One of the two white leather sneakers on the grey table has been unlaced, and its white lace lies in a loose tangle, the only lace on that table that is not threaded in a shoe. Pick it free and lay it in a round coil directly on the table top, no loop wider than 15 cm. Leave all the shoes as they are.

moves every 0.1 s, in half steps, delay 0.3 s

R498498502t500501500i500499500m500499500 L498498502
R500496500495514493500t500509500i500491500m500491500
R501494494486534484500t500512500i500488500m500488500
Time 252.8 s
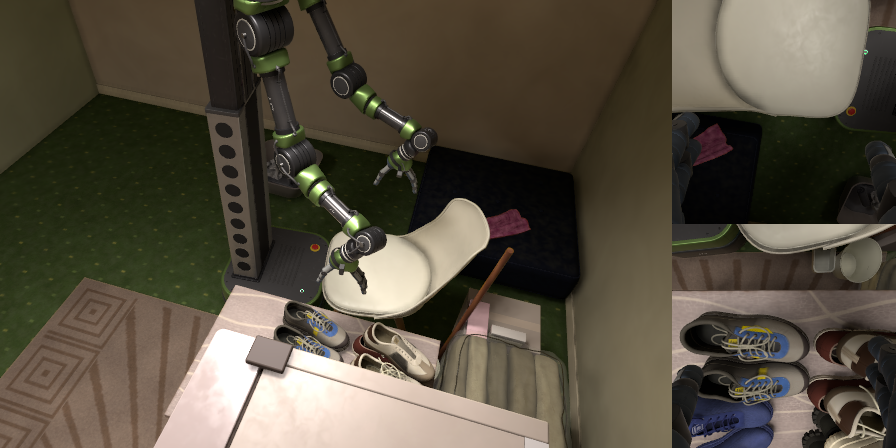C546 R522815486500600500598500480126t500425646i512574647m488574647e482734542 L573805596500600500402500519126t500575645i512426647m488426647e524724642

R501490490479552475500t500511500i500489500m500489500
R502486486479560470500t500510499i500490499m500490499
R502482480481562468500t500511500i500489500m500489500
R505480472485564468500t500511500i500489500m500489500
R510476463489564469500t500512500i500488500m500488500
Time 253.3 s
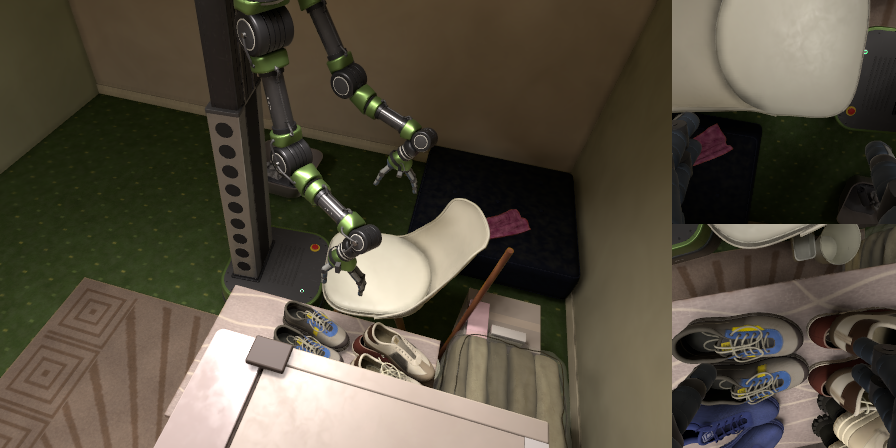C546 R522815484508599491592489462107t500437646i512561647m488561647e479735545 L573805596500600500402500519126t500575645i512426647m488426647e524724642

R513474457495566469500t500511500i500489500m500489500
R513470451499566472500t500511500i500489500m500489500
R514466447505566472500t500511500i500488500m500488500
R516464443509566475500t500512500i500488500m500488500
R516464443513568477500t500512500i500488500m500488500
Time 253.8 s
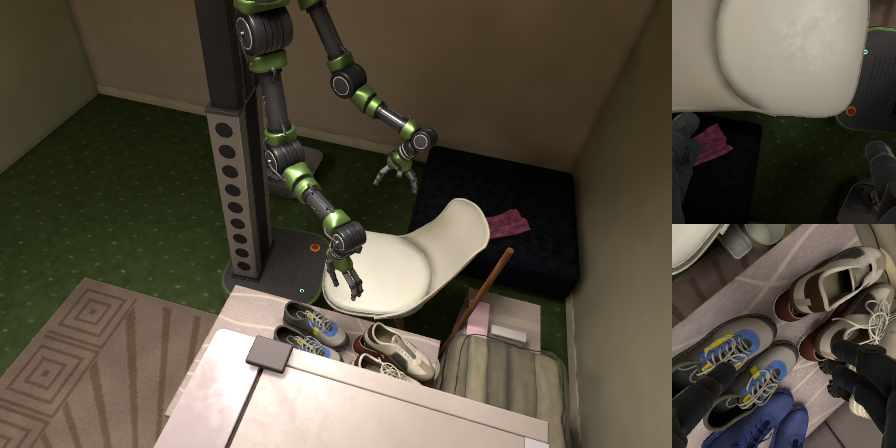C546 R525810477522594475559467427073t500454646i512545647m488545647e473736548 L573805596500600500402500519126t500575645i512426647m488426647e524724642

R519464442515568477500t500512500i500488500m500488500
R516466443516568480500t500513500i500488500m500488500
R516464443516568480500t500513500i500487500m500487500
R516464443516570480500t500504499i500496499m500496499
R518464444516570480500t500512496i500490497m500490497
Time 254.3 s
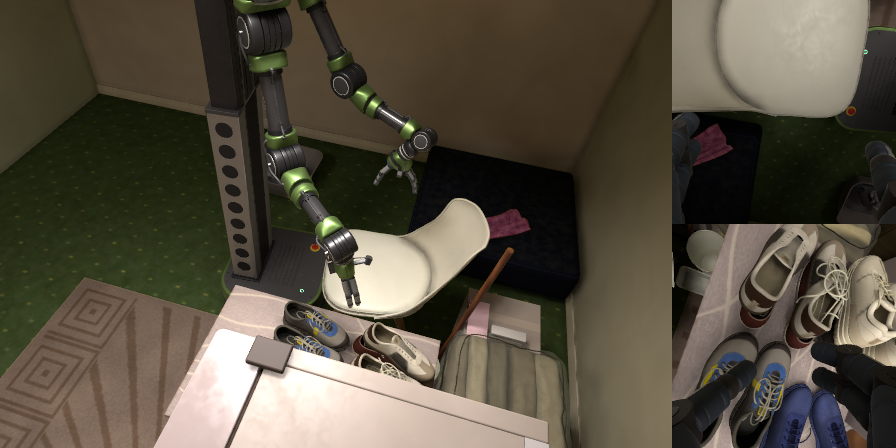C546 R529803464525592470510467406039t500471646i512528647m488528647e475734540 L573805596500600500402500519126t500575645i512426647m488426647e524724642

R519462442516570480500t500504499i500497499m500497499
R518464444516570482500t500512497i500491498m500491498
R517464441516572482500t500498502i500500502m500500502
R516466445514572481500t500504499i500497500m500497500
R516466447514572481500t500495502i500502501m500502501
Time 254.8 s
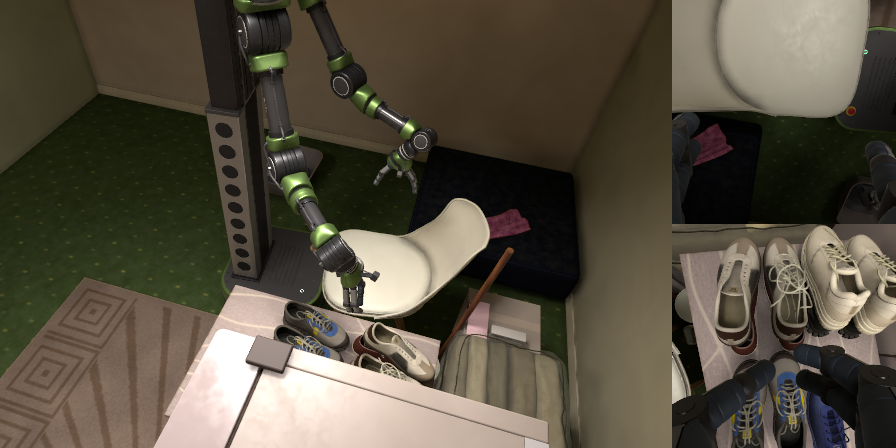C546 R533796451522593469458481411014t500485644i512516645m488516645e477731532 L573805596500600500402500519126t500575645i512426647m488426647e524724642

R515468451514572481500
R515470455512572481500i500502501m500502501
R512474463512574483500
R509478471512574485500
R508482479512576485500
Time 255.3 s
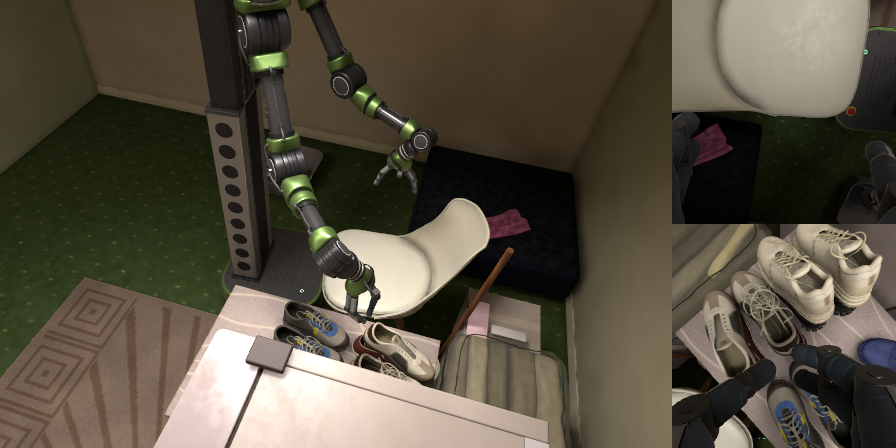C546 R537789439518594469417498445014t500484645i512515646m488515646e478729526 L573805596500600500402500519126t500575645i512426647m488426647e524724642

R506486485511576487500
R503490490509560489500
R503492494505536492500
hold
hold
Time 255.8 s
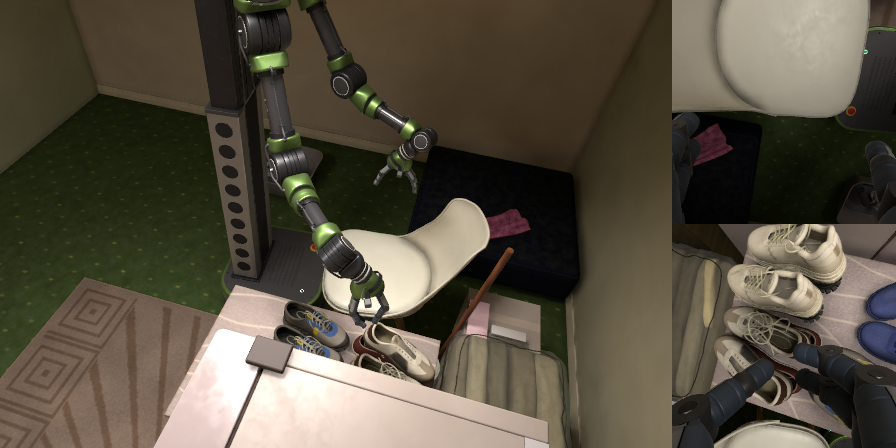C546 R538786433510595470401510497016t500483645i512516647m488516647e478729527 L573805596500600500402500519126t500575645i512426647m488426647e524724642

hold
hold
hold
R498496504
R495496506
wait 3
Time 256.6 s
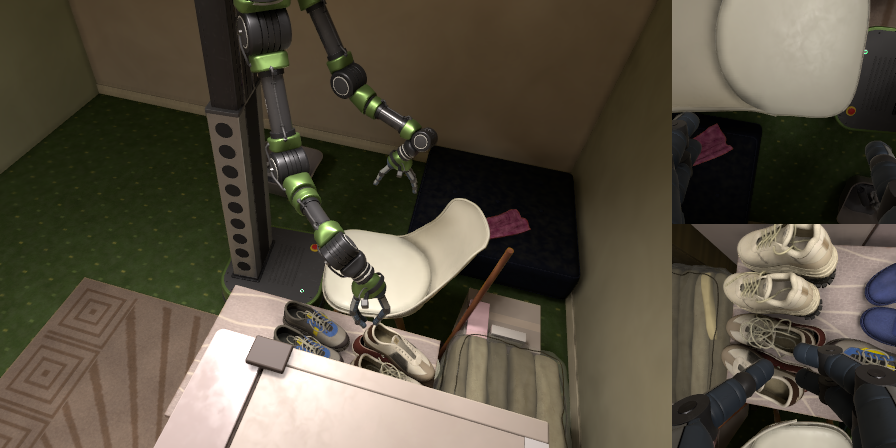C546 R539785433510595471401512508016t500483645i512516647m488516647e479730528 L573805596500600500402500519126t500575645i512426647m488426647e524724642

hold
R500500502 L500502502
R500508502e502512498 L500512502e502510498
R500524502e502526498 L500526502e502526498
R498540504e502544498 L498542504e502542498
R498554502e502550498 L498554502e504548498
R498562502e502552498 L498564502e506550497
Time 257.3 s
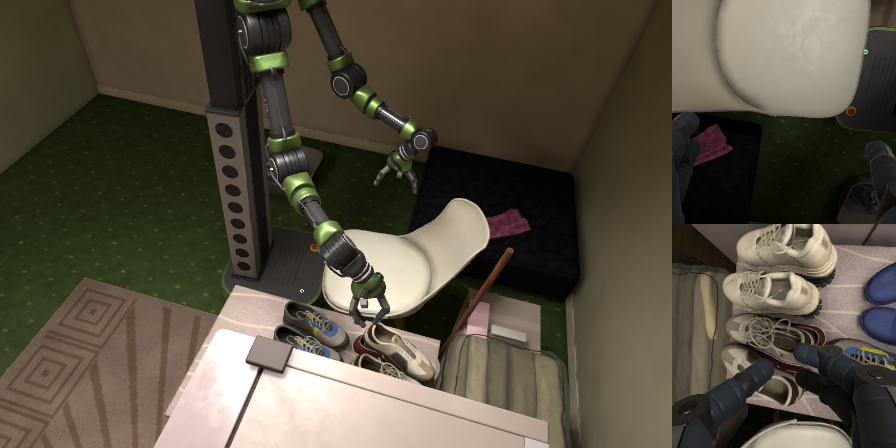C546 R539786433510595471401512508016t500483645i512516647m488516647e478730529 L573806596500600500402500519126t500575645i512426647m488426647e524724642

R498560502e502554498 L498560502e504550496
R498554502e502552498 L498556504e502552498
R498552504e502552498 L498554502e502550498
R498552504e502552498 L498552502e504550498
R500550504e502552498 L500550502e502550498
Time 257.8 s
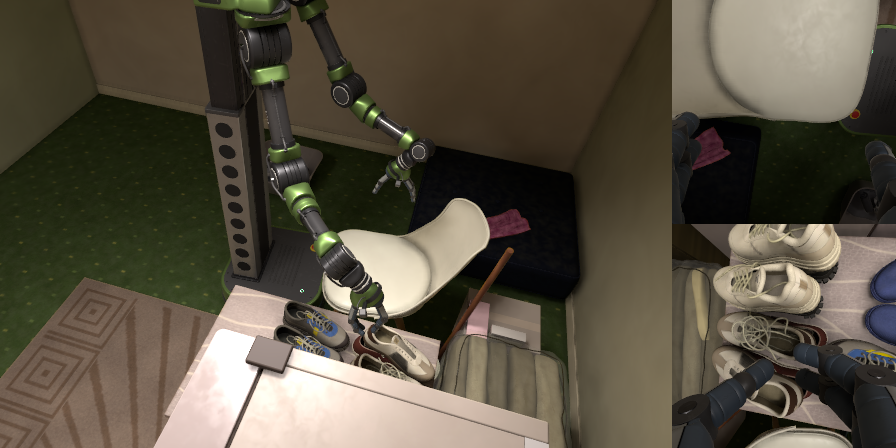C546 R538797433510595471401512508016t500483645i512516647m488516647e478741529 L573817596500600500402500519126t500575645i512426647m488426647e524734641

R500550502e502552498 L500550502e502552498
R500550502e502552498 L500552502e502552498
R498550502e502552498 L498552502e502552498
R498548502e502552498 L498550502e502552498
R498542502e502552498 L498544502e500554500
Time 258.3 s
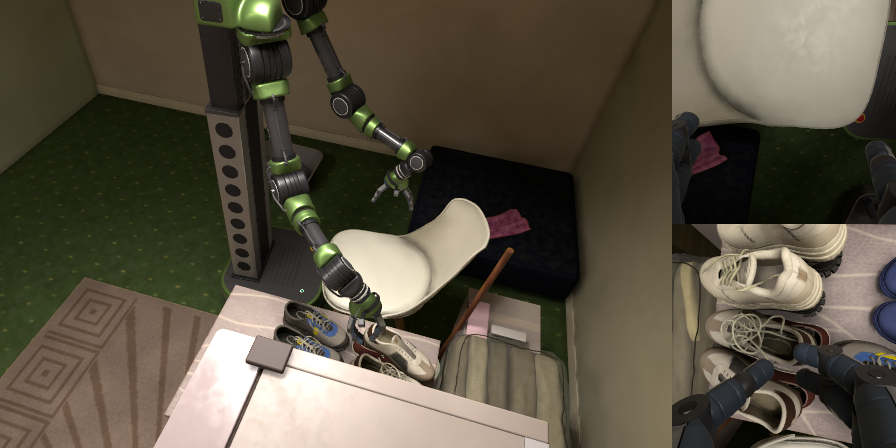C546 R538809433510595471401512508016t500483645i512516647m488516647e478752529 L573829596500600500402500519126t500575645i512426647m488426647e524745641

R498532502e502548498 L498532502e498550502
L498518502
hold
L500500502
hold
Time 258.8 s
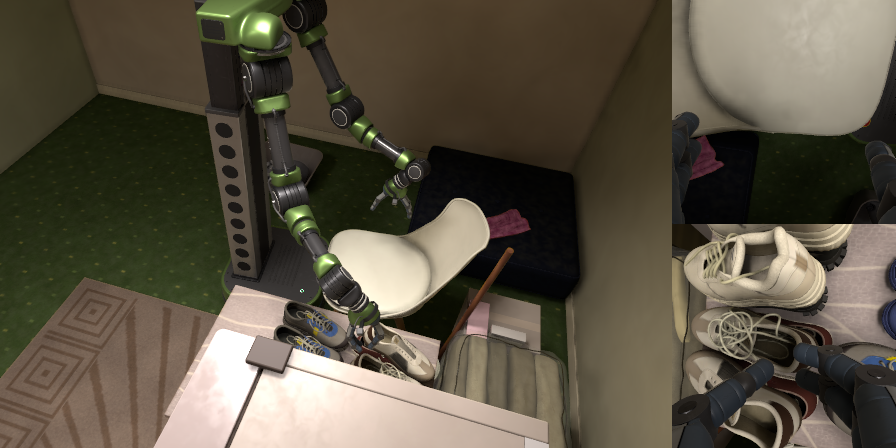C546 R538819433510595471401512508016t500483645i512516647m488516647e478763529 L573839596500600500402500519126t500575645i512426647m488426647e524757642

hold
R506504501
R514510500
R528520497
R539528494
R547532491498502502500
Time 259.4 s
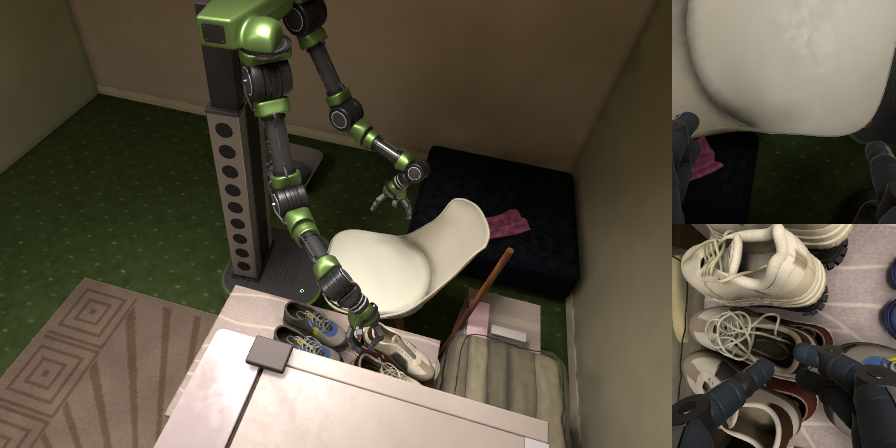C546 R538820433510595471401512508016t500483645i512516647m488516647e478765529 L573840596500600500402500519126t500575645i512426647m488426647e524759642

R547534491
R539526492
R527520497500500500500
R514510500
hold
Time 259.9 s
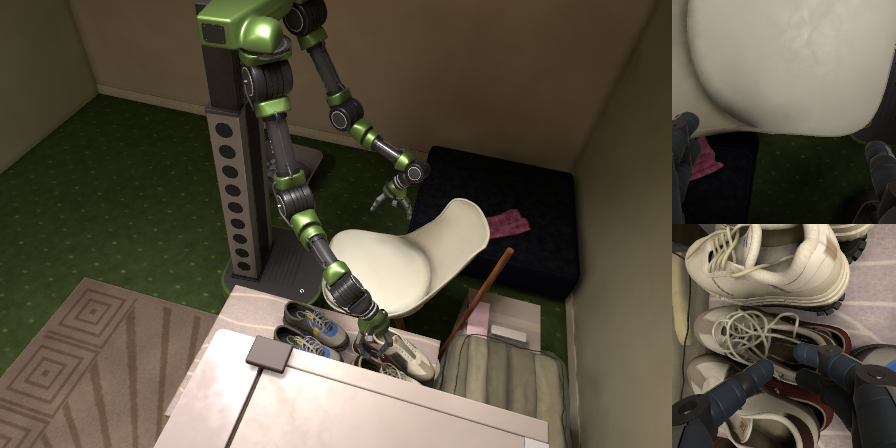C546 R547826431509595470401511508016t500483645i512516647m488516647e483762524 L573840596500600500402500519126t500575645i512426647m488426647e524759642

hold
hold
hold
hold
R500502500
R500510498
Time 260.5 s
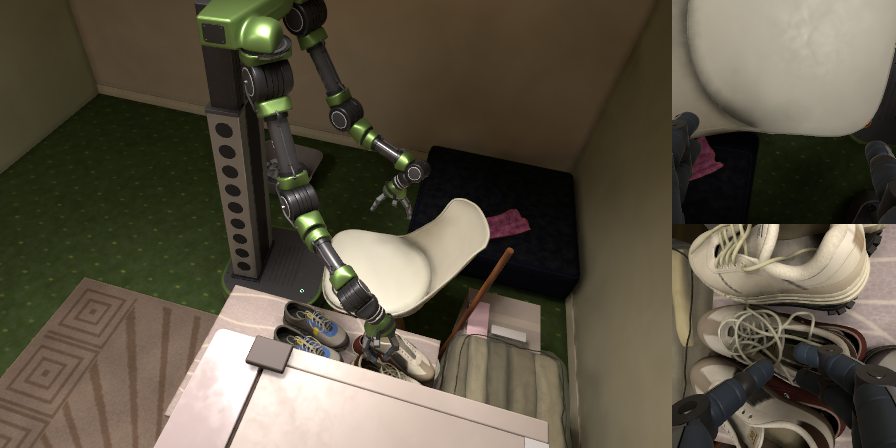C546 R550829430508595470401511508016t500483645i512516647m488516647e486760522 L573840596500600500402500519126t500575645i512426647m488426647e524759642

R502520496
R505530494
R507536491500498498500
R507538489
R505536491
R505528494
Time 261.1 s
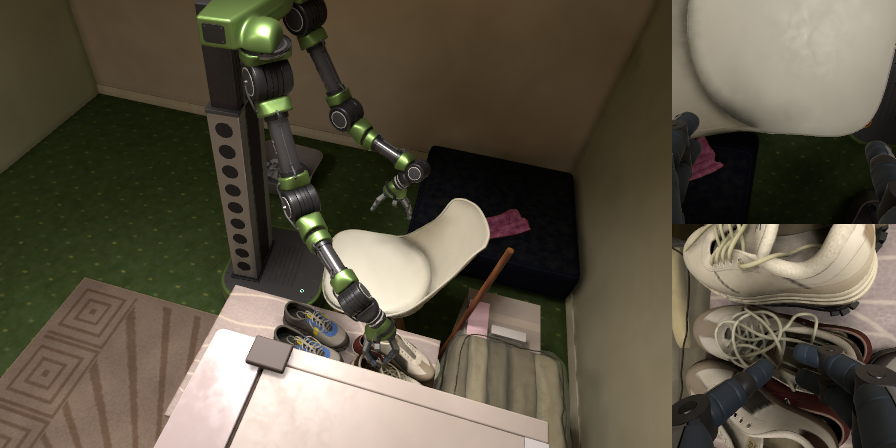C546 R551833429508595470401511508016t500483645i512516647m488516647e487759520 L573840596500600500402500519126t500575645i512426647m488426647e524759642

R502518496
R500510500
hold
hold
hold
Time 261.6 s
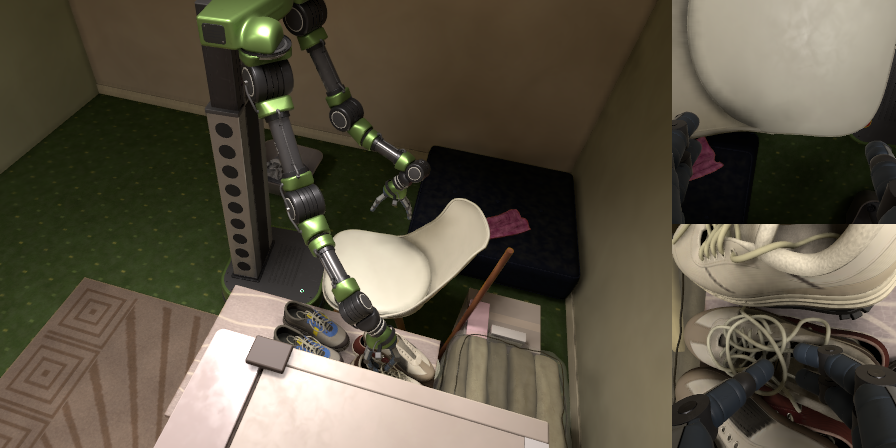C546 R553840427509595471401512508016t500483645i512516647m488516647e490754514 L573840596500600500402500519126t500575645i512426647m488426647e524759642

Rt500504500i500495500m500495500
Rt500505500
Ri500494500m500494500
Rt500505500i500494500m500494500
Rt500505500i500494500m500494500
Rt500505500i500494500m500494500
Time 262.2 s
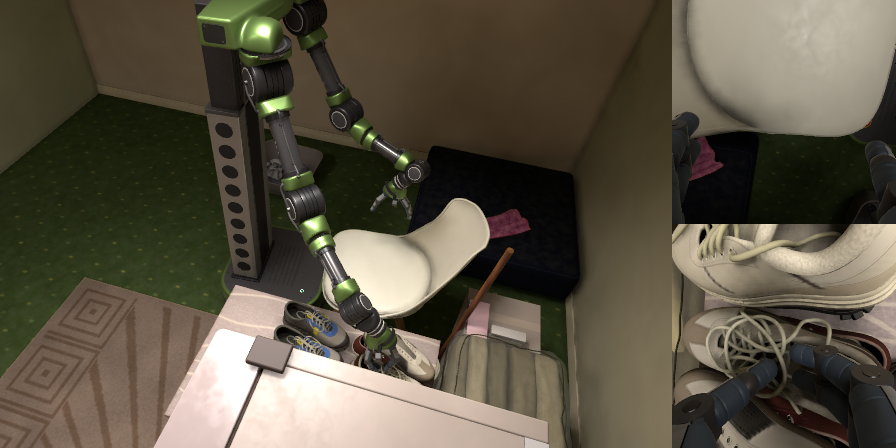C546 R553841427509595471401512508008t500487645i512512647m488512647e491753513 L573840596500600500402500519126t500575645i512426647m488426647e524759642

Rt500505500i500494499m500494499
Rt500505500i500493499m500494499
Rt500506499m500494499
R500486502t500504498i500496498m500496498
R500474502t500509496i500492497m500493497
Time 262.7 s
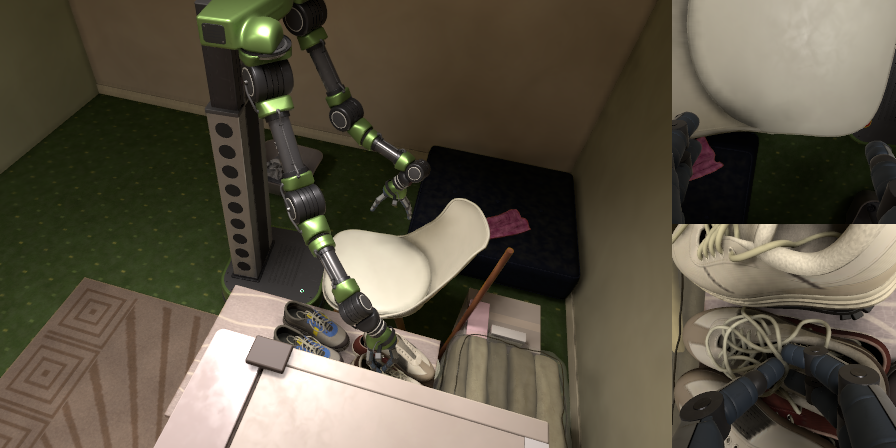C546 R553841427509595471401512508000t500492646i512506648m488506647e491753513 L573840596500600500402500519126t500575645i512426647m488426647e524759642

R498456502m500492497
R498440504t500510496i500492497m500492497
R498430504
R498430504t500511495i500491496m500491496
R498440502t500511495
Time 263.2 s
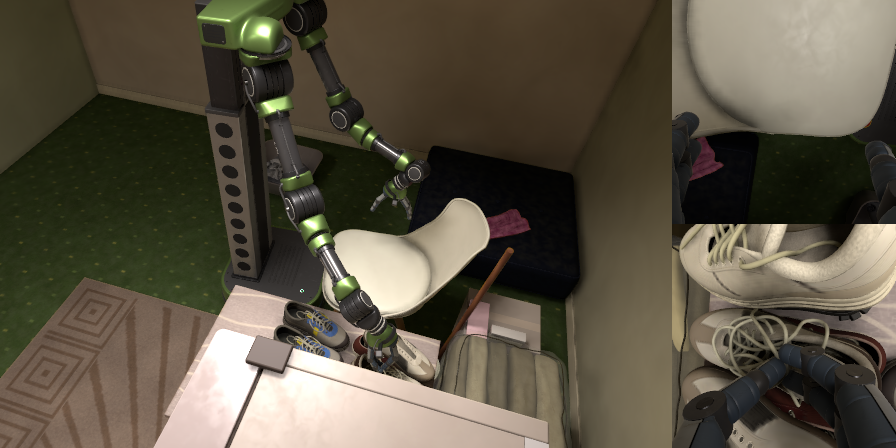C546 R553836427509595471401512508000t500493646i512504648m488504647e490755515 L573840596500600500402500519126t500575645i512426647m488426647e524759642

R498454502t500512494i500490495m500490495
R498472502t500513494i500490495
R498486502t500514494i500489495m500489495
Rt500514493i500489495m500488495
Ri500488494m500488494
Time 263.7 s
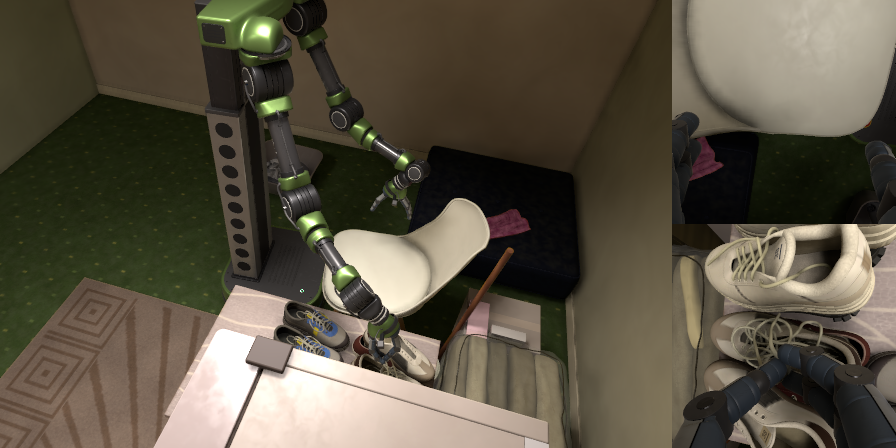C546 R553824427509595471401512508000t500494646i512504647m488504647e487758519 L573840596500600500402500519126t500575645i512426647m488426647e524759642

Rt500515492m500487494
Rt500516492i500487494
R500490502502508500500
R500478502504520498500
R498456502506530499500
R498432502508536499500
R498404502508536499500
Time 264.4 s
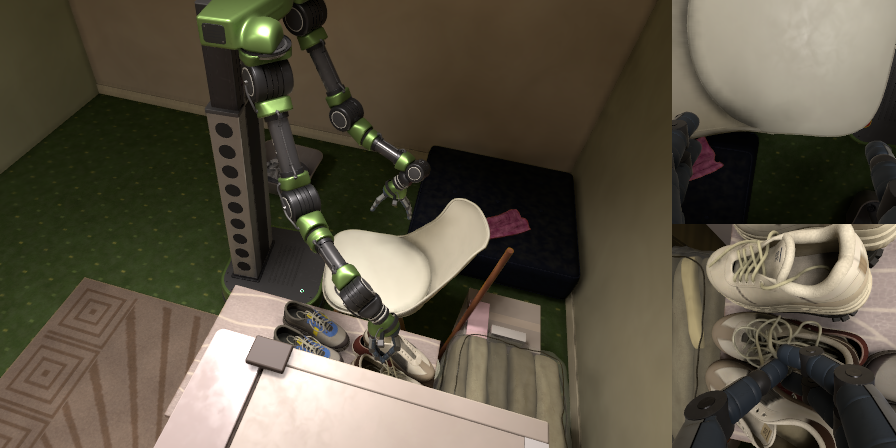C546 R552823427509595471401512509000t500494646i512503647m488504647e487758519 L573840596500600500402500519126t500575645i512426647m488426647e524759642

R498382502508536499500
R498368502506536499500
R498360502506534501500
R498358502506532501500
R496358502506528501500
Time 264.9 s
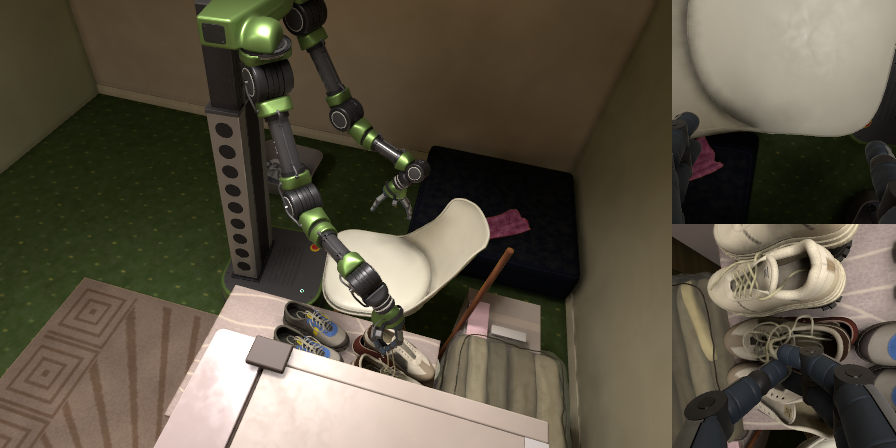C546 R552811427504597474405512530000t500494646i512503647m488504647e488759521 L573840596500600500402500519126t500575645i512426647m488426647e524759642

R498358502504526500500
R498358504504522500500
R498358504504520500500
R498356504502516500500
R498358504502512500500
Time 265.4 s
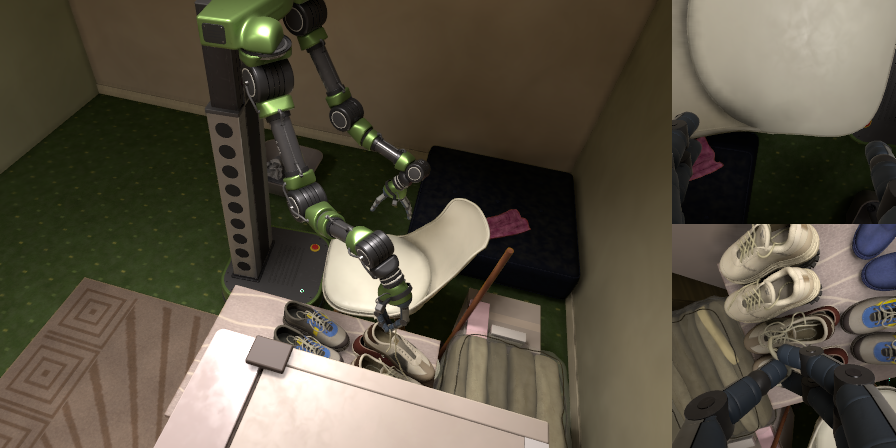C546 R552779427498598479416510553000t500494646i512503647m488504647e493755517 L573840596500600500402500519126t500575645i512426647m488426647e524759642

R498358502502510500500
R498358502502508498500
R498358502500506498500
R496358504500504498500
R496358504
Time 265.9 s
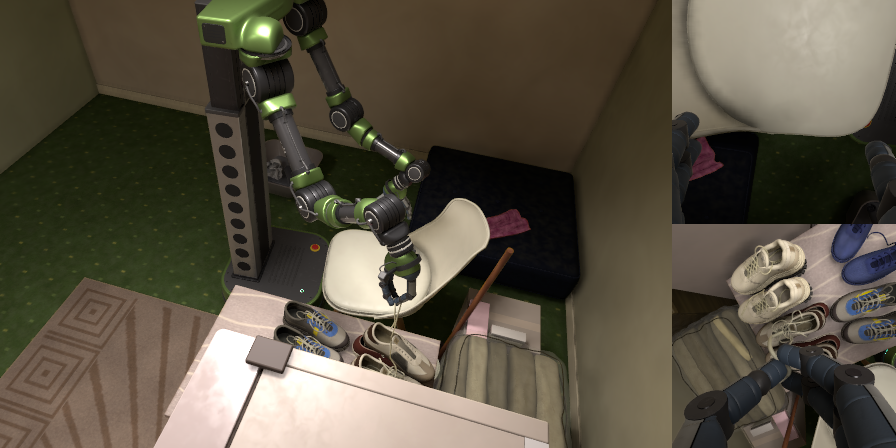C546 R552749427496598481423509563000t500494646i512503647m488504647e500745508 L573840596500600500402500519126t500575645i512426647m488426647e524759642

R498358504498502498500
R498358504
R498358504
R498356504498498500500
R498356504
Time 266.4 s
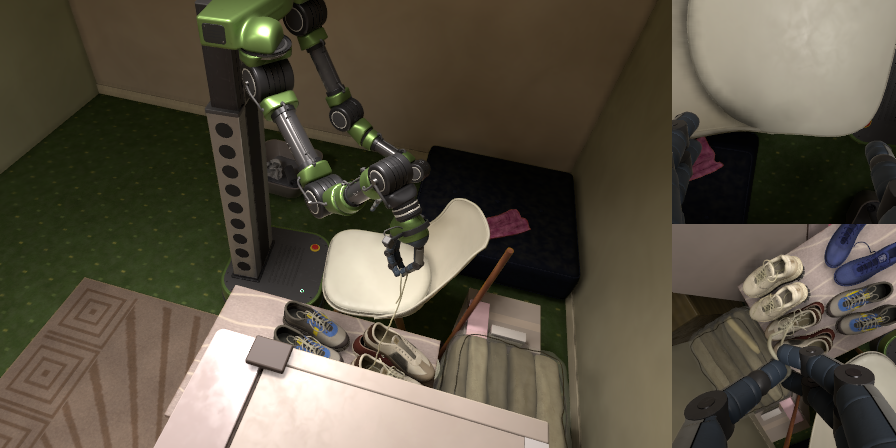C546 R552719427497598481425510565000t500494646i512503647m488504647e507730498 L573840596500600500402500519126t500575645i512426647m488426647e524759642

R497358506496500500500
R495358506
R497358506494502499500
R497356506494504499500
R497358506492506501500
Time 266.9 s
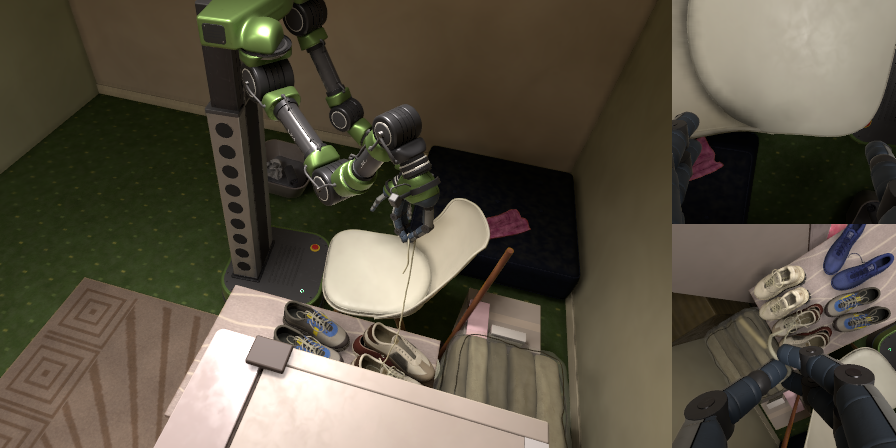C546 R552692427497598480425511565000t500494646i512503647m488504647e512708490 L573840596500600500402500519126t500575645i512426647m488426647e524759642

R497358506492508501500
R497358508492508503500
R497358508490512503500
R495358509489514505500
R489358513487518505500
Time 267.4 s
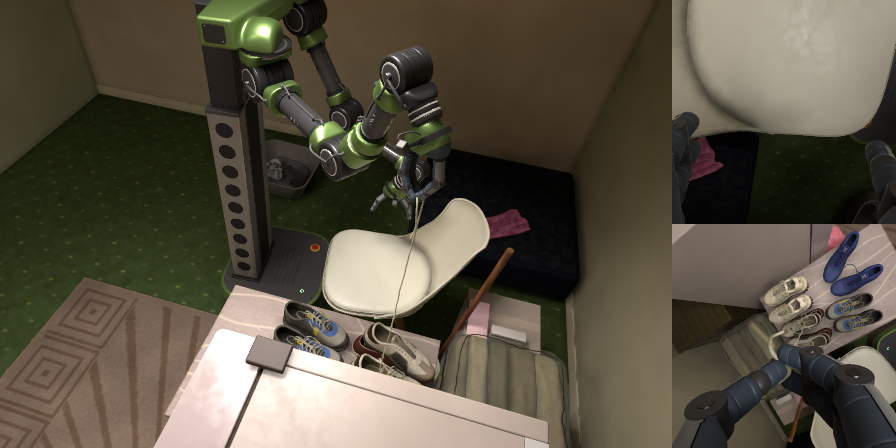C546 R551660427496597476427514567000t500494646i512503647m488504647e516683487 L573840596500600500402500519126t500575645i512426647m488426647e524759642

R482358518487520505500
R475358523485524506500
R467358526485526506500
R458368532485530506500
R452382535485532506500
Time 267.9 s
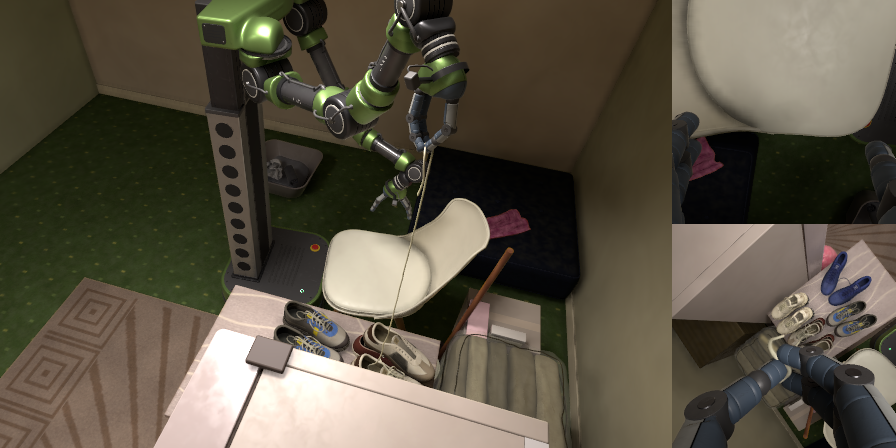C546 R550630429490595470434517573000t500495646i512503647m488504647e518655492 L573840596500600500402500519126t500575645i512426647m488426647e524759642

R445406538485534508500
R441432542485534508500
R435462545485536508500
R428484546485540508500
R420502551485542510500
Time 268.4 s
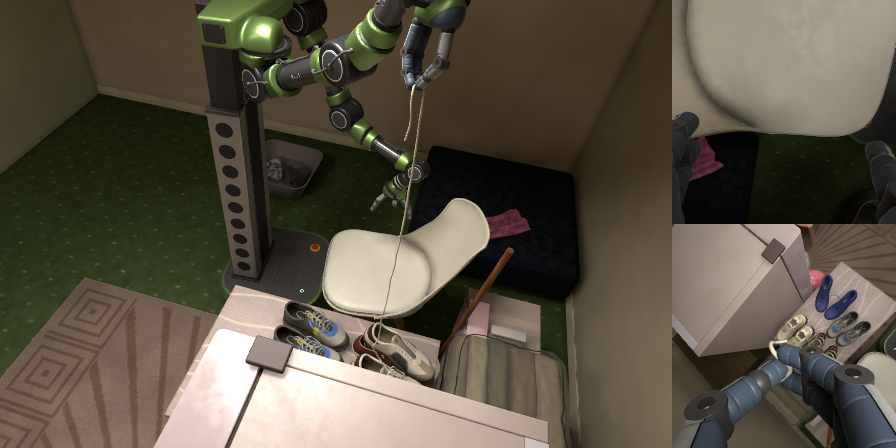C546 R542603434478591464450522584000t500495646i512503647m488504647e515630503 L573840596500600500402500519126t500575645i512426647m488426647e524759642

R411510557485544508500
R402514564485544508500
R394516569485544508500
R387518572485544508500
R383518573487544507500
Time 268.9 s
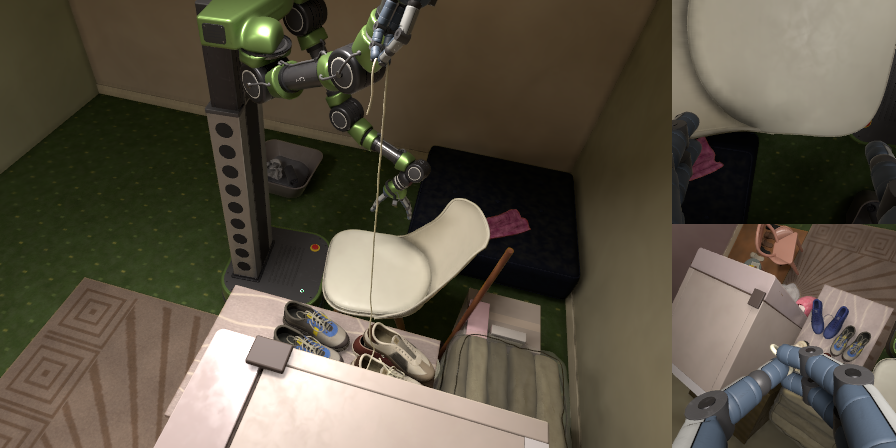C546 R526599444462584462474530592000t500495645i512503647m488504647e521637503 L573840596500600500402500519126t500575645i512426647m488426647e524759642

R383518572487542505500
R384516570487542505500
R386516568488540503500
R388516566490540501500
R394518565492538499500
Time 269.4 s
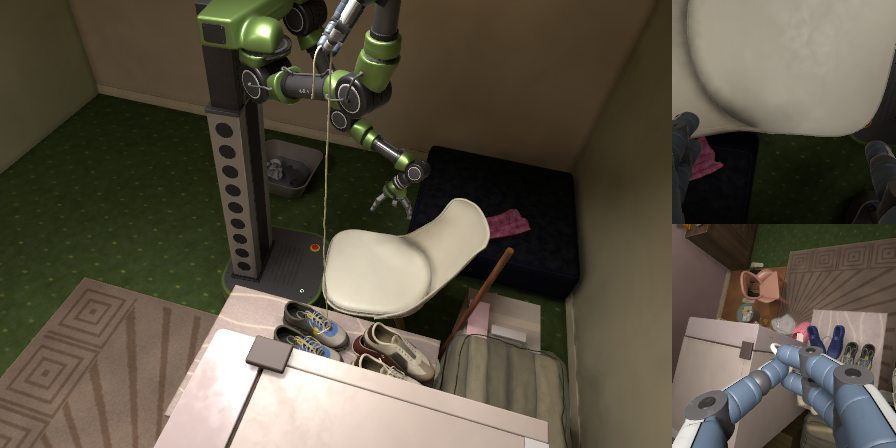C546 R503602458448579467502539592000t500495645i512503647m488504647e525650500 L573840596500600500402500519126t500575645i512426647m488426647e524759642

R399518559492538499500
R405526556492536499500
R410536550492536497500
R418552545494536497500
R425564542494534495500
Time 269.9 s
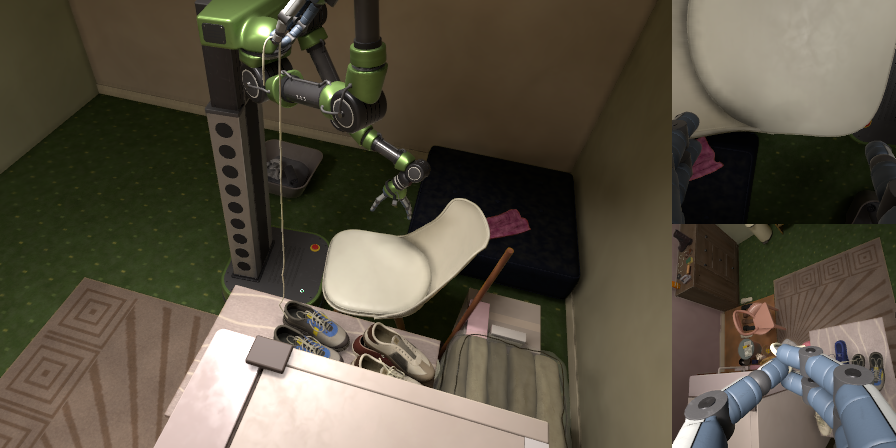C546 R480606471440576477527547584000t500495645i512503647m488504647e522657495 L573840596500600500402500519126t500575645i512426647m488426647e524759642

R434572537496534496500
R442570534494532495500
R450558531496532496500
R457542527494530495500
R465526522496528496500
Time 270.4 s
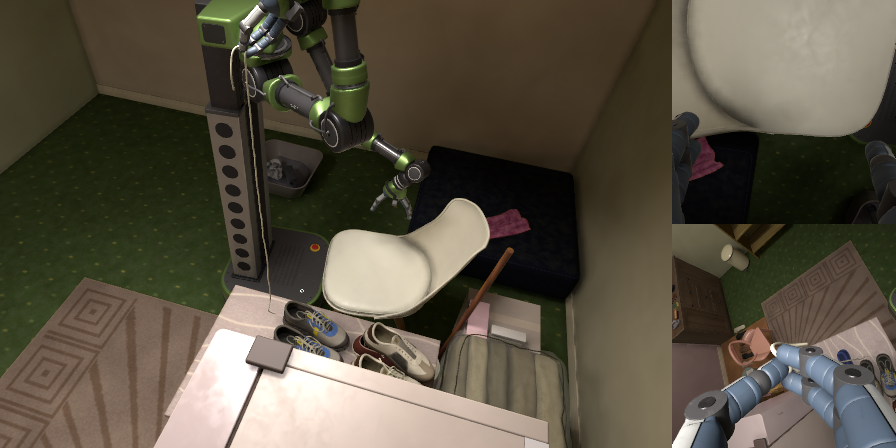C546 R463617481437577489549549572000t500495645i512503647m488504647e515667487 L573840596500600500402500519126t500575645i512426647m488426647e524759642

R472514517496528498500
R476504513496526498500
R483500510496526498500
R487498509496524498500
R491498505496524498500
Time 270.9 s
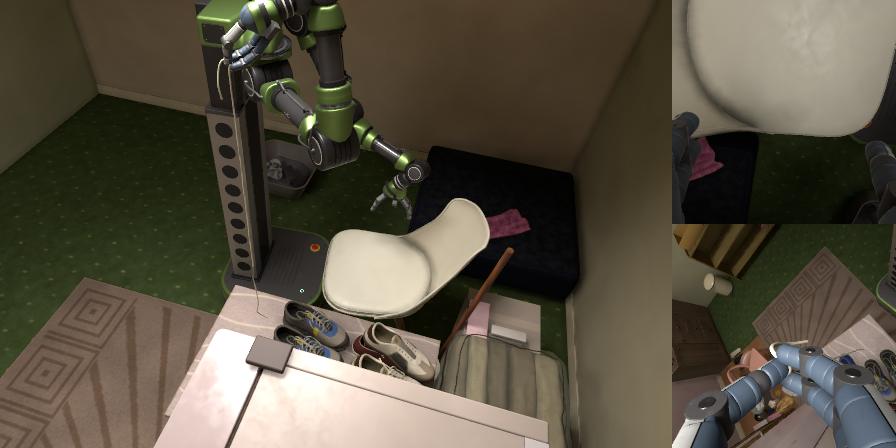C546 R455626486439579500564550558000t500495645i512503647m488504647e508675481 L573840596500600500402500519126t500575645i512426647m488426647e524759642

R494498503498518498500
R496498504498512500500
hold
hold
hold
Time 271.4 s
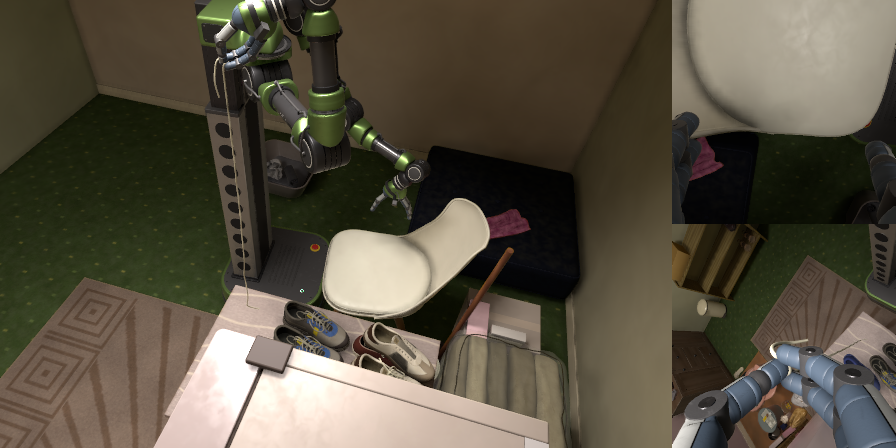C546 R452627487441580509574550544000t500495645i512503647m488504647e503675479 L573840596500600500402500519126t500575645i512426647m488426647e524759642

hold
hold
hold
hold
hold
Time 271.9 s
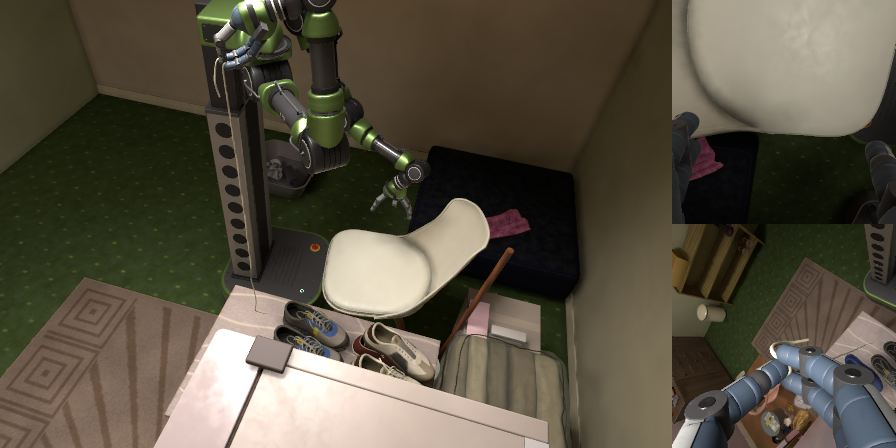C546 R452627487441580510575550542000t500495645i512503647m488504647e503676479 L573840596500600500402500519126t500575645i512426647m488426647e524759642

hold
hold
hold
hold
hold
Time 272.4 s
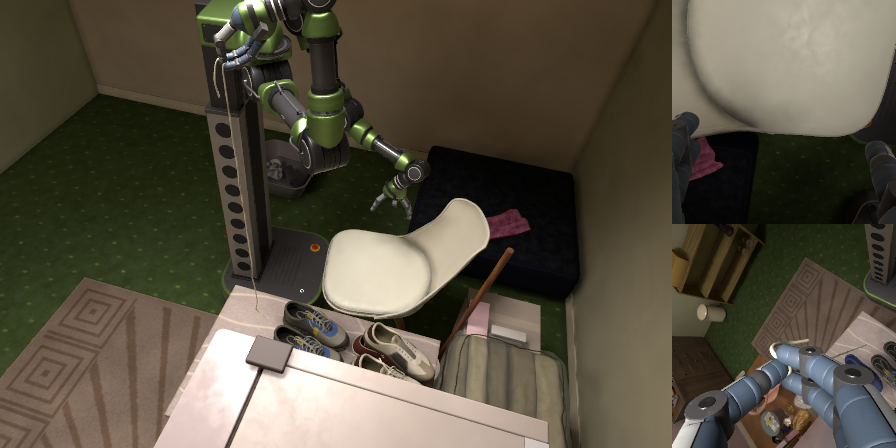C546 R452627487441580510575550542000t500495645i512503647m488504647e503676479 L573840596500600500402500519126t500575645i512426647m488426647e524759642

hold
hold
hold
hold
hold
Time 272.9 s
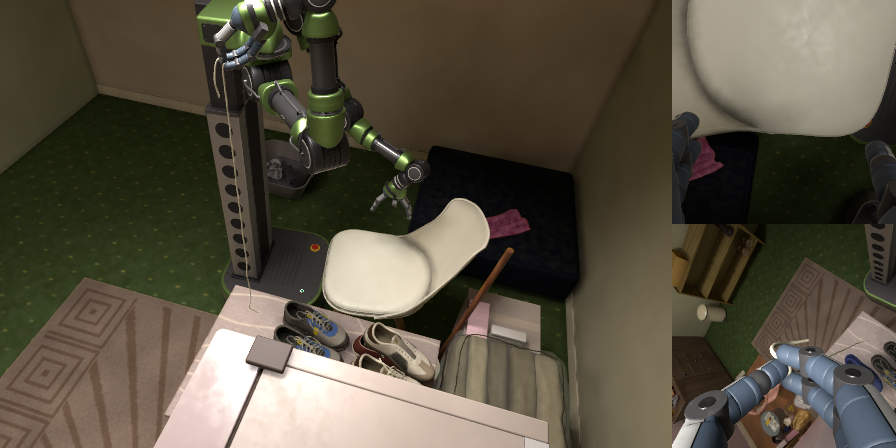C546 R452627487441580510575550542000t500495645i512503647m488504647e503676479 L573840596500600500402500519126t500575645i512426647m488426647e524759642

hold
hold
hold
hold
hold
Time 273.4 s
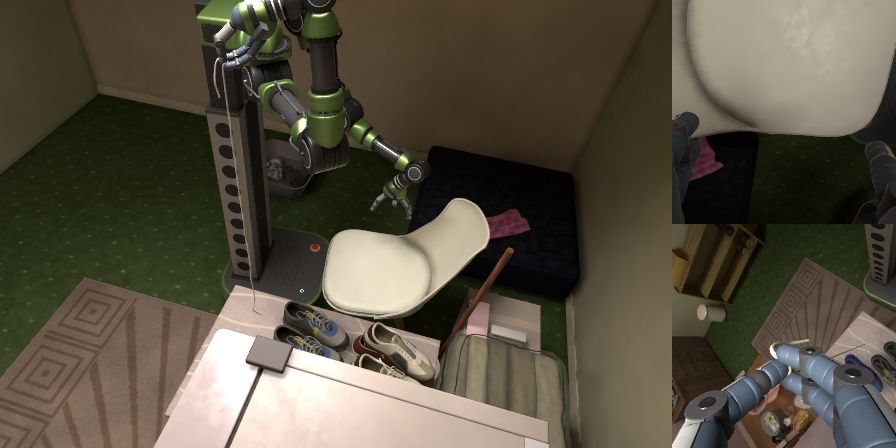C546 R452627487441580510575550542000t500495645i512503647m488504647e503676479 L573840596500600500402500519126t500575645i512426647m488426647e524759642

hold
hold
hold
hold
R498498504500504498500
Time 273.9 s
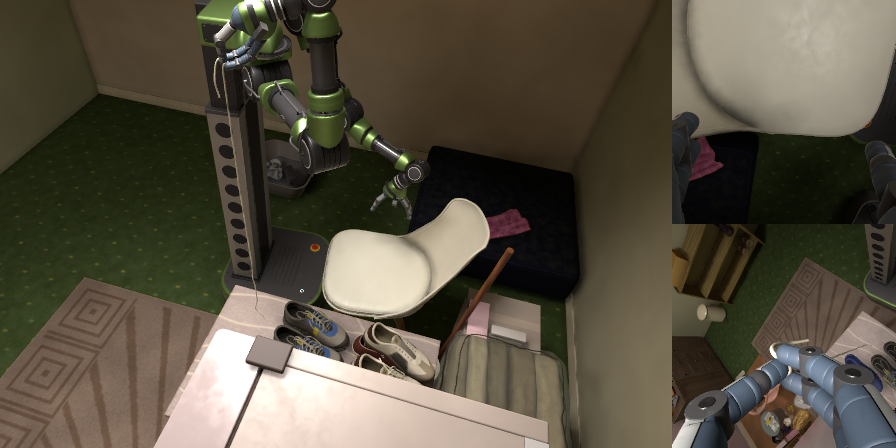C546 R452627487441580510575550542000t500495645i512503647m488504647e503676479 L573840596500600500402500519126t500575645i512426647m488426647e524759642

R498498504500510498500
R497498508500514498500
R495498511500516498500
R492498515498516498500
R490498519500516500500
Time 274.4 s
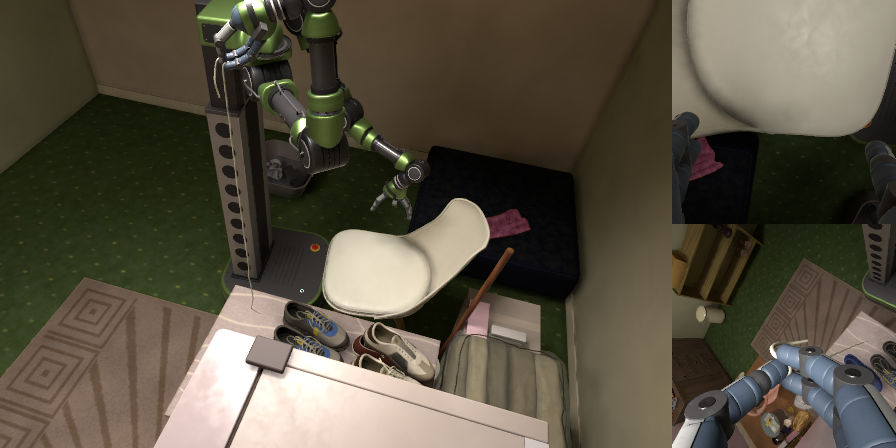C546 R452626487442580511576550541000t500495645i512503647m488504647e503675479 L573840596500600500402500519126t500575645i512426647m488426647e524759642

R487500523500514500500
R485502525502514500500
R481506526502512500500
R475508527502512500500
R469512527502510500500
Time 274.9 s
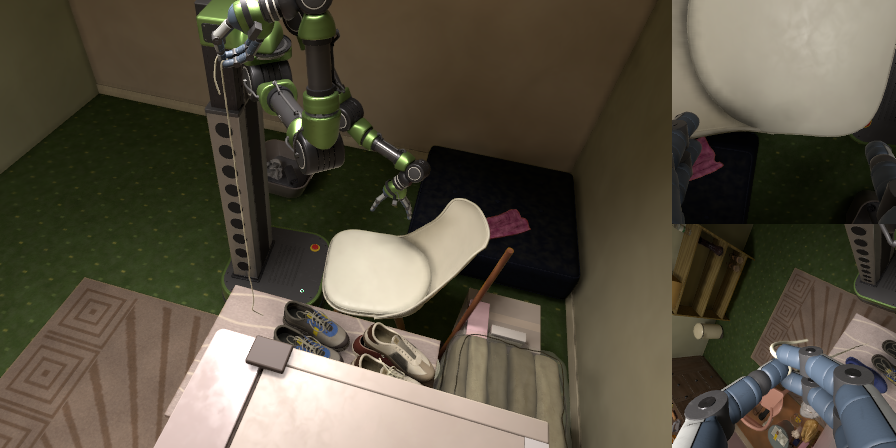C546 R451626489444581518581549532000t500495645i512503647m488504647e500675477 L573840596500600500402500519126t500575645i512426647m488426647e524759642

R465514526502510500500
R463520524502508500500
R463524522502508500500
R462530518502508500500
R462534514
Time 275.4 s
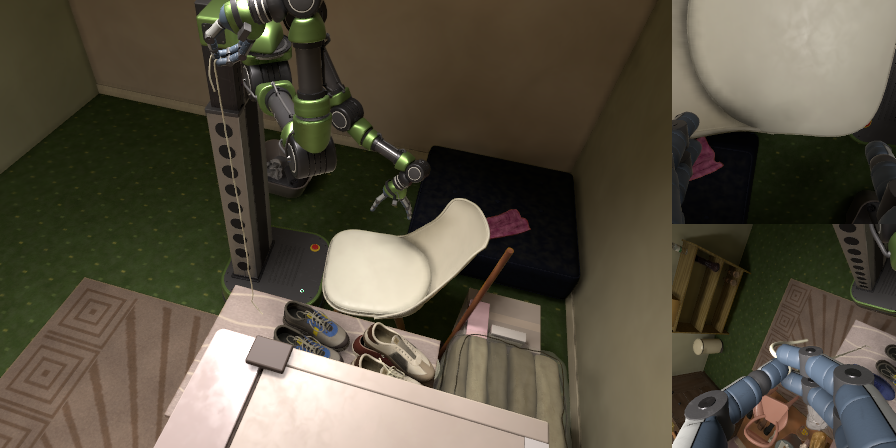C546 R446629494445580524583549526000t500495645i512503647m488504647e495677475 L573840596500600500402500519126t500575645i512426647m488426647e524759642

R461538508502506500500
R463540504
R464538496502506500500
R465536490
R468534482500504500500
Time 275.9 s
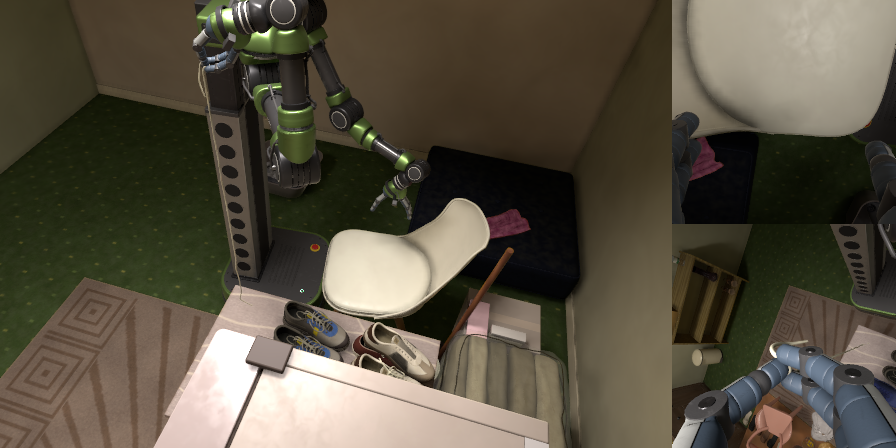C546 R439635497446580528584549522000t500495645i512503647m488504647e487684473 L573840596500600500402500519126t500575645i512426647m488426647e524759642

R473532475
R479534468500502500500
R488534462500502500500
R497540457
R505542454498502500500
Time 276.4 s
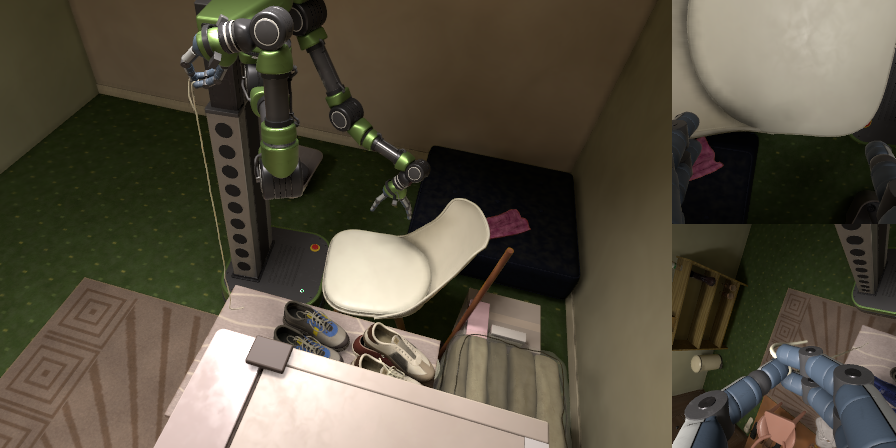C546 R432643494447579530585549520000t500495645i512503647m488504647e478693472 L573840596500600500402500519126t500575645i512426647m488426647e524759642

R513546453
R519550454
R527552455
R533552457500502500500
R538550464
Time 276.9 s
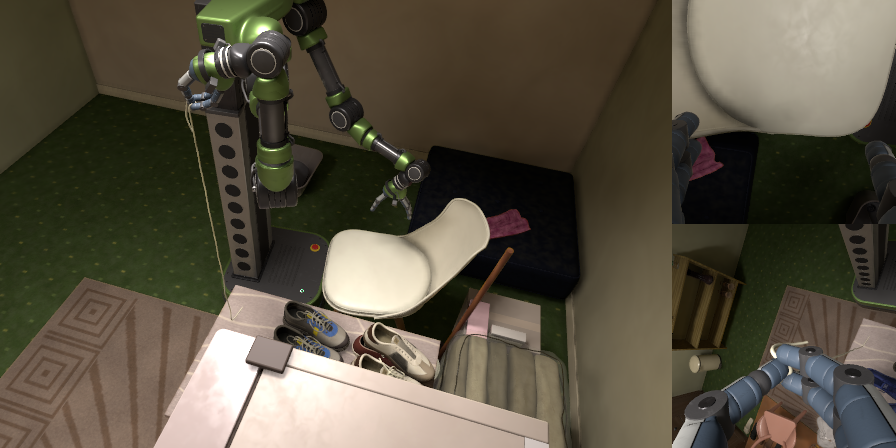C546 R432652485448579531585549519000t500495645i512503647m488504647e476702473 L573840596500600500402500519126t500575645i512426647m488426647e524759642

R543550473
R546550485498502500500
R547550495
R545550509500502500500
R544550521
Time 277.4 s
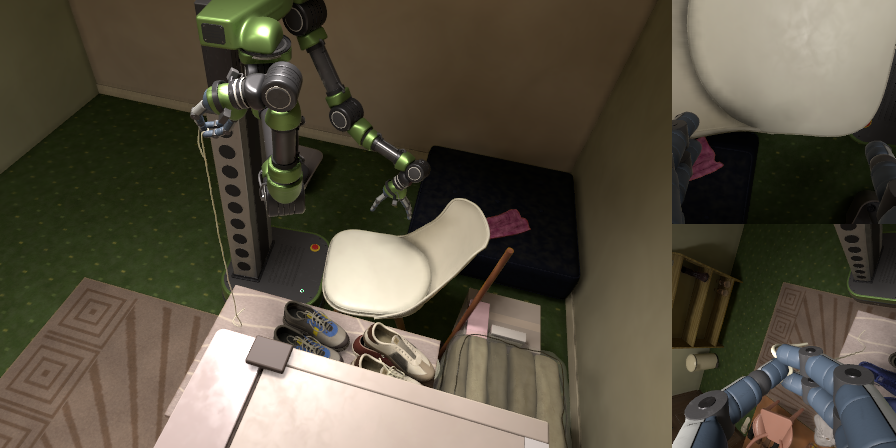C546 R440663475448579531585549518000t500495645i512503647m488504647e480712477 L573840596500600500402500519126t500575645i512426647m488426647e524759642

R536550534502500500500
R529548544
R520548553504498502500
R511548560506498501500
R501548564508496501500
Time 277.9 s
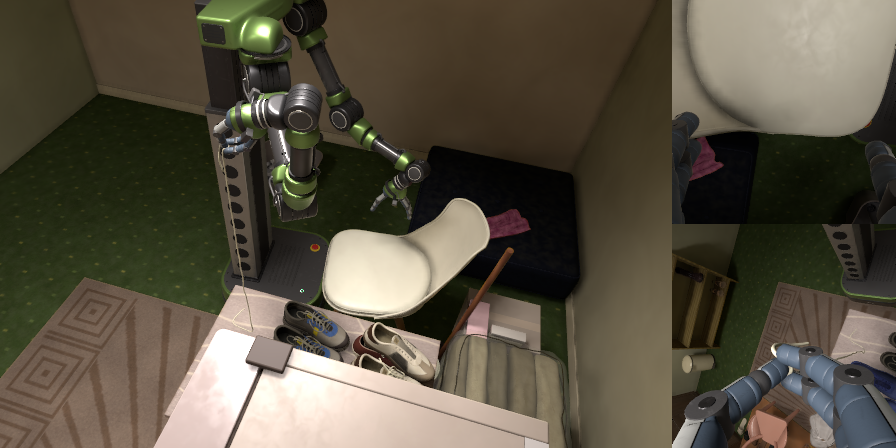C546 R449675477447579532585550517000t500495645i512503647m488504647e487722483 L573840596500600500402500519126t500575645i512426647m488426647e524759642

R490550569508494501500
R478552572508492501500
R466554571510492501500
R454558565512490501500
R446560554514488500500
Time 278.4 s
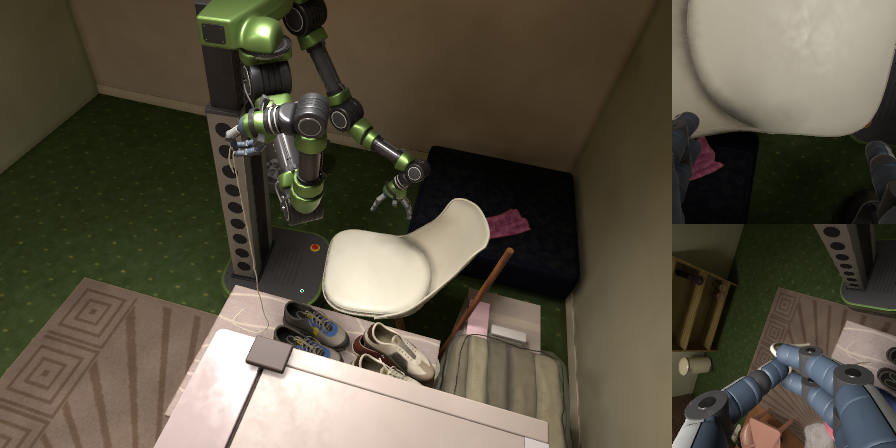C546 R452685489446577533584550521000t500495645i512503647m488504647e489734492 L573840596500600500402500519126t500575645i512426647m488426647e524759642

R439564541516486500500
R435566527516484500500
R435570509516480500500
R437574491516478498500
R443576471519476496500
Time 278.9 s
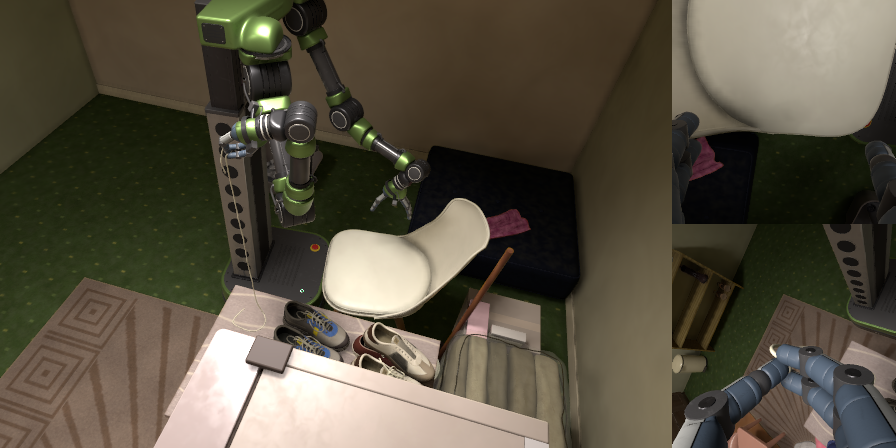C546 R443698501443574535582548532000t500495645i512503647m488504647e483749504 L573840596500600500402500519126t500575645i512426647m488426647e524759642

R451578456519474496500
R464580444519470494500
R477582433519468494500
R492580425519466494500
R507576420519466492500
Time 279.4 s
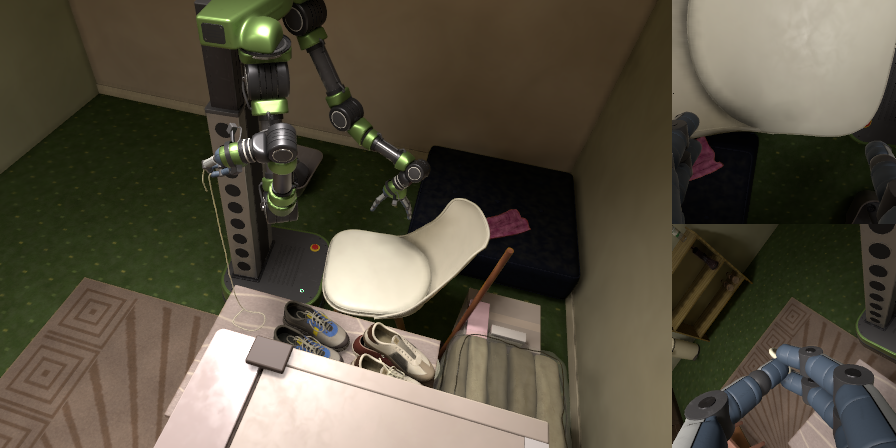C546 R431712499438570536576542549000t500495645i512503647m488504647e471762519 L573840596500600500402500519126t500575645i512426647m488426647e524759642

R521574422521464492500
R532572425521462492500
R540572432521462492500
R545570441521462492500
R548562451521462492500
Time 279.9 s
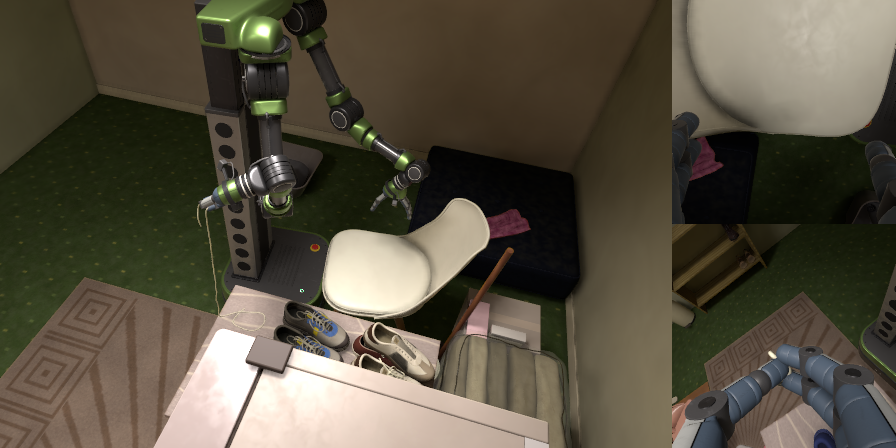C546 R429731482433568531562528573000t500495645i512503647m488504647e468766529 L573840596500600500402500519126t500575645i512426647m488426647e524758642

R549554459521462492500
R546540469523462493500
R541530478523462493500
R532516487523462493500
R525508495523462494500
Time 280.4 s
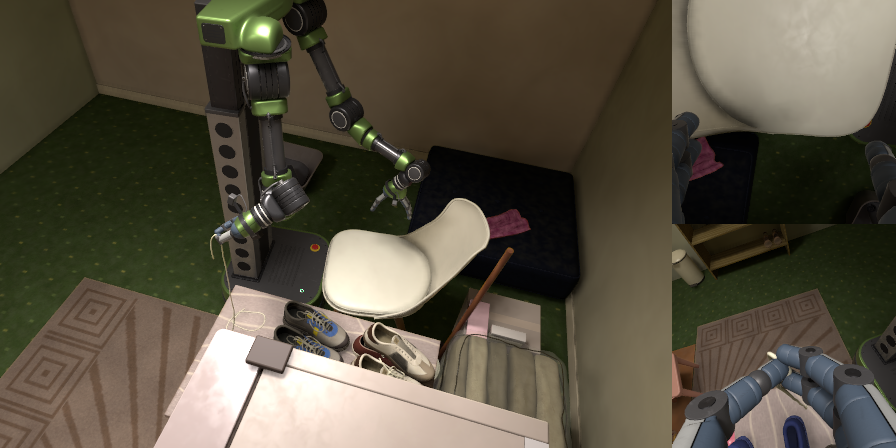C546 R438745469429566523540512591000t500495645i512503647m488504647e469768534 L573840596500600500402500519126t500575645i512426647m488426647e524759642

R516500500523462494500
R510498501523466496500
R504498502514476498500
hold
R500498502502496498500
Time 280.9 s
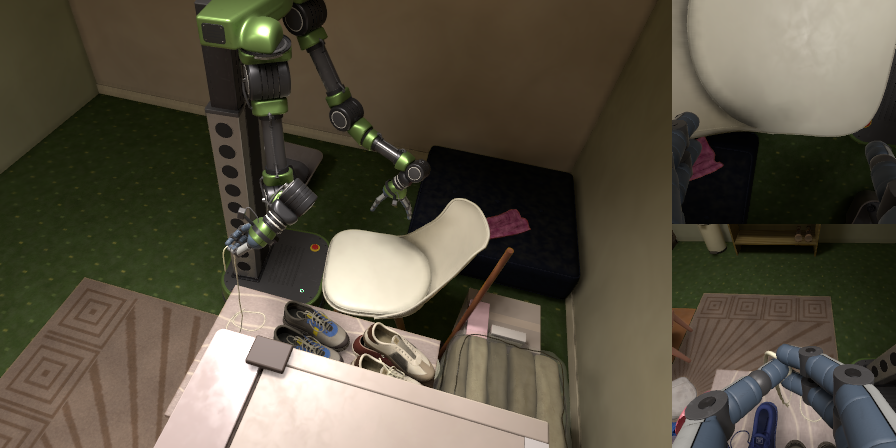C546 R445749465426566514514494599000t500495645i512503647m488504647e470769536 L573840596500600500402500519126t500575645i512426647m488426647e524759642

hold
hold
hold
hold
R498498504508488501500
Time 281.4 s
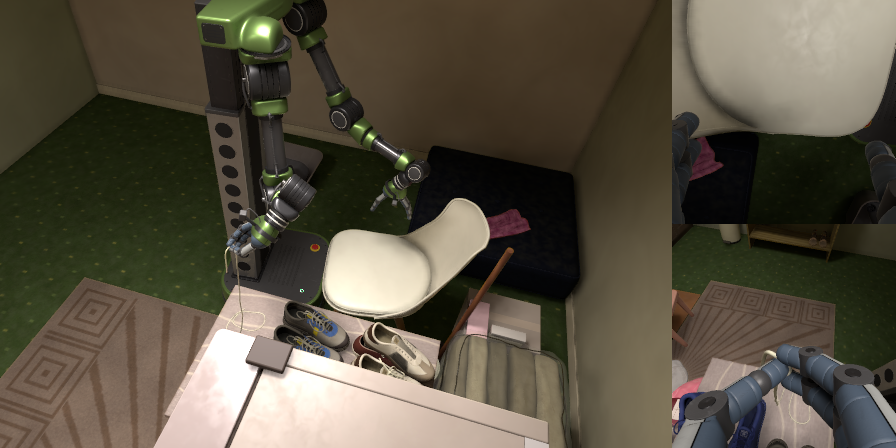C546 R446749465426566511503487599000t500495645i512503647m488504647e470769537 L573840596500600500402500519126t500575645i512426647m488426647e524759642

R498498504516476500500
R504498504522466500500
R509500507526462501500
R519506514528460501500
R524516521528458501500
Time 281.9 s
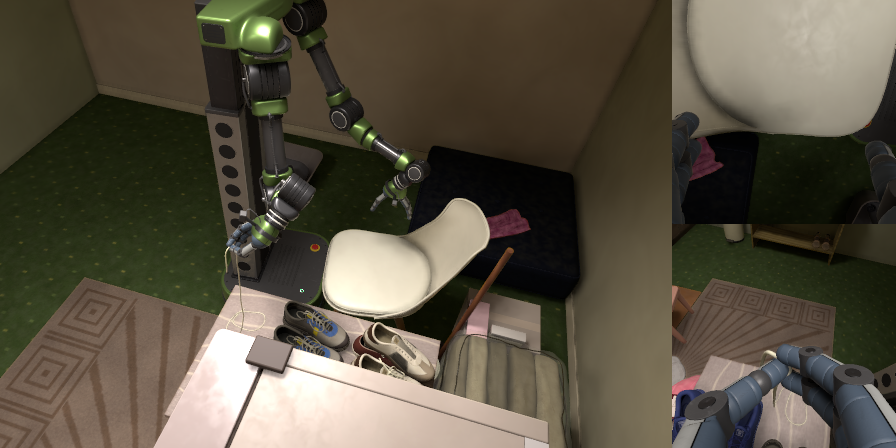C546 R446749465425566510497483598000t500495645i512503647m488504647e470769537 L573840596500600500402500519126t500575645i512426647m488426647e524759642

R527528531530458503500
R526538539530458503500
R527550549532458506500
R526558557532458506500
R523564567534458506500
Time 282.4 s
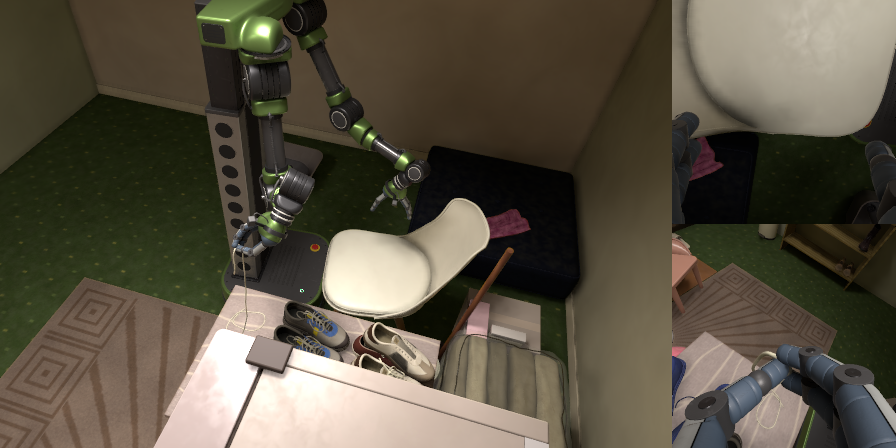C546 R450751468423564500470464588000t500495645i512503647m488504647e469770541 L573840596500600500402500519126t500575645i512426647m488426647e524759642

R516568574534458506500
R507568581536458506500
R496568586536456506500
R482568589536456506500
R468568585536456506500
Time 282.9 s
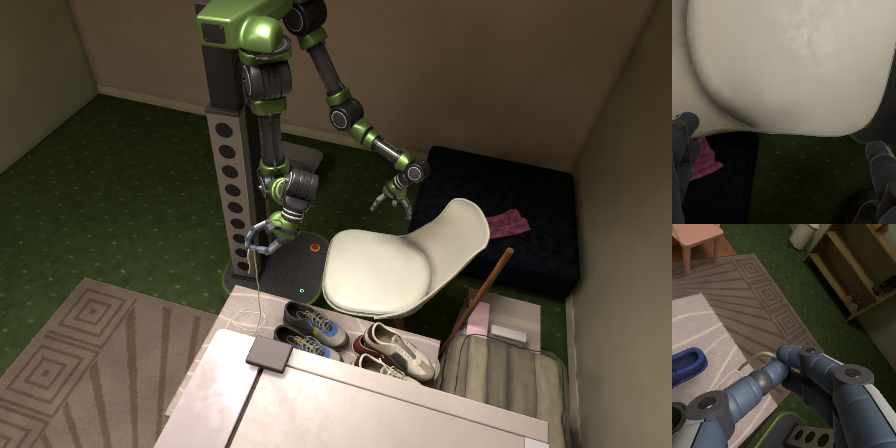C546 R456764479421561490448443564000t500495645i512503647m488504647e464773559 L573840596500600500402500519126t500575645i512426647m488426647e524759642

R457568578536456506500
R448566569536456506500
R439566556536454506500
R435566543536454504500
R435560527536452504500
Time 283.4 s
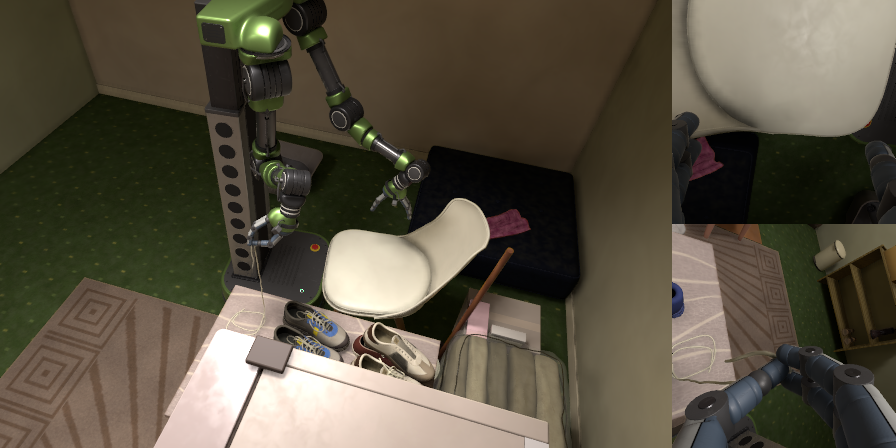C546 R453777495423561481437429531000t500495645i512503647m488504647e454771583 L573840596500600500402500519126t500575645i512426647m488426647e524758642

R434554513534452502500
R436548497532450502500
R437546485532448502500
R443546471532446504500
R450548462530446503500
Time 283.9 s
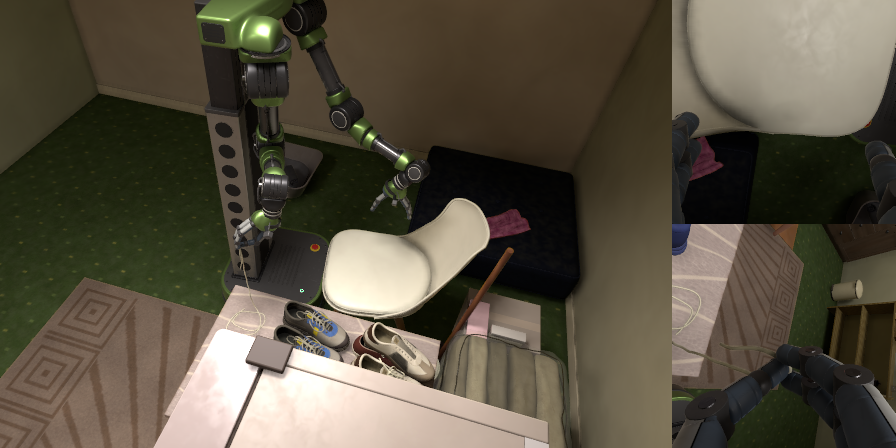C546 R440791504428564472436424489000t500495645i512503647m488504647e458765601 L573840596500600500402500519126t500575645i512426647m488426647e524758642

R457550451528444503500
R464550446528444501500
R472552441528442503500
R483552438526442503500
R495556435526440503500
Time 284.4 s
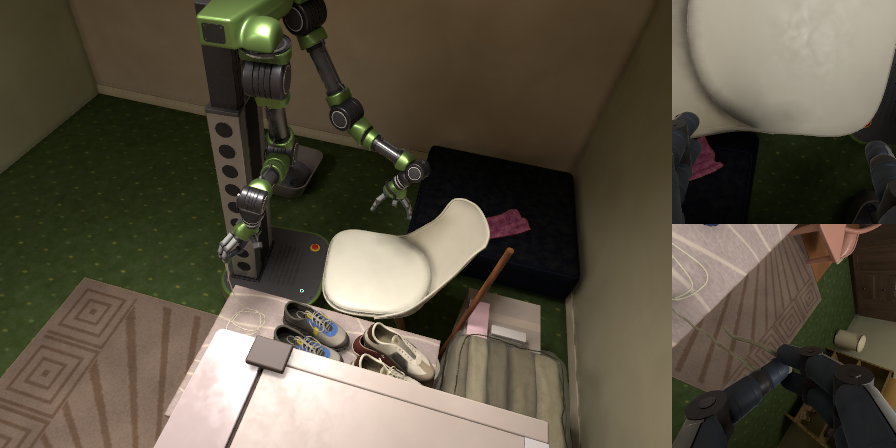C546 R427803498441571461452431446000t500495645i512503647m488504647e468768593 L573840596500600500402500519126t500575645i512426647m488426647e524758642

R505556434526438505500
R519558440526438505500
R528558445527438507500
R540558452527438507500
R545556461527436507500
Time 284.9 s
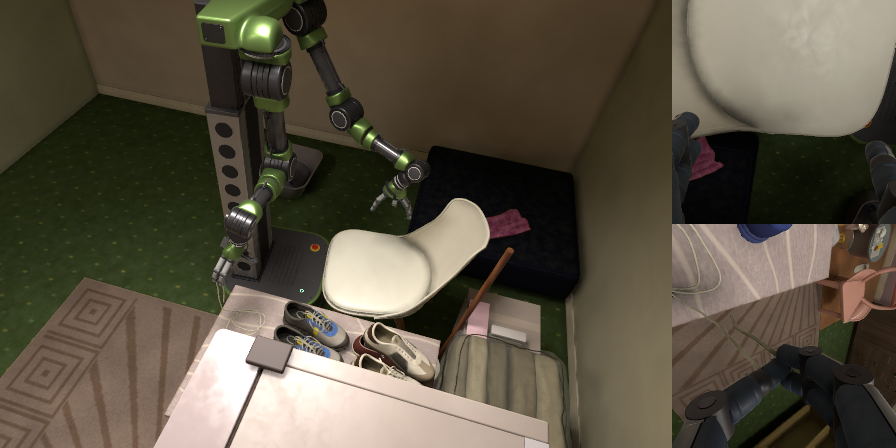C546 R425815484458578454484443419000t500495645i512503647m488504647e466772579 L573840596500600500402500519126t500575645i512426647m488426647e524758642

R551556472529436507500
R554556484529434509500
R555554496531434510500
R551554508531434510500
R546550517531434510500
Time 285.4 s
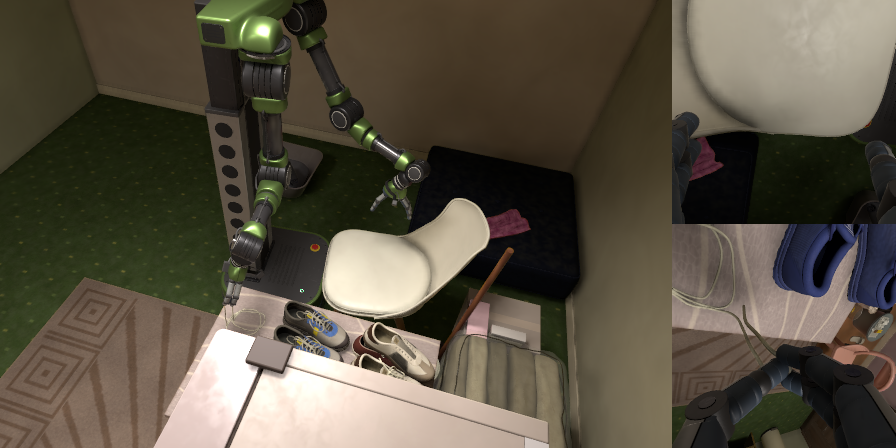C546 R433828474476586455527462412000t500495645i512503647m488504647e463773569 L573840596500600500402500519126t500575645i512426647m488426647e524758642

R539548527529432509500
R530546536529430507500
R522544541529430507500
R509540543529430507500
R501538542527430507500
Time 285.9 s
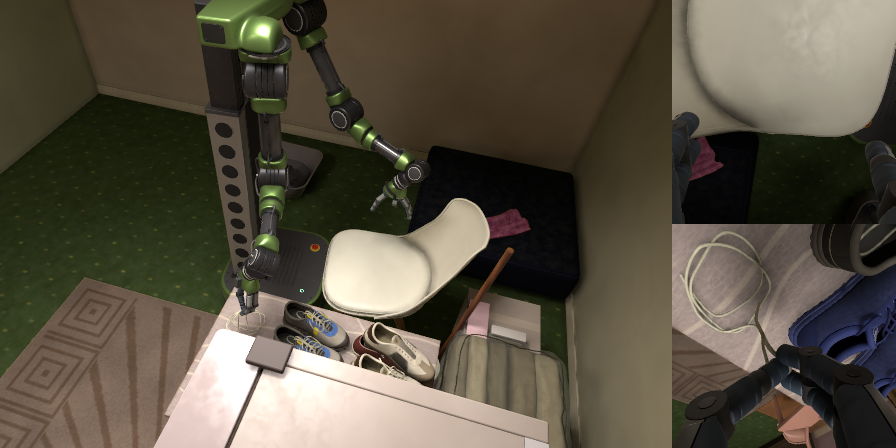C546 R444840475488594467569484429000t500495645i512503647m488504647e462773567 L573840596500600500402500519126t500575645i512426647m488426647e524758642

R496536540525430507500
R494532534523432507500
R495530530523432507500
R495528524522432504500
R496524520522432504500
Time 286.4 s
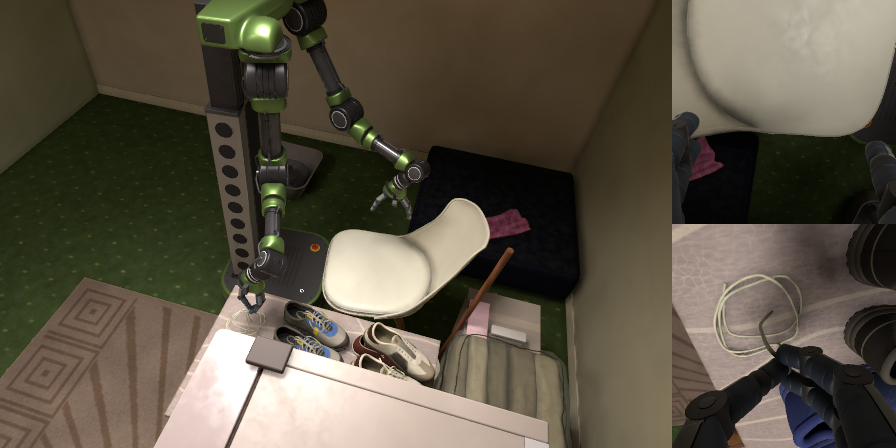C546 R447849484496599484596500472000t500495645i512503647m488504647e461773572 L573840596500600500402500519126t500575645i512426647m488426647e524758642

R498524516520432504500
R498524516518434504500
R498524514514436504500
R498524514512436503500
R501526512510438503500
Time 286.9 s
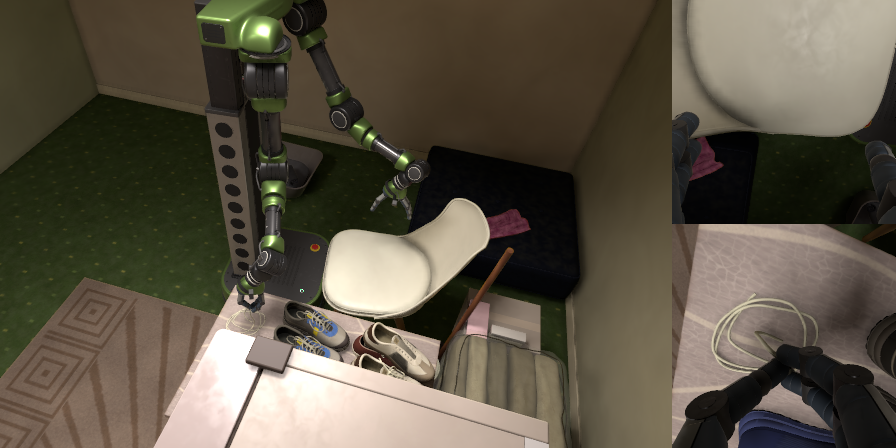C546 R446855489496600499597504522000t500495645i512503647m488503647e461772575 L573840596500600500402500519126t500575645i512426647m488426647e524758642

R503528512509440505500
R503528512508440505500
R503526512508442505500
R501526512506442505500
R501524512505444507500
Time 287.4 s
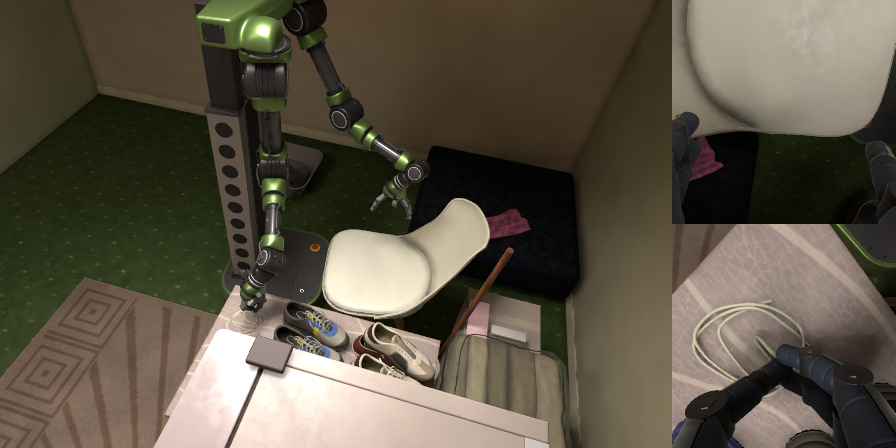C546 R447861492492599507577502564000t500495645i512503647m488503647e461772579 L573840596500600500402500519126t500575645i512426647m488426647e524758642

R499522512505444507500
R499520510505444507500
R499518508503448506500
R497512506502464504500
R498506504
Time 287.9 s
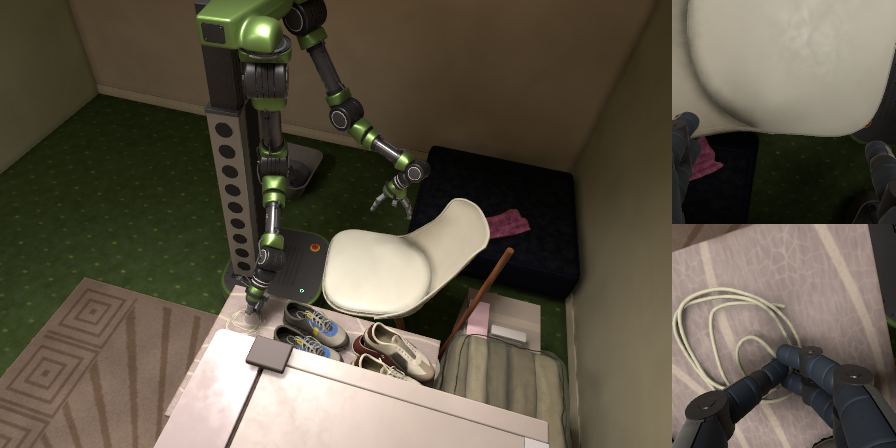C546 R447867494484599507543501590000t500495645i512503647m488503647e461771583 L573840596500600500402500519126t500575645i512426647m488426647e524758642

hold
R500500502500498500500
hold
hold
R498504502
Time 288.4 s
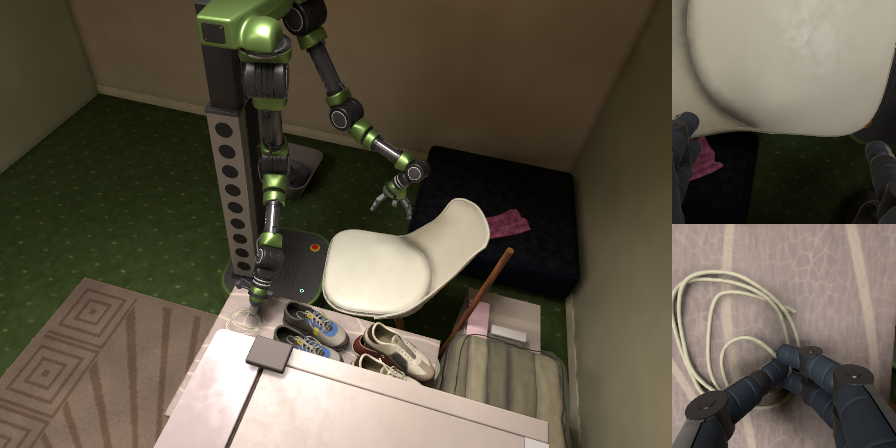C546 R447869495480598504520500598000t500495645i512503647m488503647e462771584 L573840596500600500402500519126t500575645i512426647m488426647e524758642

R498510502t500514492i500488494
Rt500508495i500494496m500493496
Rt500497498i500505498m500504498
Rt500489500i500512500m500512499
Rt500487501i500514501m500514500
R500500500t500487502i500513501m500514501
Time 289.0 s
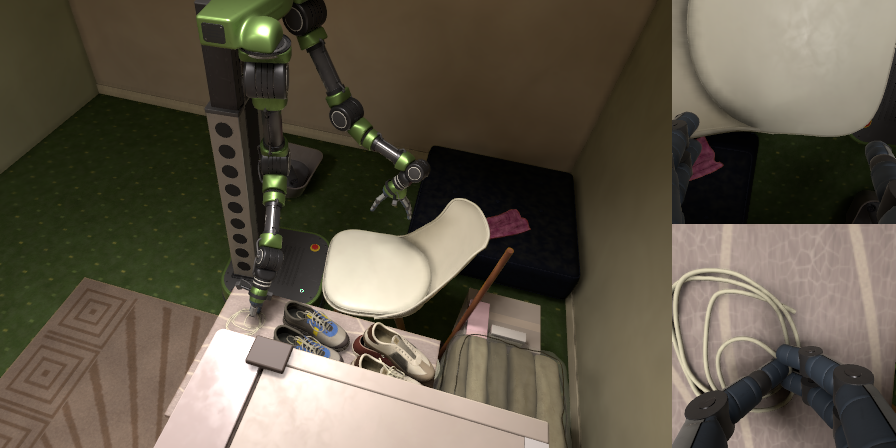C546 R447870495480598504519500598000t500495645i512503647m488503647e462771584 L573840596500600500402500519126t500575645i512426647m488426647e524758642

Rt500494501i500506501m500511502
Rt500499500i500501500
hold
hold
Rt500501500
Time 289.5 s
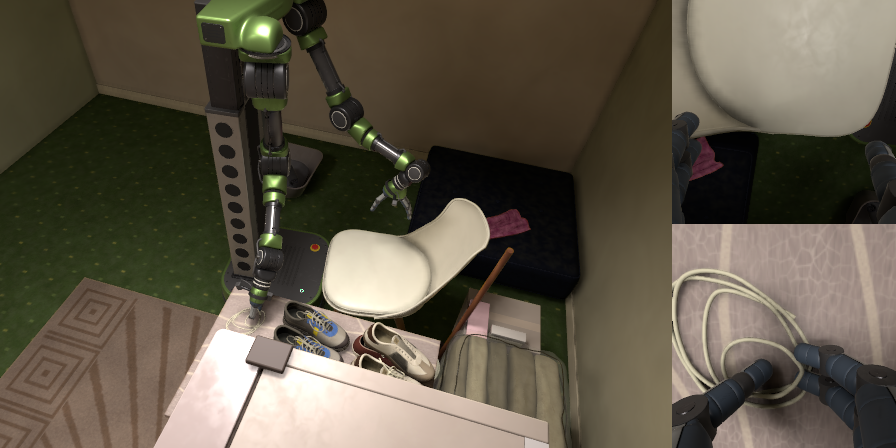C546 R447871495480598504520500598018t500481645i512517646m488516646e462771584 L573840596500600500402500519126t500575645i512426647m488426647e524758642

R500494502
R500488502m500502501
R500476496m500501501
R497464490m500497500
R492452479
R487446472m500496499
R484446466
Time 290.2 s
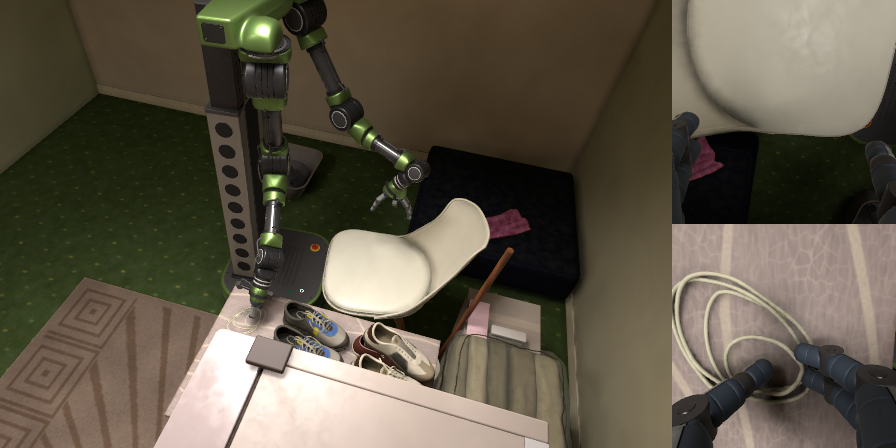C546 R447869495480598504520500598019t500483645i512517647m488520647e462771584 L573840596500600500402500519126t500575645i512426647m488426647e524758642

R482450466
R483462470
R486472478
hold
R494492495
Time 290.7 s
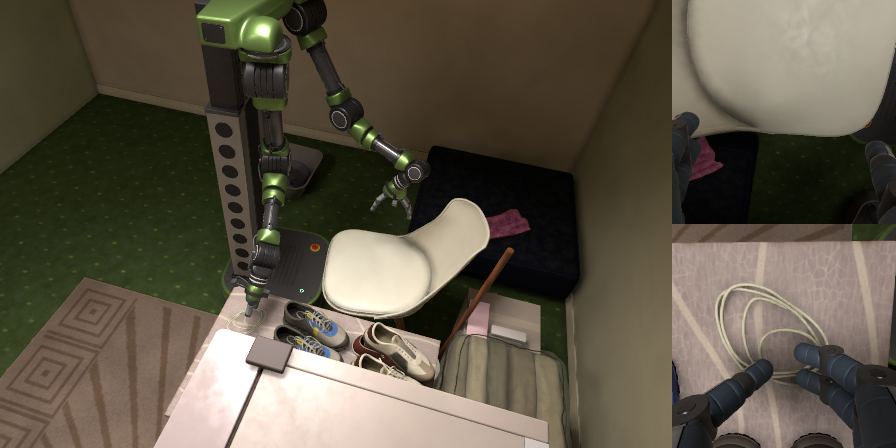C546 R445859489480598504520500598017t500483645i512516647m488516646e463771584 L573840596500600500402500519126t500575645i512426647m488426647e524758642

hold
hold
hold
hold
hold
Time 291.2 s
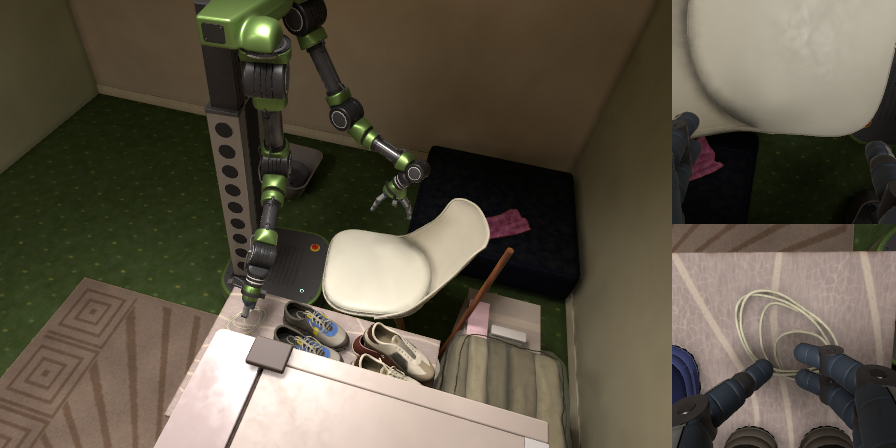C546 R443855486480598504520500598016t500483645i512516647m488516646e463771582 L573840596500600500402500519126t500575645i512426647m488426647e524758642

hold
R500500500
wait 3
R498500502500506500500t500504500i500496500m500496500
R498502502498514500500t500505500i500495500
R498504504496528498500i500495500m500496500
R500508504492542495500t500503499i500497499m500497499
R499510506491556495500t500501500i500498500m500498500
R499512506489566495500t500504499i500497499m500497499
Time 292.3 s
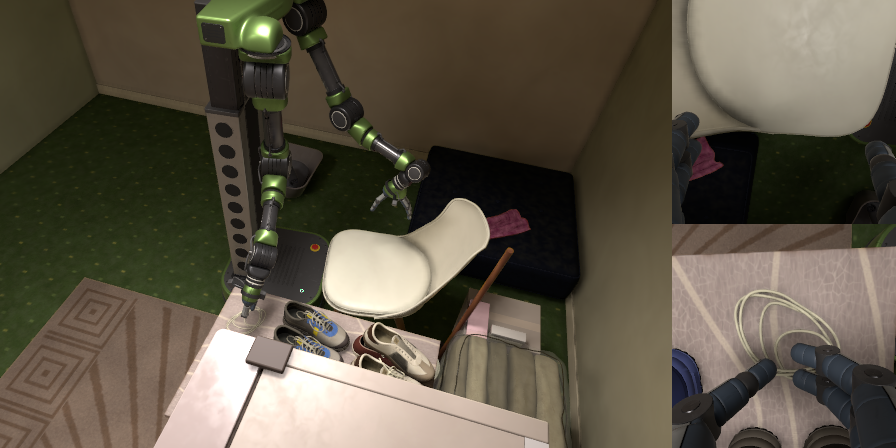C546 R443856486480598505524500597010t500486645i512513647m488513646e463772581 L573840596500600500402500519126t500575645i512426647m488426647e524758642

R499514506489572495500t500508497i500494498m500495498
R499514506489574495500t500501500i500499500m500499500
R499514506487574494500t500497501i500502501m500501501
R497514508487576494500
R497514506487576492500m500502501
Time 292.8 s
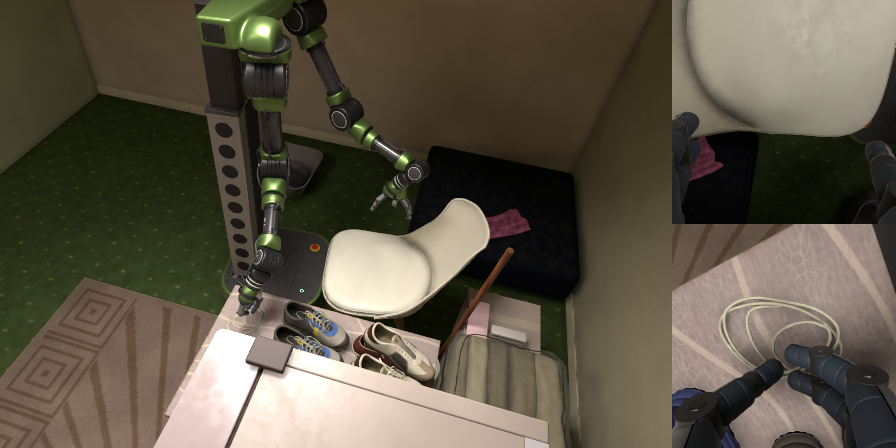C546 R443858487486599505563504577000t500492644i512508645m488509645e462772579 L573840596500600500402500519126t500575645i512426647m488426647e524758642

R499514506489576493500
R499514506489576493500
R499514506489574495500
R499514508489574495500
R499514508489574495500
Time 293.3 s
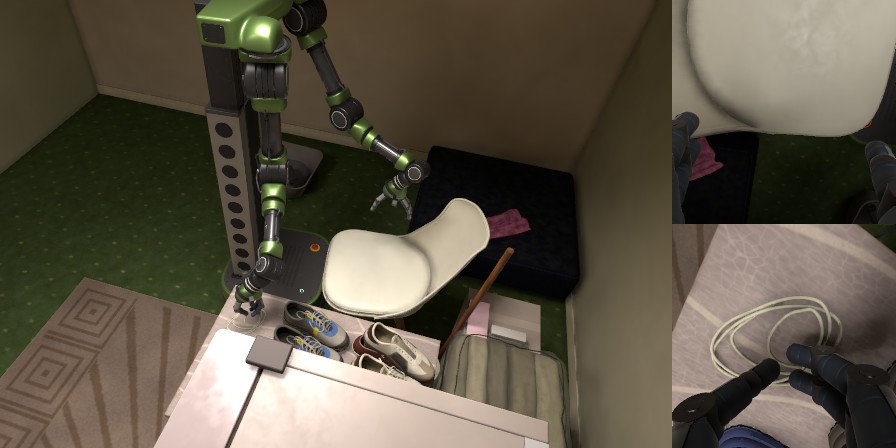C546 R443862488493600502593506537005t500488645i512511646m488511646e462773573 L573840596500600500402500519126t500575645i512426647m488426647e524758642

R499514508489576493500
R501514508489576493500
R499514506489576493500
R499514508489572493500
R499516506489566495500
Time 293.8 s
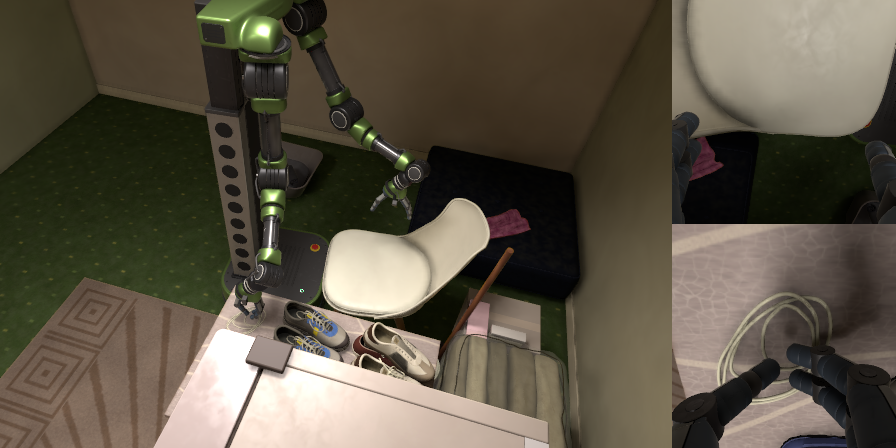C546 R444865489497600495597502477006t500488645i512511647m488511647e462773567 L573840596500600500402500519126t500575645i512426647m488426647e524758642

R499518506491556495500
R499520506494542495500
R500520504496528498500
R500516502498516498500
R498512502t500495500i500505500m500505500
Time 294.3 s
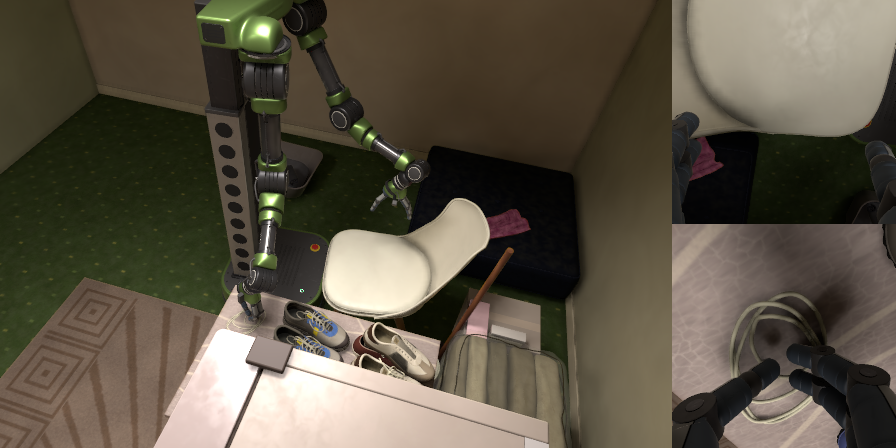C546 R444869490497599488575494434006t500488645i512511647m488511647e462773562 L573840596500600500402500519126t500575645i512426647m488426647e524758642

R494506501502502500500t500494500i500506500
R490502499504500504500t500496500i500504500
R486502498t500489501i500508500m500508500
R484500496504500504500t500491501i500505500m500505500
R482502498t500483501i500513500m500511500
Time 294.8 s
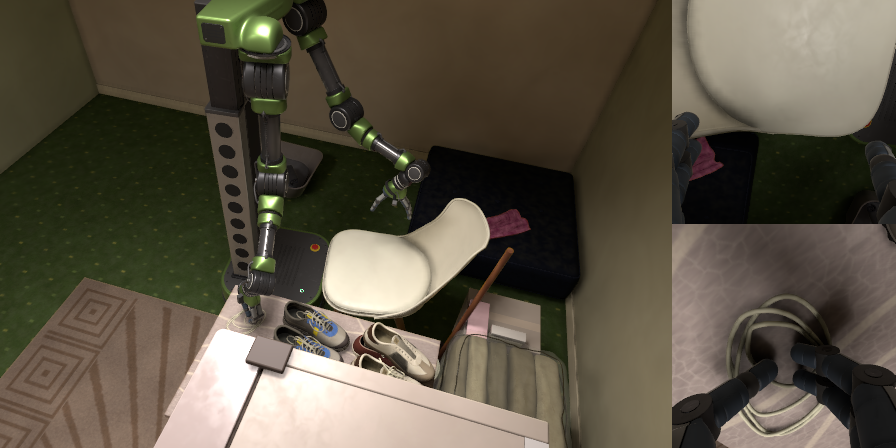C546 R444872490497599488568493427010t500486644i512514646m488514646e462773559 L573840596500600500402500519126t500575645i512426647m488426647e524758642

R482502498t500488501i500506500m500504500
R484502500502498502500t500481500i500512500m500511500
R486502500t500487500i500504500m500505500
R490502501t500480499i500511500m500513500
R494502501502500500500t500483499i500511500m500513500
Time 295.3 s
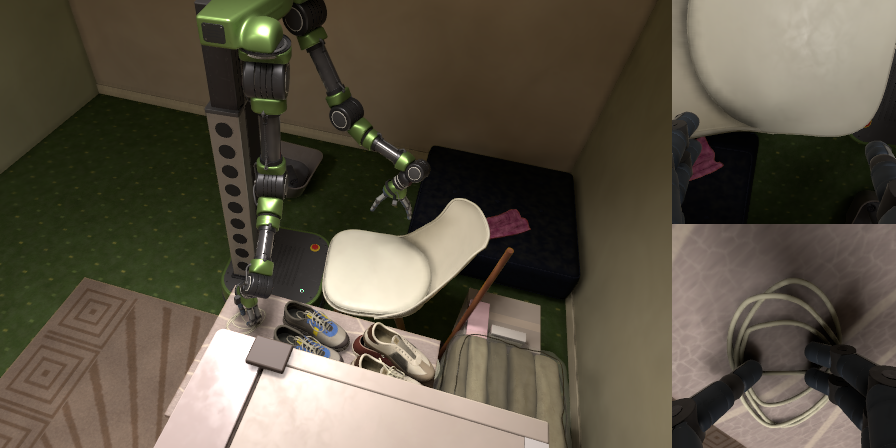C546 R440872489494599490568497426034t500473645i512525646m488524647e461773557 L573840596500600500402500519126t500575645i512426647m488426647e524758642

Ri500512500m500513500
R498500500t500492500i500511500m500512500
R498494502t500496501m500510500
R500486502t500505501i500498500m500496500
R503470506t500515500i500489499m500487499
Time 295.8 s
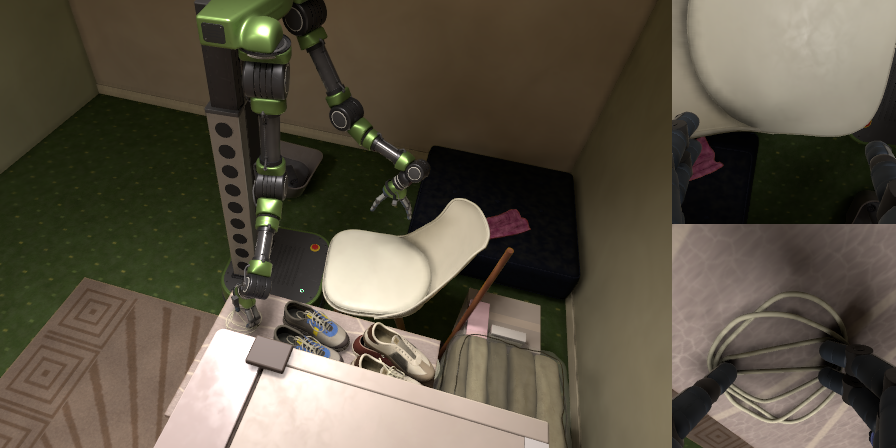C546 R439872489494599491568498426068t500452644i512537646m488537646e461773556 L573840596500600500402500519126t500575645i512426647m488426647e524758642

R507454509t500521499i500483499m500482498
R511434513t500517498m500486498
R514418520t500499501i500506501m500506501
R519406524
R523402527
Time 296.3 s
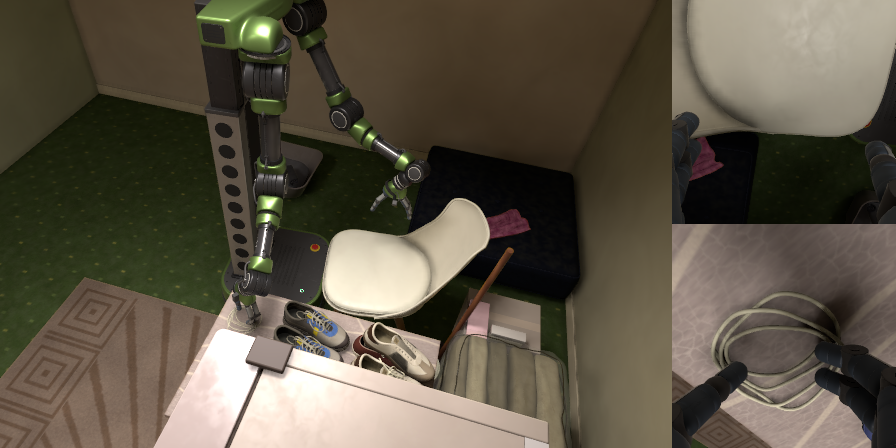C546 R440867490494599492568498427047t500466644i512530645m488529645e461773558 L573840596500600500402500519126t500575645i512426647m488426647e524758642

R521408525
R518420522m500502500
R512440517t500499500
R509458511
R505476507
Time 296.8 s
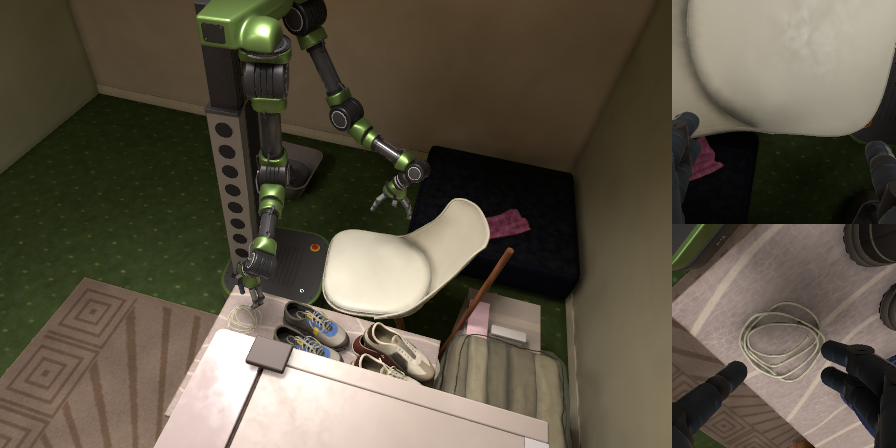C546 R444848495494599491568498427059t500462646i512538646m488537647e462773570 L573840596500600500402500519126t500575645i512426647m488426647e524758642

hold
hold
hold
R498502502500494500500t500504500i500496500m500496500
R496506502500486500500t500512500i500488500m500488500
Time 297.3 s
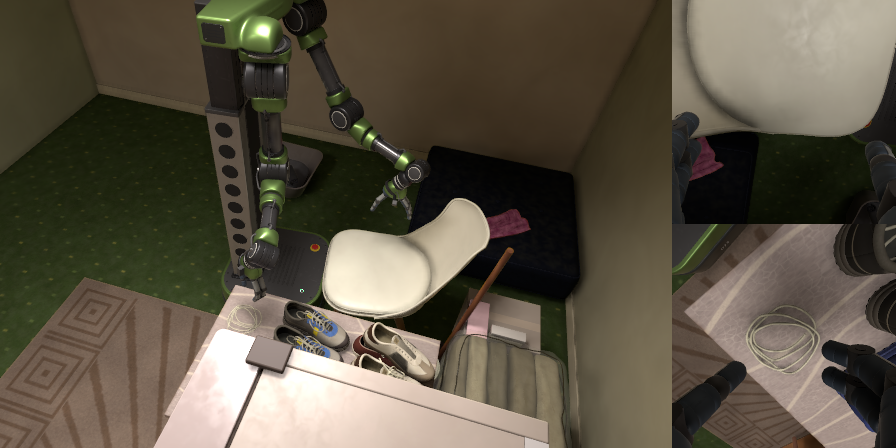C546 R446841496494599492568498427060t500461646i512538646m488538647e462773574 L573840596500600500402500519126t500575645i512426647m488426647e524758642

R494512499500474500500t500512500m500488500
R494518497502464500500t500512500i500488500m500488500
R492526497504452500500t500512500i500488500m500488500
R490532497504444500500t500512500i500488500m500488500
R488534497504438500500t500508500i500492500m500492500
R489536495504436500500t500505498i500496499m500496499
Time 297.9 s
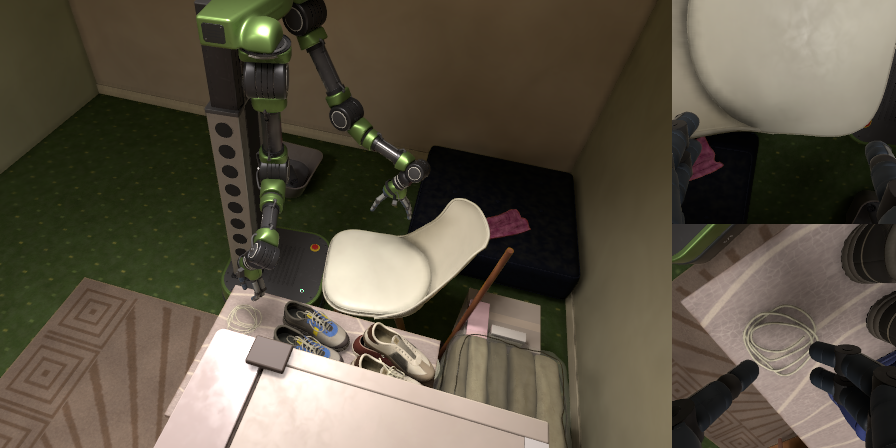C546 R445842496495599491575498433040t500471646i512528647m488528647e462773575 L573840596500600500402500519126t500575645i512426647m488426647e524758642

R489536495504436500500t500503500i500497500m500497500
R489536495502436500500t500504499i500497499m500497499
R489536495502434500500t500508497i500493498m500493498
R489536495502434500500t500501500i500499500m500499500
R489534495504434500500t500504499i500496499m500496499
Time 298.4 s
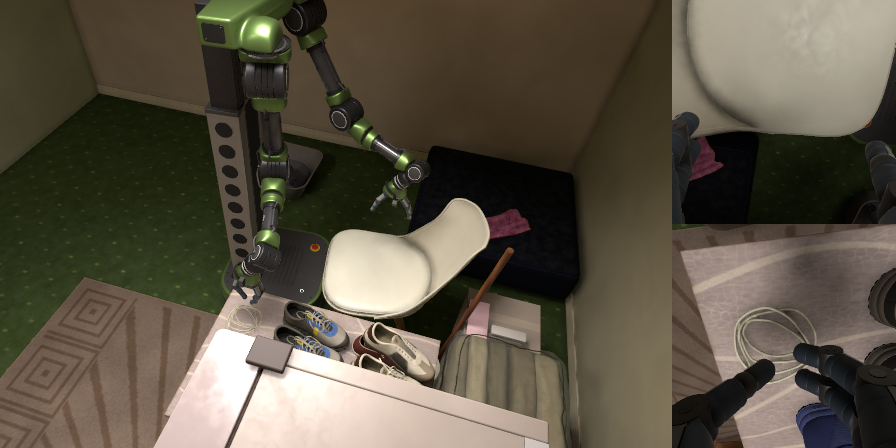C546 R443850495498600494597500475014t500485645i512516646m488515646e462772577 L573840596500600500402500519126t500575645i512426647m488426647e524758642

R489534495504436500500t500497502i500501501m500501501
R489536495504436500500t500501500i500499500m500498500
R489536495502436500500t500497501i500501501m500502501
R489536493502436500500t500498501
R489536495502436500500
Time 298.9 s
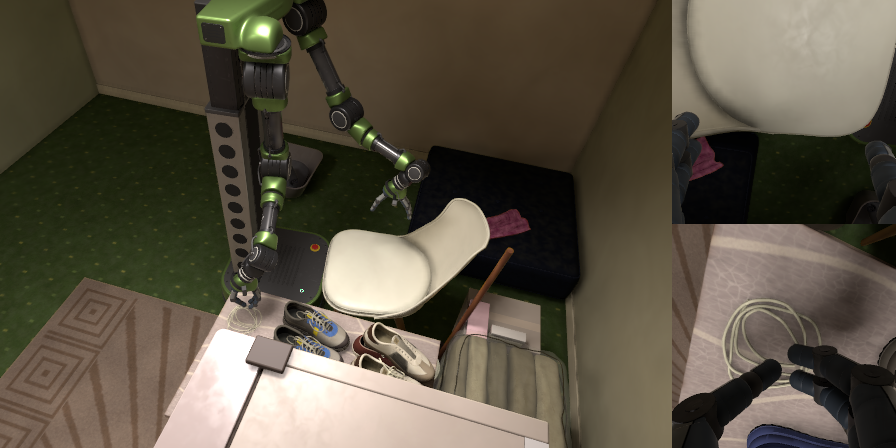C546 R441857493501600496598500518005t500489644i512512645m488511646e463772580 L573840596500600500402500519126t500575645i512426647m488426647e524758642

R489534495502442500500
R491534495502452500500
R492532495502464500500
R494528497500476500500
R496520500500486500500
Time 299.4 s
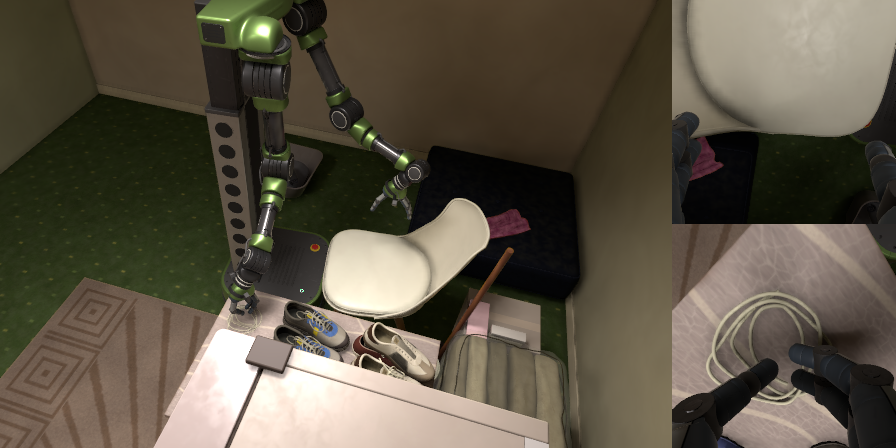C546 R439866492502600500576499565009t500487645i512512646m488512646e465772579 L573840596500600500402500519126t500575645i512426647m488426647e524758642

R498514502t500495500i500504500m500504500
R498506500i500505500m500505500
R498502498498500502500t500496500i500504500m500504500
R499502494t500490500i500508500m500508500
R499500492t500492500i500504500m500504500
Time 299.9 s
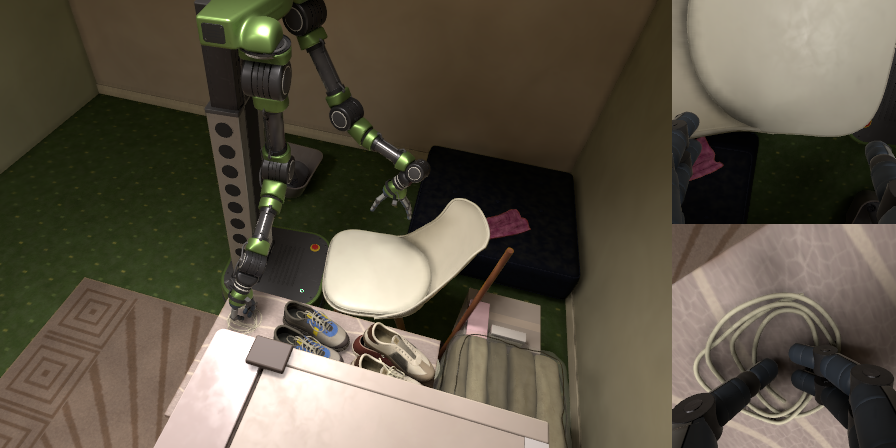C546 R438872491501600501564498577010t500486646i512513646m488513646e465772577 L573840596500600500402500519126t500575645i512426647m488426647e524758642

R499500492t500484500i500510500m500510500
R499500494t500490500i500504500m500505500
R498500496t500483500i500512500m500513500
Rt500486500i500510500m500513500
Ri500511500m500513500
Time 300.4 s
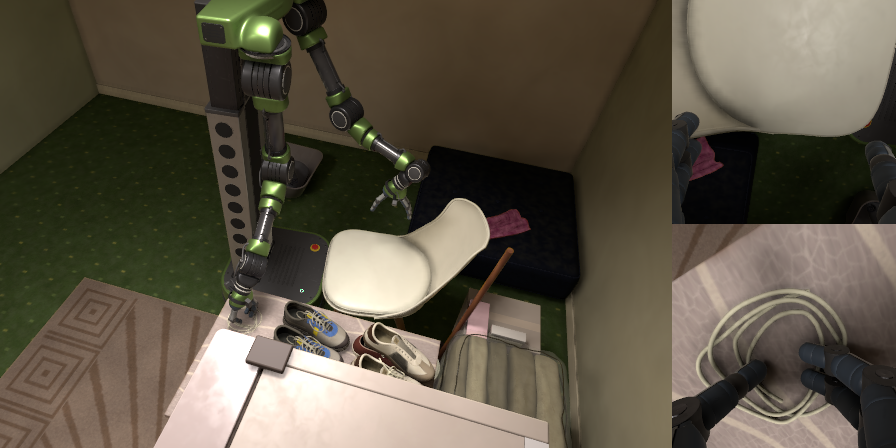C546 R438872490500600501563499577028t500476645i512521646m488521646e465772576 L573840596500600500402500519126t500575645i512426647m488426647e524758642

Rt500500501i500508500m500509500
R500494502t500504500i500497500m500497500
R498486502t500511499i500490499m500489499
R496470504t500515497i500485498m500484498
R493452505t500515497i500487497m500486497
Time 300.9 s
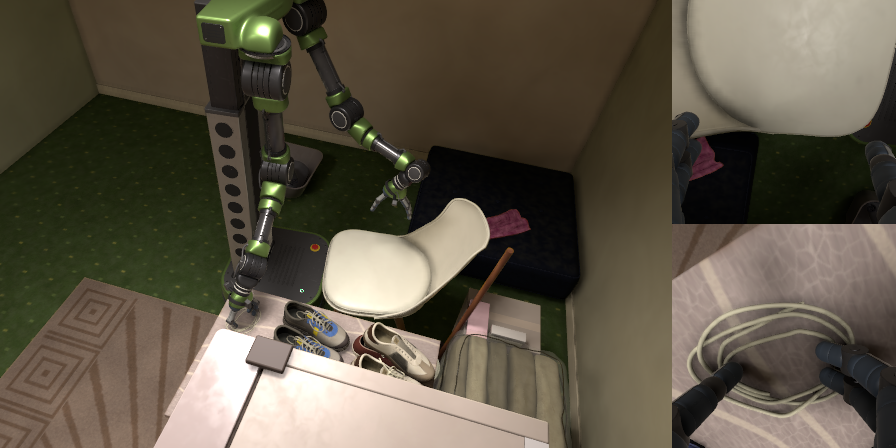C546 R438872489500600501563499577060t500458645i512534646m488537646e464772575 L573840596500600500402500519126t500575645i512426647m488426647e524758642

R489432509t500498501i500507501m500505501
R487416511
R483402512
R482398514
R482404514
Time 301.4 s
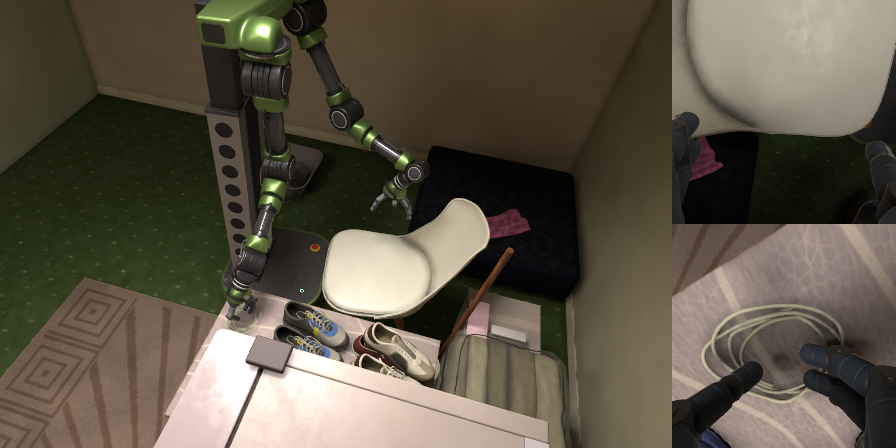C546 R437865490501600501564499577031t500474643i512522644m488523644e465772579 L573840596500600500402500519126t500575645i512426647m488426647e524758642

R484418514
R489438511
R491458507
R496476504
hold
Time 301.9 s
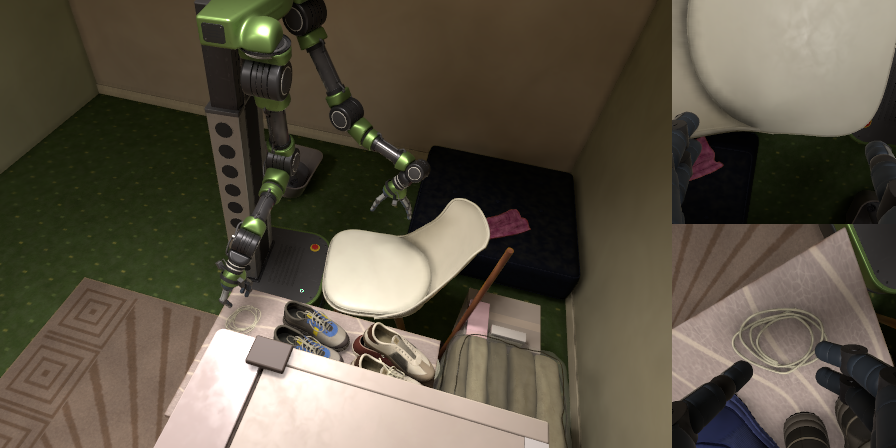C546 R434845492501600500564499577049t500466645i512533647m488533647e469770586 L573840596500600500402500519126t500575645i512426647m488426647e524758642

R498496502
hold
hold
R496506498t500497500i500503500m500503500
R495516491
R492534483
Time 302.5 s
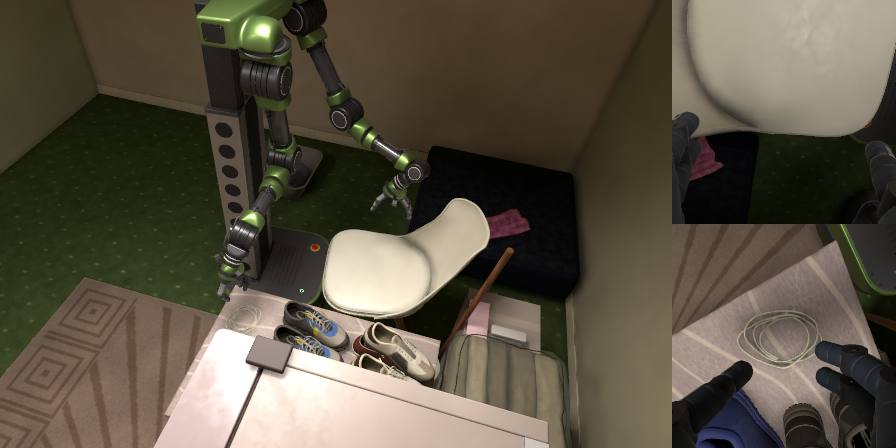C546 R433840493501600501564499577049t500466645i512533647m488533647e470770587 L573840596500600500402500519126t500575645i512426647m488426647e524758642

R491548475
R488564466500502500500
R486576460
R485582456498504500500
R485584456
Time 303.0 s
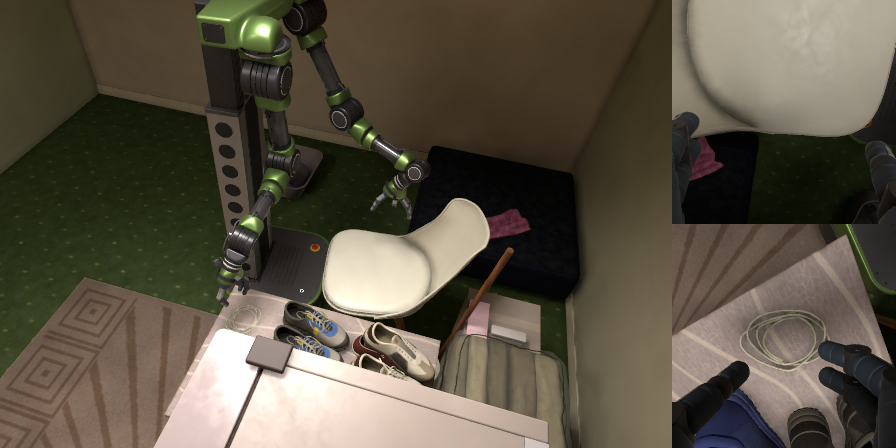C546 R432845491501600501564499577055t500464645i512535646m488535647e469771584 L573840596500600500402500519126t500575645i512426647m488426647e524758642

R484580460
R488574466500502500500
R491560475
R494546483
R495530491
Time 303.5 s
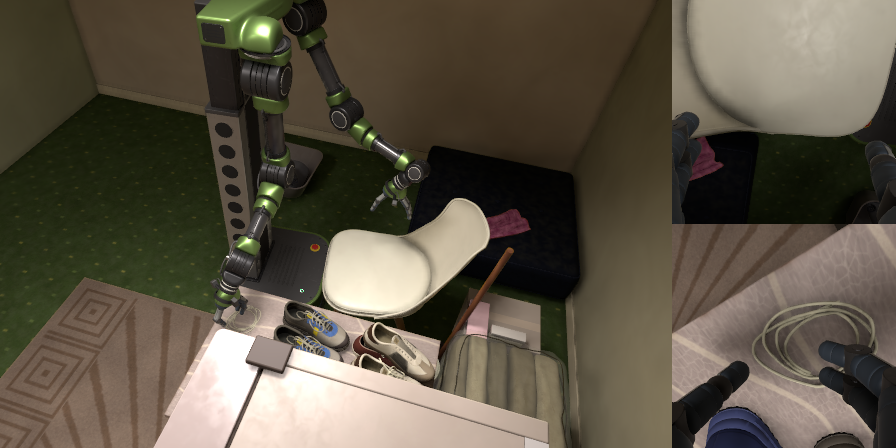C546 R429862481501600500565499576055t500463645i512535646m488535647e464773570 L573840596500600500402500519126t500575645i512426647m488426647e524758642

R496518498t500503500i500497500m500497500
R500508504t500504500
R504502504t500503500m500497500
R505500509i500499500m500499500
R505500509t500505499i500496499m500496499
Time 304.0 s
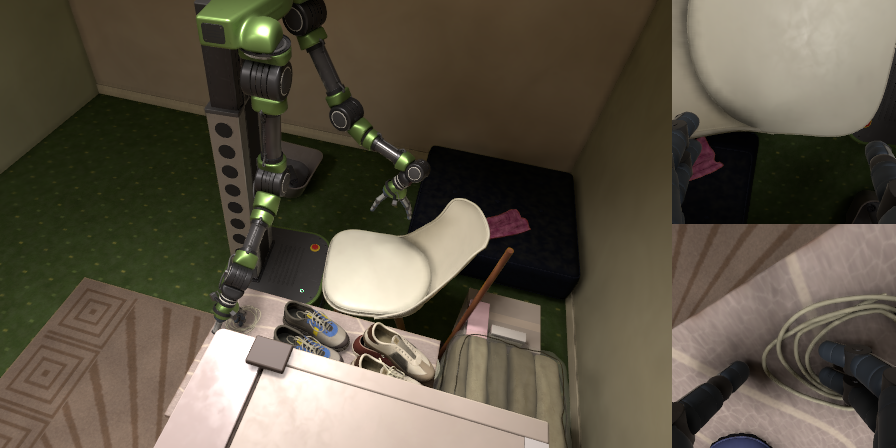C546 R428872477501600501566499575054t500464645i512535646m488535647e461773562 L573840596500600500402500519126t500575645i512426647m488426647e524758642

R505500509t500511498i500491499m500492499
R505500509t500516497i500488498m500488498
R503500508t500514497i500488498m500488498
R503498508t500512497i500490498m500489498
Rt500509498i500491499m500491499
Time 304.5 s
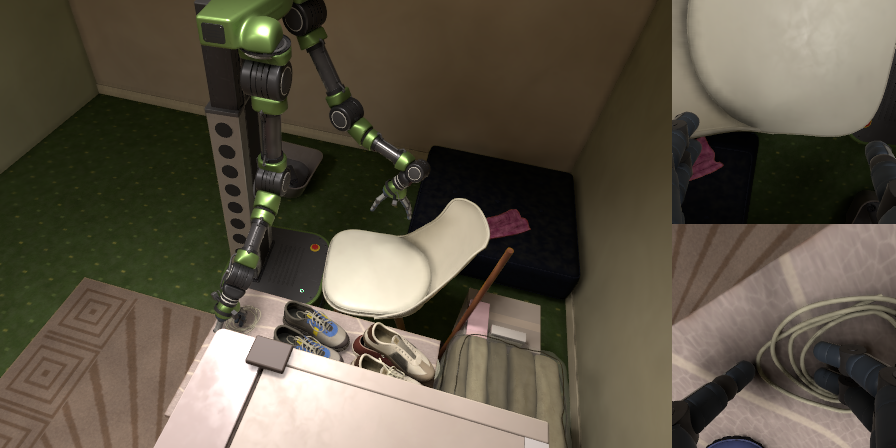C546 R428872478500600501566499575043t500470644i512530646m488530646e462773563 L573840596500600500402500519126t500575645i512426647m488426647e524758642

Rt500489503i500508502m500508502
R500492502i500510503
R498486502t500488504i500509502m500509502
R498470504t500487502i500511501m500512501
R493454505t500487501i500513500m500513501
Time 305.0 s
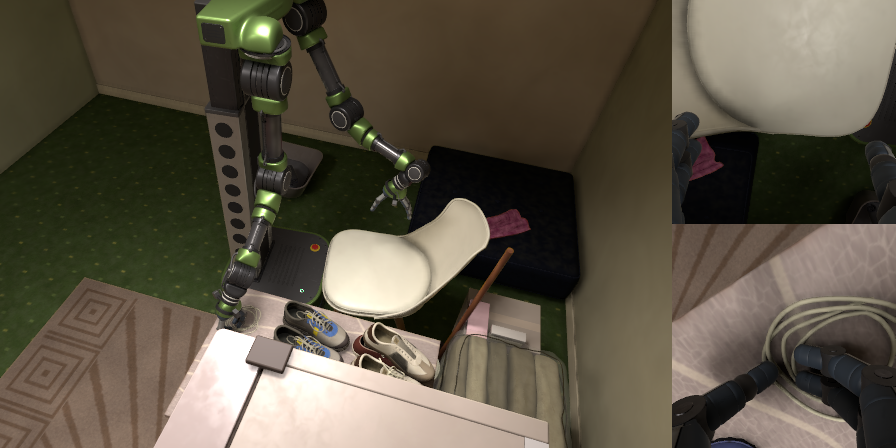C546 R429872480500600501566499575014t500485642i512517644m488517644e462773564 L573840596500600500402500519126t500575645i512426647m488426647e524758642

R491432509m500511500
R487416513
R484402514
R484398516
R484404516t500499500
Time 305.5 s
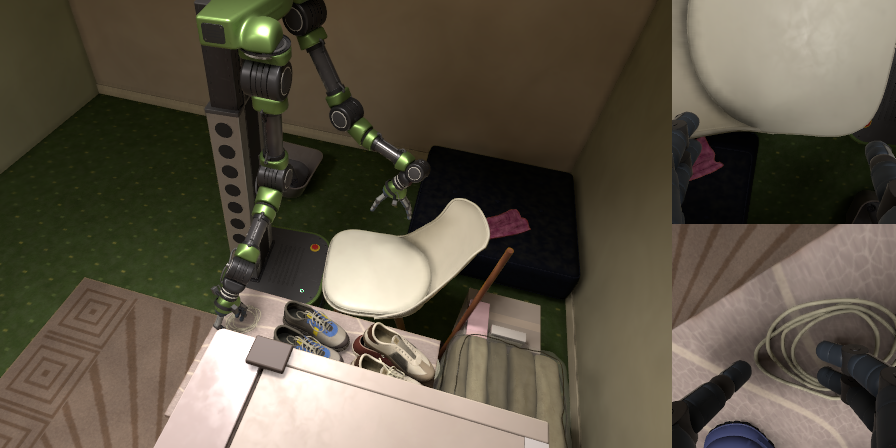C546 R429865480500600501566499575055t500464646i512535647m488535647e463773568 L573840596500600500402500519126t500575645i512426647m488426647e524758642

R486418515
R489438513
R491456507
R495476506
hold
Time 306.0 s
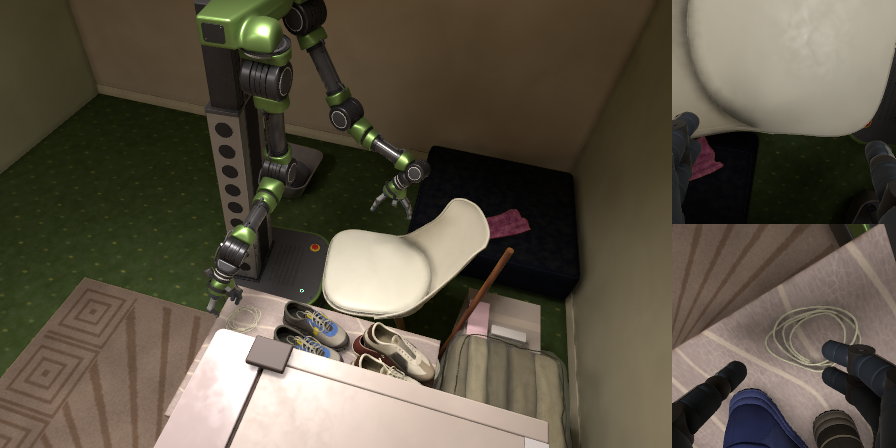C546 R426845483501600500566499575060t500461646i512538646m488538646e466772576 L573840596500600500402500519126t500575645i512426647m488426647e524758642

hold
R498498502
hold
hold
hold
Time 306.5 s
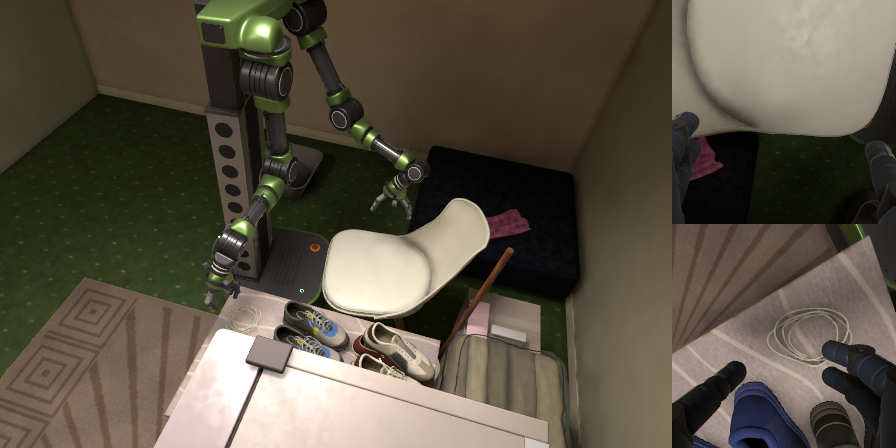C546 R425840484501600501566499575060t500461646i512538646m488538646e467772577 L573840596500600500402500519126t500575645i512426647m488426647e524758642

hold
hold
hold
hold
hold
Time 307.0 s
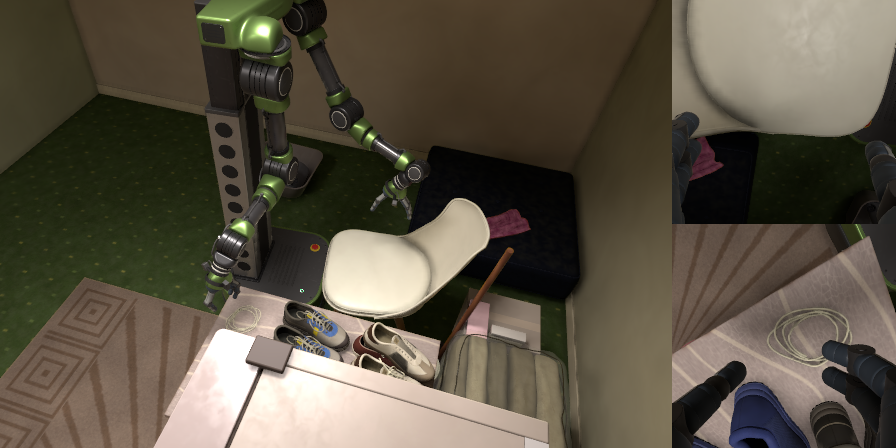C546 R425840484501600501566499575060t500461646i512538646m488538646e467772577 L573840596500600500402500519126t500575645i512426647m488426647e524758642

hold
hold
hold
hold
hold
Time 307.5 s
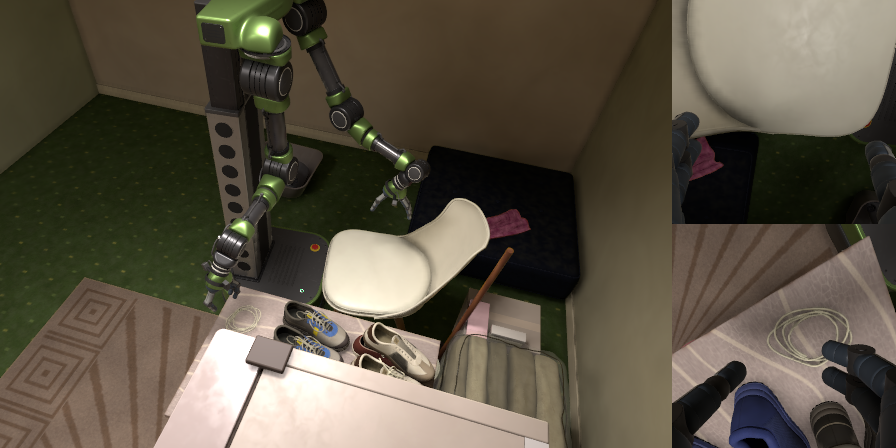C546 R425840484501600501566499575060t500461646i512538646m488538646e467772577 L573840596500600500402500519126t500575645i512426647m488426647e524758642

done
